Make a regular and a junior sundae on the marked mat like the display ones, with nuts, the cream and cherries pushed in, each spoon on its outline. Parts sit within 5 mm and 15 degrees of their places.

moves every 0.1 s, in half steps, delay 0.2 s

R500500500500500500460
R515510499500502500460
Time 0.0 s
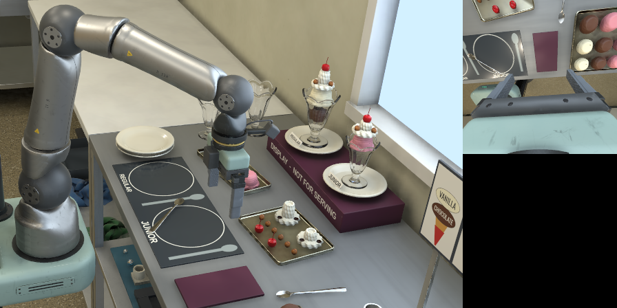C529 R511690540500600500537500407110e427617571

R538524497500502500460
R565542493500504500460
R584558491500508500460
R597566490500508500460
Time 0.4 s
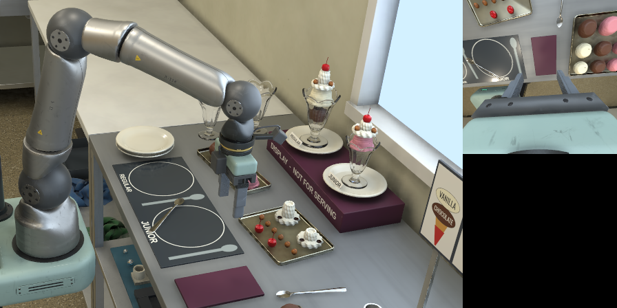C529 R517693539500600500536500407070e431618570

R601568489500508500460
R603568489500508500460
R603568489499508498487
R601570491499508498500
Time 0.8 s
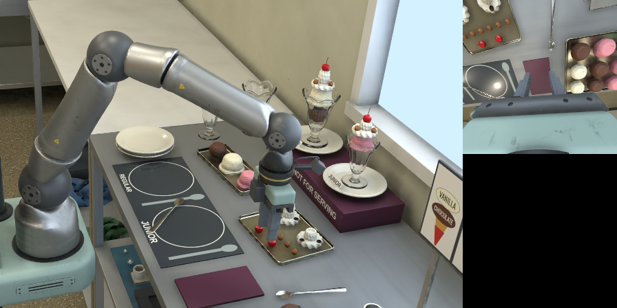C529 R538708537499600500530501405030e452626563

R597572490500510498500
R574574491
R542572495499504498500
R517552498
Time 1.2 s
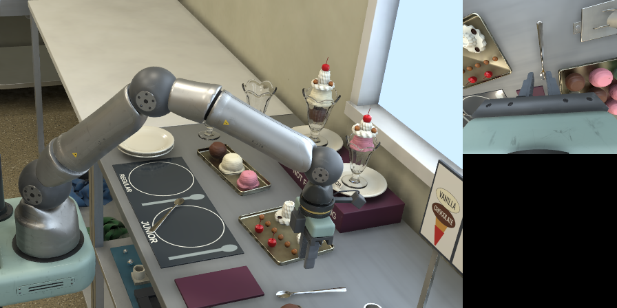C529 R559724534499600501524501403024e473641558

R506526499500500500500
R500508498
hold
hold
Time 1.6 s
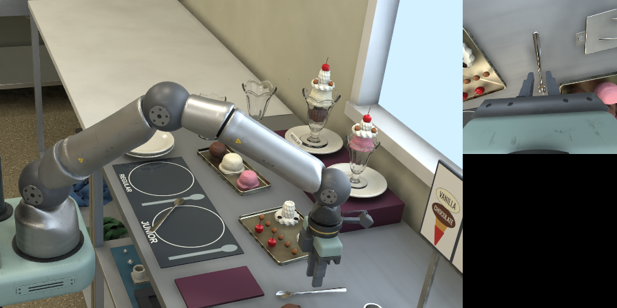C529 R563733534500600500523500403024e480648557

hold
hold
R498516501
R497532503498498500500
R498538501
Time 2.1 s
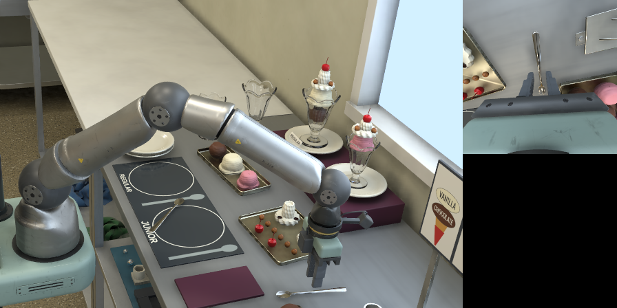C529 R563733534500600500523500403024e480648557

R500532500
R500518500
R500506500
hold
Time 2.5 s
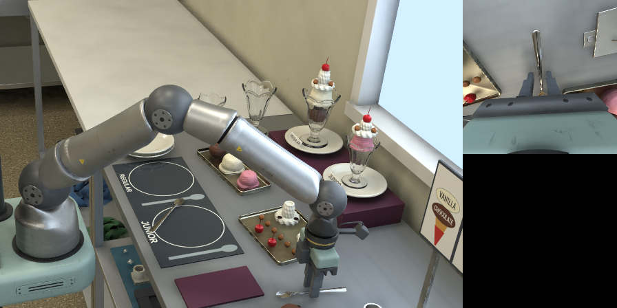C529 R563741534500600499524499403024e481649557

R500500500500498500482
hold
hold
hold
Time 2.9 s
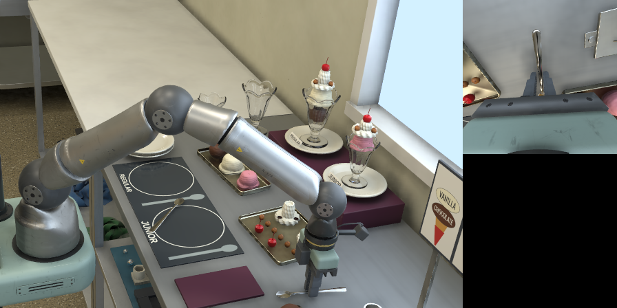C529 R563741534500600499525499403010e481649557

hold
R500500500500502500497
R500500500500502500497
R500500500500500500497
R500500500500498500497
R500500500500500500497
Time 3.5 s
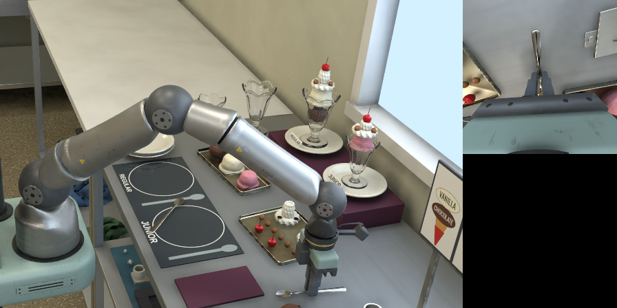C529 R563741534500600499524499403009e481649557

R500496500
R500478500500506500497
R498462501500512500497
R491466504500520500497
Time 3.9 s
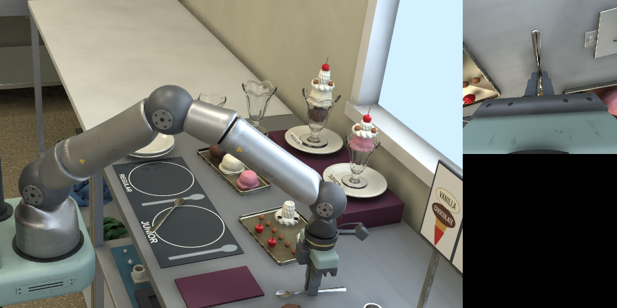C529 R563741534500600499524499403009e481649557

R484480508500532500497
R467492517500552500497
R451496524500570500500
R445498526500580500497
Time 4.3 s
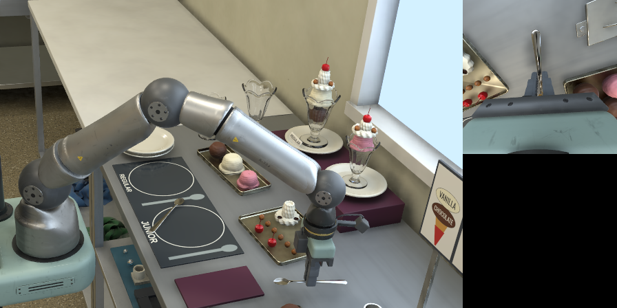C529 R561734535500600499508499400009e479646559

R442498528500584500497
R440498529500586500500
R440498529500586500497
R442498530500588500497
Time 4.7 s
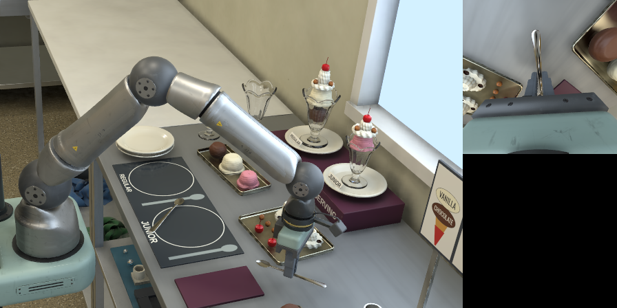C529 R549734541500600499451499413009e471637567

R442498530500586500500
R440498529502586500500
R440498529502588500500
R440496529500588502497
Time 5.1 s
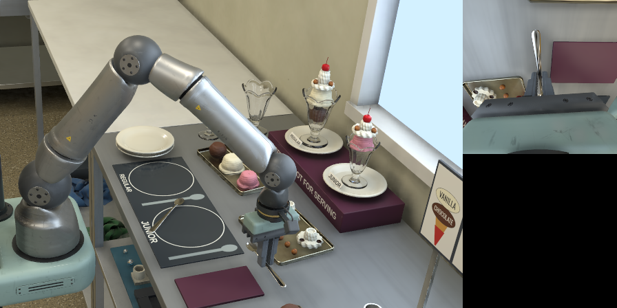C529 R536734548500600499408500461009e462630575

R442496530500586502500
R442498528500586500500
R442498528500586500500
R440498529500586500500
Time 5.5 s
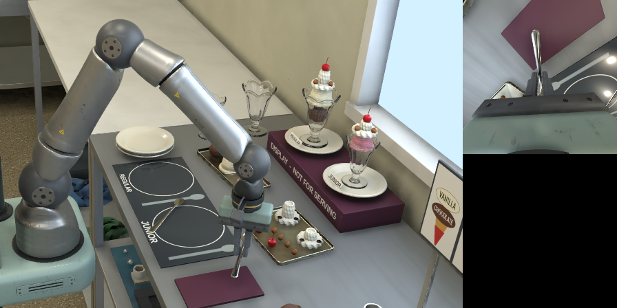C529 R522733554499600500404500527009e452625580

R442498528500584500500
R451498524500572502500
R465500518500554502500
R481500510500530500500
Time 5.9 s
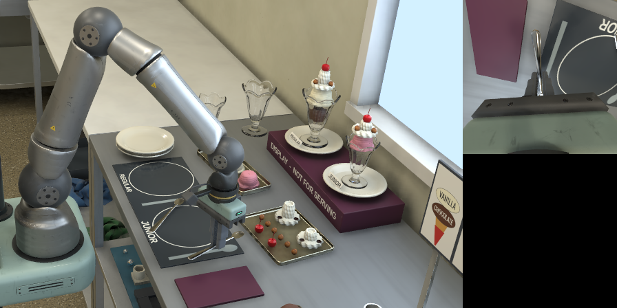C529 R510733560500600500440500580009e440620583

R493498503500512500500
hold
R500500500
hold
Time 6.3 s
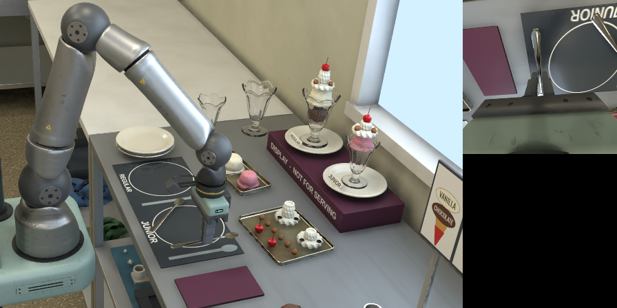C529 R504732563500600500463500593009e435619582

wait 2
R500520500
R500540500
R500538498500500498497
R500524498500500498497
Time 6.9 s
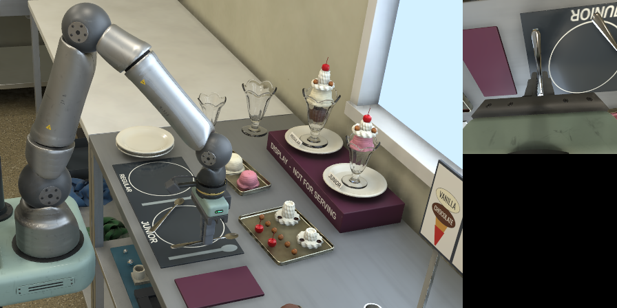C529 R504734563500600500463500593009e437619583

R500512500
R500504502500500500513
hold
hold
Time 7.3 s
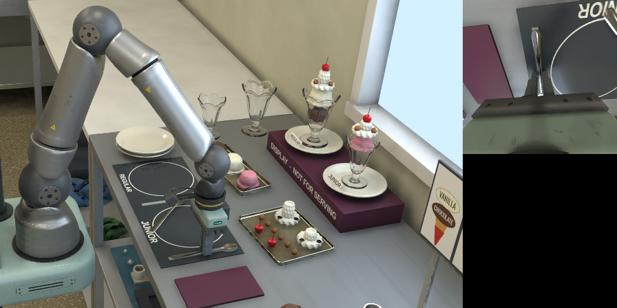C529 R505740563500600500463500593014e441621584

hold
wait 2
R500478500500490500500
R500460500500480500500
R497464503500474500500
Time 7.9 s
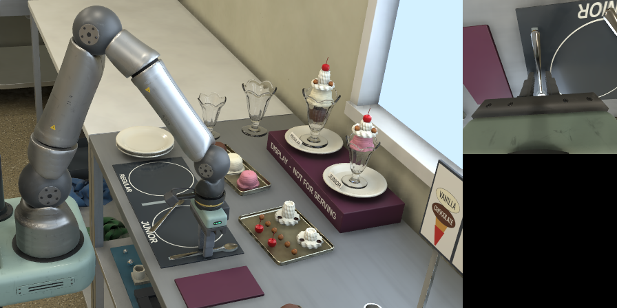C529 R504740563500600500463500593022e441621584

R496480507500468500500
R493492511500462500500
R491498512500454500500
R488500518500438500500
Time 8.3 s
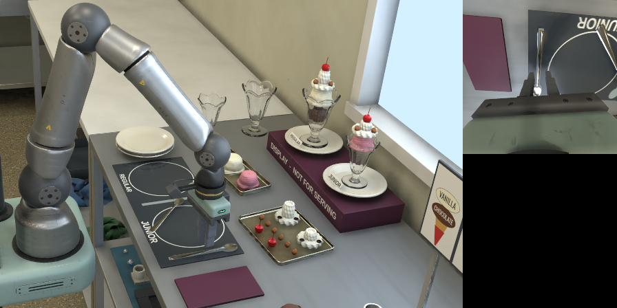C529 R504733564501600500446500584022e435619582

R482498523500424500500
R480500526500416500500
R481500528500414500500
R481500528500414502500
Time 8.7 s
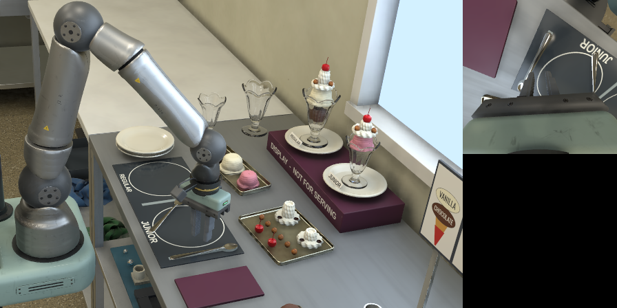C529 R501733568500600500410500544022e430618580

R480498526500414502500
R481500526500412500500
R481500528500412500500
R481500528500414500500
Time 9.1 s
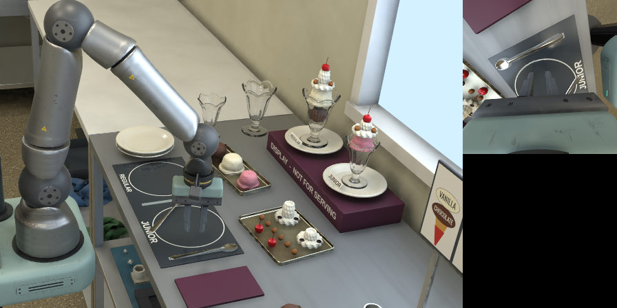C529 R497733573500600500401500487022e427617579

R480498526500414500500
R480498526500414500500
R481500528501414502500
R481500528500414502500
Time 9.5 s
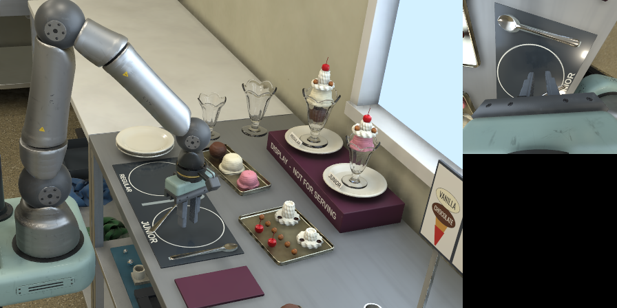C529 R493733579500600500430500428022e422616578

R481500526500412500500
R480500526500412500500
R481500526500414500500
R481498528500414500500
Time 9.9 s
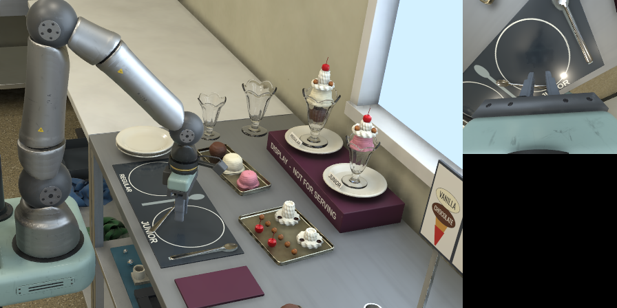C529 R488732586500600500490500401022e419616578

R481498528500414500500
R481500526500414502500
R480500526500416502500
R484500523502430500500
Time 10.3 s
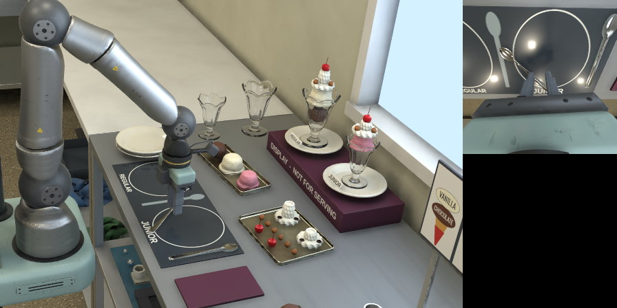C529 R484732592500600499553499415022e416616577

R488500516502446500500
R494500509500470500500
R497500503500488500500
hold
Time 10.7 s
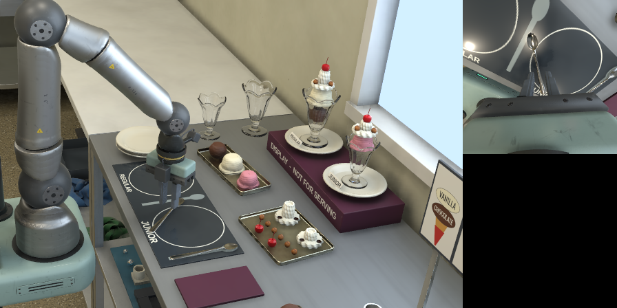C529 R481732597500600500589500455022e414616576

hold
hold
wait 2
R500516500
R500534500500502500500
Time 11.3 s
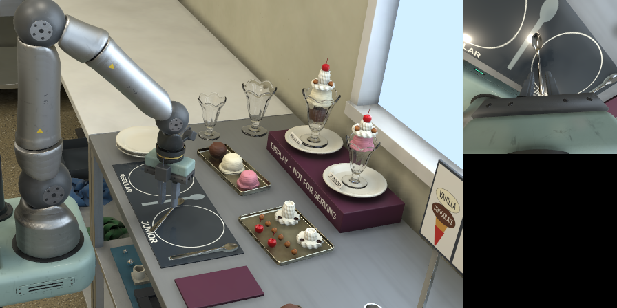C529 R480732597500600500592500460022e414616576

R500538500
R500530500
R500518500
hold
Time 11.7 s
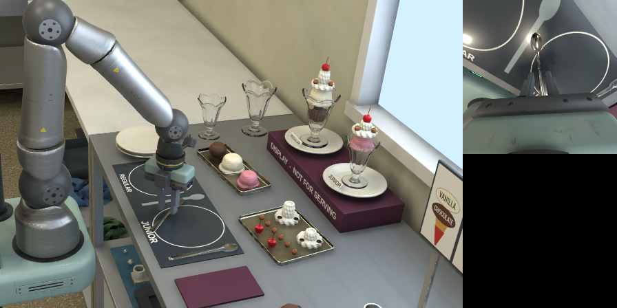C529 R480738597500600500591500459022e418616579

hold
R500500500500500500484
hold
hold
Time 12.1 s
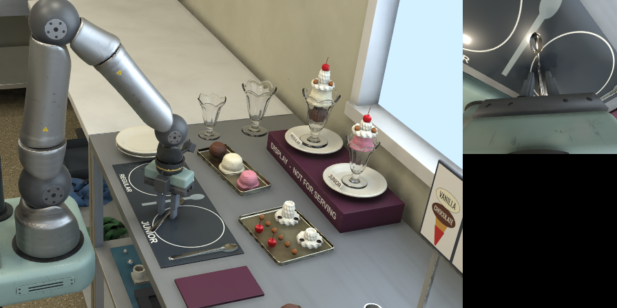C529 R480740597500600500591500459022e420616580

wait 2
R500500500500500500497
R500500500500500500497
R500500500500500500497
R500500500500500500497
R500496500500500500497
R500482500500502500497
R500468502500506500497
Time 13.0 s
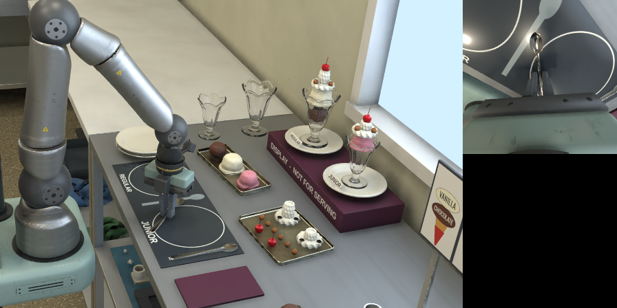C529 R480740597500600500591500459009e420616580

R501468506498516500497
R503476515498524500497
R507488530500538500497
R508494543502552500497
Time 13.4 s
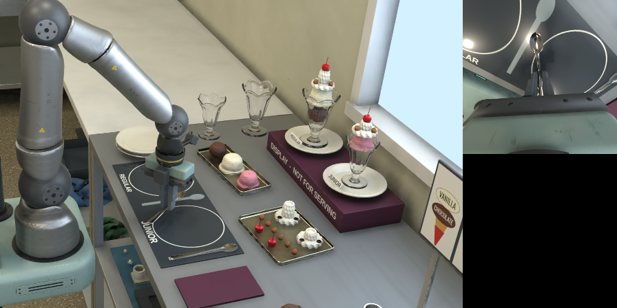C529 R480734598500600499587499451009e416616577

R512496554500562500497
R512498556500566500497
R511498548500556500497
R506498534500542500497
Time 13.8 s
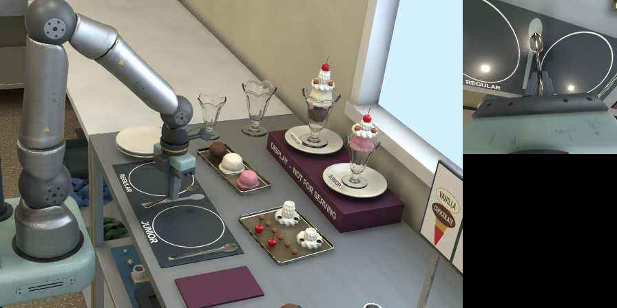C529 R482733608500600499561499420009e418616580

R503500521500524500500
R502500509502510500500
hold
hold
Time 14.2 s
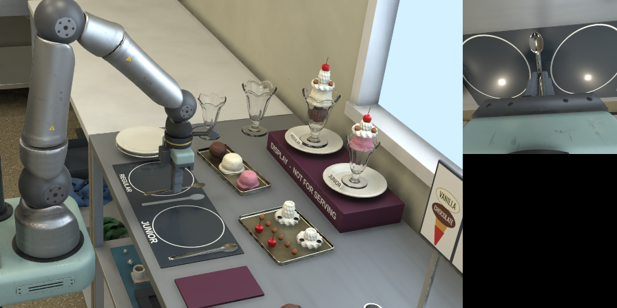C529 R484733615499600499537499407009e422616583

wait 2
R500500500500500500497
R500500500500500500497
R500500500500500500497
R500500500498500500497
R500500500498500500497
R500500500500500500497
R500500500502500500497
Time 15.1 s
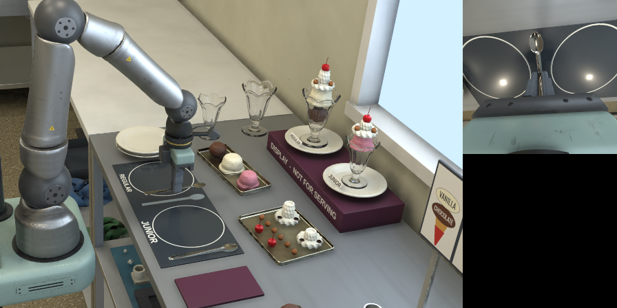C529 R484733615499600499537500407009e422616583

R500500500500500500497
R500500500500500500497
R500502500500500498497
R498520500500500498497
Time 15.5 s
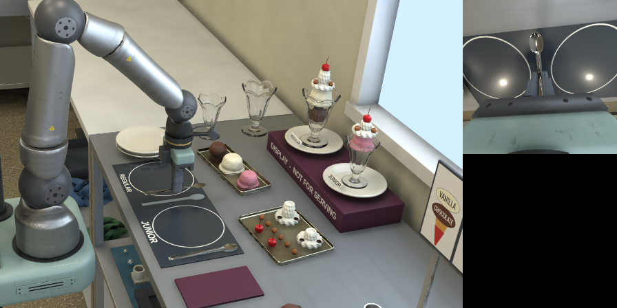C529 R484733615499600499537500407009e422617583

R496536501500498500497
R498536500500500500497
R498526500500500500497
R500512500500500498497
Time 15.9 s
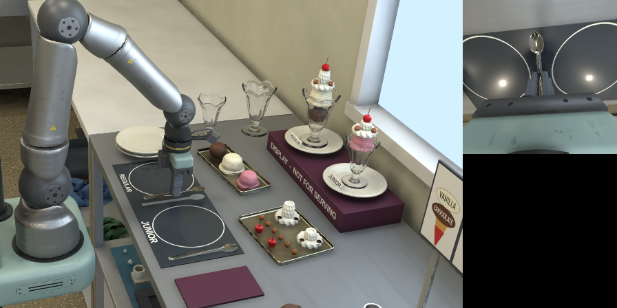C529 R483737615500600500537500407009e424617585

R500504500500500500513
R498500500500500500500
hold
R500500500
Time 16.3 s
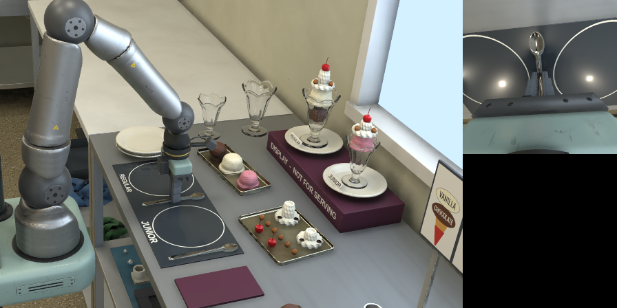C529 R483740615500600500537500407021e426617586

hold
hold
hold
R500476502502500500500
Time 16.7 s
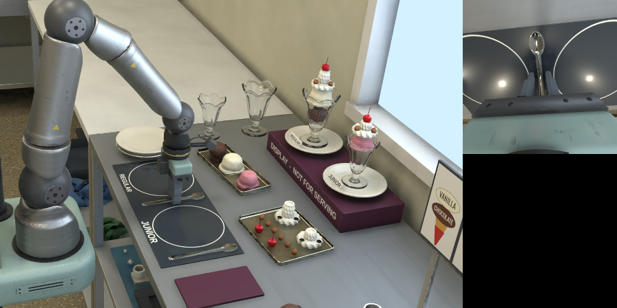C529 R483741615500600500537500407022e426617586

R497454505507500504500
R488456524521500509500
R480472551536500514491
R466476584554500523500
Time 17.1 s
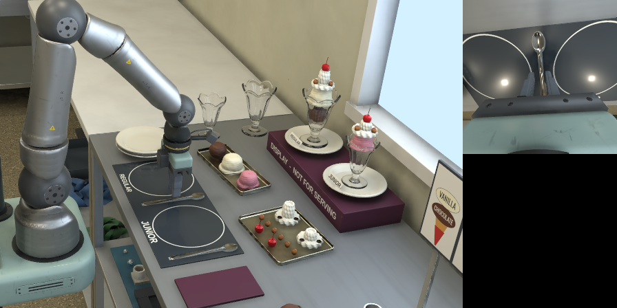C529 R482734616498600504537505407022e423617584

R456470611569500529500
R453464622579500533500
R454460619579500531500
R465464599566500526500
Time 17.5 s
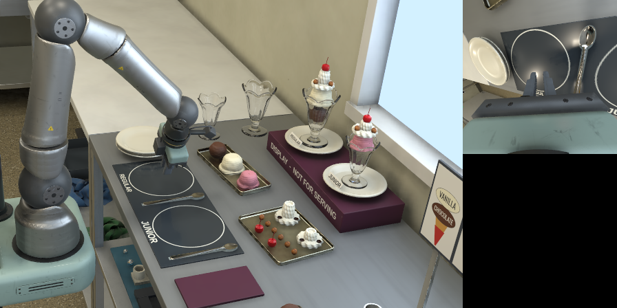C529 R474728636481587546532549419013e422617583

R472472574551502520500
R484484541530502511500
R494494515513500505500
R497498503
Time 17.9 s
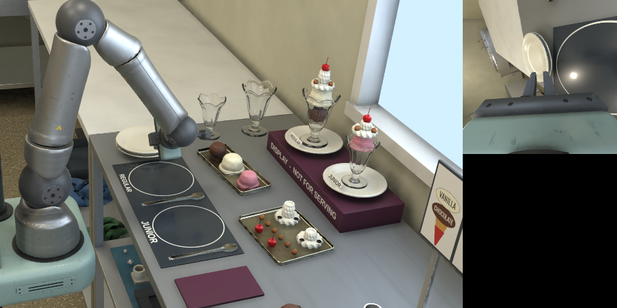C529 R467721655469555578520584449013e431618588

hold
hold
hold
hold
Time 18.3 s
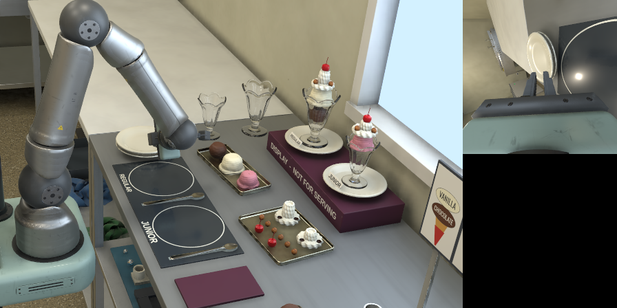C529 R467721656468552579519585452013e433619589

R497522503
R496546507
R498556510
R498550510
R494534515
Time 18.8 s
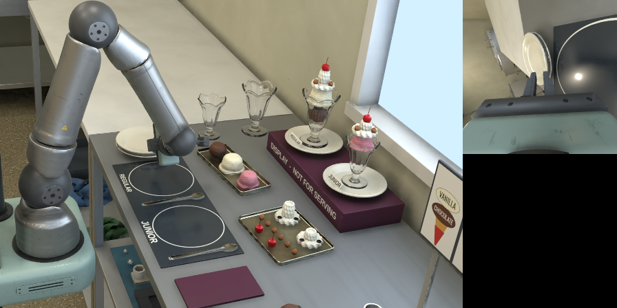C529 R466729657468552579519585452013e440621593

R492518519
R491508521
R491504521
R495500513502500500500
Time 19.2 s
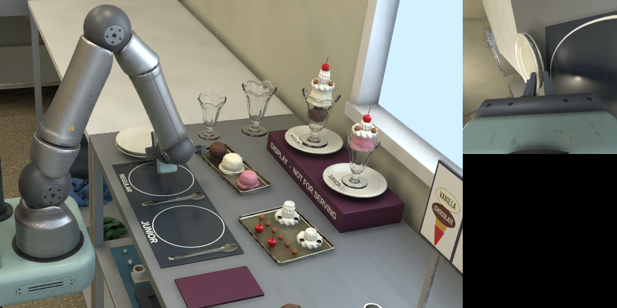C529 R465734661468552579519585452013e444623596

hold
R500500500500500500500
R500500500500500500487
hold
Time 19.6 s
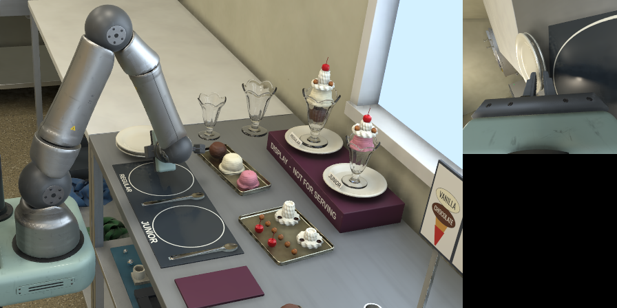C529 R464734663468551580519586452013e444624597

hold
hold
hold
R504502493
R508502485
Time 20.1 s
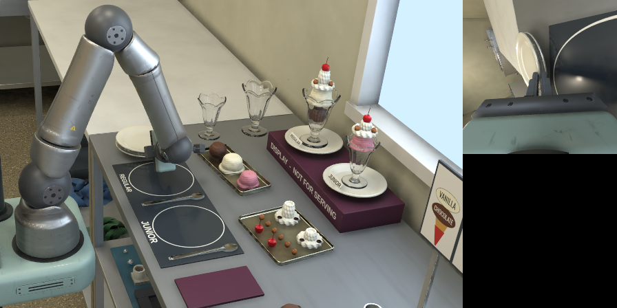C529 R464734663468551580519586453005e444624597

R508502481
R506500483
R505502489
R501502494496500499510
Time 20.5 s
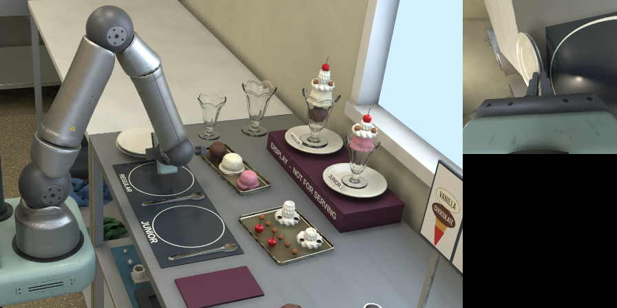C529 R465733660468550580519586453005e445624596

R500504498496500499509
hold
R500500500
R500498502
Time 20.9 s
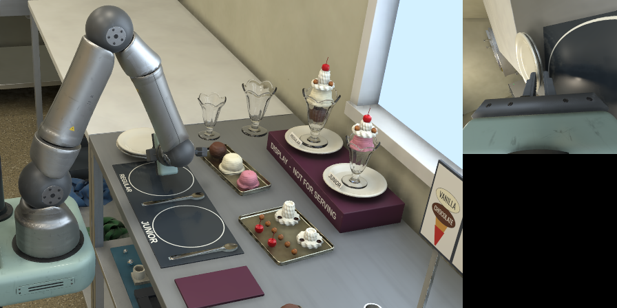C529 R466734659468551580519586452014e445624596

R495500511
R493504521
R494502515
hold
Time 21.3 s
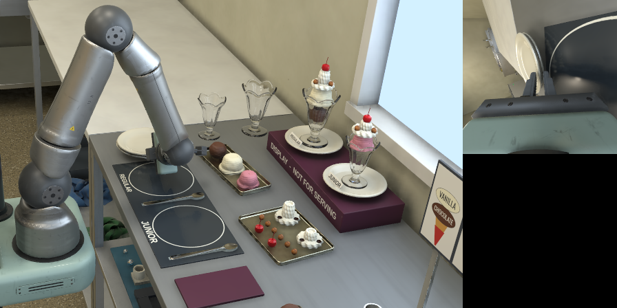C529 R465734661468552579519586452014e445624596

R500500500
R500502500500500500486
hold
R500500500
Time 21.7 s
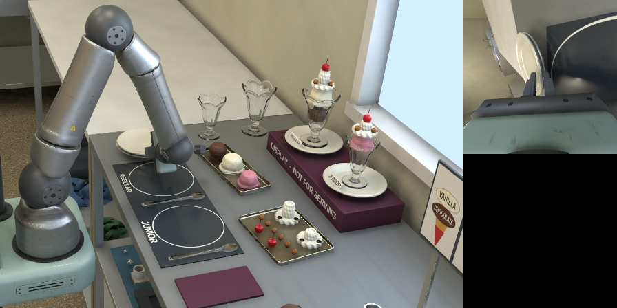C529 R465734662468552579519586452013e445624597

hold
hold
hold
R500480500507502504500
R502458499515502508500
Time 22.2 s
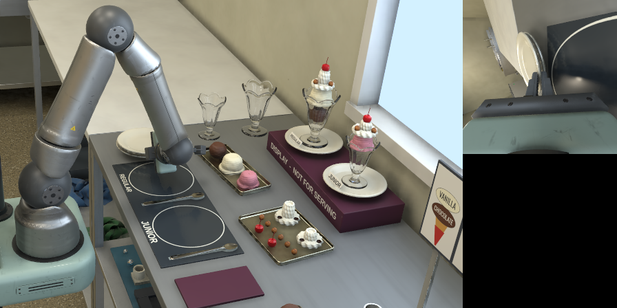C529 R465734662468551580519586453006e445624597

R503446495509500504500
R504442491
R511458470
R523480446
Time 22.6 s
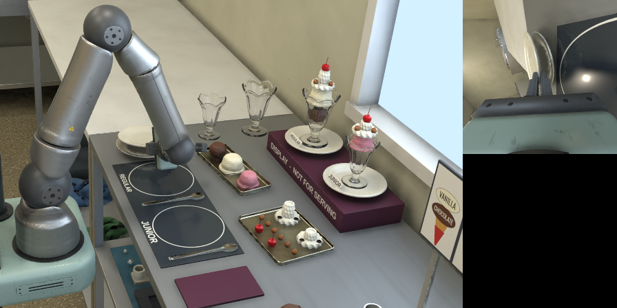C529 R465725661467544583516590459005e440621593

R533498419
R540508400
R544512389
R545512385
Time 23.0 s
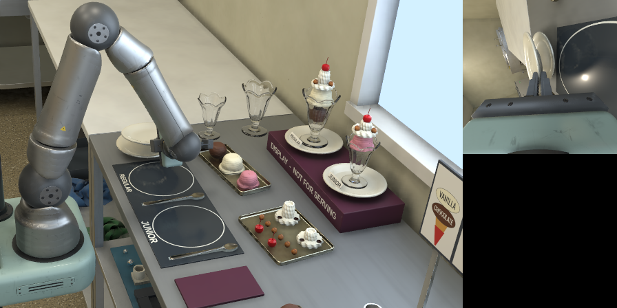C529 R469721650467545583517589458004e439621589

R546512383e549518485
R546512383
R545512385
R546514383
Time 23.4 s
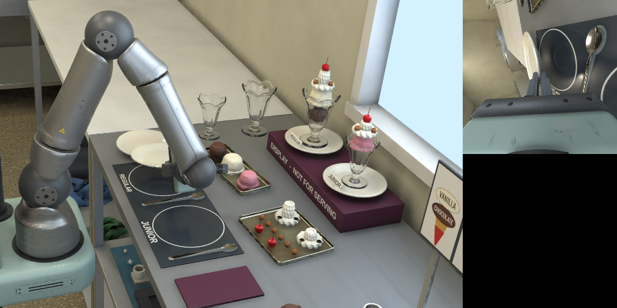C529 R481724622466545583517589458004e451624583

R546514383
R547512386
R544512389
R541512397
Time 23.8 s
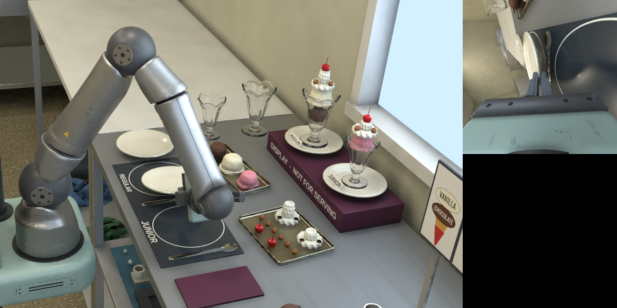C529 R489727599466545583516589458004e460629578

R534510416
R524506440e534530477
R514504466
R507502487
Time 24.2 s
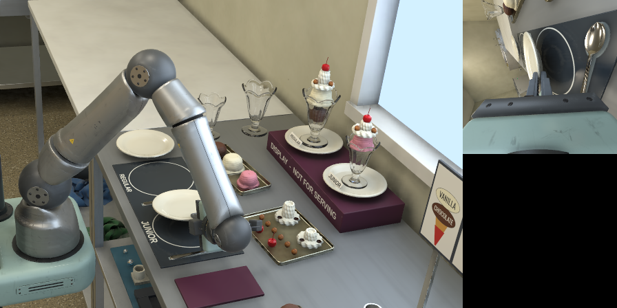C529 R499729575467545583516589458004e472638568

hold
hold
hold
R500498500504500501500
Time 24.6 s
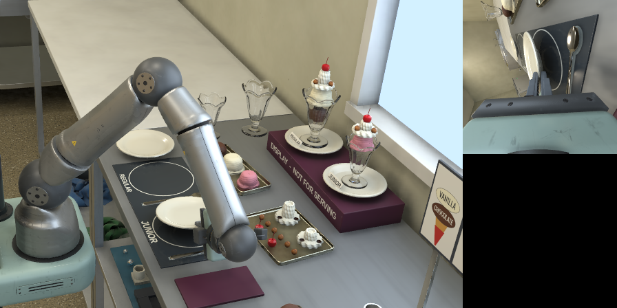C529 R500730572467545583517589458004e473639568

hold
hold
hold
R497512503
R493526504
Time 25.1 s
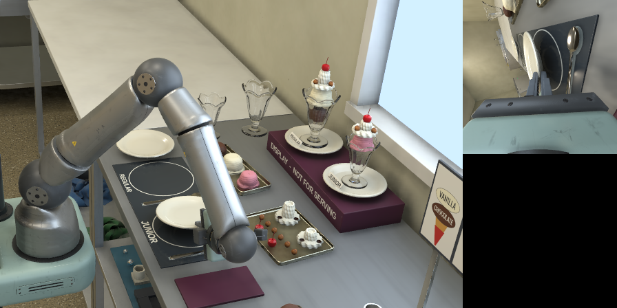C529 R500730572467544583516590459004e474640567

R496526501
R499520496
R501512496
R500508498494500501510
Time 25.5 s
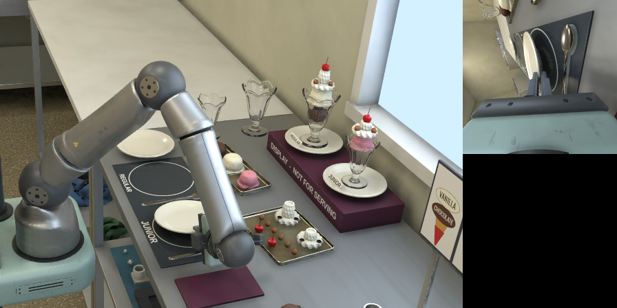C529 R499734573467544584516590460004e476641567

R500504500494500499509
hold
hold
hold
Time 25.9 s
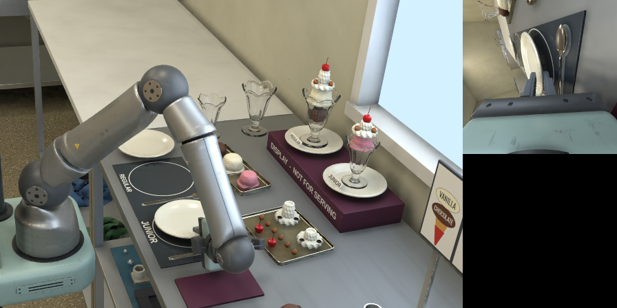C529 R499735572467543584516590460014e477643566

hold
hold
R507494479
R515484462
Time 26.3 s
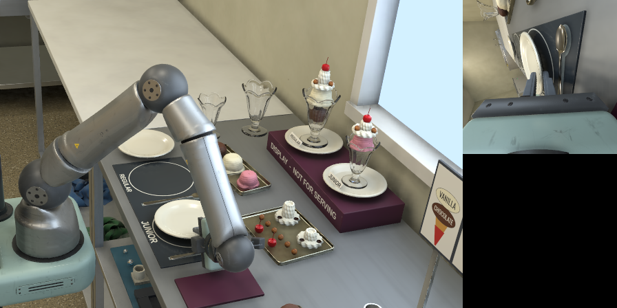C529 R499736572467544583516590459014e477642567

R512466468
R504450493
R490458524
R479474557498500500500
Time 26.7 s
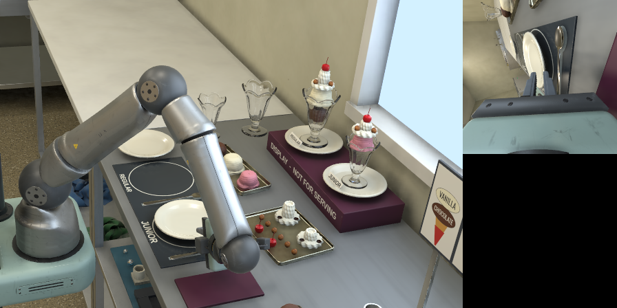C529 R501730567467544583516590459014e476642564

R467486587
R459494603e454462549
R458500611
R457500613498500500500
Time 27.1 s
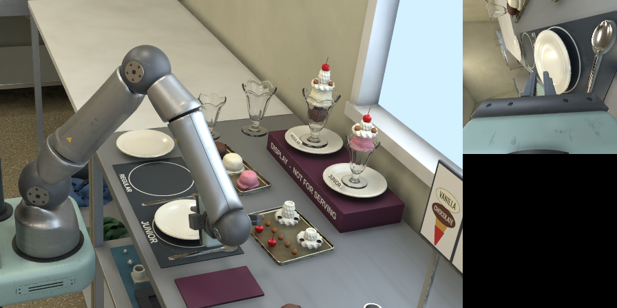C529 R496725581467545583517589458014e467634570

R456498611
R458498611
R458498611
R458498611498500500500
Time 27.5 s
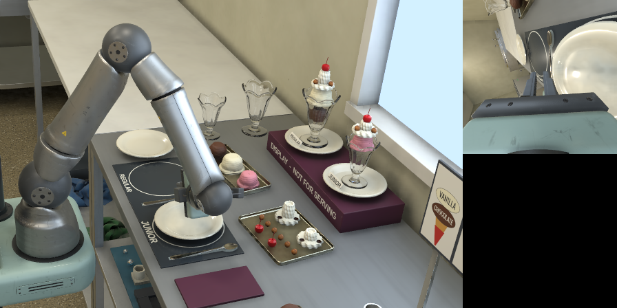C529 R486725606467546583517589458014e456627579

R458498611
R458498611
R458498611
R458498607
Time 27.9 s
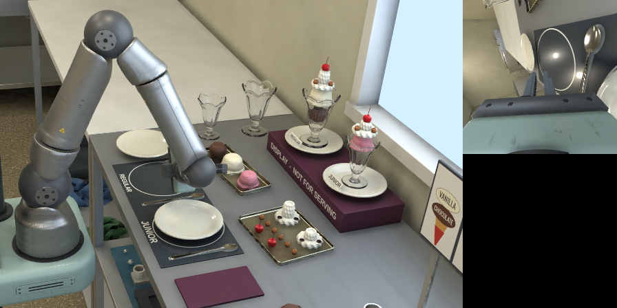C529 R477724631467546582517589457014e446623585

R466498591499502498500
R473498570
R486498542500500500500
R496500518
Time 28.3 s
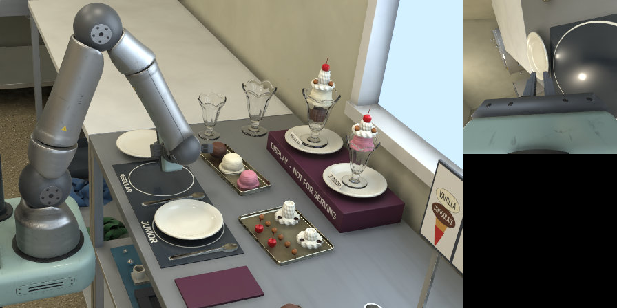C529 R468724653467548582517588456014e440621590

hold
hold
R502500500
hold
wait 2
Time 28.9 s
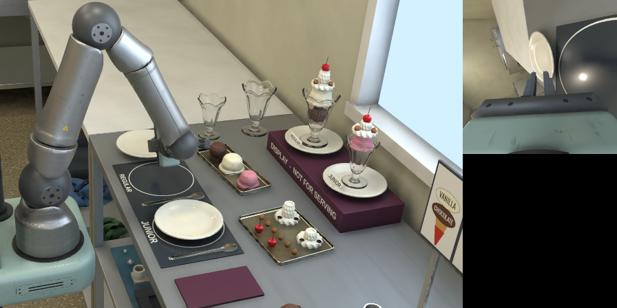C529 R467724656467547582517588456014e439621591

R500524502
R501548506
R500556510
R497548512500500498500e539522534
R494530517
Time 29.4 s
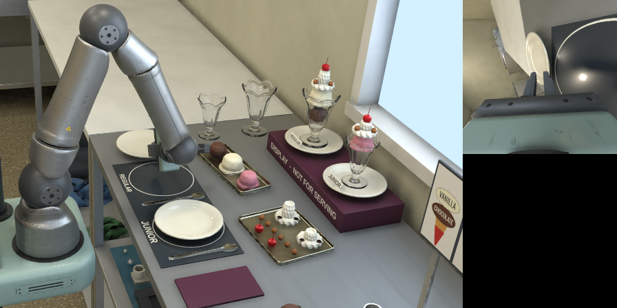C529 R467731657467547582517588456014e447624596

R491514522
R490504524
R493502523
R495500513
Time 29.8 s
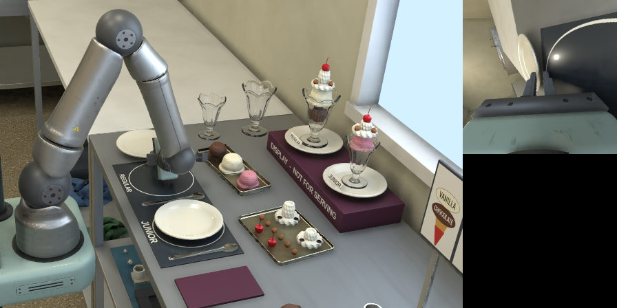C529 R465737662467547582518588456014e450627600

R497500505500500500487
hold
hold
hold
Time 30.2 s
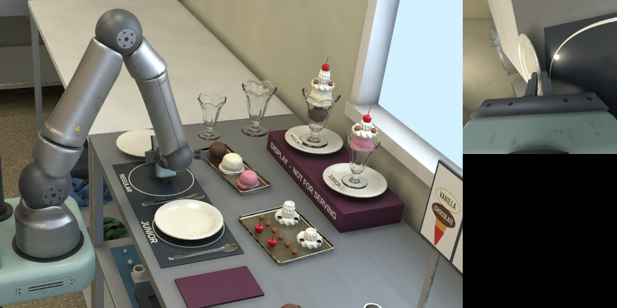C529 R464737664467547582518588456006e449627601

hold
hold
R500482502
R500462502
R503458497498494500500
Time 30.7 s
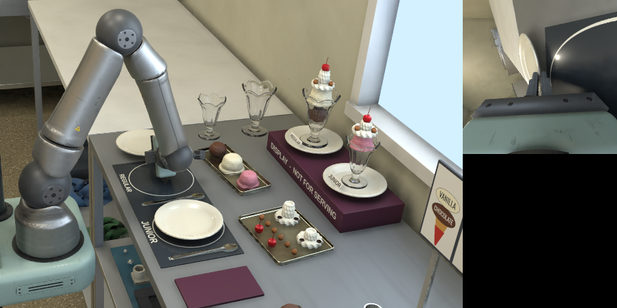C529 R464736664467547582518588457005e450627601

R509462488502484500500
R529474466504472501500
R546486443502460500500
R564494420502446500500
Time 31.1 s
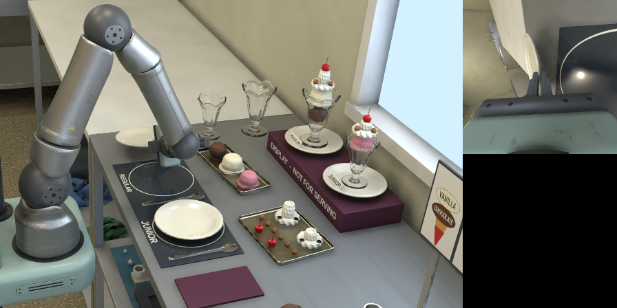C529 R467728661457548577524588458005e446624597

R573494406501436502500
R575494407501440502500
R564496418502448500500
R542508444502462500500
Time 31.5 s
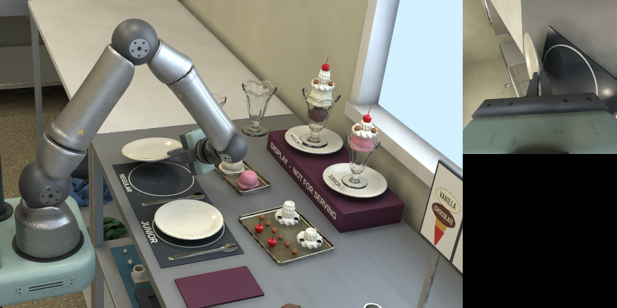C529 R482726642428548550539588472005e462633599

R523518471501478502500
R509516488501490502500e520520513
R503510495
hold
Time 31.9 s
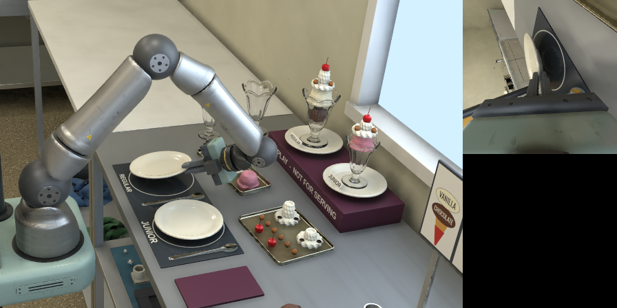C529 R488729633420548535544588480005e470639600

R500500500
hold
R500498500501498502500
R500498500
hold
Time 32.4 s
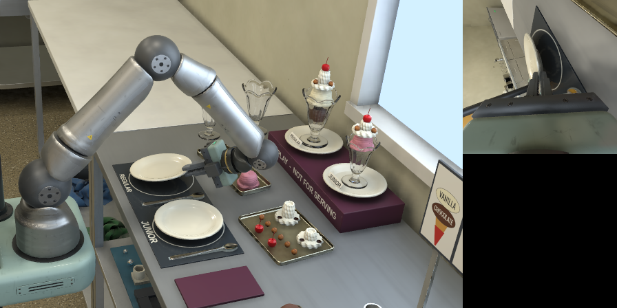C529 R488730633420548535544588481005e470640601

hold
R500508502
R499516504501502504500
R501518502
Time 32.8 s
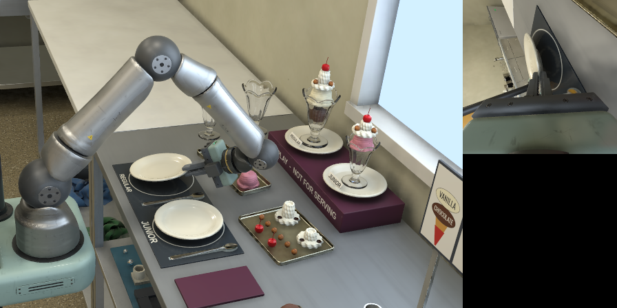C529 R488730633419547535544588482005e471640601

R503518497
R505518497
R505518497
R502512499
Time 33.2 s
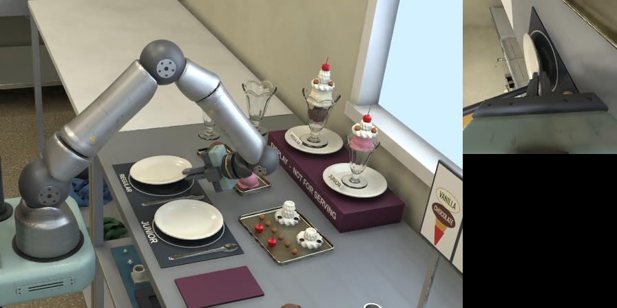C529 R488733634418545536541589482005e473643602

R500506498497500495510
R500502500497500495509
hold
R500500500
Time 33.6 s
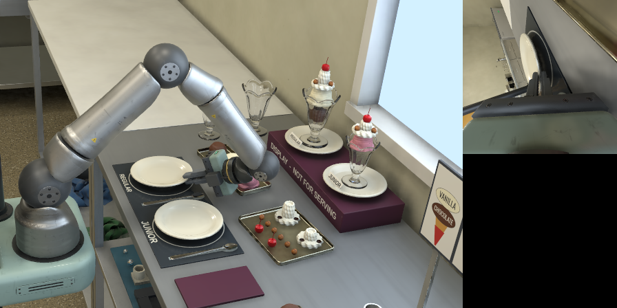C529 R489736633418545536541589482013e475644602

hold
hold
R518494492
R536486486499500498500
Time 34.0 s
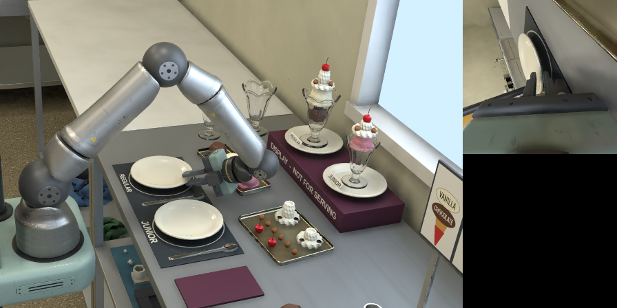C529 R489736633419546535542589481014e474644602

R533476491497500497500
R519466508493504494540
R511462542487512487540
R507464574478518478540
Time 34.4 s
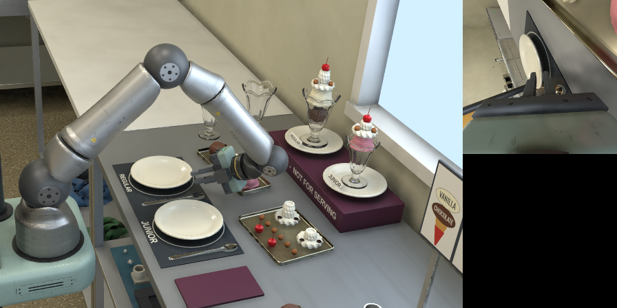C529 R495731632420550535544587478022e474643601

R506464596473522475540
R508460605471526473538
R508458605472526471500
R509458603472526471500
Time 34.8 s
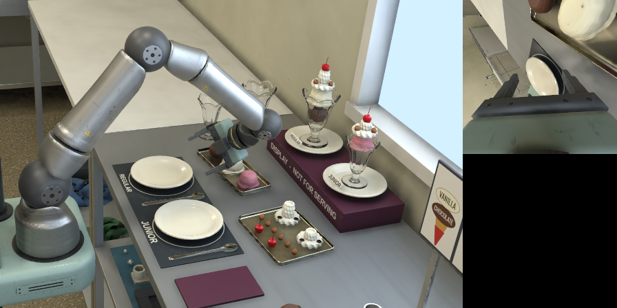C529 R497722652437569535553571455100e461635606

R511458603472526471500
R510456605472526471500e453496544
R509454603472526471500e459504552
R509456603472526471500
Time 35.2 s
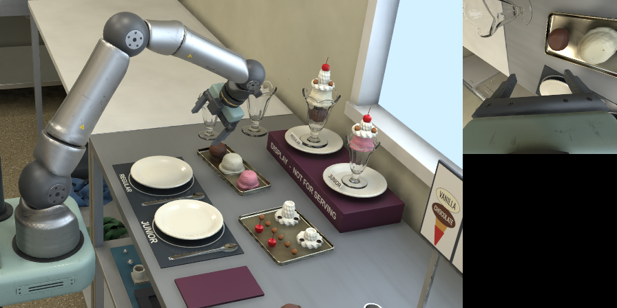C529 R499714672458586529556550434100e452631611

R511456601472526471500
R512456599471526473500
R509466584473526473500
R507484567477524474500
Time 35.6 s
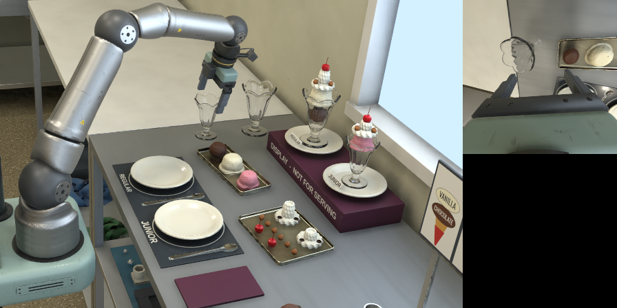C529 R501704694482597514549521415100e445635624

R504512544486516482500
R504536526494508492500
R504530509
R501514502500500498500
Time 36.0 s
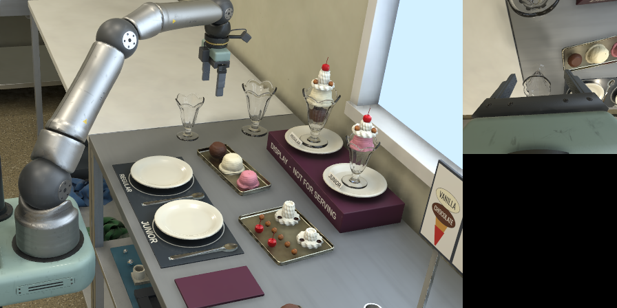C529 R503704708499600500537501407100e443646639

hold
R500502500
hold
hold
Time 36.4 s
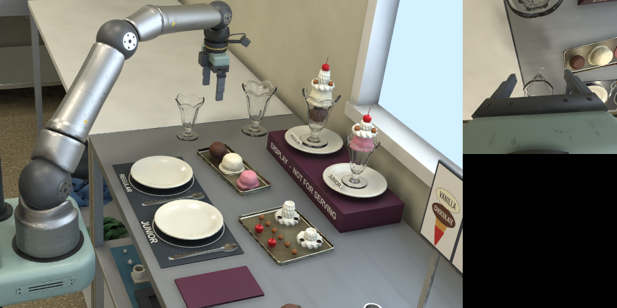C529 R503706708500600501537500407100e443646640

hold
R473498494
R444498487498500500500
R428496483
R434500485
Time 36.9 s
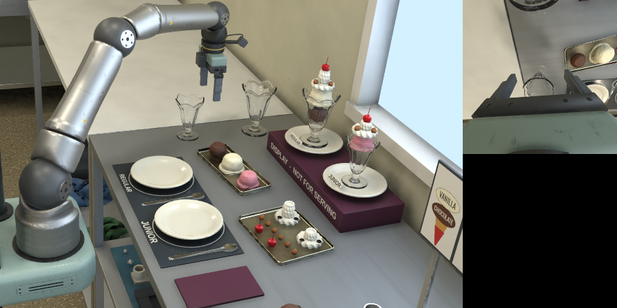C529 R499706707500600500537500407100e441644639

R455498490
R480498497
hold
hold
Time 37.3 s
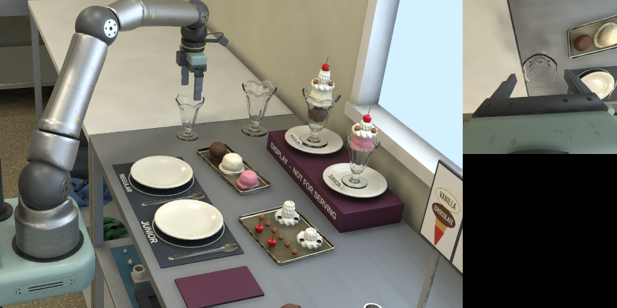C529 R487705704501600500537500407100e432636633

R500500500
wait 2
R500522498500500502500
R499544498e497508512
R500550500
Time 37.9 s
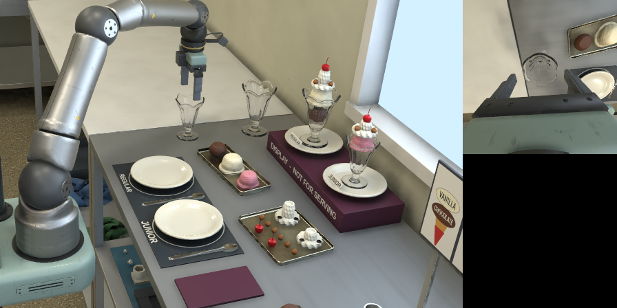C529 R487705705500600500537500407100e432636633

R500542502
R500524500
hold
R500500500
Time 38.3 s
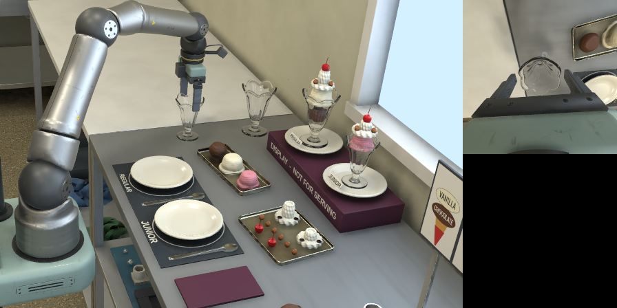C529 R487715704499600500537500407100e432638635

R500500498500500500477
hold
R500500500
hold
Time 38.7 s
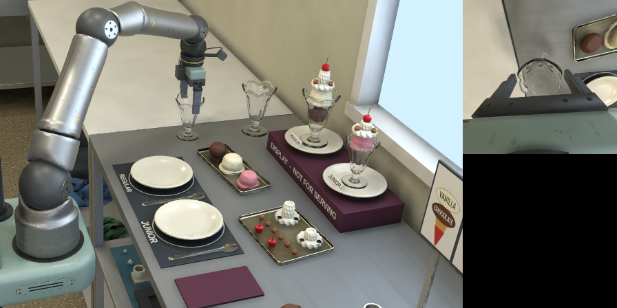C529 R487716704499600500537500407083e432638635

hold
R500500500500500500493
R500500500500500500504
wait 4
R500478500
R500458498500498500500
R501444488
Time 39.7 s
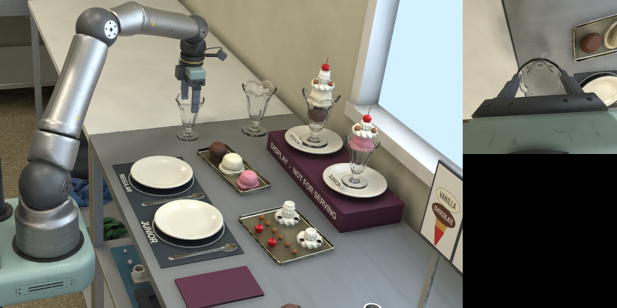C529 R487716704500600499537500407083e432638635

R502446472500496500500
R504466437500492500500
R505488407500488500500
R508498389500488500500
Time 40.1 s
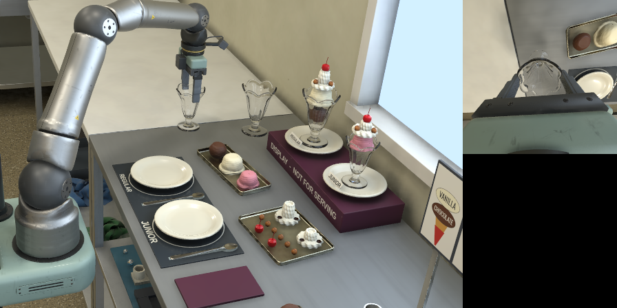C529 R487706701500600499539500408083e431635631

R507500382500488500500
R508500379498488500500
R505498380498488500500
R507500381500488502500
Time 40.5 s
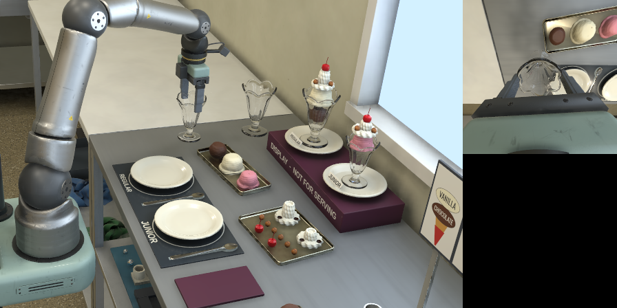C529 R488705678500600500547500412083e428625614

R507500381500488502500
R507500381498488500500
R507498381498488500500
R507498381500488500500
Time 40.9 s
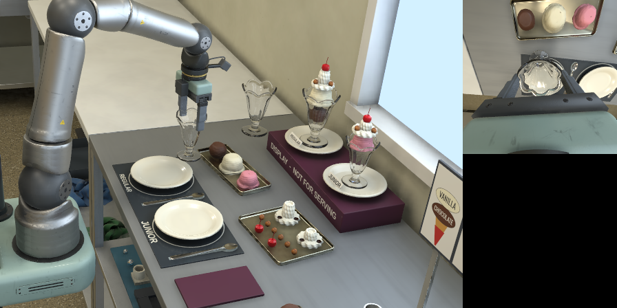C529 R490705651499600500555500416083e424619596

R507500381500488500500
R507500381500486500500
R507500381498486500500
R507498381498488500500e478500446
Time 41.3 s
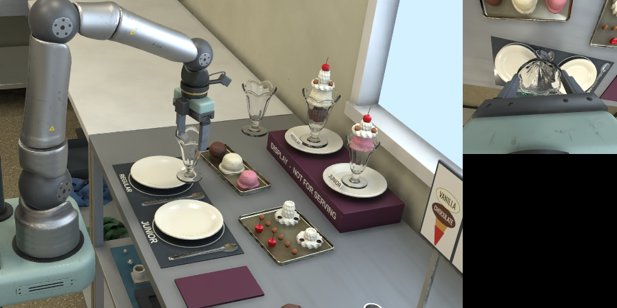C529 R491705625500600500563500422083e419616580

R508498385500490502500e480502452
R506500403500490502500
R505500425498492500500
R504498458
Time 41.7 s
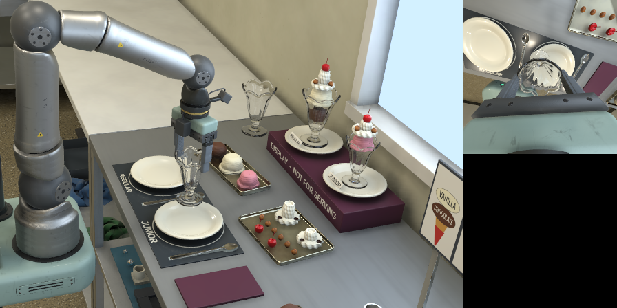C529 R493705596499600500571500429083e412616567

R502498482
hold
hold
hold
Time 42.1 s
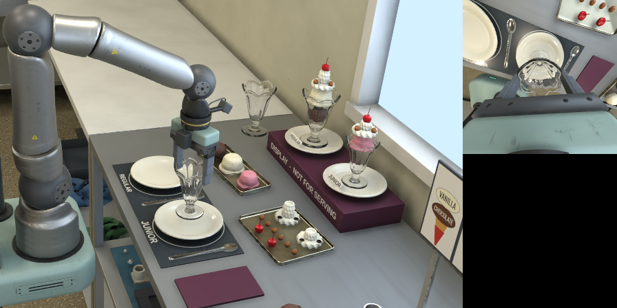C529 R494705588500600499573499431083e411617565

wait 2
R500516500502498500500
R500532502
R500530502
R498520500
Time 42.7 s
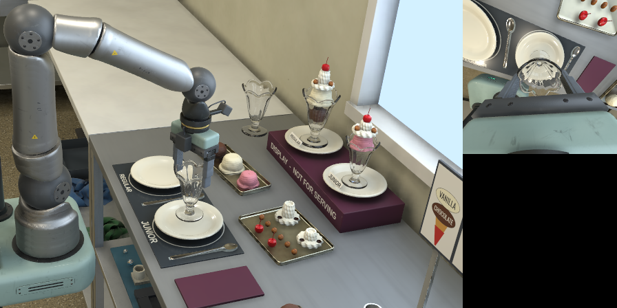C529 R494708588500600500573500432083e412617566

R500510498
R500504500500500500514
hold
hold
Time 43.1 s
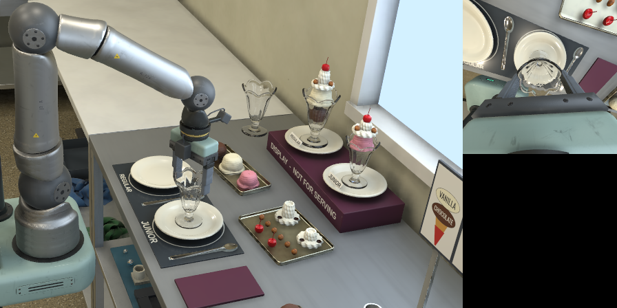C529 R494712588500600500573500432083e413616568

hold
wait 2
R500474500
R501450502
R503444507502500499500
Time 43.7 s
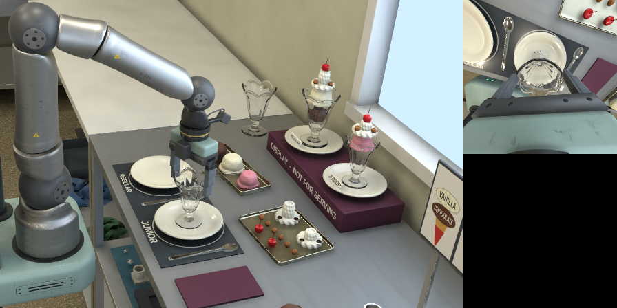C529 R493712588500600500573500432097e413616568

R508454518503502497513
R517472549503502495500
R526488582505502495500
R535496605508504494500
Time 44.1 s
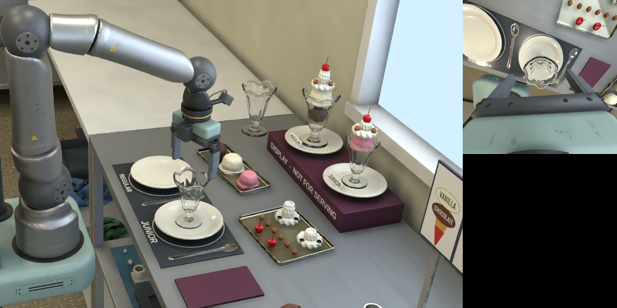C529 R495700591502600501573500431110e410617565

R539496614508504492500
R540496618509504490500
R540496618509504490500
R540496618509504490500
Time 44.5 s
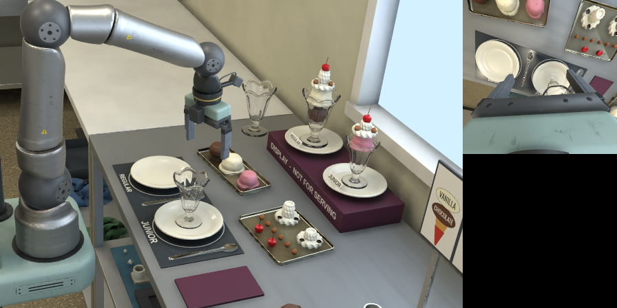C529 R503699614507600506571499429110e417616575

R542496621509504490500
R540496618511504490500
R540494618511504490500e527518576
R540494618509504490500
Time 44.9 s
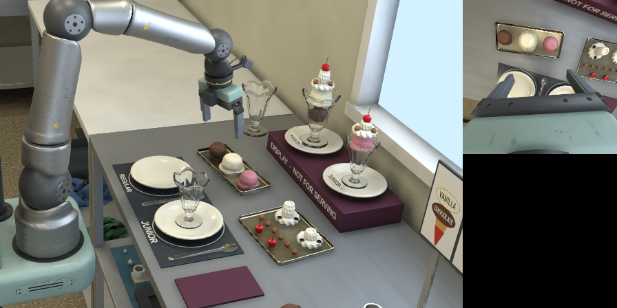C529 R512698641515598512568498427110e425618591

R540496620509504490500
R541496616510506492500
R540494618511504490500
R542494619509504490500
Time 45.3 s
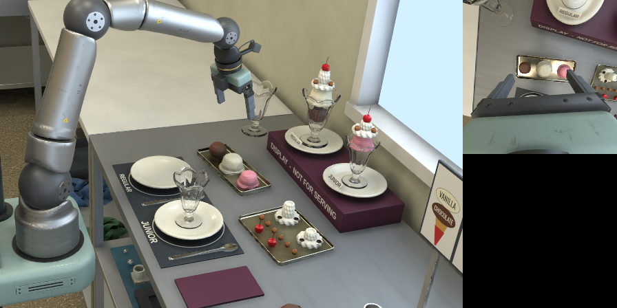C529 R520697667522596517566499425110e431623608

R542494619509504490500
R543496617509504490500
R541494616511504490500
R541494614511504490500
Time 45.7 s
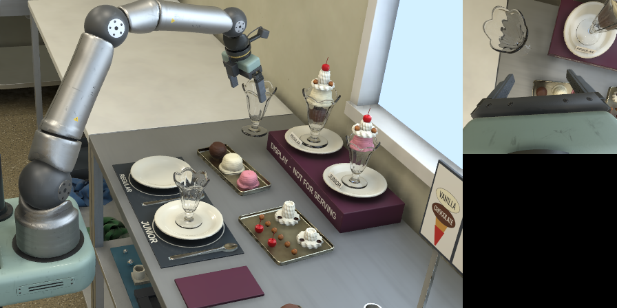C529 R530696696530593523563499422110e441636628

R539496606509504490500
R530506581506504493500
R521518552505502495500
R511514523
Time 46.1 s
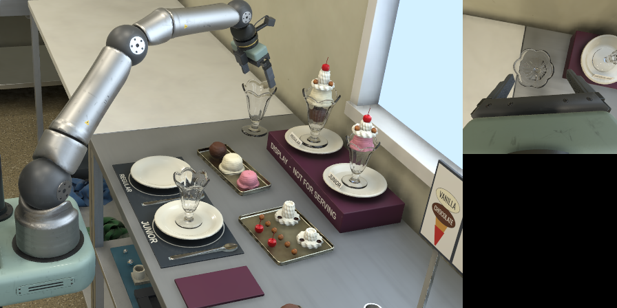C529 R538696719536589527560500420110e451653642

R503506507
hold
R500502498
hold
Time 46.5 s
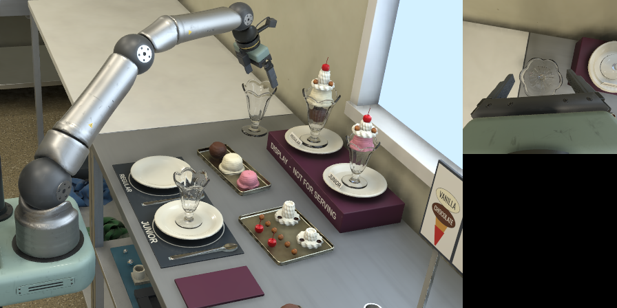C529 R539698722537588528560500420110e453655643

hold
hold
R502522500500502498500
R504542501
R501548502
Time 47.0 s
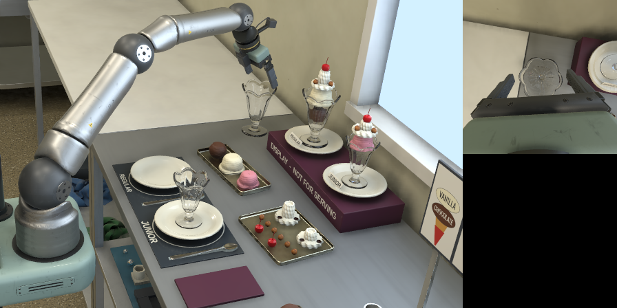C529 R539698722537588528560500420110e452655643

R500542500
R500526500e494506509
R500508500
hold
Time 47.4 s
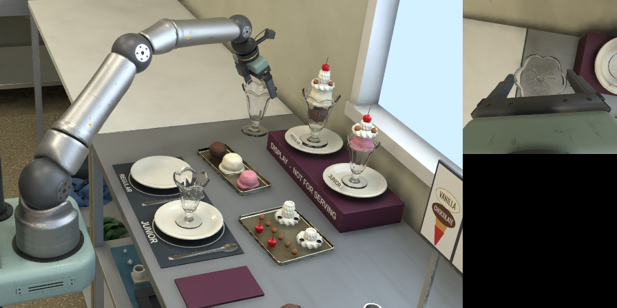C529 R540708722538588528560500420110e451655644

hold
R500500498500500500485
hold
R500500500
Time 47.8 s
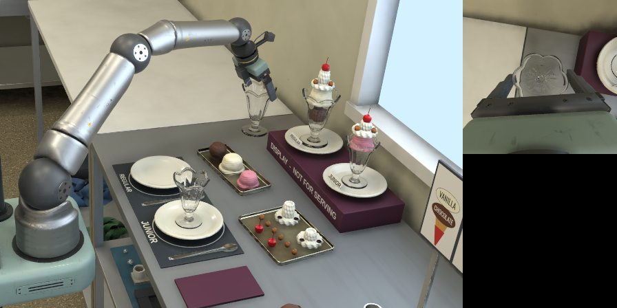C529 R540709722538588528560500420110e450656645

hold
R500500500500500500493
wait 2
R500478500
R499454498
R491440488500502500500
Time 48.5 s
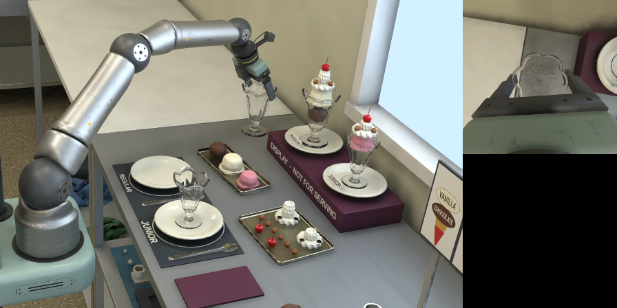C529 R540709722538588528560500420101e450656645

R476440470500504500500
R452458442500506500500
R433476417500506500500
R422488404500506500500
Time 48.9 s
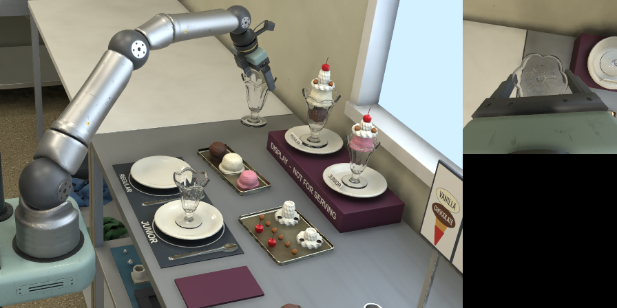C529 R537698719538588527559500419101e448651642

R421490399500506500500
R419490399500506502500
R421488399500506502500
R421488399498506500500
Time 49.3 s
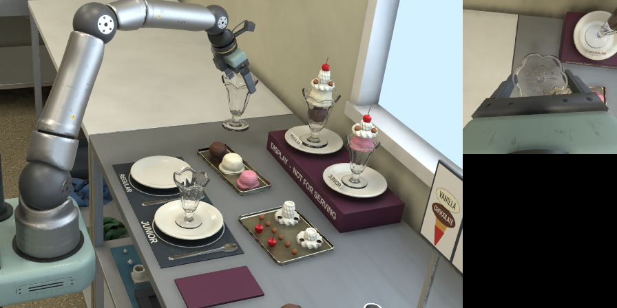C529 R521695699540588526555500416101e430631625

R421488399498506500500
R420488401500508502500
R421488399500508502500
R421488399500506502500
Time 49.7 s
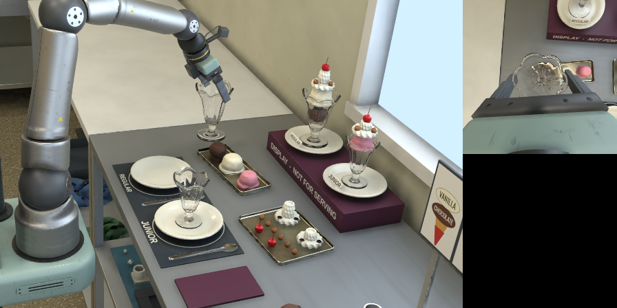C529 R504693677541588524551499414101e418619600

R422490402500506500500e514508343
R425492407500508500500e509518356
R432500414500508500500e499524381
R453522440500506500500e495518427
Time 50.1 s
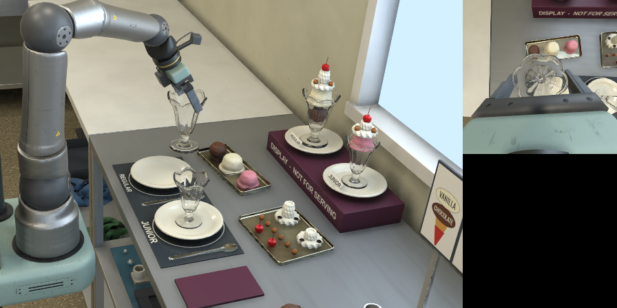C529 R486691655542588522547499412101e419617566

R475540467
R493532488
R497512495
R500502500
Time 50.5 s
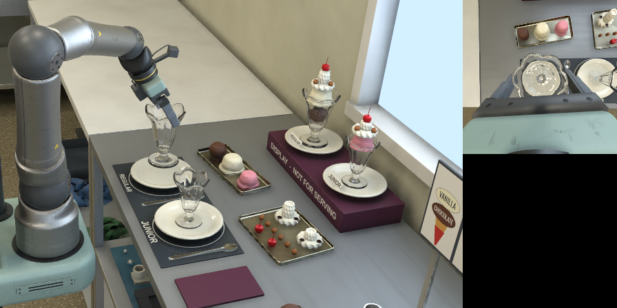C529 R475697641543588520544500410101e418621548

hold
hold
hold
hold
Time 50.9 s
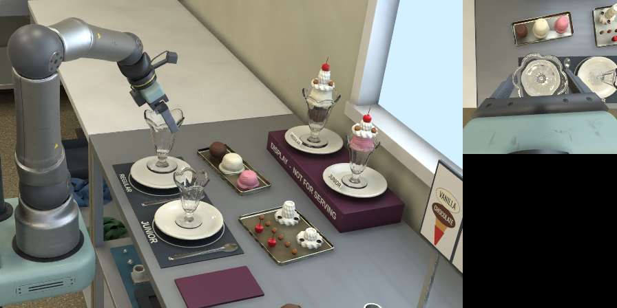C529 R475698641543588520543500410101e418620549

R498514500
R498530501
R498530501
R500520500
hold
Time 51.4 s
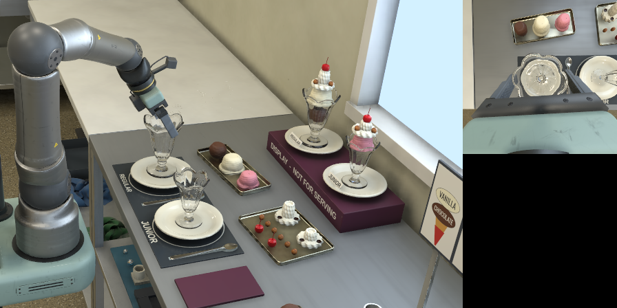C529 R475703641543588520543500410101e418620550

R500502500500500502510
hold
hold
hold
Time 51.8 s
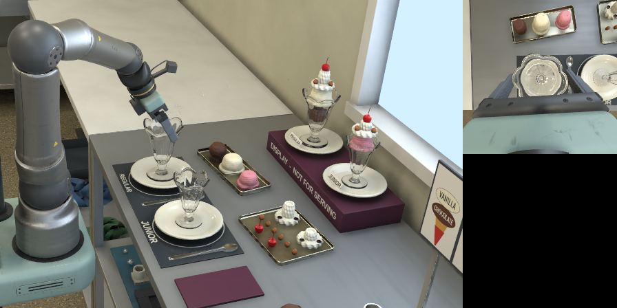C529 R475705641542588520543500410110e417619552

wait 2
R500476500
R500450500
R500434500503506503500e508508475
R505432505504514507460e507504489
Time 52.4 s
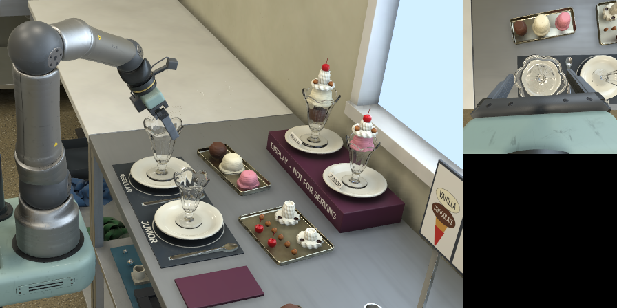C529 R475701641542589520543500410110e417620551

R519454517505526514460e501492531
R535482535508538518462e499482574
R557504556511554525500e498474623
R572514570511568531500
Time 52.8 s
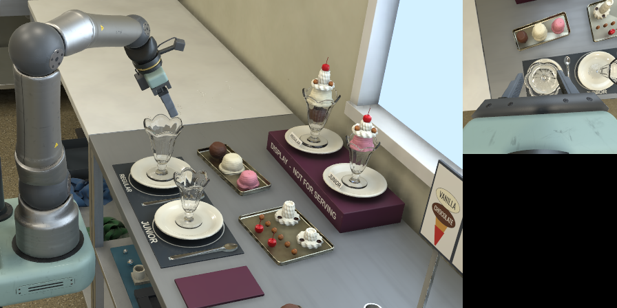C529 R477689644538591517529506405070e418620551

R578516578511572531500
R578516578510572529500
R577520575506574528500
R573528573502574527500
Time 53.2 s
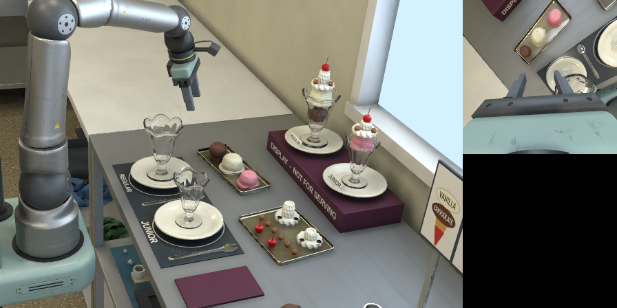C529 R493692659523597509476515404058e418616585

R560552559501566523500
R541580543500554516500
R521600523499540512500
R506612508498528508500
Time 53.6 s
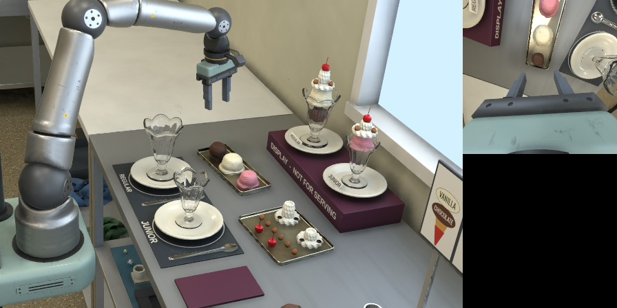C529 R508701673507600502429506430058e427628621

R498600500499520506500e512530538
R496578501499514504500e507526530
R498546500500508502500e504516517
R500520498
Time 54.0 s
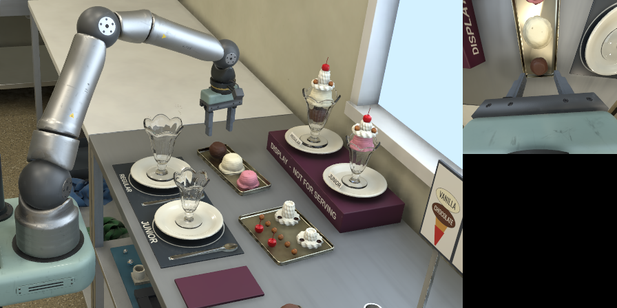C529 R509723675500600500416500446058e433637633

R500504500
hold
hold
hold
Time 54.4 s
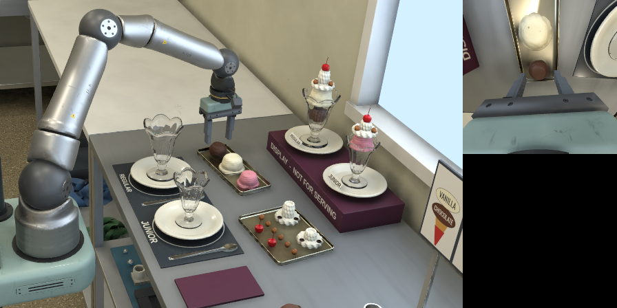C529 R509728675500600500414500448058e434639636

hold
R501516502
R503532505500502500500
R503536505
R501530502
R500518500
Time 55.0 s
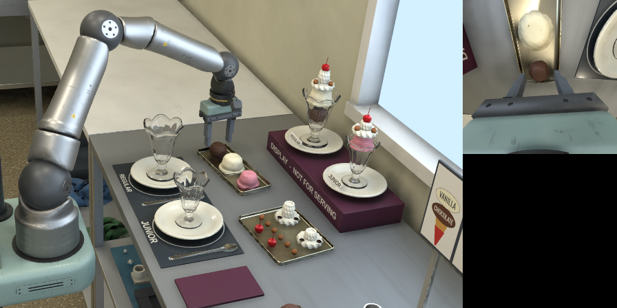C529 R509731676500600500414500449058e434640637

hold
hold
R500500500500500500486
hold
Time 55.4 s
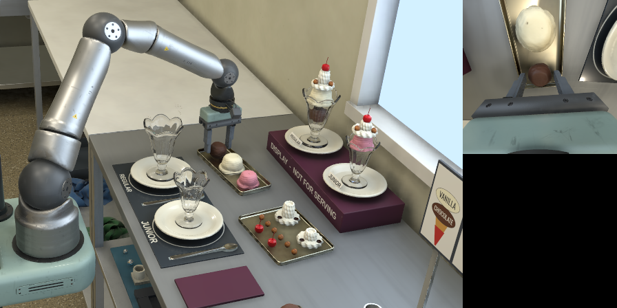C529 R509735676500600500414500449058e435642638

hold
hold
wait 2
R500482500
R500460500
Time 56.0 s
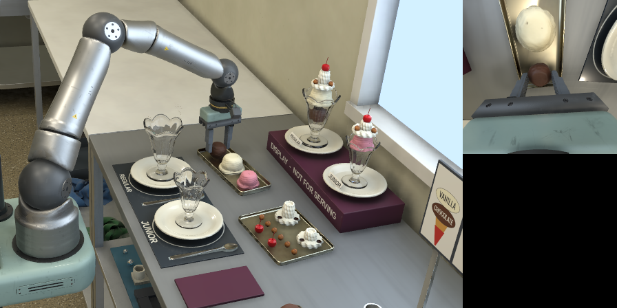C529 R509735676500600500414500449048e435642638

R500438500
R500422498500502500500
R499404498
R493392494500504500500
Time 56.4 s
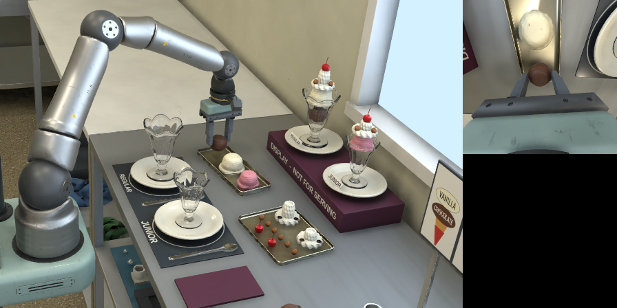C529 R509727676500600500414500449048e434639636

R476394478
R458406459500506500500
R442424441500508502500e451450429
R432444431500508502500
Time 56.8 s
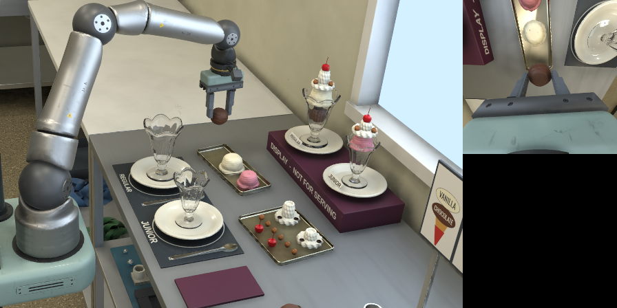C529 R507705674500600500413500451048e430632628

R423456425500508500500
R422460422498508500500
R423462425498508501500
R428466430500508502500
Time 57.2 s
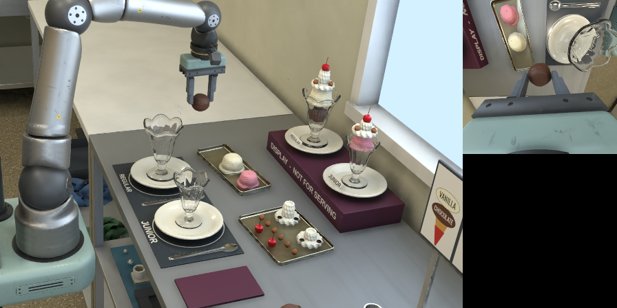C529 R493691660500600501410501457048e419621607

R438480438500506502500
R452496452498506501500
R469520472
R483534486500502500500
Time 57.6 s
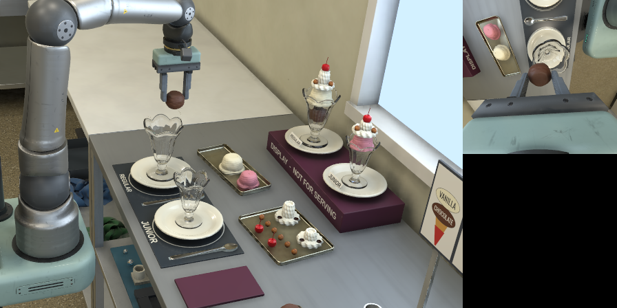C529 R477684644500600501408500462048e420616575

R493528496
R498514500
hold
hold
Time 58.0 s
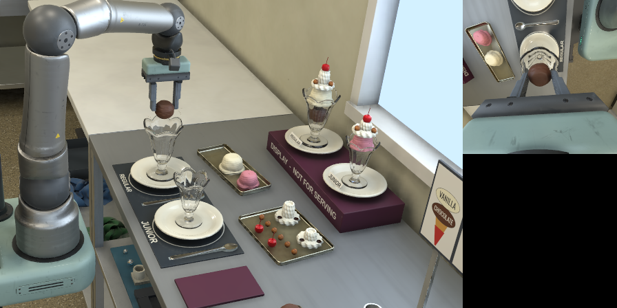C529 R473689640500600500407500464048e420617568

hold
hold
hold
R500522500
R500546502500498500500
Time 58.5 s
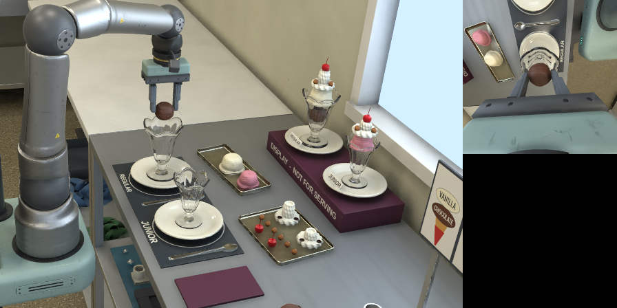C529 R473690640500600500407500464048e420617568

R501554504
R500552502
R500540500
R500526500
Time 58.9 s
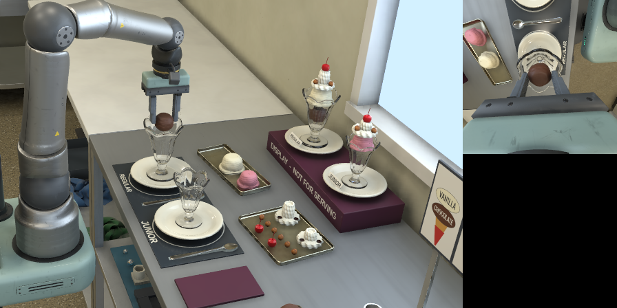C529 R473699641499600500407499463048e420616571

R500514500
R500504498500500500510
R500500500500500500504
hold
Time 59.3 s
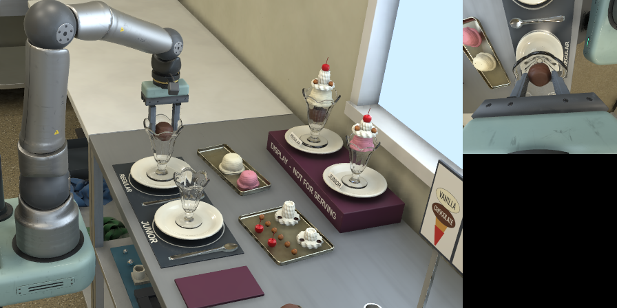C529 R473705641500600500407500463048e419616574

R500500500
hold
hold
R500476500e508502483
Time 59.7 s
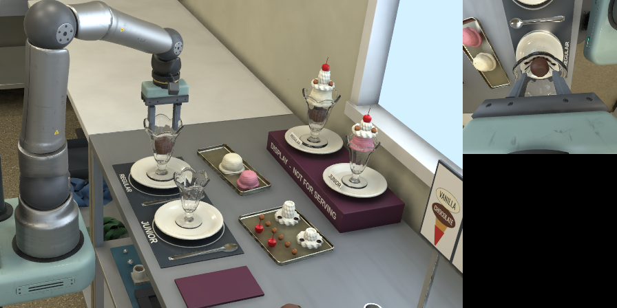C529 R473705641500600500407500463051e419616574

R502452500
R508452502
R521464509498498500514
R549480520498494500500
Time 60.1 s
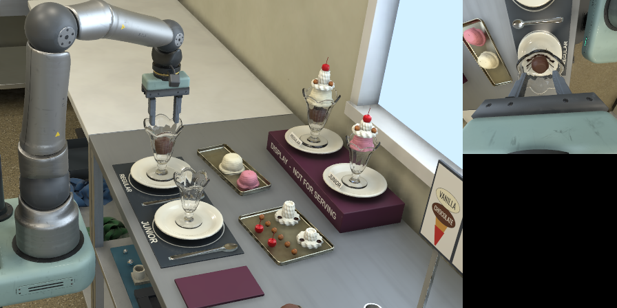C529 R473698640500600500407500463052e420616571

R577494530500494500500
R596500539500492500500
R605500541500490498500
R610510540500490498500
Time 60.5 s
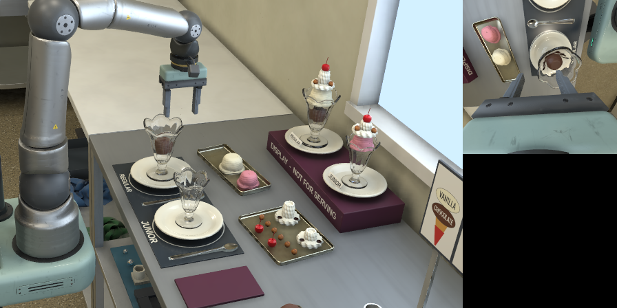C529 R486694646499600500409499459066e418616585

R608524540500490500500
R592550536500490500500
R578576528500492498500
R551594520502494499500
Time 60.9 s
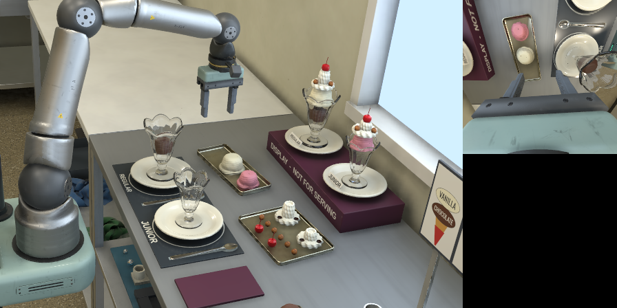C529 R509698655500600499412499452066e426625616

R528604513e529536544
R509592504500498498500
R502572500
R498540500
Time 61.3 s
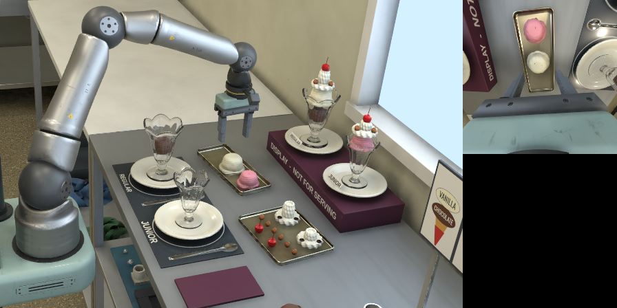C529 R519719658500600500414499449066e436635629

R498516500
R500504500
hold
hold
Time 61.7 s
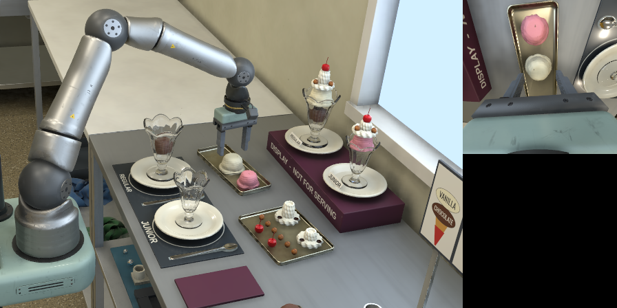C529 R519727658500600500414500448066e438637632

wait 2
R501520502500498502500
R505542505
R505548505
R500540502
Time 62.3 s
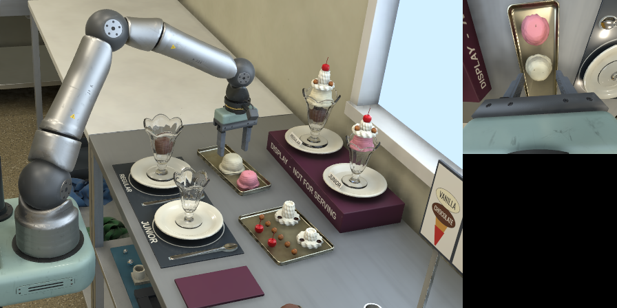C529 R519728658500600500415500448066e439638633

R500522500
R500508500502500500500
hold
hold
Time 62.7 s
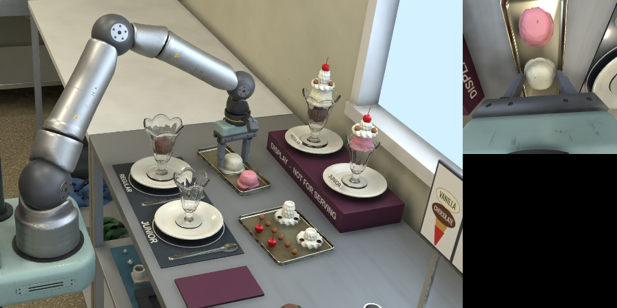C529 R520737659500600499415499448066e441641635

R500500500500500500486
hold
hold
hold
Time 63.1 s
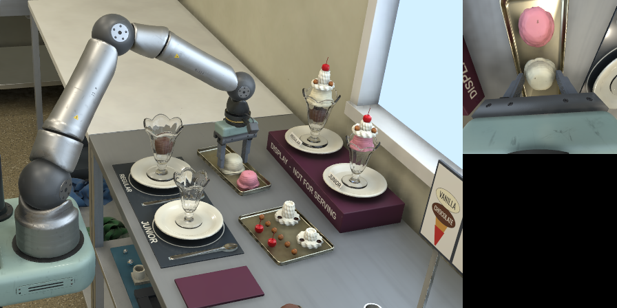C529 R520737659499600500415500448064e441641635

hold
R500500500500500500493
R500500500500500500504
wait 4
R500482500
R500460500
R500440500500502500500
R500424500
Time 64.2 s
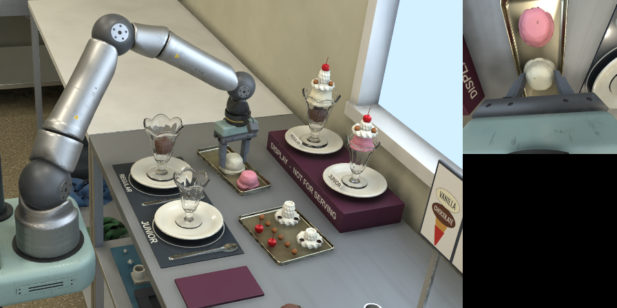C529 R520734659499600500415499448058e440640634

R496404499500502500500
R491392496500504500500e475474474
R472394489500506500500
R449406480500506500500
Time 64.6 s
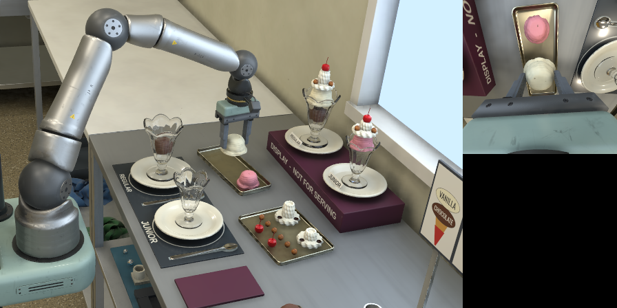C529 R520719659499600500414500449058e438636630

R427424471500506500500
R410444464498508501500
R400454460498508501500
R398458460500508500500
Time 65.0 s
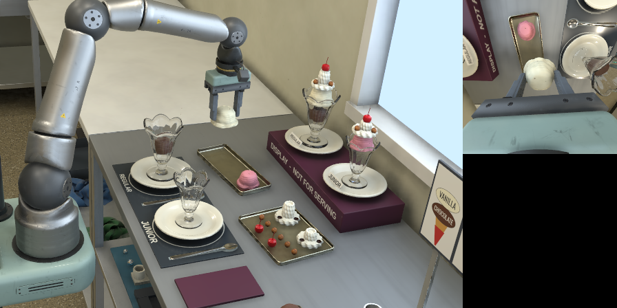C529 R509698655500600501412500453058e427626618

R400462460500508502500
R406468464500508502500
R421482469500506500500
R438498475500506500500
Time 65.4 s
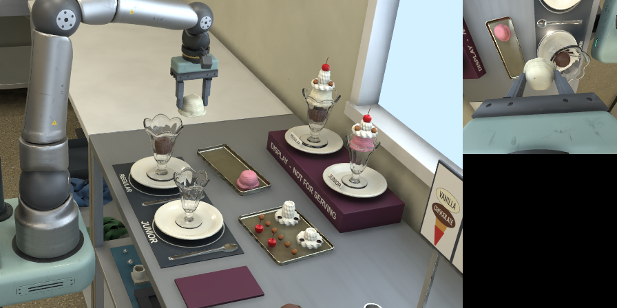C529 R487688646500600500409500459058e418617589

R460520487
R479534493
R492528498
R498512500
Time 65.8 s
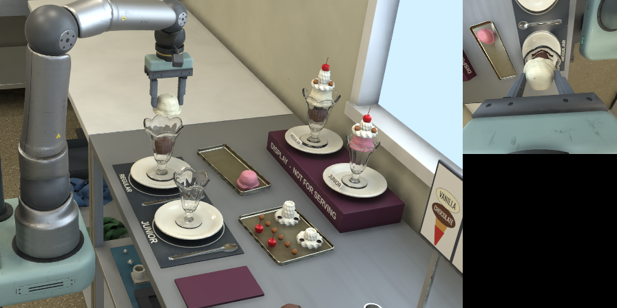C529 R474688641500600500407500462058e421617568

R500504500
hold
hold
hold
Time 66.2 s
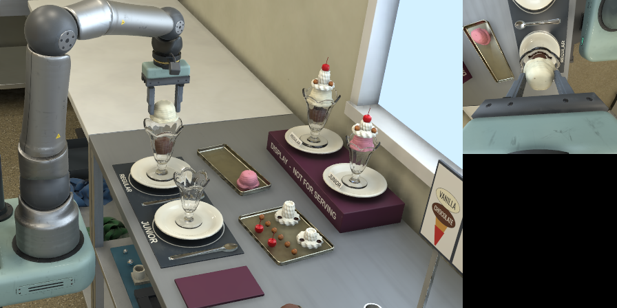C529 R473692640500600500407500462058e421617568

hold
R500526500498502500500e504498507
R500550500
R500550502
R500536500
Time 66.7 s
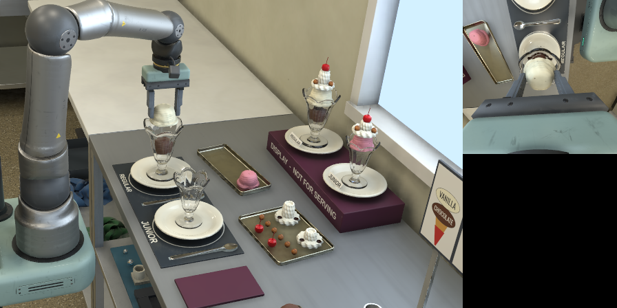C529 R473696640500600500407500463058e421617568

R500518500
R500504500500500500510
R500500500500500500504
hold
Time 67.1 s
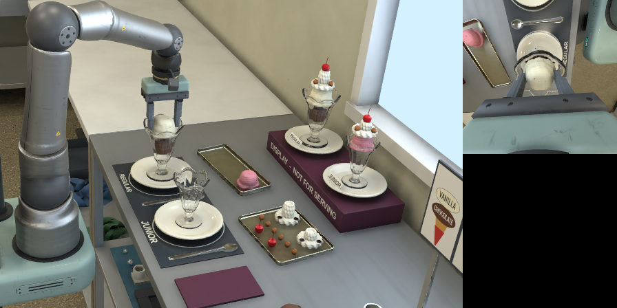C529 R473702640500600499407500463058e421616572

hold
hold
hold
R500476500
R500448500
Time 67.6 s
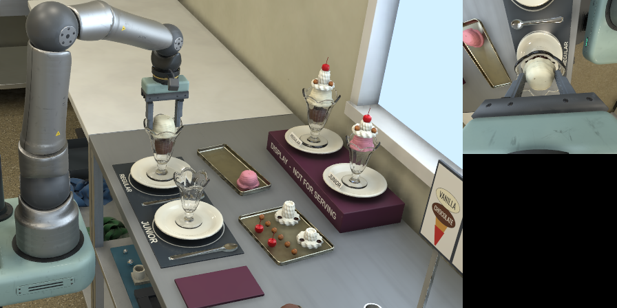C529 R473702640500600499407500463062e421616572

R500428498
R504420501e507504481
R518436500500498500500
R537464500500496500493
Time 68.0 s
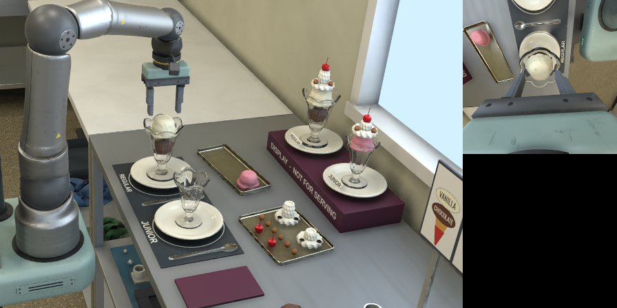C529 R473690640500600500407500463062e421617568

R561506502500494502500
R584540501500492502500
R596556502500492500500
R600560501500494498500
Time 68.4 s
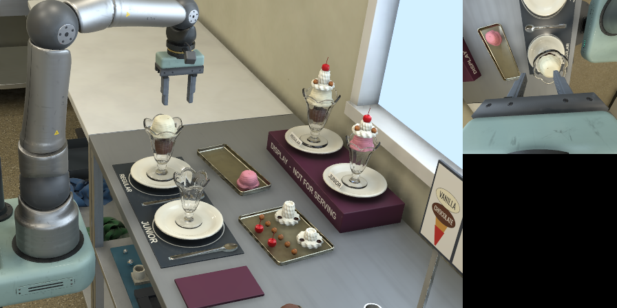C529 R483686641499600500408499460055e420616574

R607562500500494498500
R607564498500492498500
R605564498500492500500
R601568499500492500500
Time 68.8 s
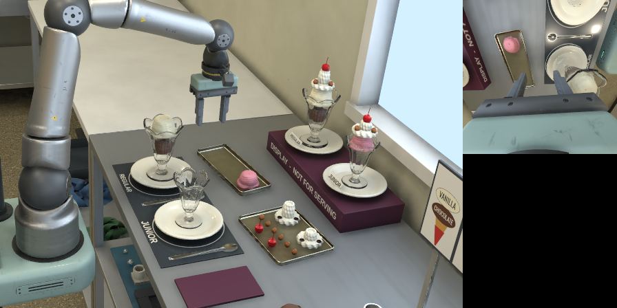C529 R506699641499600499411499455055e421621607

R588582502500492498500
R567590501500494498500
R541586501
R518574500
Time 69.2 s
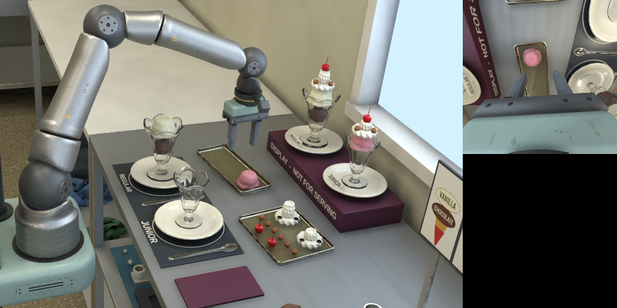C529 R526715640499600499414499450055e438632624

R504544501
R500518500
hold
hold
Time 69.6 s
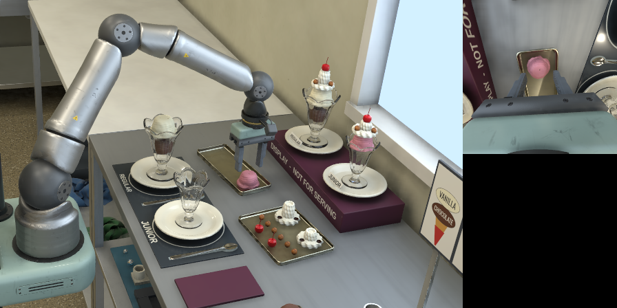C529 R530728640499600499414499449055e446639629

hold
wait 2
R504518501502498500500
R507534504e511516513
R505540503500498500500e510516517
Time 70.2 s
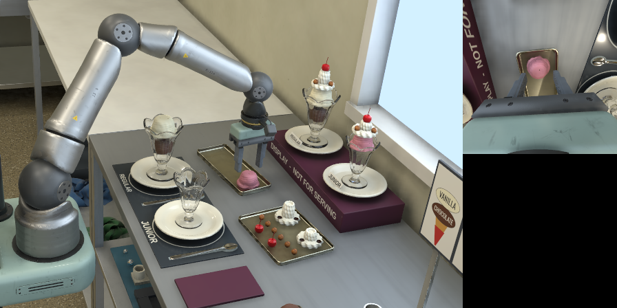C529 R530728640500600499414499449055e446639629

R500534500e508510510
R500520498e505506505
hold
hold
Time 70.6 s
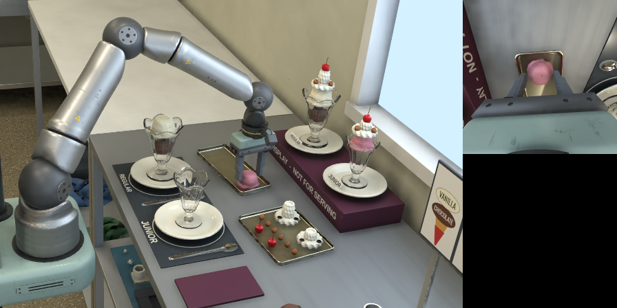C529 R531736641500600500415500448055e448642632

R500498500500500500486
hold
hold
hold
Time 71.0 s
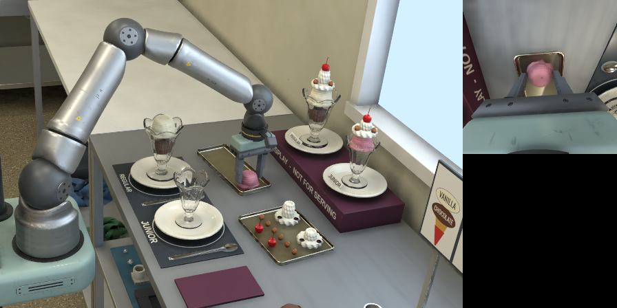C529 R531737641500600500415500448049e449642632

hold
hold
Re503494488
Re511484472
Re515480460
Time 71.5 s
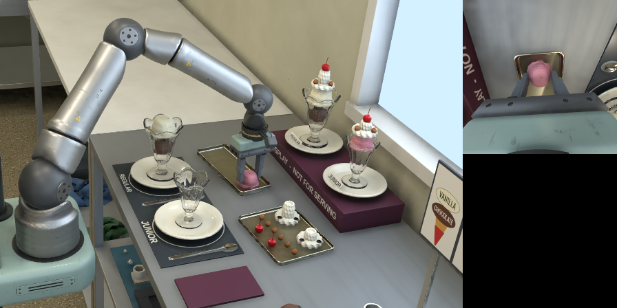C529 R531737641500600500415500448045e448642632

R500500500e516480459
Re516482459
Re516484459
Re515488460
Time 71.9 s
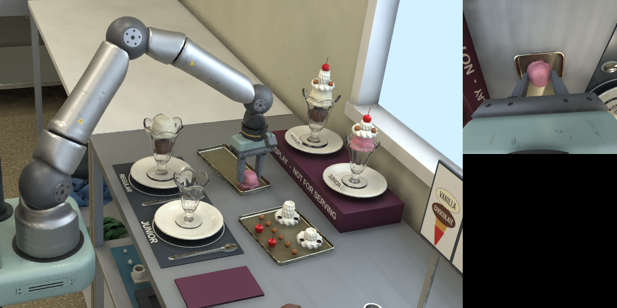C529 R531737641500600500415500448045e451638624

Re514490466
hold
hold
hold
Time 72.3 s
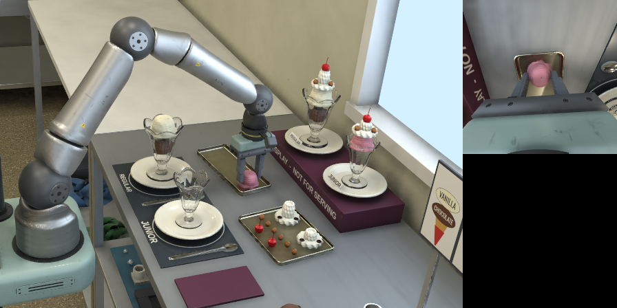C529 R531737641500600500415500448045e455636616

hold
R500480500
R500458500
R499438498500502500500
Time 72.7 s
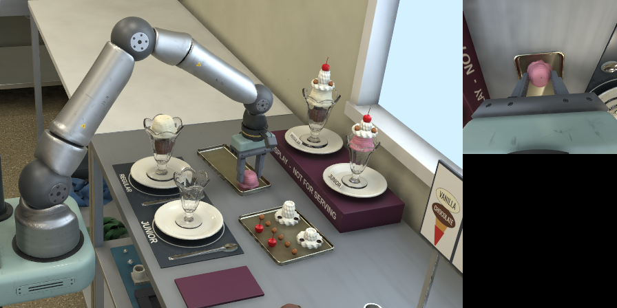C529 R531737641500600500415500448045e455635616

R496426493
R482424473500504500500
R466432453500506500500
R450440431500506500500
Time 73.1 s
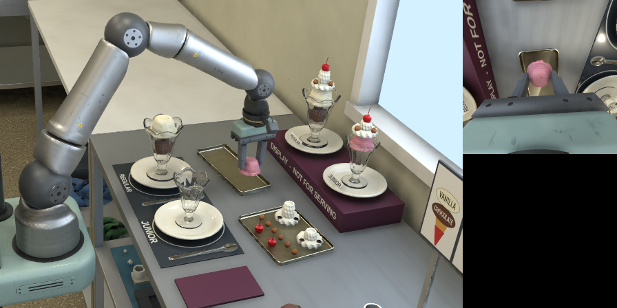C529 R531724640500600500414500449045e451632613

R440448414500506500500
R437452409500506500500
R437452409500508502500
R437452411500508502500
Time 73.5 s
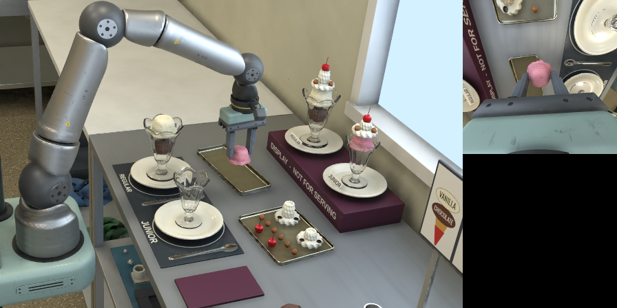C529 R520710626501600500412501453045e438622600

R437450409500508502500
R438452412498506501500
R441456416498506501500
R449470428500506502500
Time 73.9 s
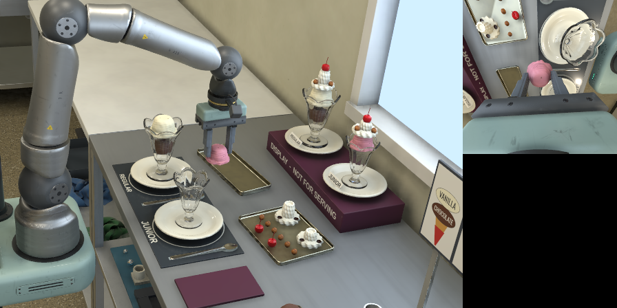C529 R506700606500600501409501458045e422616582

R460488443500506500500
R476514464
R488534481
R497530495
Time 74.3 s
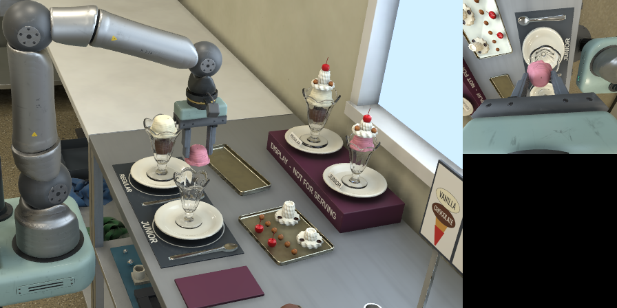C529 R495693590500600501408500462045e409616568

R498512500
R500502500500502500500
hold
R502500500500500500500
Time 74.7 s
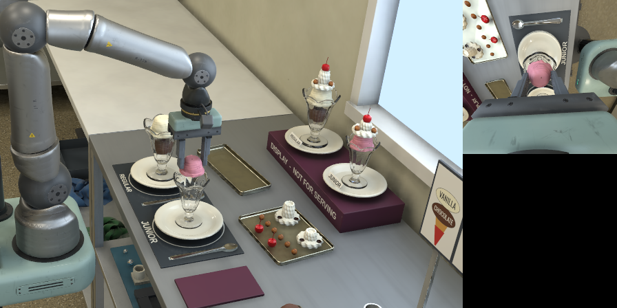C529 R493699588500600500407500462045e408616568

hold
hold
R500522502
R501544502
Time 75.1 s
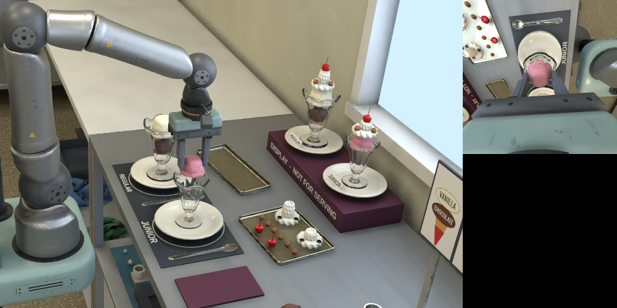C529 R494699588500600500407500463045e408616568

R501542502
R500528500
R498514500
R500504500500500500510
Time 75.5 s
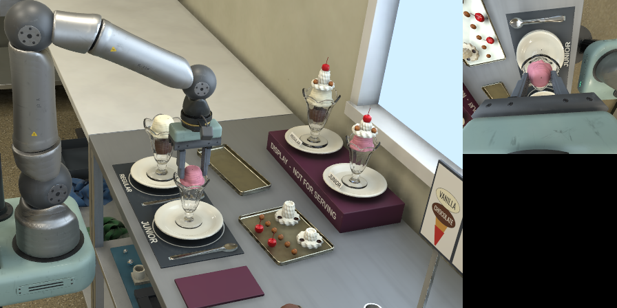C529 R494706588500600500407500463045e411616570

R500500500500500500504
hold
hold
hold
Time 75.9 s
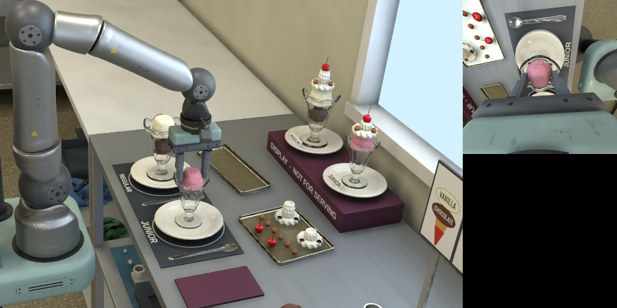C529 R494707588500600500407500463049e411616570

hold
R500476500
R502450500
R506438499500502500500
R516444504500506500491
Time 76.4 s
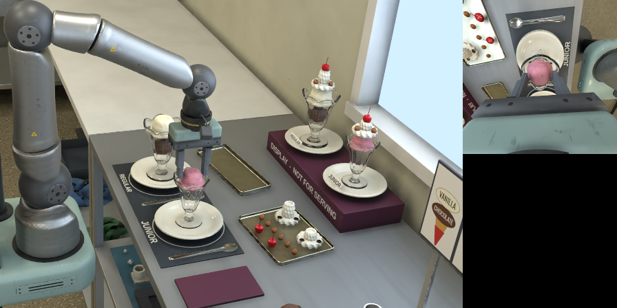C529 R494704588500600500407500463049e410616570

R541476510500510500500
R568510516500514502500
R592532519500518502500
R606540523498520500500
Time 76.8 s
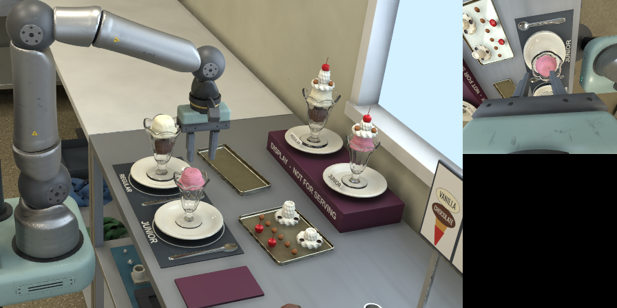C529 R503696590499600500405499469040e416616575

R611544524499520498500
R611546524500520498500
R610544522500522498500
R611546524500520498500e605556561
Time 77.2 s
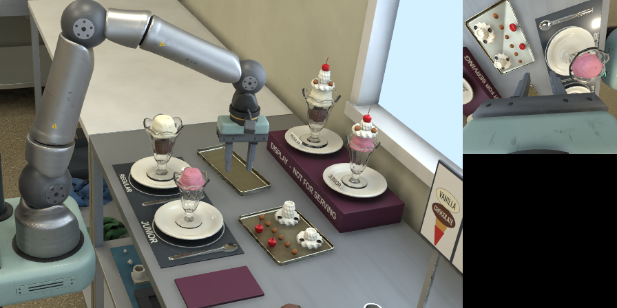C529 R523704595499600499402499482040e434619589

R608548523500520498500
R598552521500522498500
R567560514500516498500
R535562508
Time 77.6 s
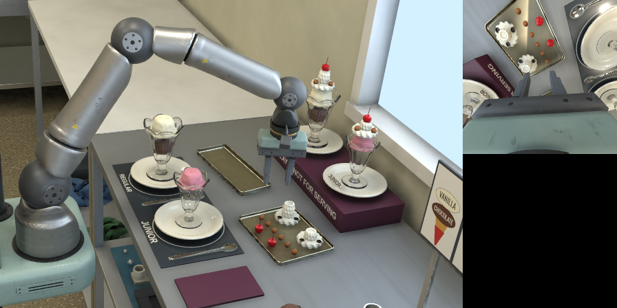C529 R547714600499600499400499498040e457631602

R514540503
R504516501
hold
R500500500500500500500
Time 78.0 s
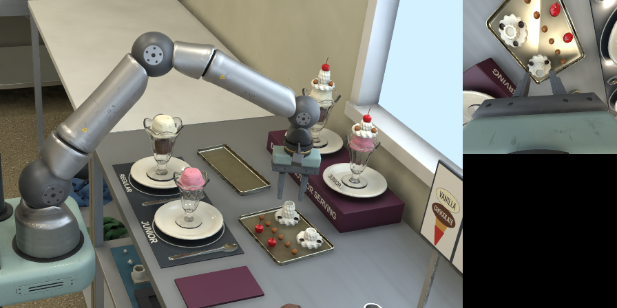C529 R554725601500600500400500503040e468639605

hold
hold
hold
R502524500
R502548500
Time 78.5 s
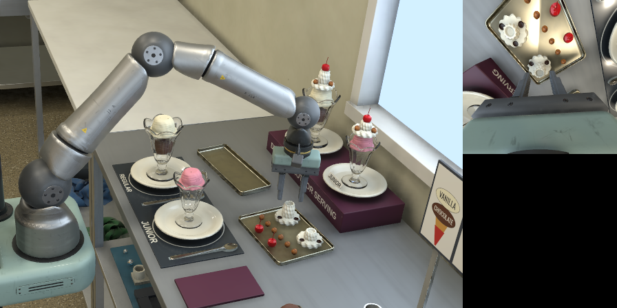C529 R554725601500600500400500503040e468640605

R502554500
R500546500
R500528502
hold
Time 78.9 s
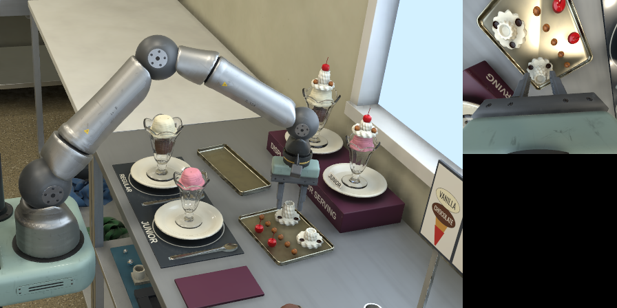C529 R555733601500600500400500503040e470642606

hold
R500498500502500500484
R500500500
hold
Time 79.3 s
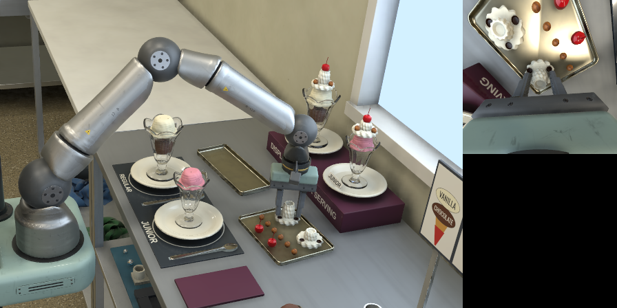C529 R555737601500600500400500503040e471643607

hold
hold
hold
R500482500
R500460500
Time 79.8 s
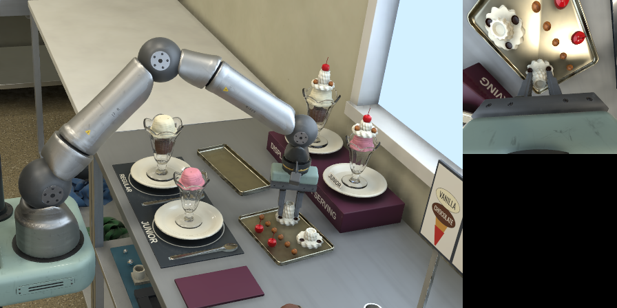C529 R555737601499600500400499503028e472643607

R498438500500502500500
R493426503
R474426513
R451434524498502500500
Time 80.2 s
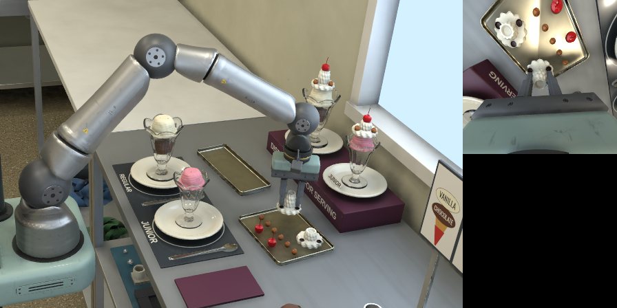C529 R554726601500600500400500504028e469641606

R426444536498504500500
R408452544500504500500
R401456545
R401456547500504502500
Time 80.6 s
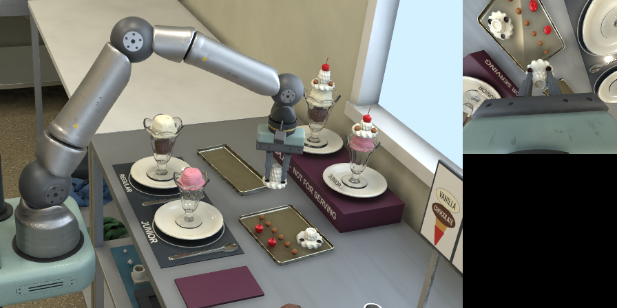C529 R542713608500600500400500506028e457632605

R400454549500504502500
R401456547500504502500
R401456547
R403456547500504500500
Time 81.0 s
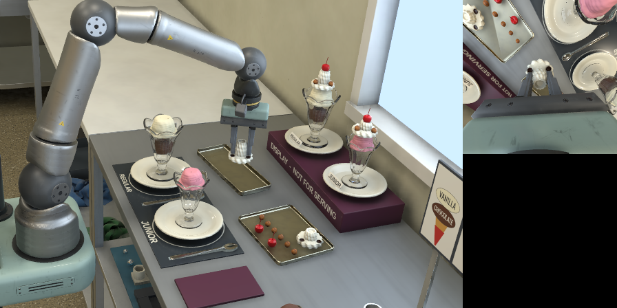C529 R520703618500600500400500509028e437622599

R401454547500504500500
R401454547501504502500
R403456547501504502500
R405458546
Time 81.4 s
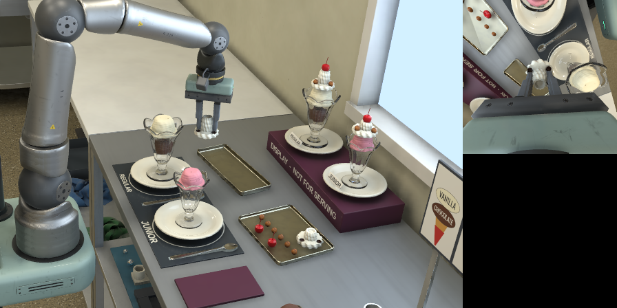C529 R498693628501600500401501512028e422617585

R417462540500502500500
R433472534500504502500
R453490524
R472508516
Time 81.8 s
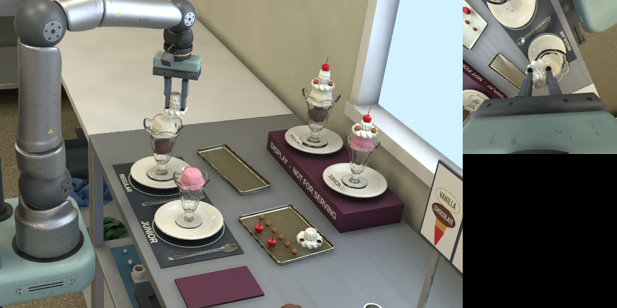C529 R478684638501600500401500514028e415616575

R486512507500500500500
R496508501
R500504500
hold
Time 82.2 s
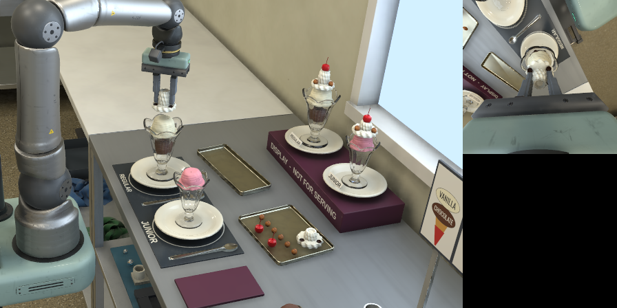C529 R472685641500600500401500515028e413616573

hold
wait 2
R502518500
R502536500
R502536500
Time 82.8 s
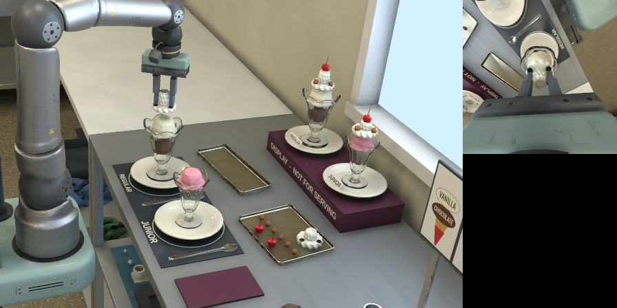C529 R472685641500600500401500515028e413616573

R500526500
R500522500
R500528500
R500526500
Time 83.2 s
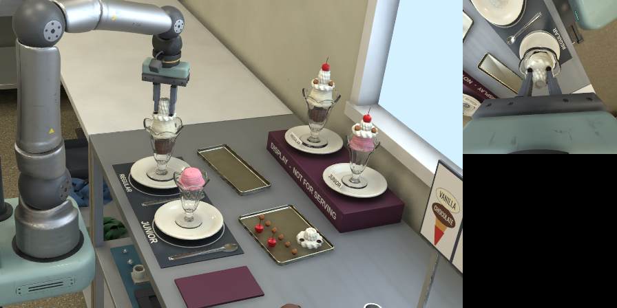C529 R473691641500600500401500515028e414616574

hold
hold
R502510500
R502498500
R502496500
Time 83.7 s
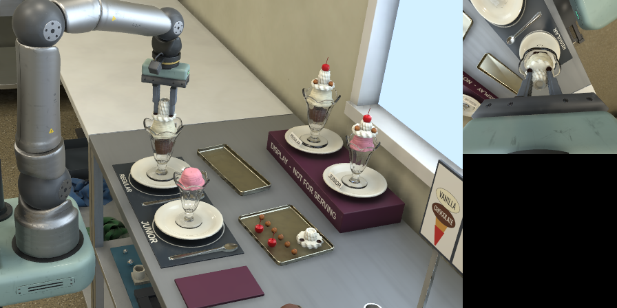C529 R473692641500600500401500515029e414616574

R500498500500500500510
R500498500500500500509
hold
hold
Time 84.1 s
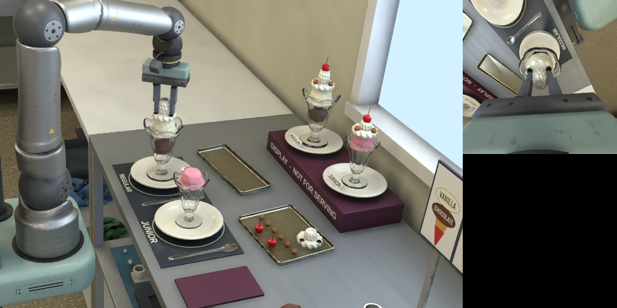C529 R473691641499600500401499515038e414616574

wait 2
R500474500
R500446500
R500430500
R505432497
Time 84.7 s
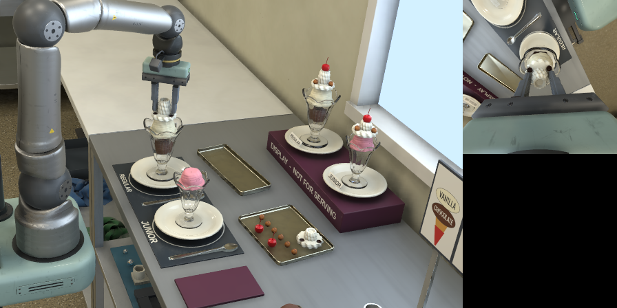C529 R473689641500600500401500515038e414616574

R522458487500498500500
R541492473500498500503
R565522458500498500500
R583542445500496500500
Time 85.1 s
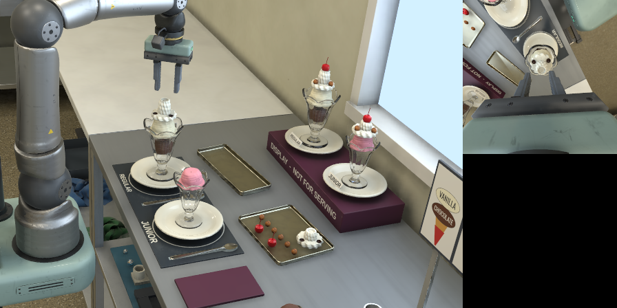C529 R475676639500600500401500514038e413616573

R592552439
R594554440500498500500
R595554438500496498500
R595554438
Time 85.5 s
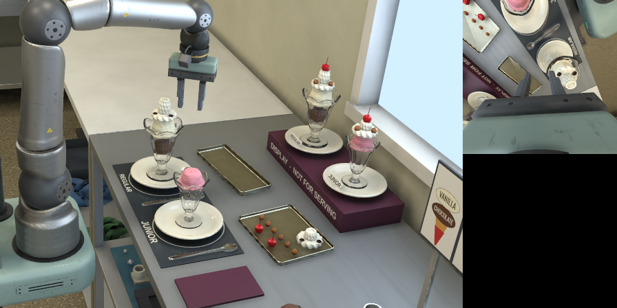C529 R494685627499600500401499512041e419616581

R595552436498498500500e555514562
R597552438498496500500
R594552440
R595554436500498498500
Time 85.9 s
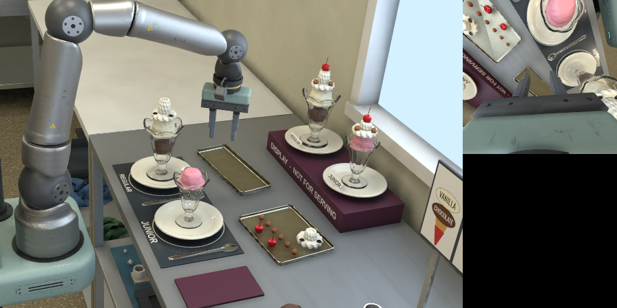C529 R513695614499600500401499510041e428618590

R597554438500496498500
R595554438
R595552438500498500500
R595552438500496500500
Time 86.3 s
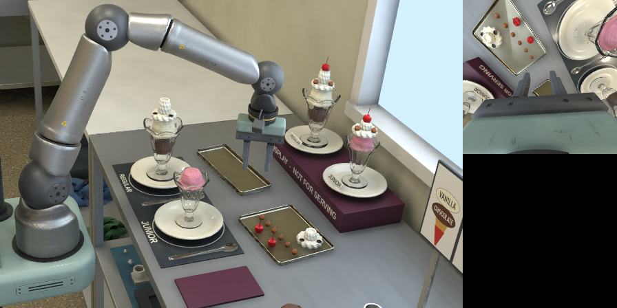C529 R537709599500600500400500507041e452628602

R594554440500496498500
R589552443500498498500
R572552457500498498500
R548548472
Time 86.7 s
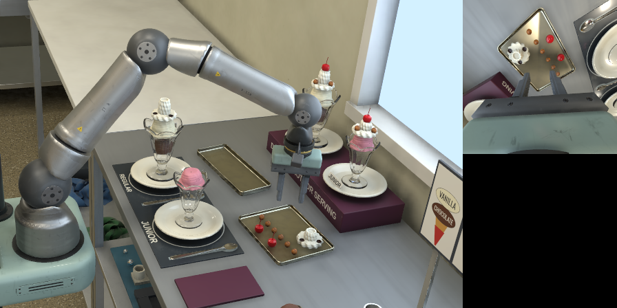C529 R555719586499600500400499505041e469638601

R523528489
R507512497
R500502500
hold
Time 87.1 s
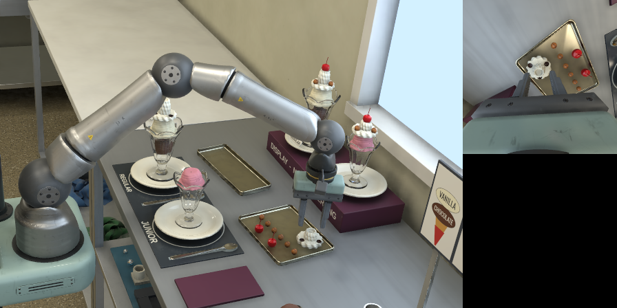C529 R566729579500600500400500504041e480648598

hold
hold
hold
R501518502
R501534502500498500500
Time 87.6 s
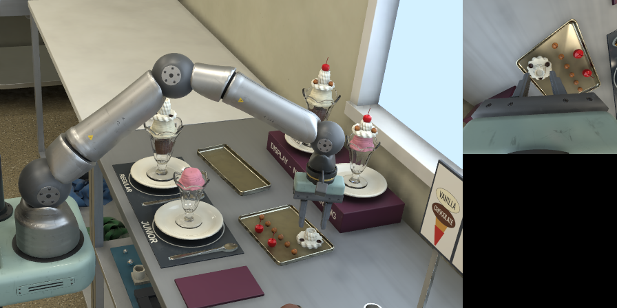C529 R566729579500600500400500504041e480648598

R502536500
R500530500
R500518500
R500506500
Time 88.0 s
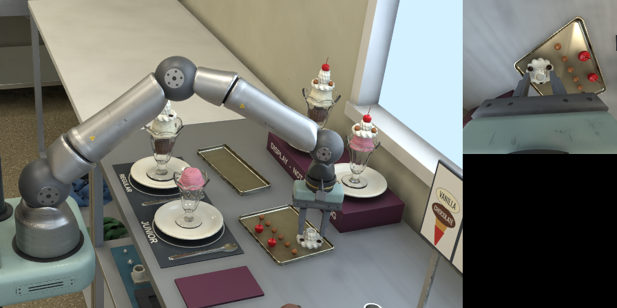C529 R566736579500600500400500503041e482650598

R500500500
R500500502500500500484
hold
hold
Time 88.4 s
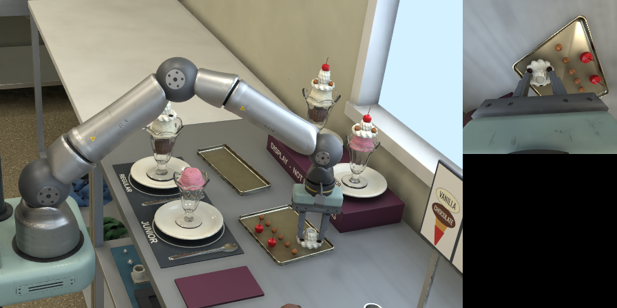C529 R566737579500600500400500503041e482650598

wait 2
R500500498500500500496
hold
R500500500
hold
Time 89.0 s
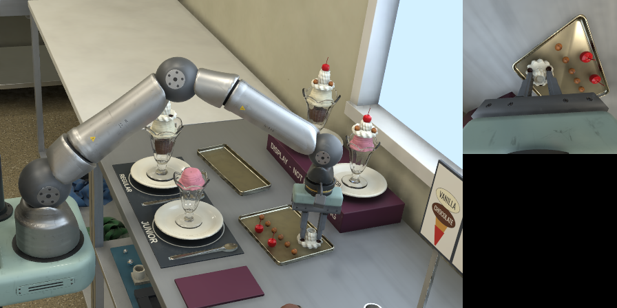C529 R566737579500600500400500503028e482650598

R500496500
R500480500
R500458500
R496434501
R489420502500502502500
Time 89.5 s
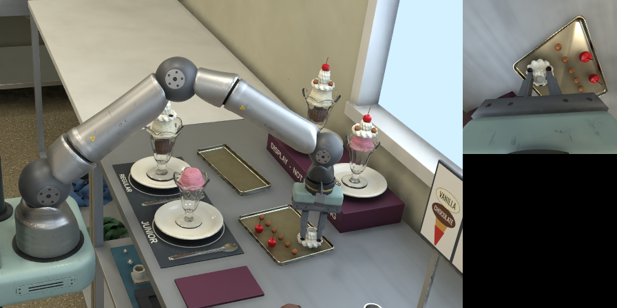C529 R566735579500600500400500503028e482650598

R462422503500504502500
R433434507500504500500
R405442513500504500500
R392450514500504502500
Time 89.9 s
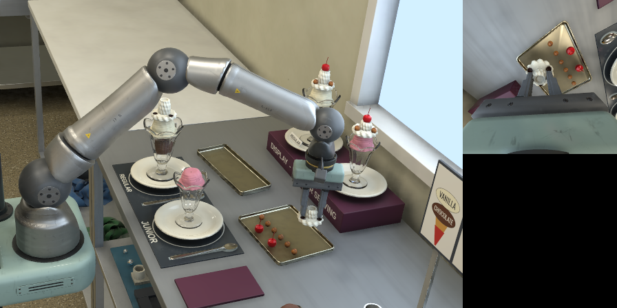C529 R563719580500600500400500504028e476643597

R386454514500504502500
R384452514500504500500
R384452514500504500500
R382452513500506502500
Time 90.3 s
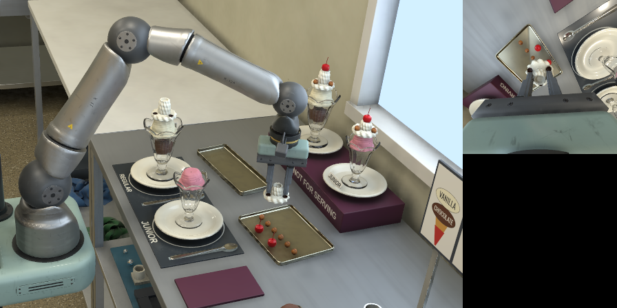C529 R540708583500600500400500507028e453627596

R384452514
R386452512500504502500
R399458511500504502500
R416466509500504502500
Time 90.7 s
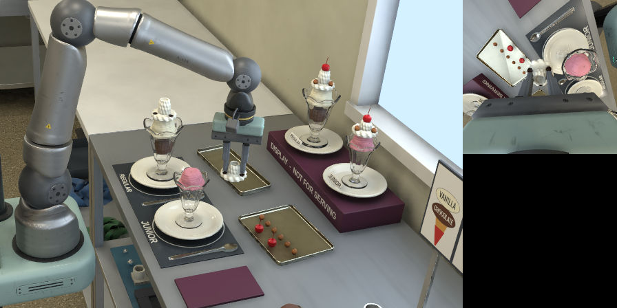C529 R514697586501600500401501511028e426617583

R442486509500504502500
R464506506
R485512503
R496506501
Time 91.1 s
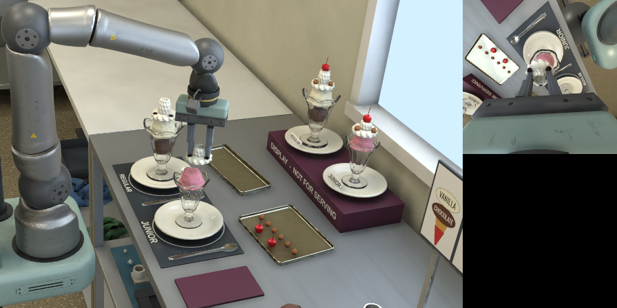C529 R496690588500600500401500514028e409616567

R500504502
hold
hold
hold
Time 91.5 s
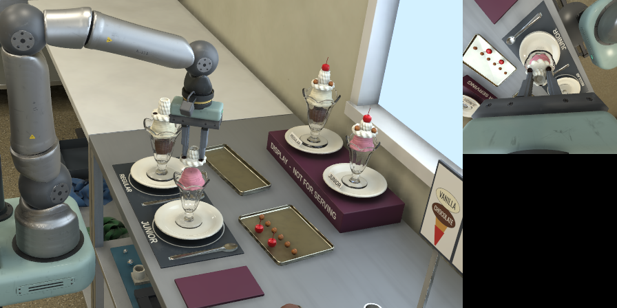C529 R494692588500600500401500514028e408617565

hold
R500518500
R500536502
R500536502500502498500
R500526500
R500520500
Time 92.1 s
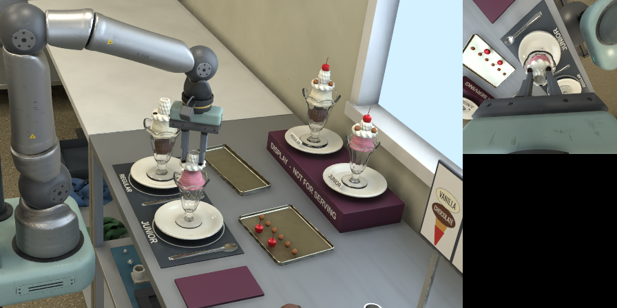C529 R494696589499600500401499514028e409616566

R500526500
R498524500
hold
hold
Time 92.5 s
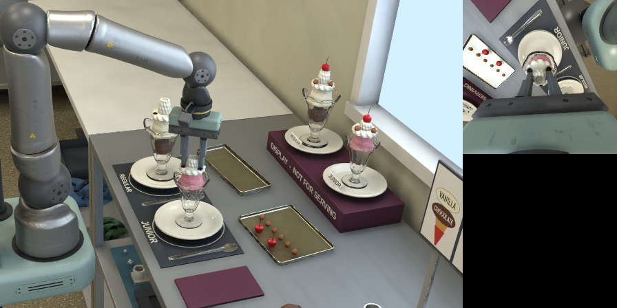C529 R494698589500600500401500515028e409616567

R500512500
R500500500
R500498500
R500498500502500500510
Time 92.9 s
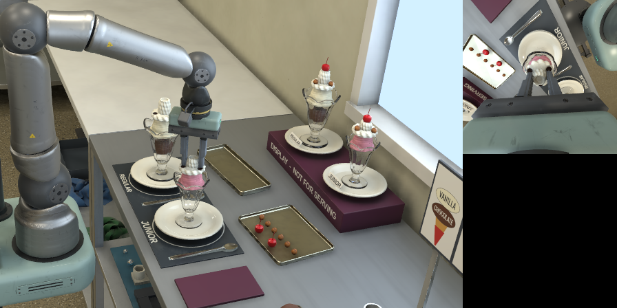C529 R494698589501600500401501515028e409616567

R500498500500500500509
hold
hold
hold
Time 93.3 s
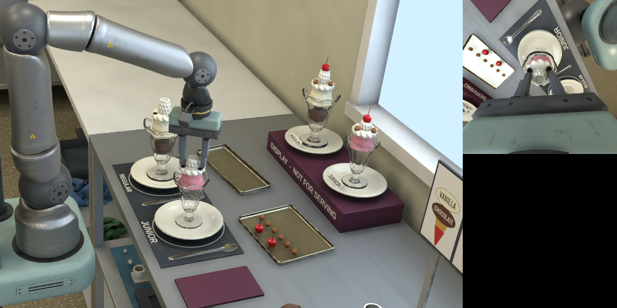C529 R494698589500600500401500515037e409616567

hold
R500472500500498500500e497502487
R500442500500496500500
R502424500502492500500
R508426502500484502500
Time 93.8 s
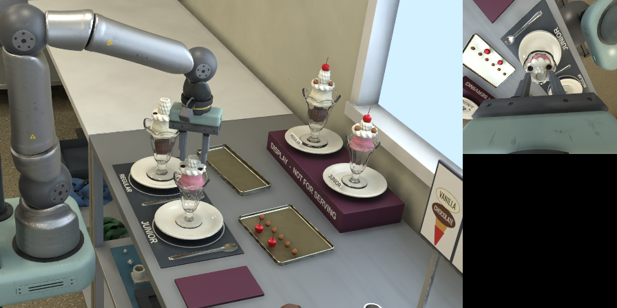C529 R494694589500600500401500514037e408617565

R521460505500474502500
R538504511500466500483
R562548515500456500500
R580578519500448500500
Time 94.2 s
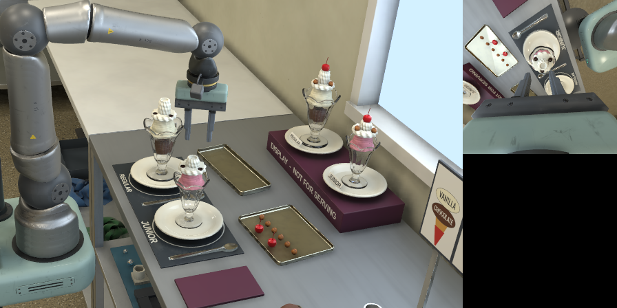C529 R497682589500600500400500499037e409617566

R590592521500444500500
R590592521500442498500
R588592521500442498500
R590594521500442498500
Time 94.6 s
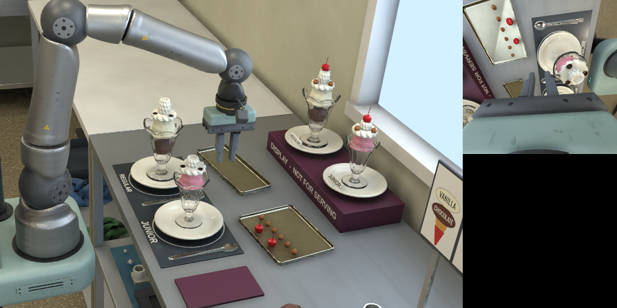C529 R517701594499600500411500455020e430618589

R586594520500440500500
R574592517500442500500
R551586512500460498500
R527576506500482498500
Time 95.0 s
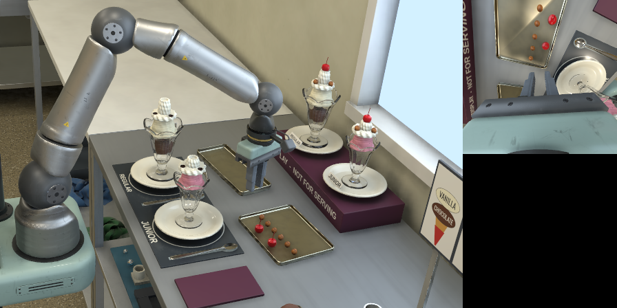C529 R533719598499600500435499424020e447625600

R510546502500494498500
R502520500
hold
hold
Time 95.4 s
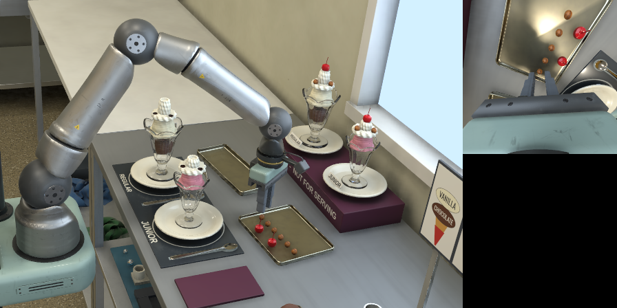C529 R539733599500600500447500416020e458632604

R500500500
hold
hold
R502514500
R502528500
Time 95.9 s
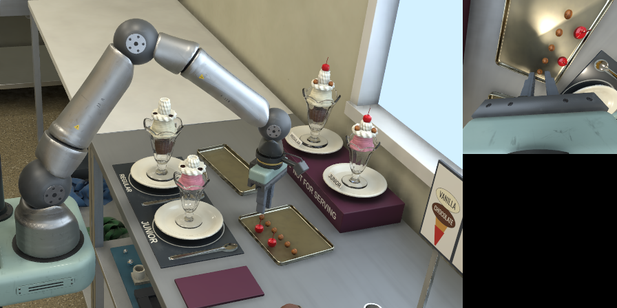C529 R539733599500600500446500416020e458632604

R502532500
R500526500
R500514500
R500504500
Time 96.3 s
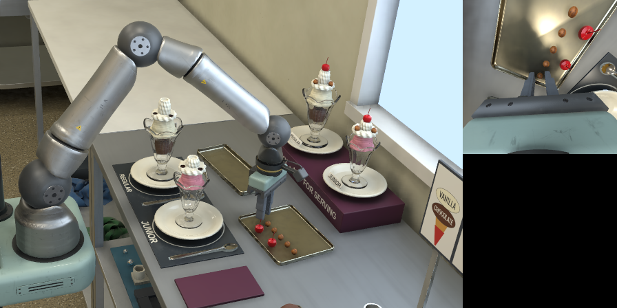C529 R539738599500600500446500416020e461634604

hold
R500500500500500500490
hold
hold
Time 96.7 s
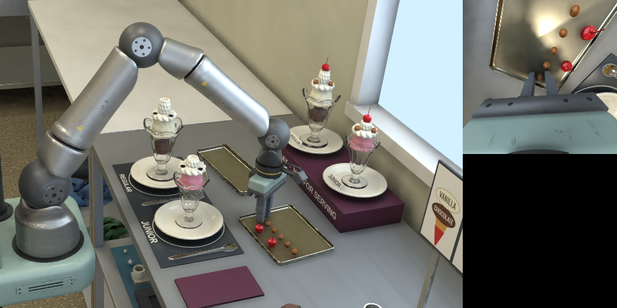C529 R539739599500600500446500416020e461634605

hold
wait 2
R500478500
R495456503
R476446515
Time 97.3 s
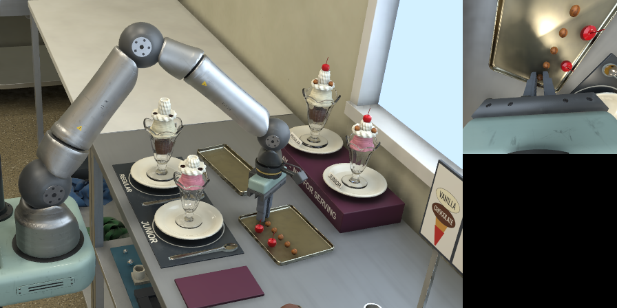C529 R539739599500600500446500416012e461634605

R454446528500502500500
R433438540500504500500
R419434549500504502500
R412432553500504502500
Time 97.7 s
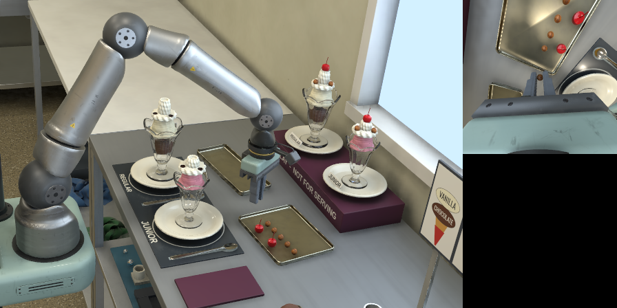C529 R532727604500600500445500416012e453629603

R412430553500506500500
R412430553
R412430553500504502500
R412430551501506502500
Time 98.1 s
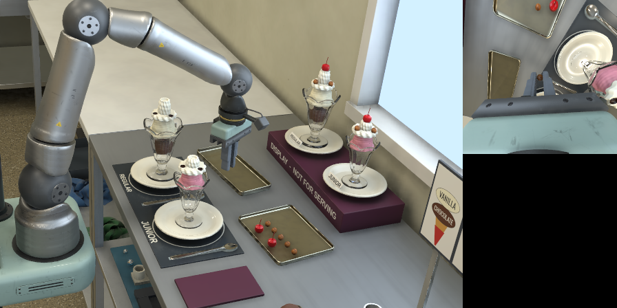C529 R513711615501600500442500418012e433620595

R412430553
R412430553500504502500
R416434552500506502500
R428442543
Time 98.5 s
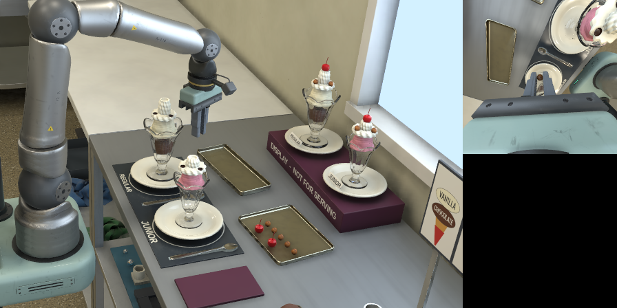C529 R493696627500600500440500420012e419616582

R445456534500502500500
R468476521
R488490509
hold
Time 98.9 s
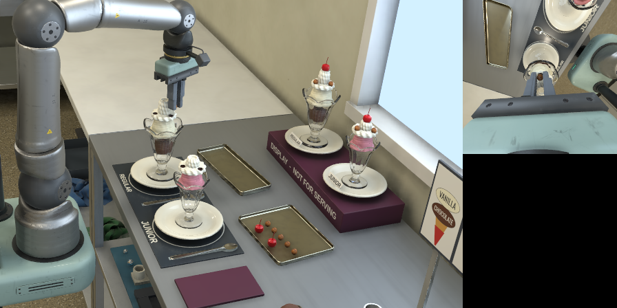C529 R478684636501600500438500422012e413616573

hold
R500500500
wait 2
R500520500500502502500
R498538501
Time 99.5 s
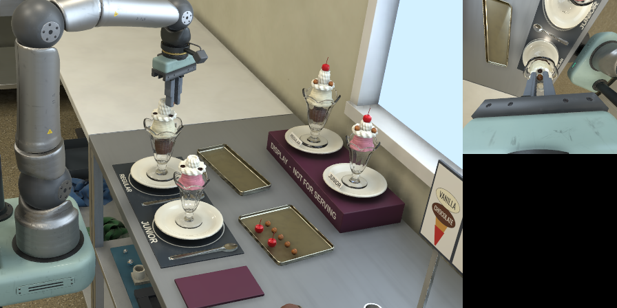C529 R478684636500600500438500422012e413616573

R498536501
R498524500
R500512500
R502504500500500500507
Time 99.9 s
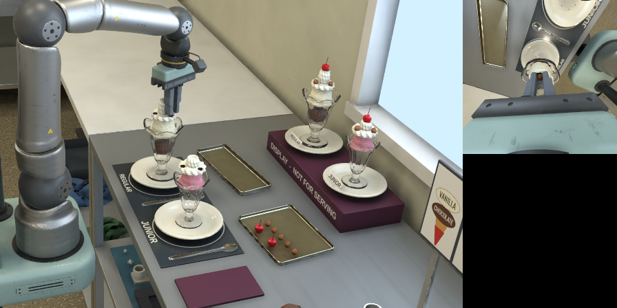C529 R478690636499600500437499422012e414616574

hold
R500500500
hold
hold
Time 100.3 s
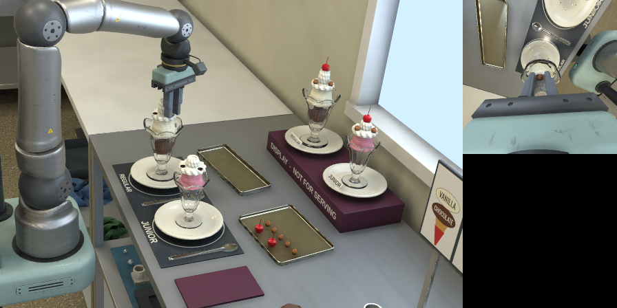C529 R478691636499600500437499422019e414616575

hold
R500478500500498500500
R502460499500496500500
R510474492500492500500
R524500483500486500500
R549528468500474500500
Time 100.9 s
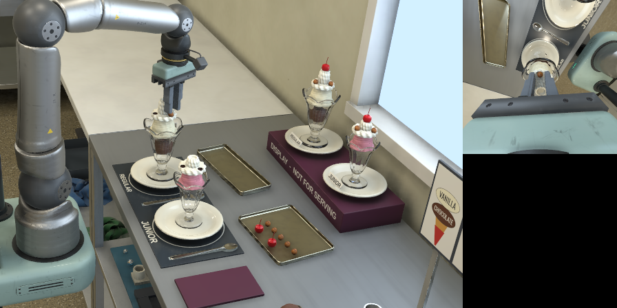C529 R478687636499600500438499421019e414616574

R568548454500464500500
R578560446500460500500
R581564443500458500500
R583564443500456500500
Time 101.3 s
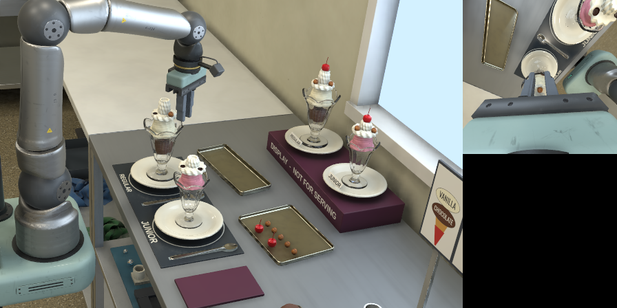C529 R488692630499600500454499411019e416616578

R583564443500456498500
R584564441500456498500e556516558
R584562441500456498500
R583562443499456498500
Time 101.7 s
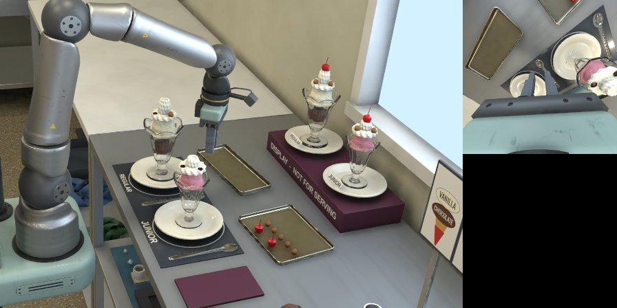C529 R506706617499600500485500401019e426617588

R584564441498456500500
R583564445500456500500
R580562447500458498500
R567552452500464498500
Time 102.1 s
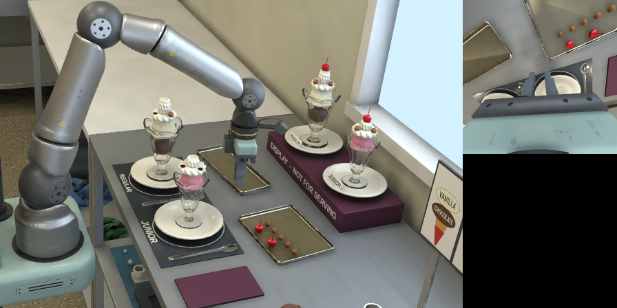C529 R524720604499600499518499402019e443624599

R551540465500472500500
R529522480500482500500
R512508493
R502500499
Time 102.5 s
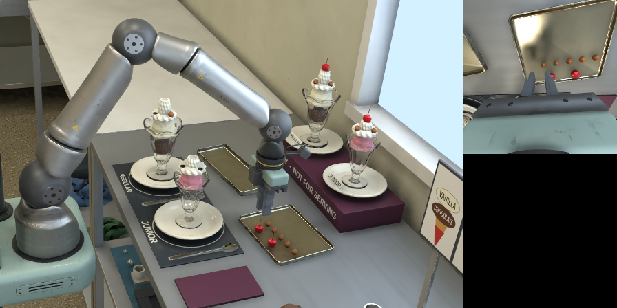C529 R539732593499600499544500410019e459632600

hold
hold
R500500500
hold
hold
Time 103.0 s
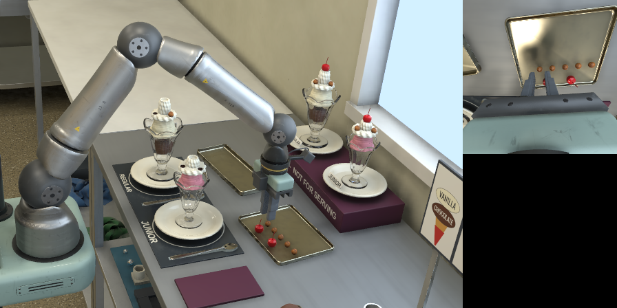C529 R541733592500600499547500412019e461633600

R501514502500498498500
R501528502
R502530500
R500524500
R500514500
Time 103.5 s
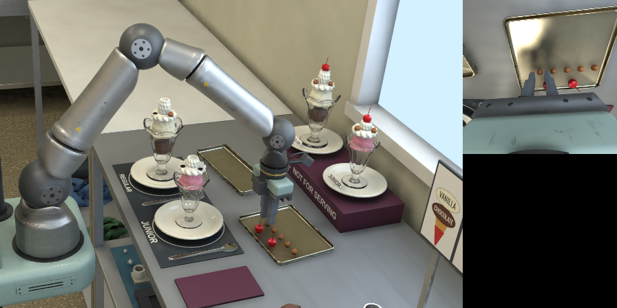C529 R541737593500600500547499412019e462633600

hold
hold
R500500500500500500491
hold
hold
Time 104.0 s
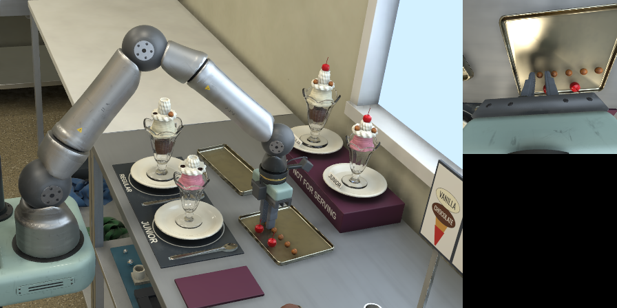C529 R541739593500600500548499412019e463634601

hold
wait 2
R500478500
R495454503
R472442516500502500500
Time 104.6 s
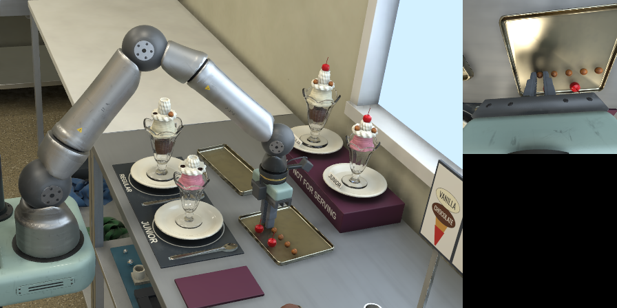C529 R541739593500600500548499412013e463634600

R447440533
R428432545500502500500
R416426550500504500500
R412424553500504500500
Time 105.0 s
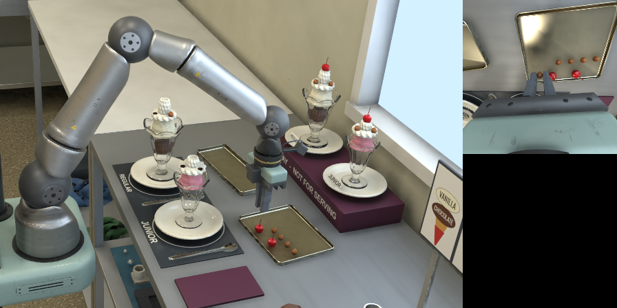C529 R535728596501600500547499412013e454628599

R409424555500504502500
R409424555500504502500
R412424553500504502500
R412424553500504502500
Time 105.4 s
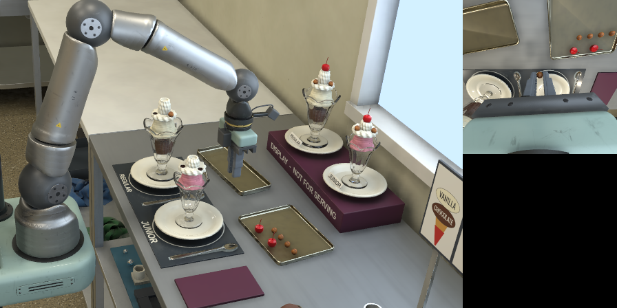C529 R516711608501600500544499410013e433619592

R411424555500504502500
R409424555500504500500
R411424555502504500500
R411424555
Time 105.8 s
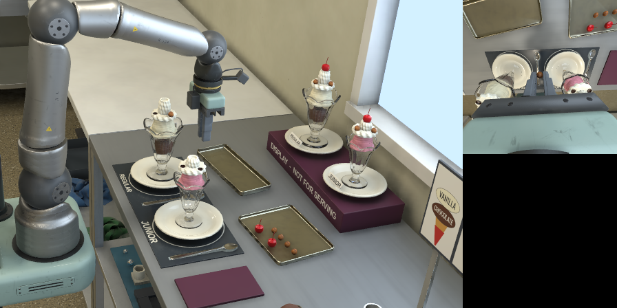C529 R494692621501600499541499409013e415616576

R413430556500504502500
R421454549
R433484542500504502500
R457524527
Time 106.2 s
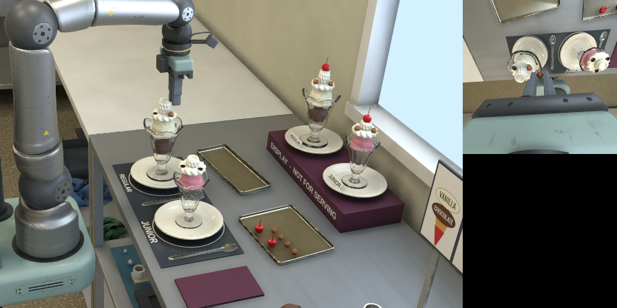C529 R477678632501600500539499408013e410616570

R480552514e505500495
R495542505
R498518501
hold
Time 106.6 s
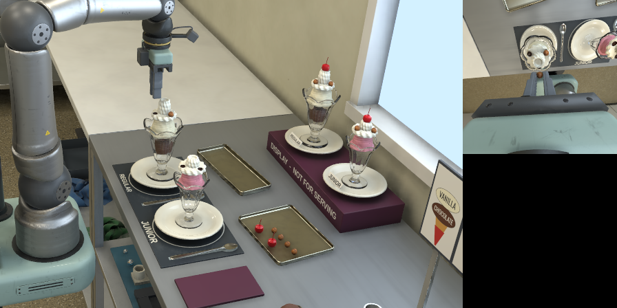C529 R467681638500600499537499407013e410616569

R500502498
hold
hold
hold
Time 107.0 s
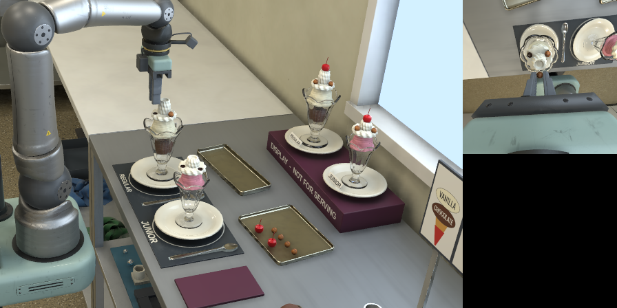C529 R467684638500600499537499407013e410616568

R500518500
R500538500
R502536500
R500524498
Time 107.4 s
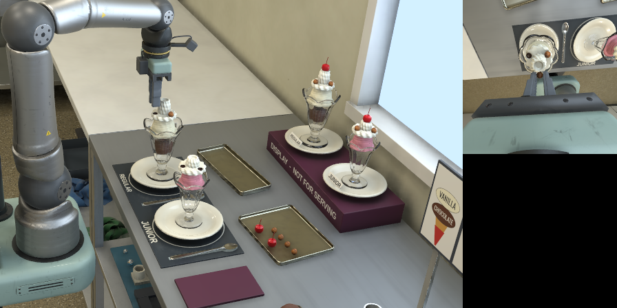C529 R467687638500600499537499407013e410616569

R500512498
R500504500502500499507
hold
R500500500500500500500
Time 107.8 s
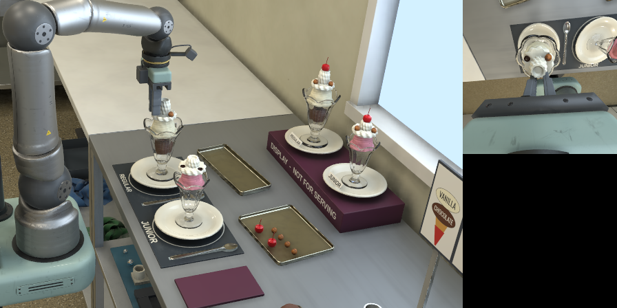C529 R467691638500600500537500407013e410616569

hold
hold
hold
hold
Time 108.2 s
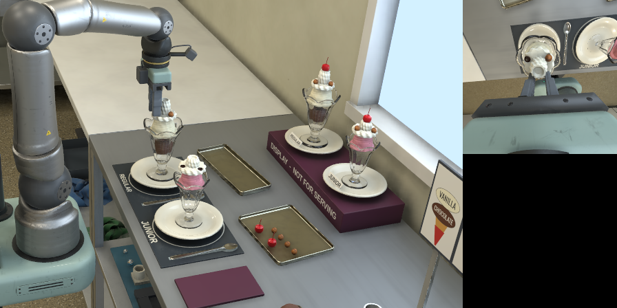C529 R467691638500600500537500407020e410616569

hold
R500472500
R500444500500496500500
R505428495500492500500
R514430491500490500500
R536466478500482500500
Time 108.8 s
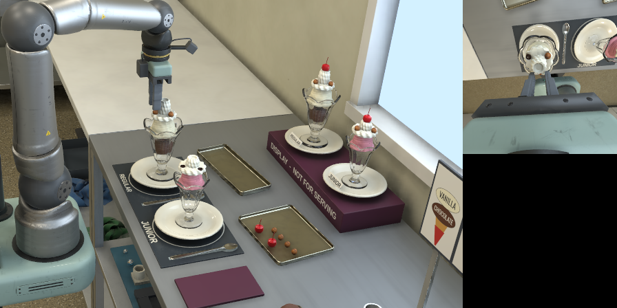C529 R467683638500600500539500408020e409616568

R560506463500472500500
R579536451500466500500
R589548443500464500500
R592554439500464500500
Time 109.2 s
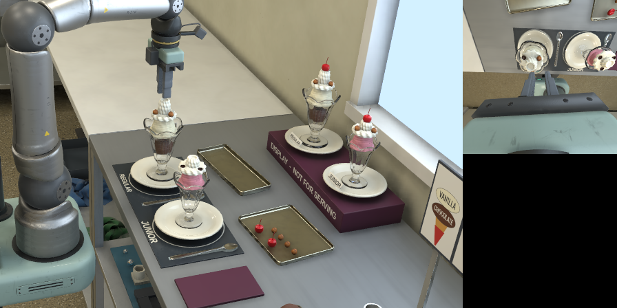C529 R475678633500600500551500414020e410616569

R592554439498466500500
R594554440498464500500
R594554440500464500500
R594554440500464498500
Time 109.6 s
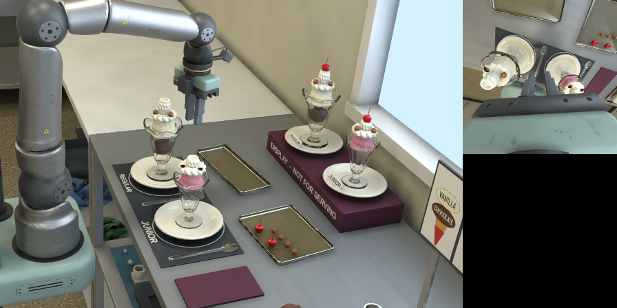C529 R495689620500600500572500431020e416616577

R594554440500464498500
R596554440500464498500
R596554440500464498500
R594554440499462498500
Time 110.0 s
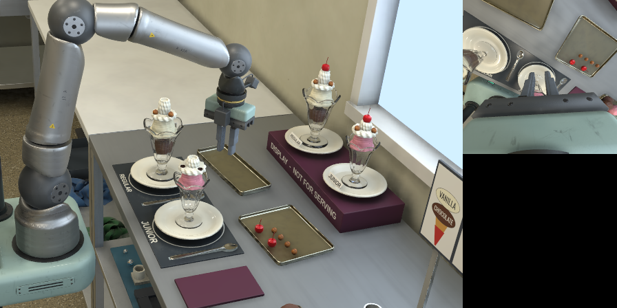C529 R518702605499600501590501456020e434620592

R591558443498462500500
R579572451500466500500e590546519
R564586462500472498500
R540584479500482498500
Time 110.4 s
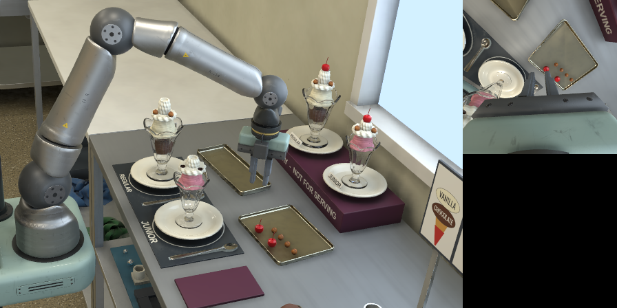C529 R538715592499600500599501483020e455629598

R519574490500490498500
R504546499
R500518502
R500504502500500500500
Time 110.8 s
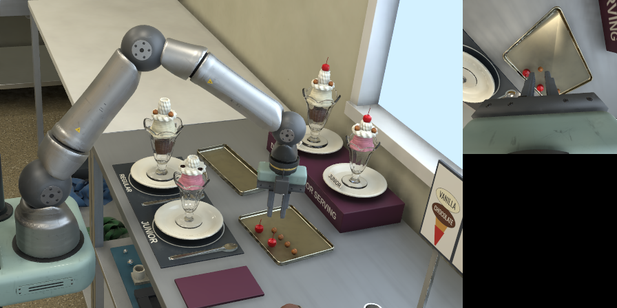C529 R546730587500600500600500495020e464634599

hold
hold
hold
hold
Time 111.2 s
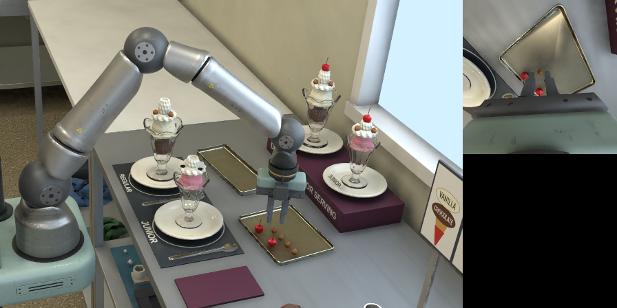C529 R546733587500600500600500495020e465635599

R500514500
R500528500
R500530500
R500524500
R500516500
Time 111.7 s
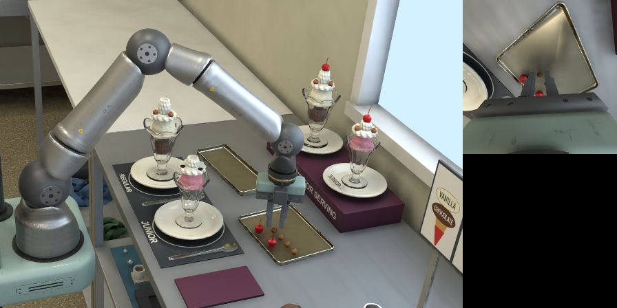C529 R546737587500600500600500495020e466636599

hold
hold
R500500500500500500491
hold
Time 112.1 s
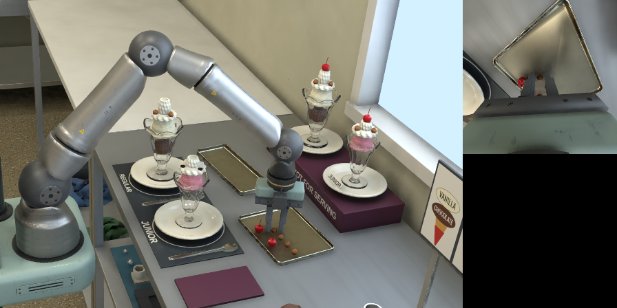C529 R546739587500600500600500495020e467637599

hold
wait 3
R500480500
R500454500
R500428500e474480498
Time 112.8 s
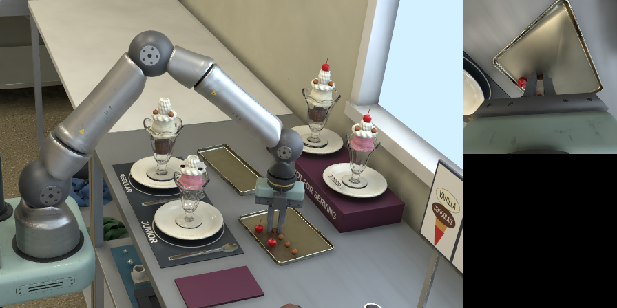C529 R546739587500600500600500495013e467637599

R497408503e466476498
R480400516500502500500
R460402532
R439420551500504500500
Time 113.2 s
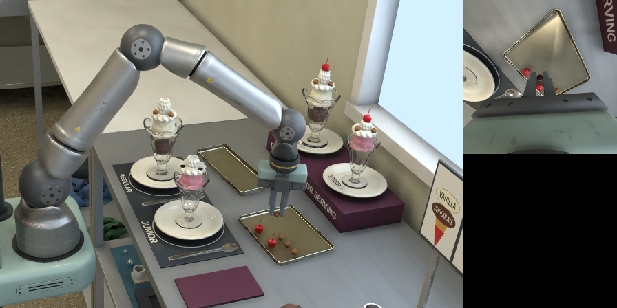C529 R545725588500600500600500495013e462633598

R423440564
R414452570500504502500
R413454572500504502500
R415454573
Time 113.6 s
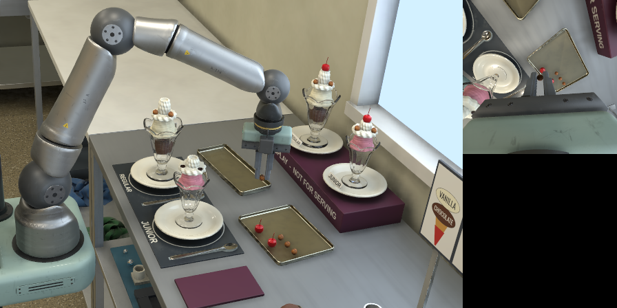C529 R533707598501600500600499493013e445624596

R414454570500504500500
R414454570
R415454573500504502500
R416456571
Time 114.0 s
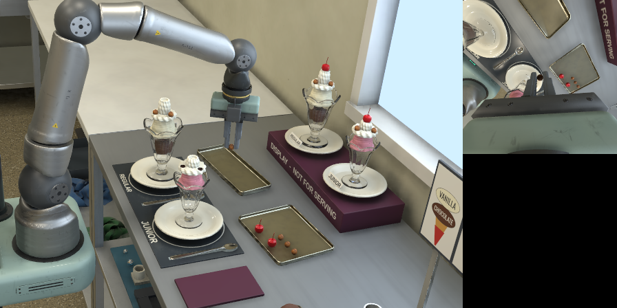C529 R514696614501600500599499490013e428618589

R414454570502504500500
R413452572502504500500
R416456571
R423464566500502502500
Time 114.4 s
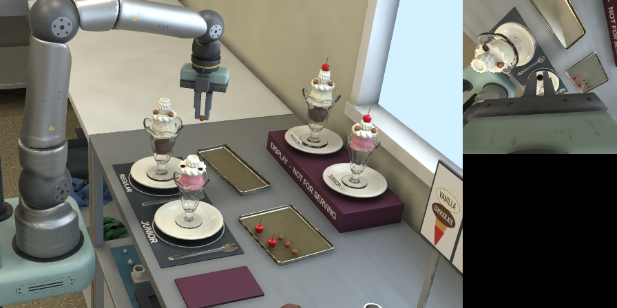C529 R495686630501600500599499487013e418616581

R431476556500504502500
R454508539
R475534521
R490532508
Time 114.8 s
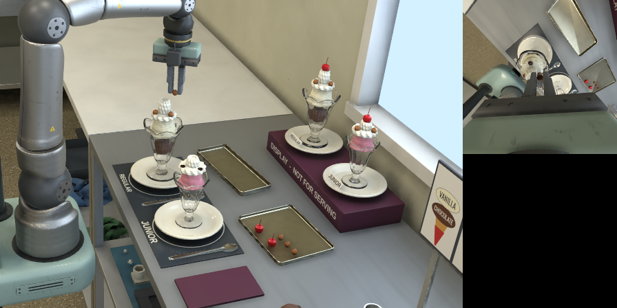C529 R476678645501600499599499485013e415616579

R497514503
hold
R502502500
hold
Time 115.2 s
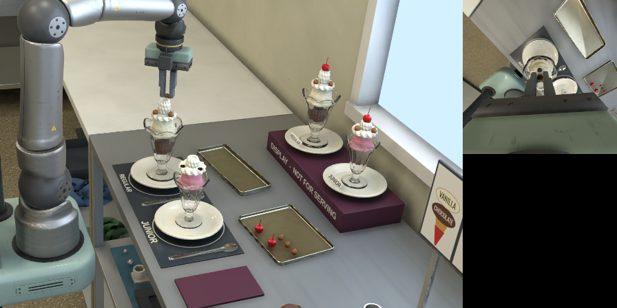C529 R474683647500600499599500484013e415616579

hold
hold
R498518500
R498538501502502499500
R500536502
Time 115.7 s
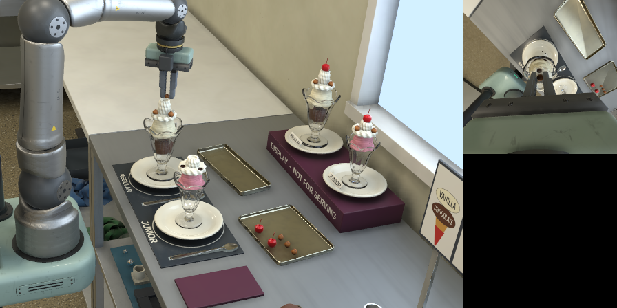C529 R474685647500600500599500484013e415616579

R500524500500500500500
R500512500
R500504500500500500507
hold
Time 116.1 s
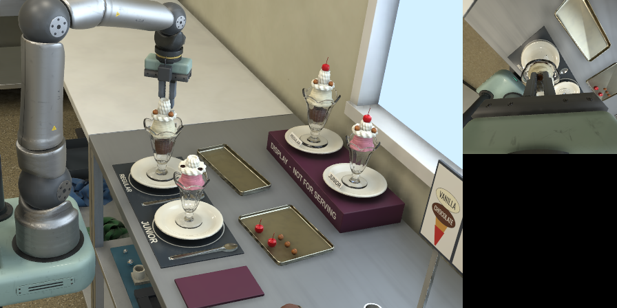C529 R474691647500600500599500484013e415616580

hold
hold
R500472500
R500444500
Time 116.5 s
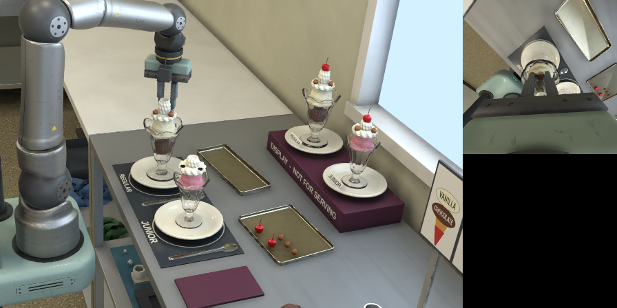C529 R474691647500600500599500484020e415616580

R505428495
R513432489
R534470471500498500500
R554514453500496500500
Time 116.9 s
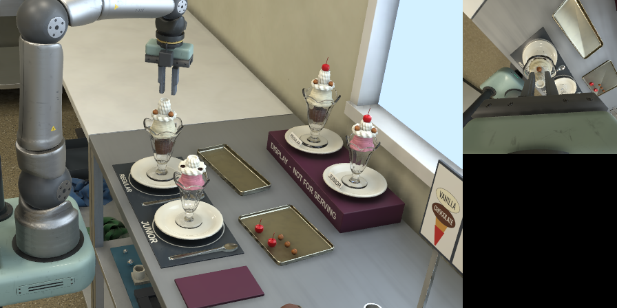C529 R475679646501600501599500484020e414616578

R570544438
R578556432500496500500
R582560429
R582562429498496500500
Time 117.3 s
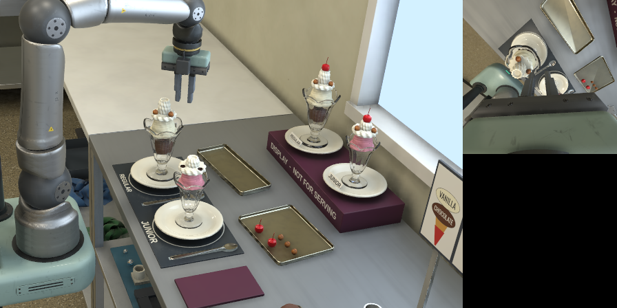C529 R487683635500600501599500486020e416616579

R582562429
R582560429500498500500
R581560426500496498500e550512542
R580560428500496498500e557518544
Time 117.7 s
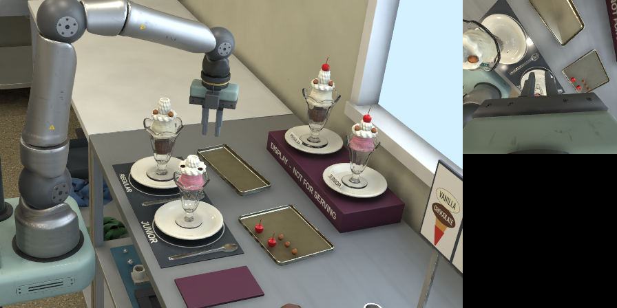C529 R505696619500600500599500489020e423617585

R580560430
R583560427500498500500
R582560429499496498500
R582562429499496498500
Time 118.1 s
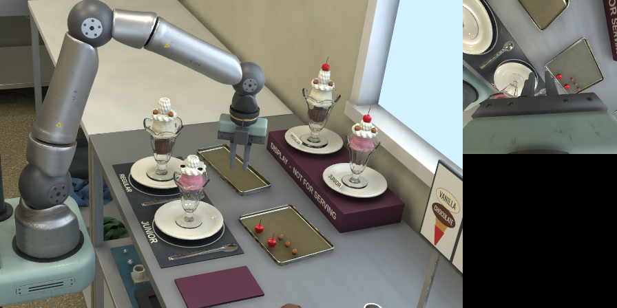C529 R523710603500600500600500491020e436621594

R582560429500496500500
R578560432500496500500
R559558448
R541550466
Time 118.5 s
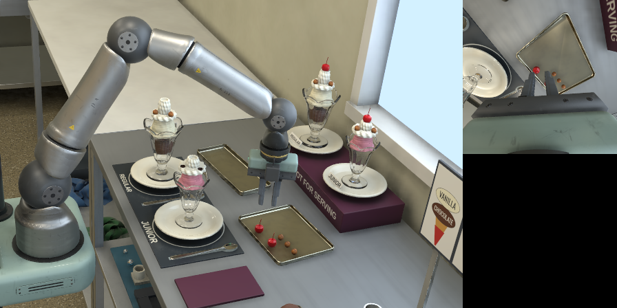C529 R542723587499600500600501494020e456629598

R520530484
R505514497
R500504502
hold
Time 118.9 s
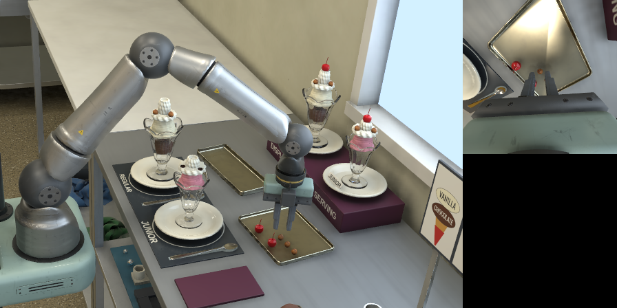C529 R549732580500600500600500495020e468637596

hold
hold
hold
R500514500500498500500
R500526500e510508509
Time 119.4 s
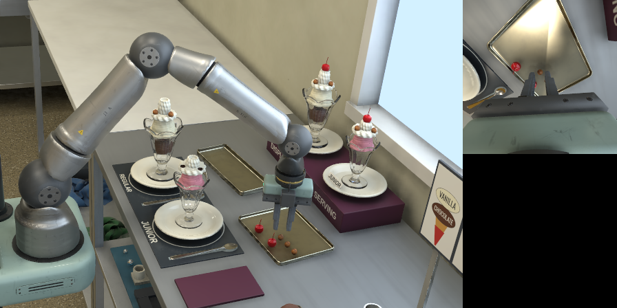C529 R549733580500600500600500495020e468637597

R500530500e510510511
R500526502
hold
R500504500
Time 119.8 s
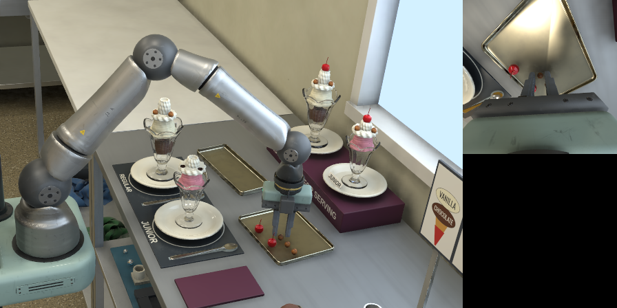C529 R549738580500600500600500495020e470638598

R500500500500500498491
hold
hold
hold
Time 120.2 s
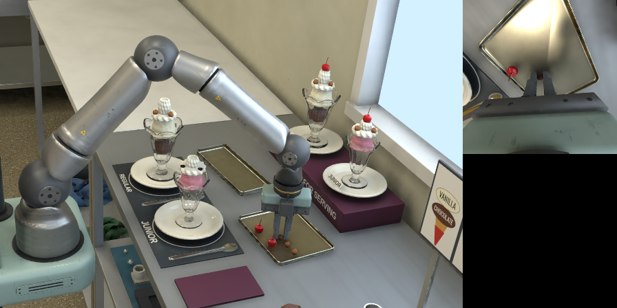C529 R549739580501600500600499495012e470639598

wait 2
R500478500
R498454501
R485432505
R467420509500502502500
R439418515500504502500
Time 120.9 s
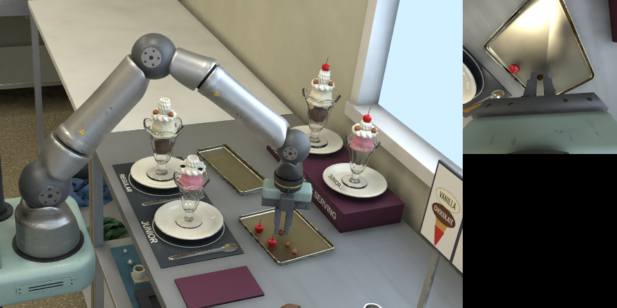C529 R548733581501600500600499495012e466635597

R419422520500506500500
R410422524500506500500
R408422524
R408424524500504502500
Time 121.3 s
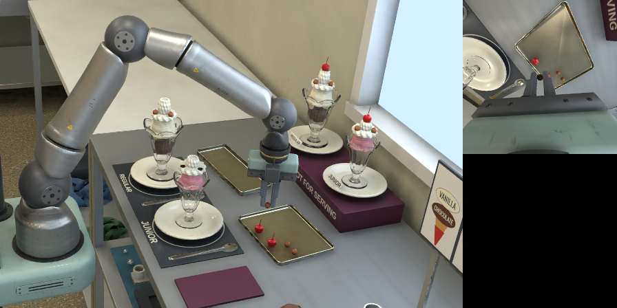C529 R537717584501600500600499493012e452626595

R408424524500506502500
R408422524500506502500
R408424524500506500500
R417436522500506500500
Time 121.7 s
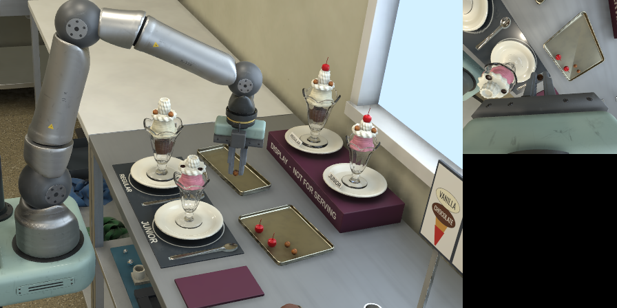C529 R516700589501600500599499489012e429618585

R430456519500504502500
R454494514
R473526508
R491526504
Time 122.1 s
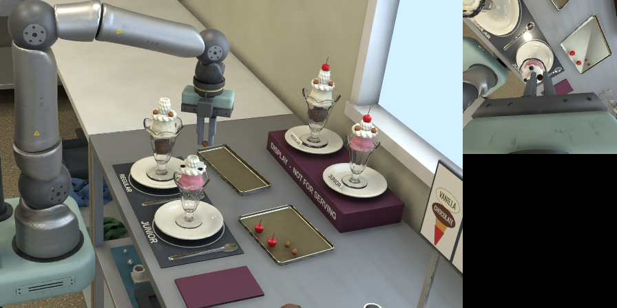C529 R498686594501600500599499485012e411616570

R498514501
hold
hold
R500500500500502500500
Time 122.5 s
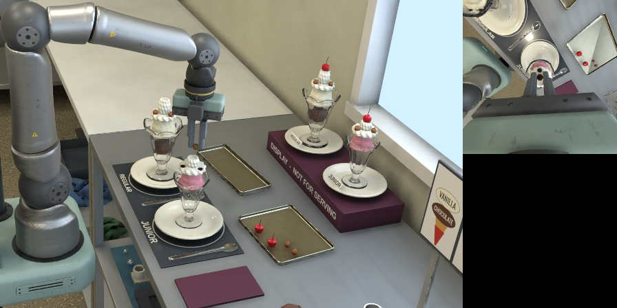C529 R495690595500600500599499485012e409616569

R500500500
hold
hold
R500518500
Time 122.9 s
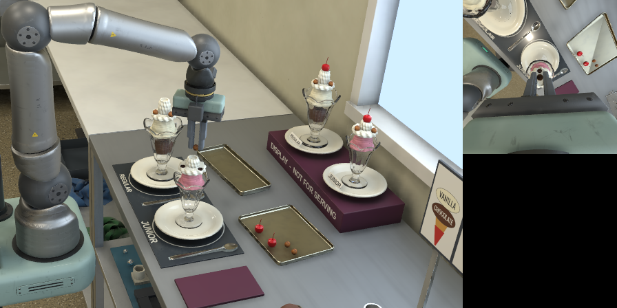C529 R495691595500600500599500484012e409616569

R498538500
R498536500
R498524500
R500512500
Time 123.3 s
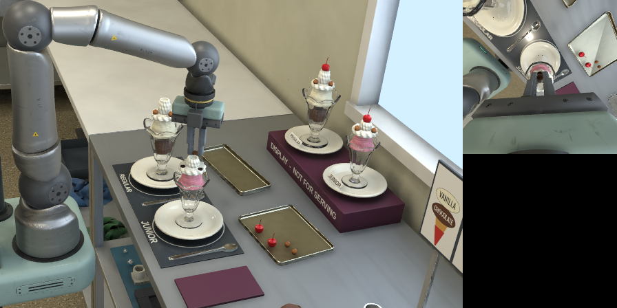C529 R495696595500600500599500484012e410616570

R500504498500500500507
hold
R500500500
hold
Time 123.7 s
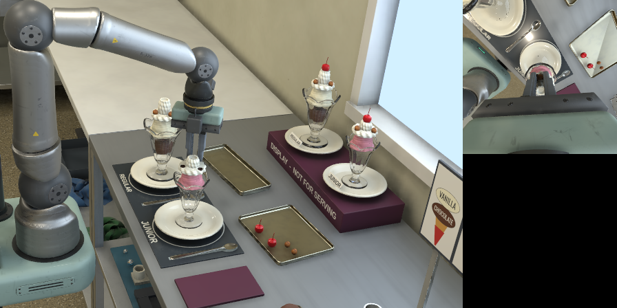C529 R495698595500600500599500484020e411616570

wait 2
R500470500500502500500
R502444499500506500500
R514448493500512500500
R533470489500518500500
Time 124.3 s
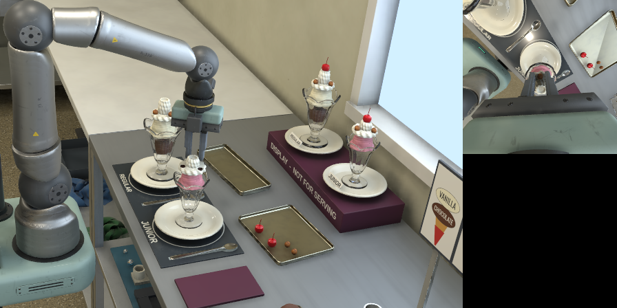C529 R495695595500600500599500484019e410616570

R563504478502528500500
R588532465500538500500
R606546459500542502500
R610548458500544500500
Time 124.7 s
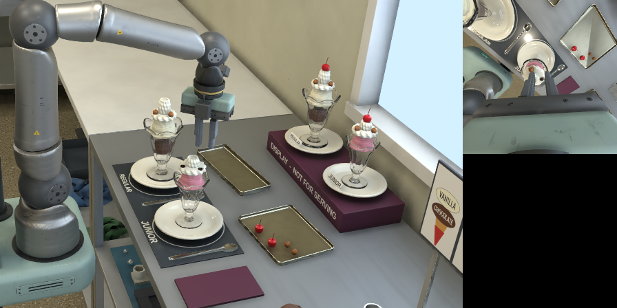C529 R505690591500600500594500466019e419616578

R615550457500546498500e615534570
R612550459500548498500
R608558461498554500500
R600570460498558500500
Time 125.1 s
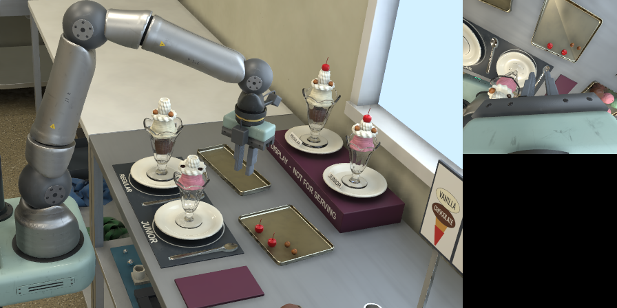C529 R529700582500600500577501436019e445623593

R581592470500542498500
R558606479500522498500
R533598489500512498500
R514582495500508498500
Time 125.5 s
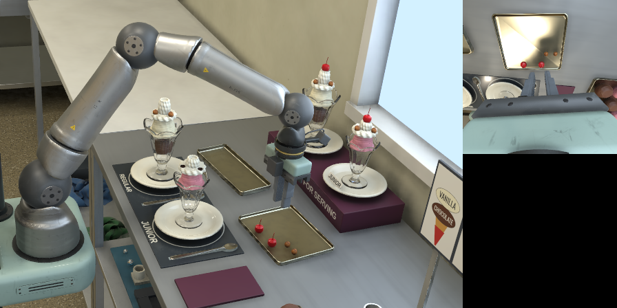C529 R547715574499600500552500415019e463633597

R502548499500506498500
R500518500
R500504502
hold
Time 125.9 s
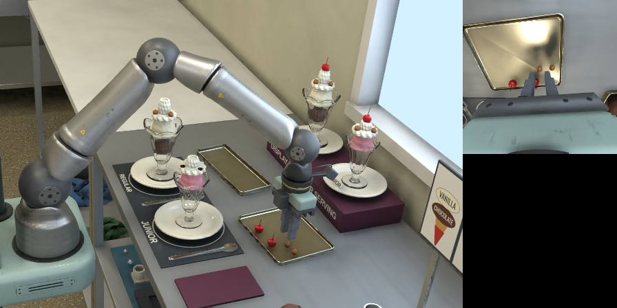C529 R552732573500600500546500411019e472640598

hold
hold
hold
R500514500
R500528500
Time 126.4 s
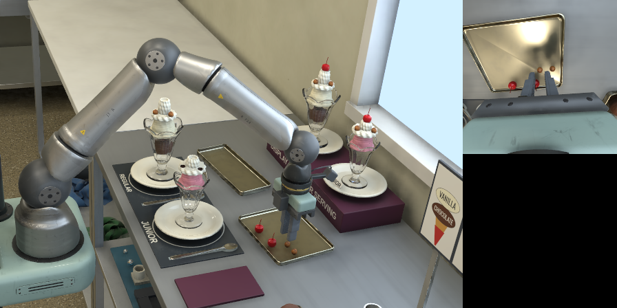C529 R552733573500600500546500411019e472640598

R500532500498500500500e512512511
R500526500
R500516502
hold
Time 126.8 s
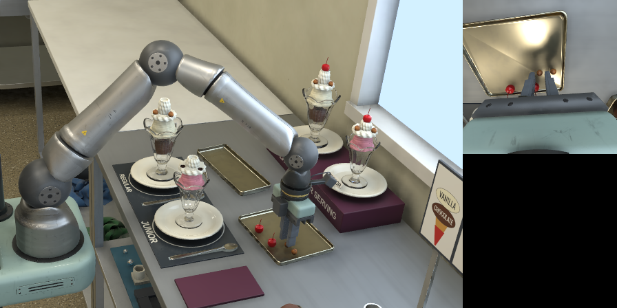C529 R552738573500600499546499411019e474642599

hold
R500498500500500500491
hold
hold
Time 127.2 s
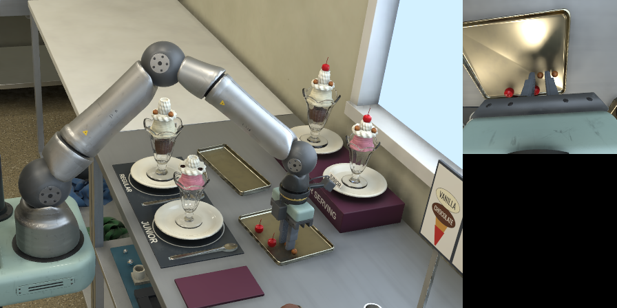C529 R552739573500600499546499411019e474642600

hold
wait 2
R500480500
R500456500
R500430500
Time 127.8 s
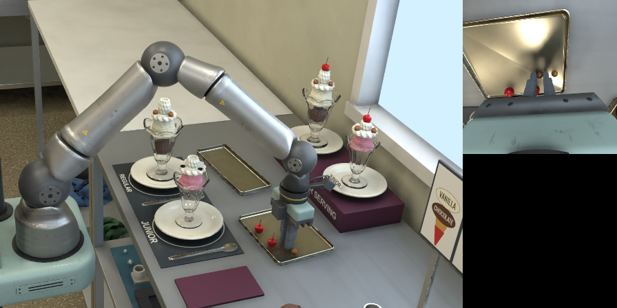C529 R552739573500600499546499411013e474642600

R496410501500502500500
R476398505
R453398509500502500500
R425416515500504502500e415448495
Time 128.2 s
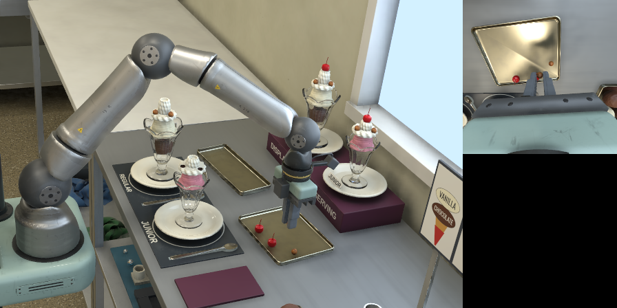C529 R551722573501600499545499411013e469638598

R405436519500506502500e400446489
R395446521500506500500e388444472
R393448520502504500500
R393448520501504502500
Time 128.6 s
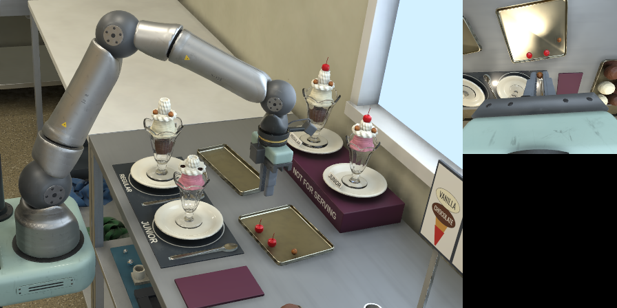C529 R533704577500600499542499409013e450626596

R393448520500504502500
R392448522500504502500
R394450522500506502500
R403458520500506502500
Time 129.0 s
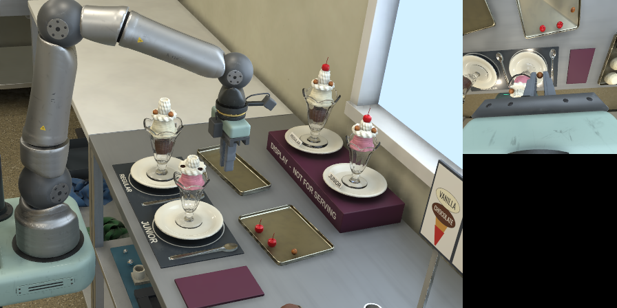C529 R510693581501600500539499408013e424617581

R414472517500504502500
R442504511
R468532507500502500500
R488530506
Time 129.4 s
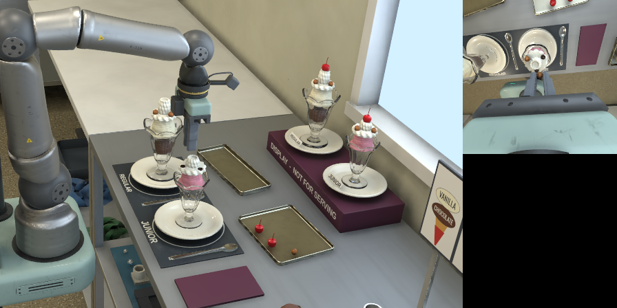C529 R489686585500600499536499407013e403618558

R495514503
hold
hold
hold
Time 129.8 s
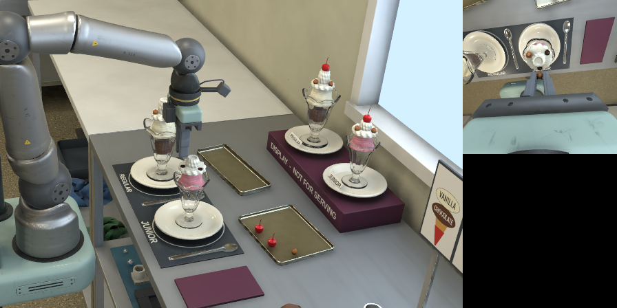C529 R487690586500600499535499406013e402618557

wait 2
R502520500
R502538500
R502536500501500502500
R500524500
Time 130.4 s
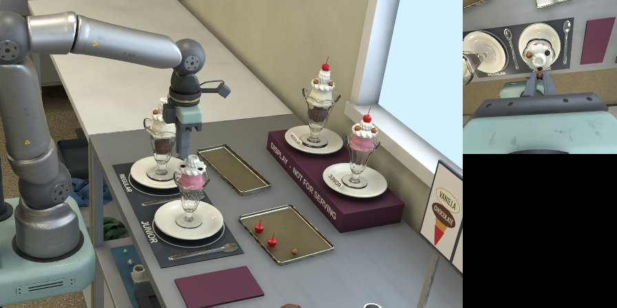C529 R487692586500600499535499406013e403618558

R502512500
R500504498500500498507
hold
hold
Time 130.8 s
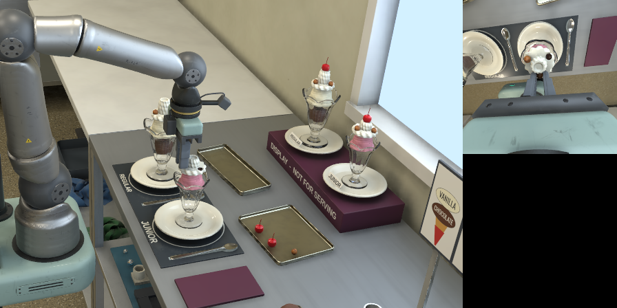C529 R488698586499600500535500406013e404618560

hold
hold
hold
R500472500500502500500
R502442500500506500500
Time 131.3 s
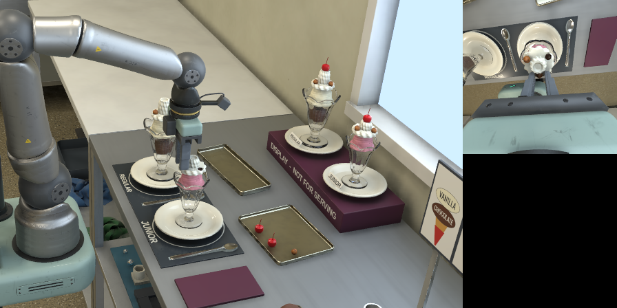C529 R488698586500600500535500406020e404618559

R506428499500510500500
R515436495500516502500
R536474488500530502500
R559516483500542500500
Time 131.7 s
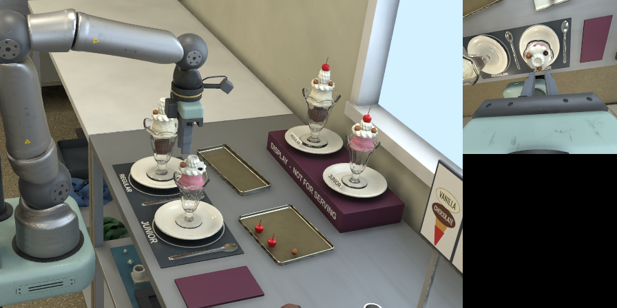C529 R489686586500600500530500405020e403618559

R581548480500550500500
R593566472500556500500
R601574470498558500500
R601574470498556500500
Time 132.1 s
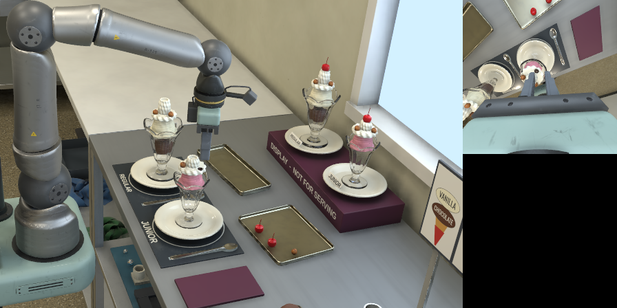C529 R503690582499600501497501400020e412616570

R601574470500556498500
R604574469500558498500e622548574
R604574469499558498500
R603574471499556498500
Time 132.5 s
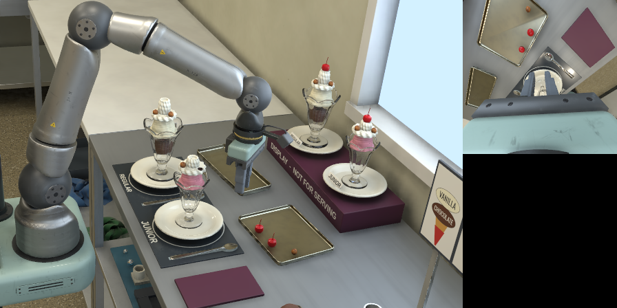C529 R525707575499600501455500411020e437620589

R601574470500556498500
R597574471500556498500
R575566478500544498500
R546554488500528498500
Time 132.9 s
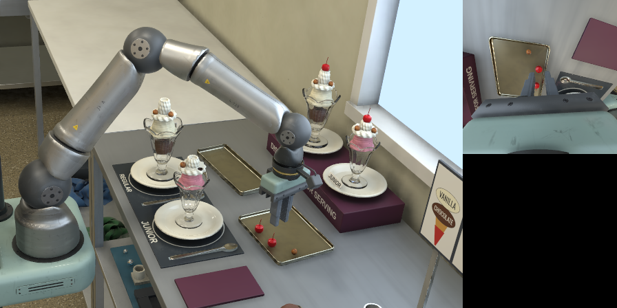C529 R548723568499600500421499438020e465635599

R522534495500514498500
R506514499
R500502500
R500500502500500500500
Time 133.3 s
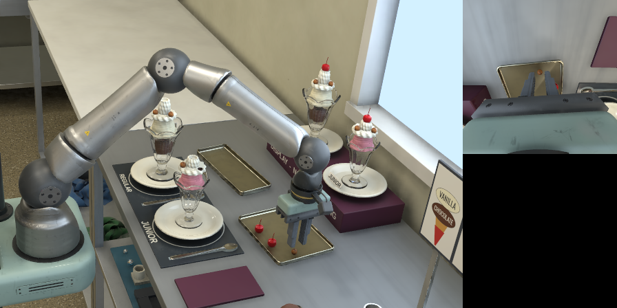C529 R556733566499600500411500454020e478646599

hold
R500500500
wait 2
R500514500498500500500
R502528500
R501530502
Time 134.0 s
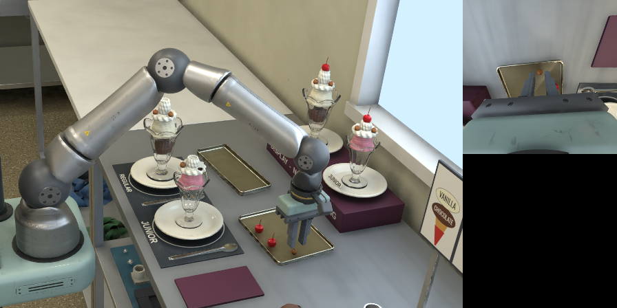C529 R556733566500600500411500454020e478646600

R498524500
R498516500
hold
hold
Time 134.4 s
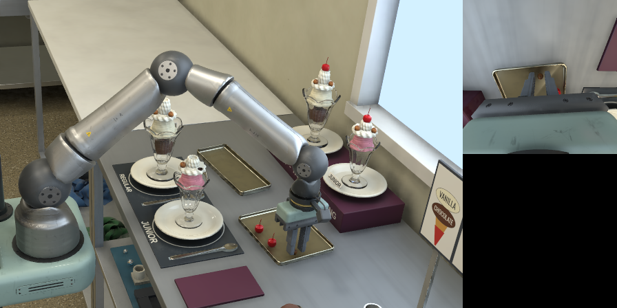C529 R556739566500600500411500454020e479648600

R500498500500502500490
hold
hold
hold
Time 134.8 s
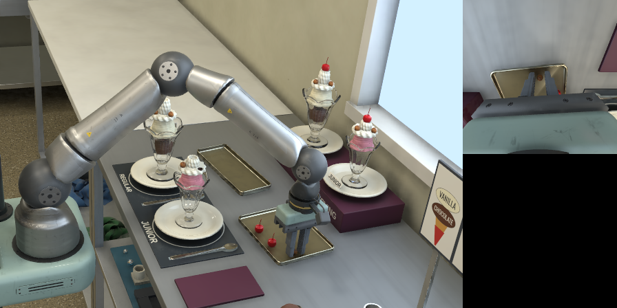C529 R556739566500600500411500455015e479648600

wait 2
R500478500500498500500
R498454501
R482434506500494500500
R462426512500490500500e447454506
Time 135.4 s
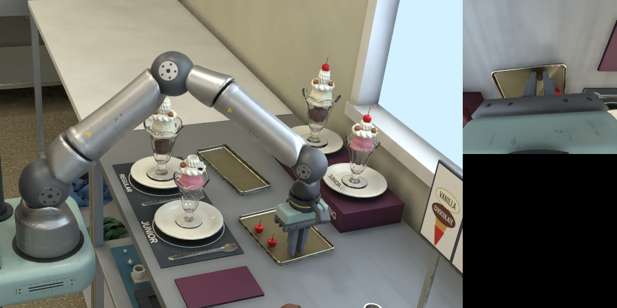C529 R556738566500600500411500454013e479647600

R431424521500486500500e422438508
R407430530500482500500e399426503
R396434533500480500500
R396434533500480500500
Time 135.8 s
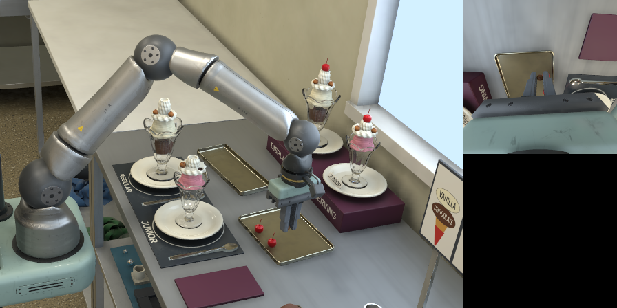C529 R548722569500600500414500448013e467637601

R396434531500480502500
R396434531500480502500
R396434533500480502500
R398436532500480502500
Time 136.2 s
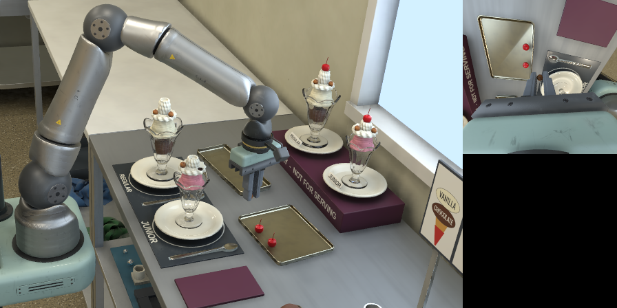C529 R525707576501600500423501436013e440622595

R414446527500482502500
R434458519500486502500
R462474512
R484490507
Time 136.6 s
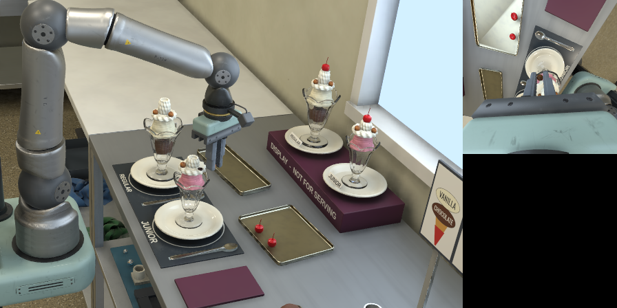C529 R504694582501600500434500425013e416616571

R497498503
hold
hold
R500500500
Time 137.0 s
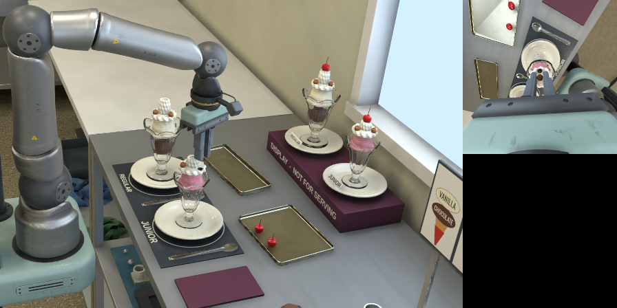C529 R499691584500600499436500423013e412617564

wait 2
R500520500500498500500
R500538500
R500536500
R500524500
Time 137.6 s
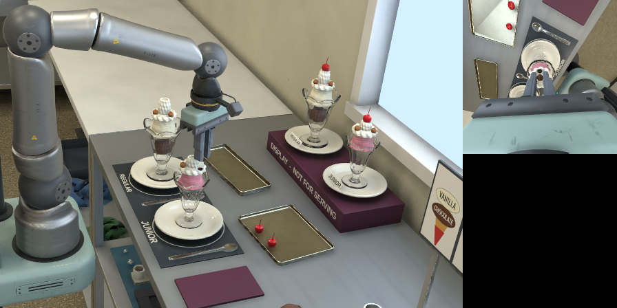C529 R499692584500600500436500423013e412617565

R500512500
R500504500502500500507
hold
hold
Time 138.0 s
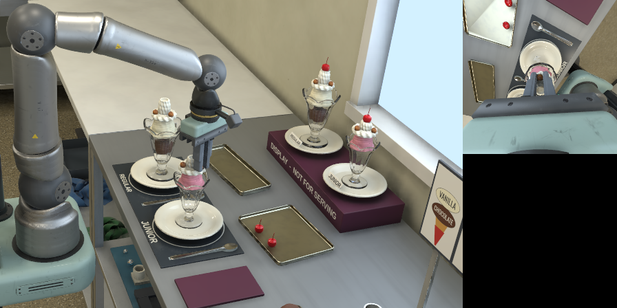C529 R499698584500600500437500423017e413616566

hold
R500474500500496500500
R502450500500494500500
R506450499500490500500
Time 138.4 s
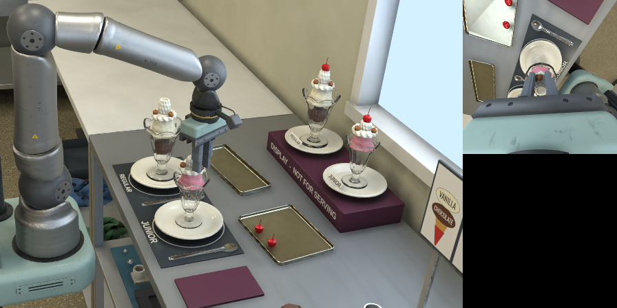C529 R499698584500600500437500423020e413616566

R516468502500484500512
R530502503500470500500
R545536502500454500500
R563564504500442500500
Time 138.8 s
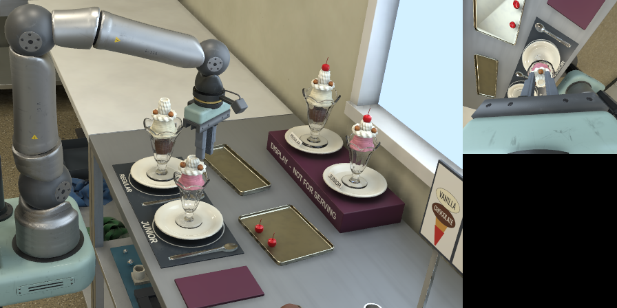C529 R500689584500600500443500418031e413616566

R577578504500434500500
R585584504499430498500
R586586502499430498500
R584584501500430498500
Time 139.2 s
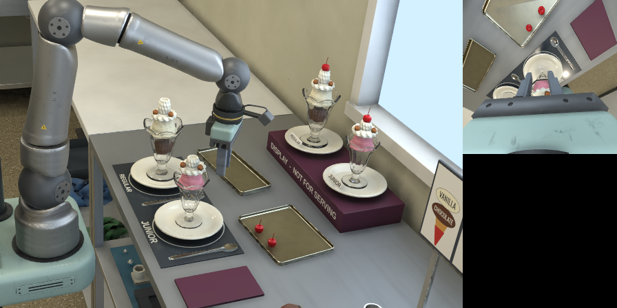C529 R513701585499600500482500402032e427617587

R580584502500432500500
R557570503500450500500
R532554503500468498500
R514530501500484498500
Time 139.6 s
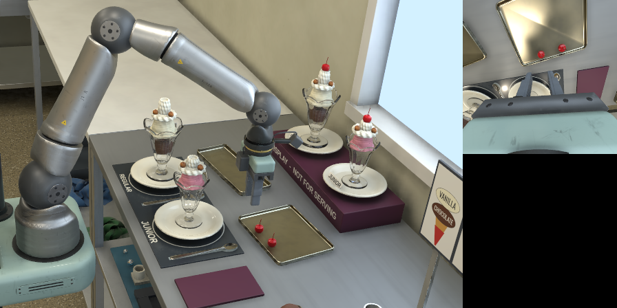C529 R533722585499600499538500407032e453629602

R504512499
R500504502
hold
R500500500
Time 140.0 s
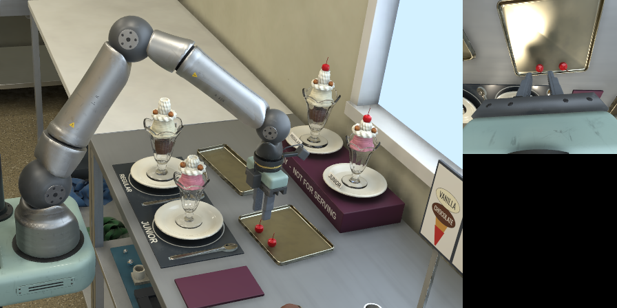C529 R536727586500600500547500412032e456630602

hold
hold
hold
R500522500
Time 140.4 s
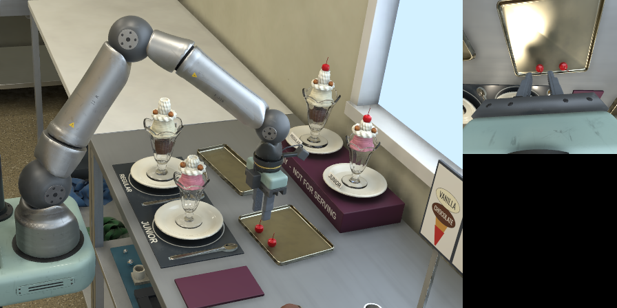C529 R536728586500600500547500412032e456630602

R500546500
R500552500e522516513
R500544500e518514512
R500526500e511510505
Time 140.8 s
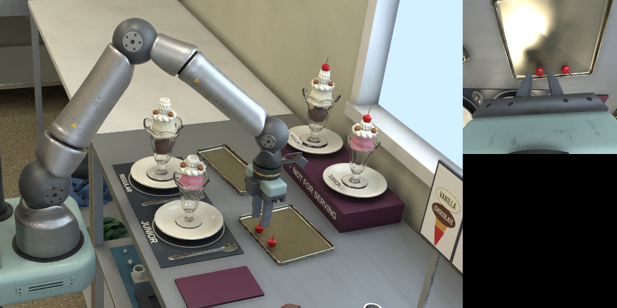C529 R536734586500600500547500412032e458632603

R500508498e502502500
R500500500
hold
R500500500500498500484
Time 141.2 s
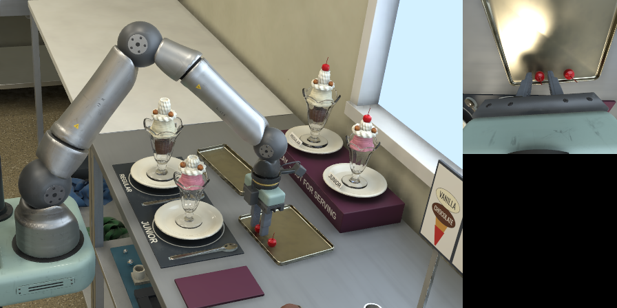C529 R536739585500600500547500412032e461634604

hold
R500500500
hold
hold
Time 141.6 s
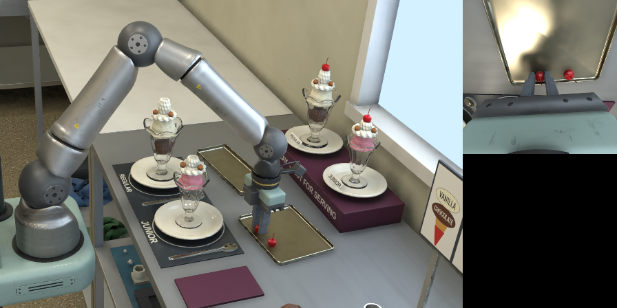C529 R536739586500600500548500412019e461634604

R500500500500500500496
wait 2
R500476500
R497452503
R485432513500502500500
R469424526500504500500
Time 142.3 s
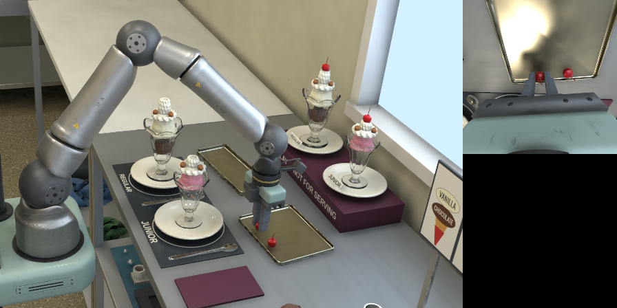C529 R536735586500600500548500412019e460633604

R446424547
R428430563500504500500
R420430570
R419430567501504502500
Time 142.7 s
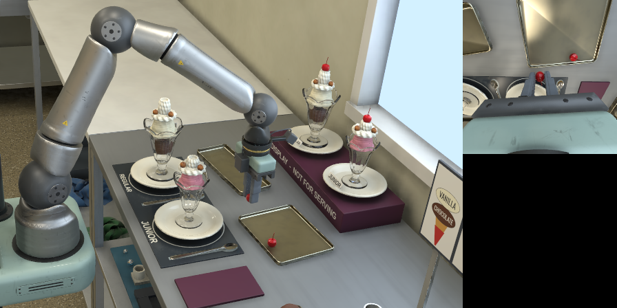C529 R527719594501600500546499411019e447626601

R418432569501504502500
R418432569500504502500
R418430569500504500500
R418432569500504500500
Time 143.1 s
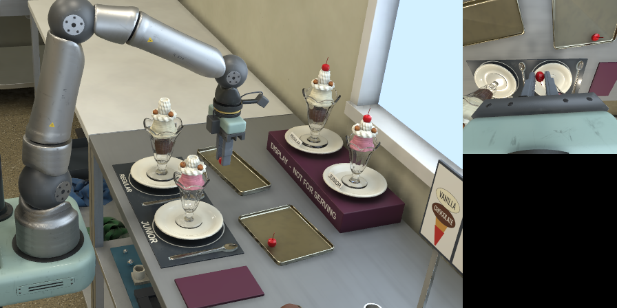C529 R509704609500600500543500410019e427618590

R418432569500504502500
R420430572501504502500
R420430572501504502500
R422434568500504502500
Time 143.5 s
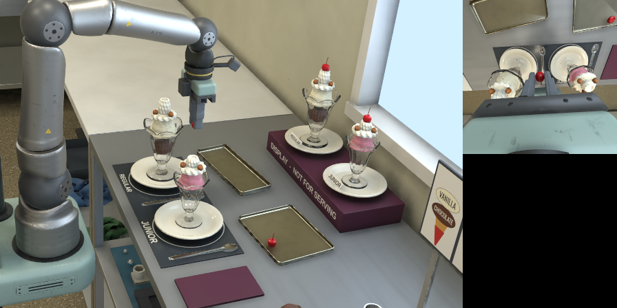C529 R491688624501600500540499409019e417616576

R433444560500504500500
R448456545
R469474526
R489490512
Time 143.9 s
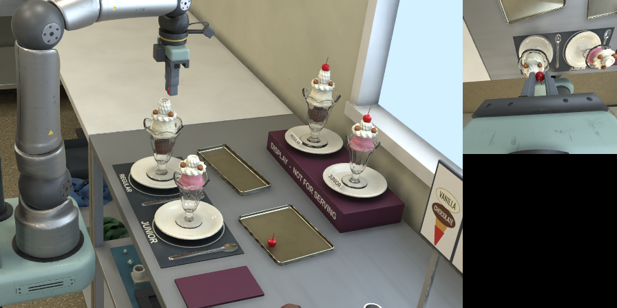C529 R475675638501600500538500407019e414616571

hold
hold
hold
R500500500
hold
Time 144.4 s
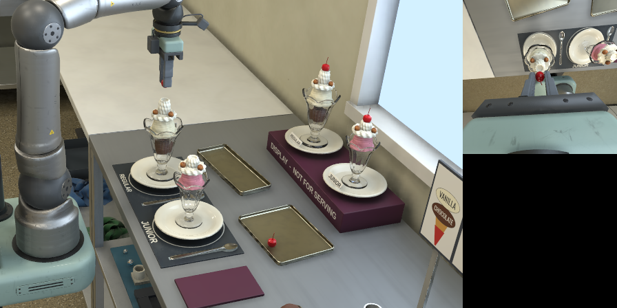C529 R473672640500600500538500407019e414616571

hold
R500516500e507500497
R500534500500502502500e507500497
R500538500
R500534500
R500528500
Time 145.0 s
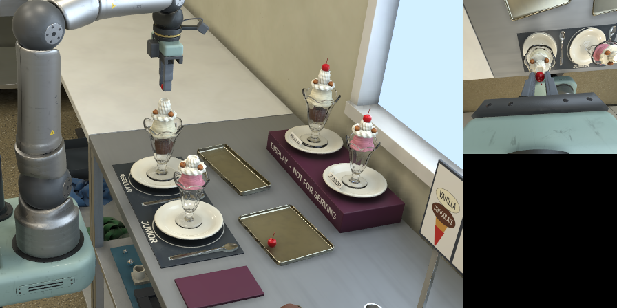C529 R473677640500600500537500407019e415616571

R500520500
R500510500
hold
hold
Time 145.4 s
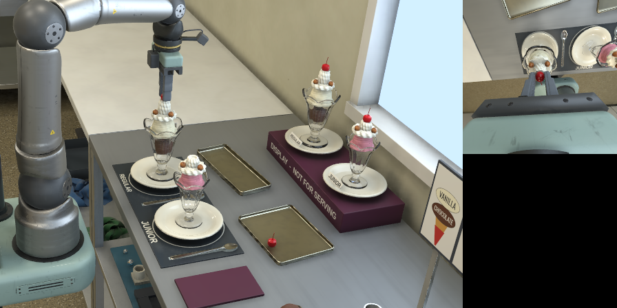C529 R473682640500600500537500407019e415616571

R500504500
R500502500
hold
R498502500498500500510
R498502500498500500509
R500500500500500500500
hold
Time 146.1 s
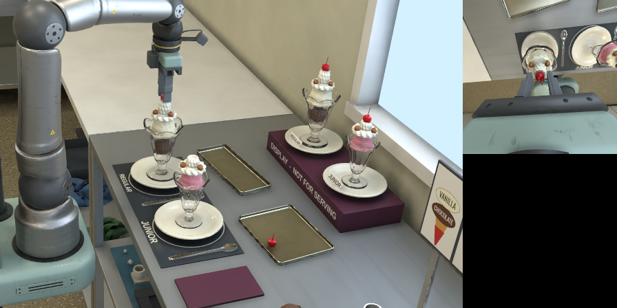C529 R472682640500600499537499407029e415616572

hold
hold
R500476500
R500450500
R500432500
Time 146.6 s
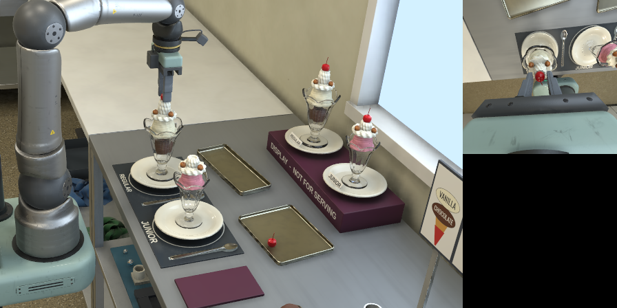C529 R473682640500600500537500407028e415616572

R502432499
R513454487
R527486473500498500504
R547520456
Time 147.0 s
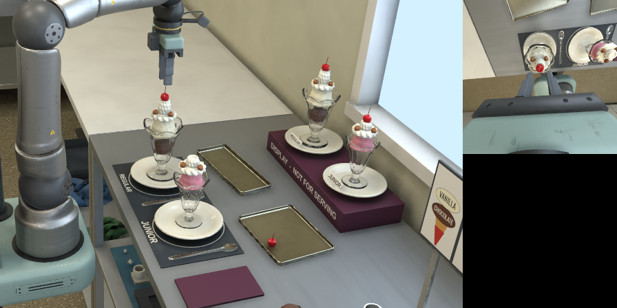C529 R473669640500600500537500407028e414616571

R563544441500498500500
R574556431500496500500
R577558428500496500500
R577558428500496500500
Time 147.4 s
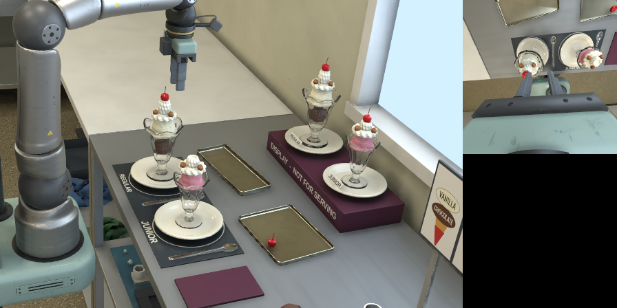C529 R482671631500600500538500408032e415616571

R575560427
R575558427498498500500
R577558428498496500500
R577558428500496498500
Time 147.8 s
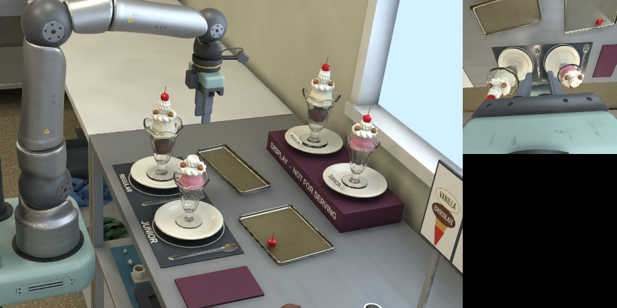C529 R499685615499600500541500409032e418616577

R577558428500496498500e556516567
R576558429
R576558431498498500500
R575558425500496498500
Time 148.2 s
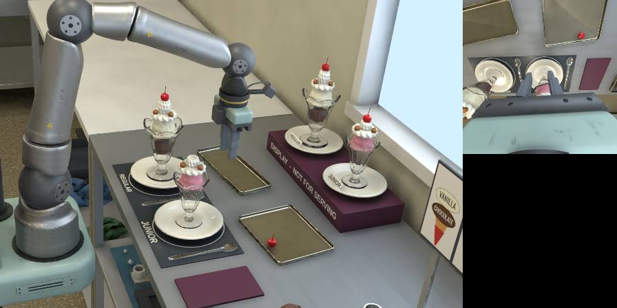C529 R516698598499600500543501410032e429618591

R577560428500496498500
R576564431499496498500
R567566440500496500500
R545568457
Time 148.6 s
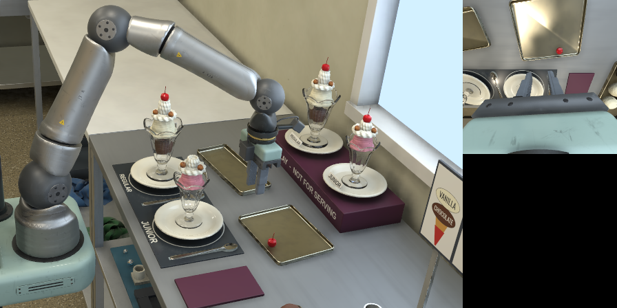C529 R533711582499600500545500411032e448626600

R523564479
R507540497
R502516500e504506509
hold
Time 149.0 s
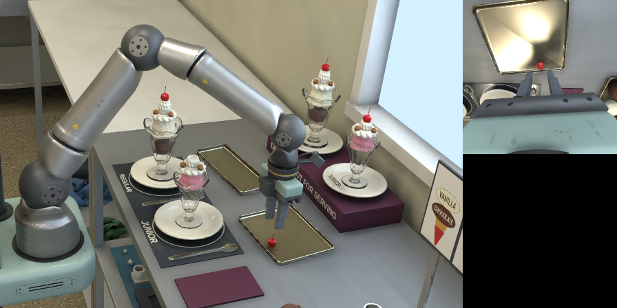C529 R543725572499600500547500412032e464634600

hold
R500500500
hold
hold
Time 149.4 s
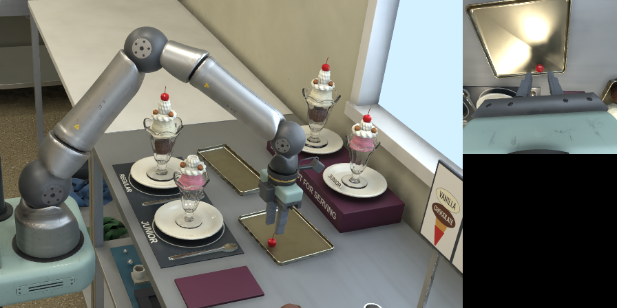C529 R543727572499600500547500412032e465635601

R500524502
R498546501499498498500
R498552500
R500544500
R500528500
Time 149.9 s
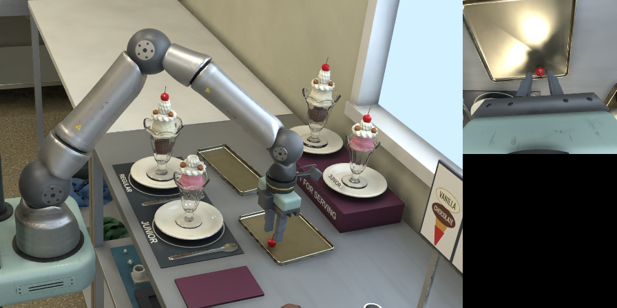C529 R543734573500600499548499412032e466636601

hold
hold
R502500500500500500484
hold
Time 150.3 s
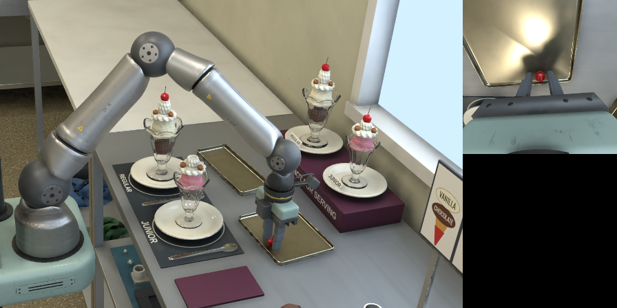C529 R543739572500600499548499412032e468638602

R500500500
hold
hold
R500500500500500500496
hold
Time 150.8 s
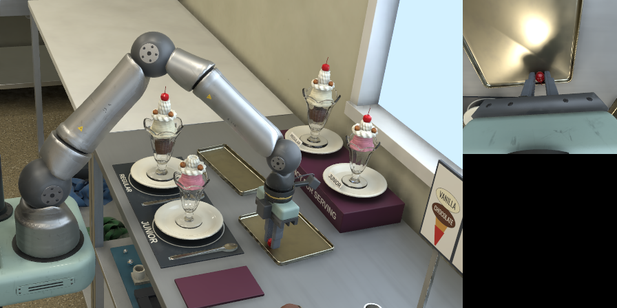C529 R543739572500600499548499412019e468638602

hold
R500478500
R500454500
R493426503500502500500
R485408505e456470496
R456406514500504500500
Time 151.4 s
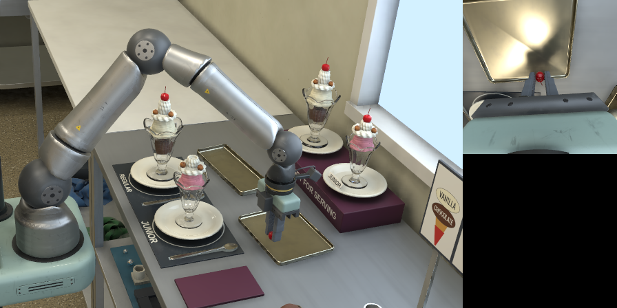C529 R543729573501600499547499412019e464635601

R429414524500506500500
R409420528500506502500
R405426529501506502500
R404428531501506502500
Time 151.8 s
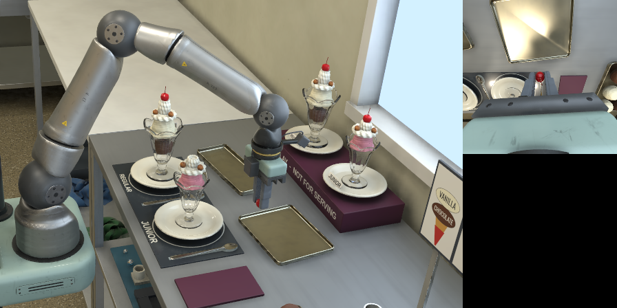C529 R529710577501600499544499410019e444624597

R402428531500506502500
R402428531500506502500
R407430530
R420440524500504502500
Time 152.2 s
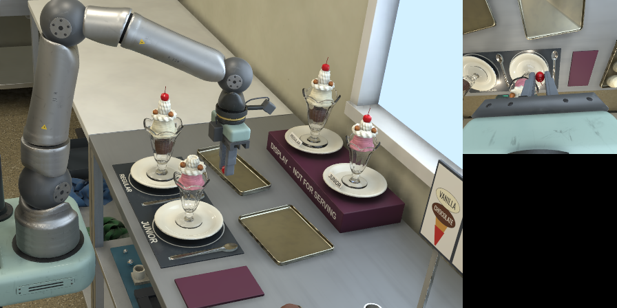C529 R510696583501600499540499408019e425617583

R438454520500504502500
R464474512
R486488505500502500500
R497498503
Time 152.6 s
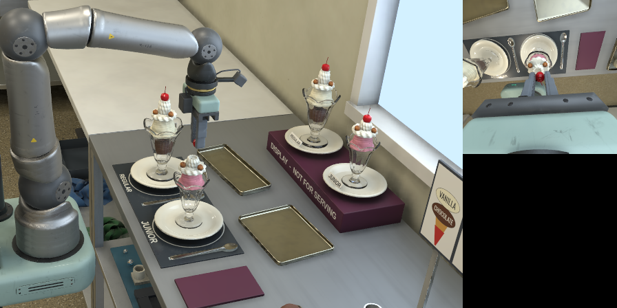C529 R495684588501600499538499407019e410617561

hold
hold
hold
hold
R500516500
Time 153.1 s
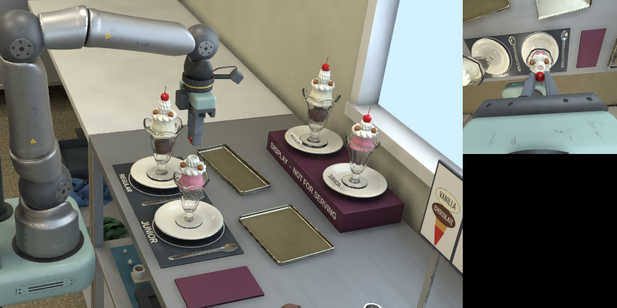C529 R494683588500600499537499407019e408618559

R498532500
R498536500
R500532500
R500528500
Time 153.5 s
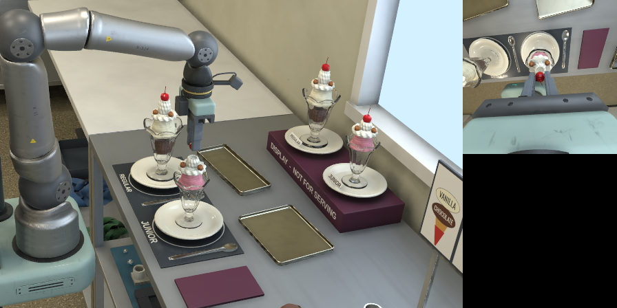C529 R494688588500600499537499407019e408618560

R498520500
R500510500
R500504500501500502500
hold
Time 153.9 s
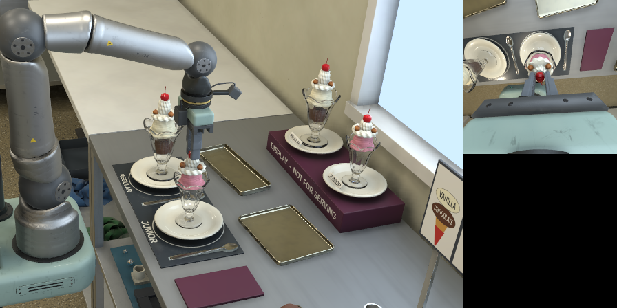C529 R493693588501600499537499407019e409617561

R500504500500500500500
hold
hold
R500500500
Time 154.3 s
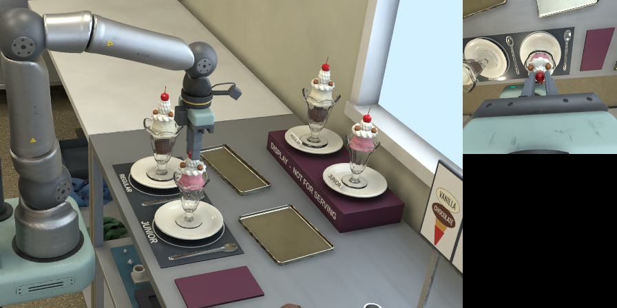C529 R494693588500600500537500407019e409617561

R500498500
hold
R500498500500500500510
R500500500500500500509
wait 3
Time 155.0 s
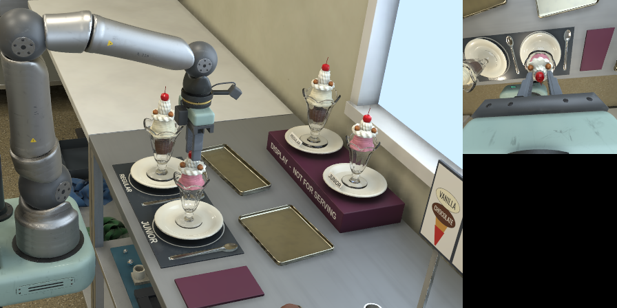C529 R494693588500600500537500407028e409617561

hold
R500472500
R498446500
R493432503
R487426511500500500522e494504482
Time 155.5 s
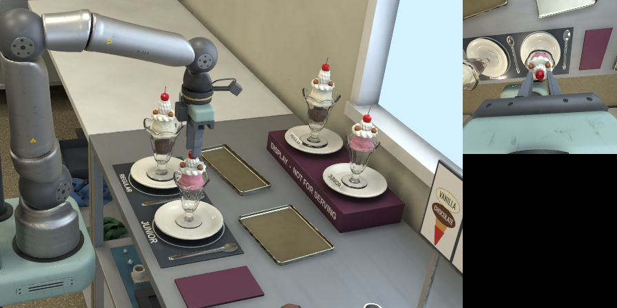C529 R494688588500600500537500407028e409617560

R468420530e491504477
R450416546e486504480
R442412554e489504487
R442412554e494502492
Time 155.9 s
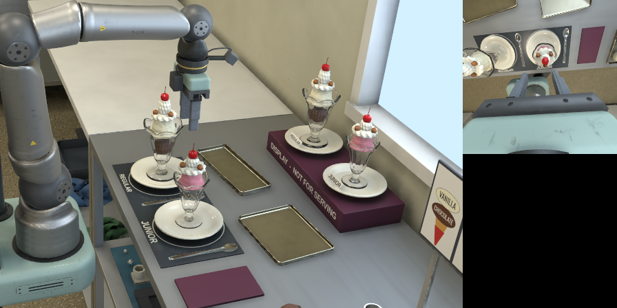C529 R488671593500600500537500407050e406618556

R448424547e498500500
R458440538
R477466521
R492488508
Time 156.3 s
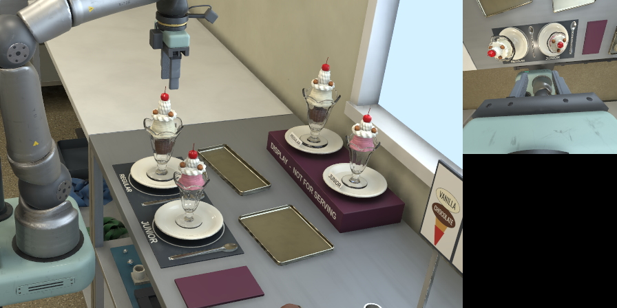C529 R476653604501600500537499407050e404619554

R500498502
R500500502
hold
hold
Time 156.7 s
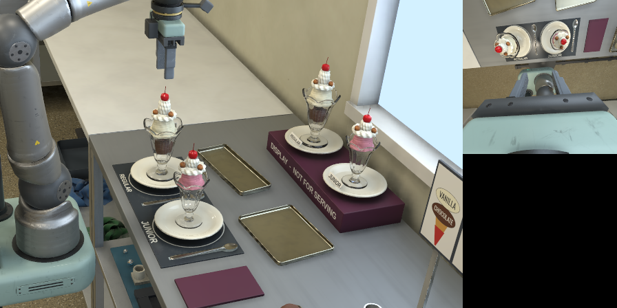C529 R474650606500600500537500407050e404619555

hold
hold
hold
hold
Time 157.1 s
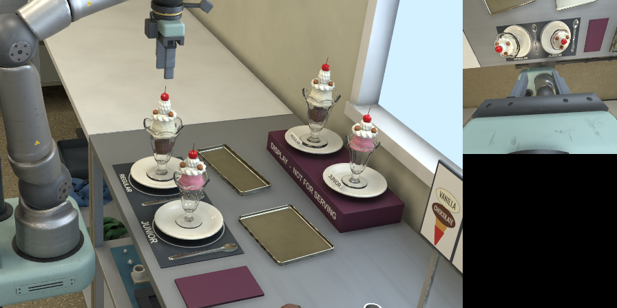C529 R474650606500600500537500407050e404619555

hold
hold
hold
hold
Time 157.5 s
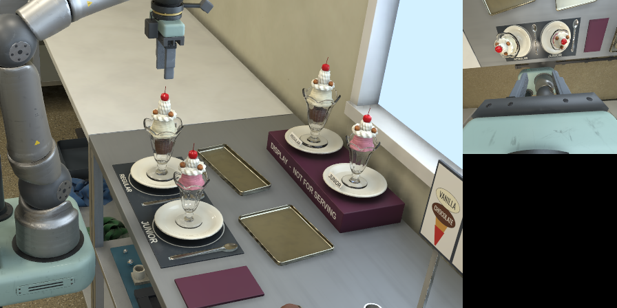C529 R474650606500600500537500407050e404619555

done
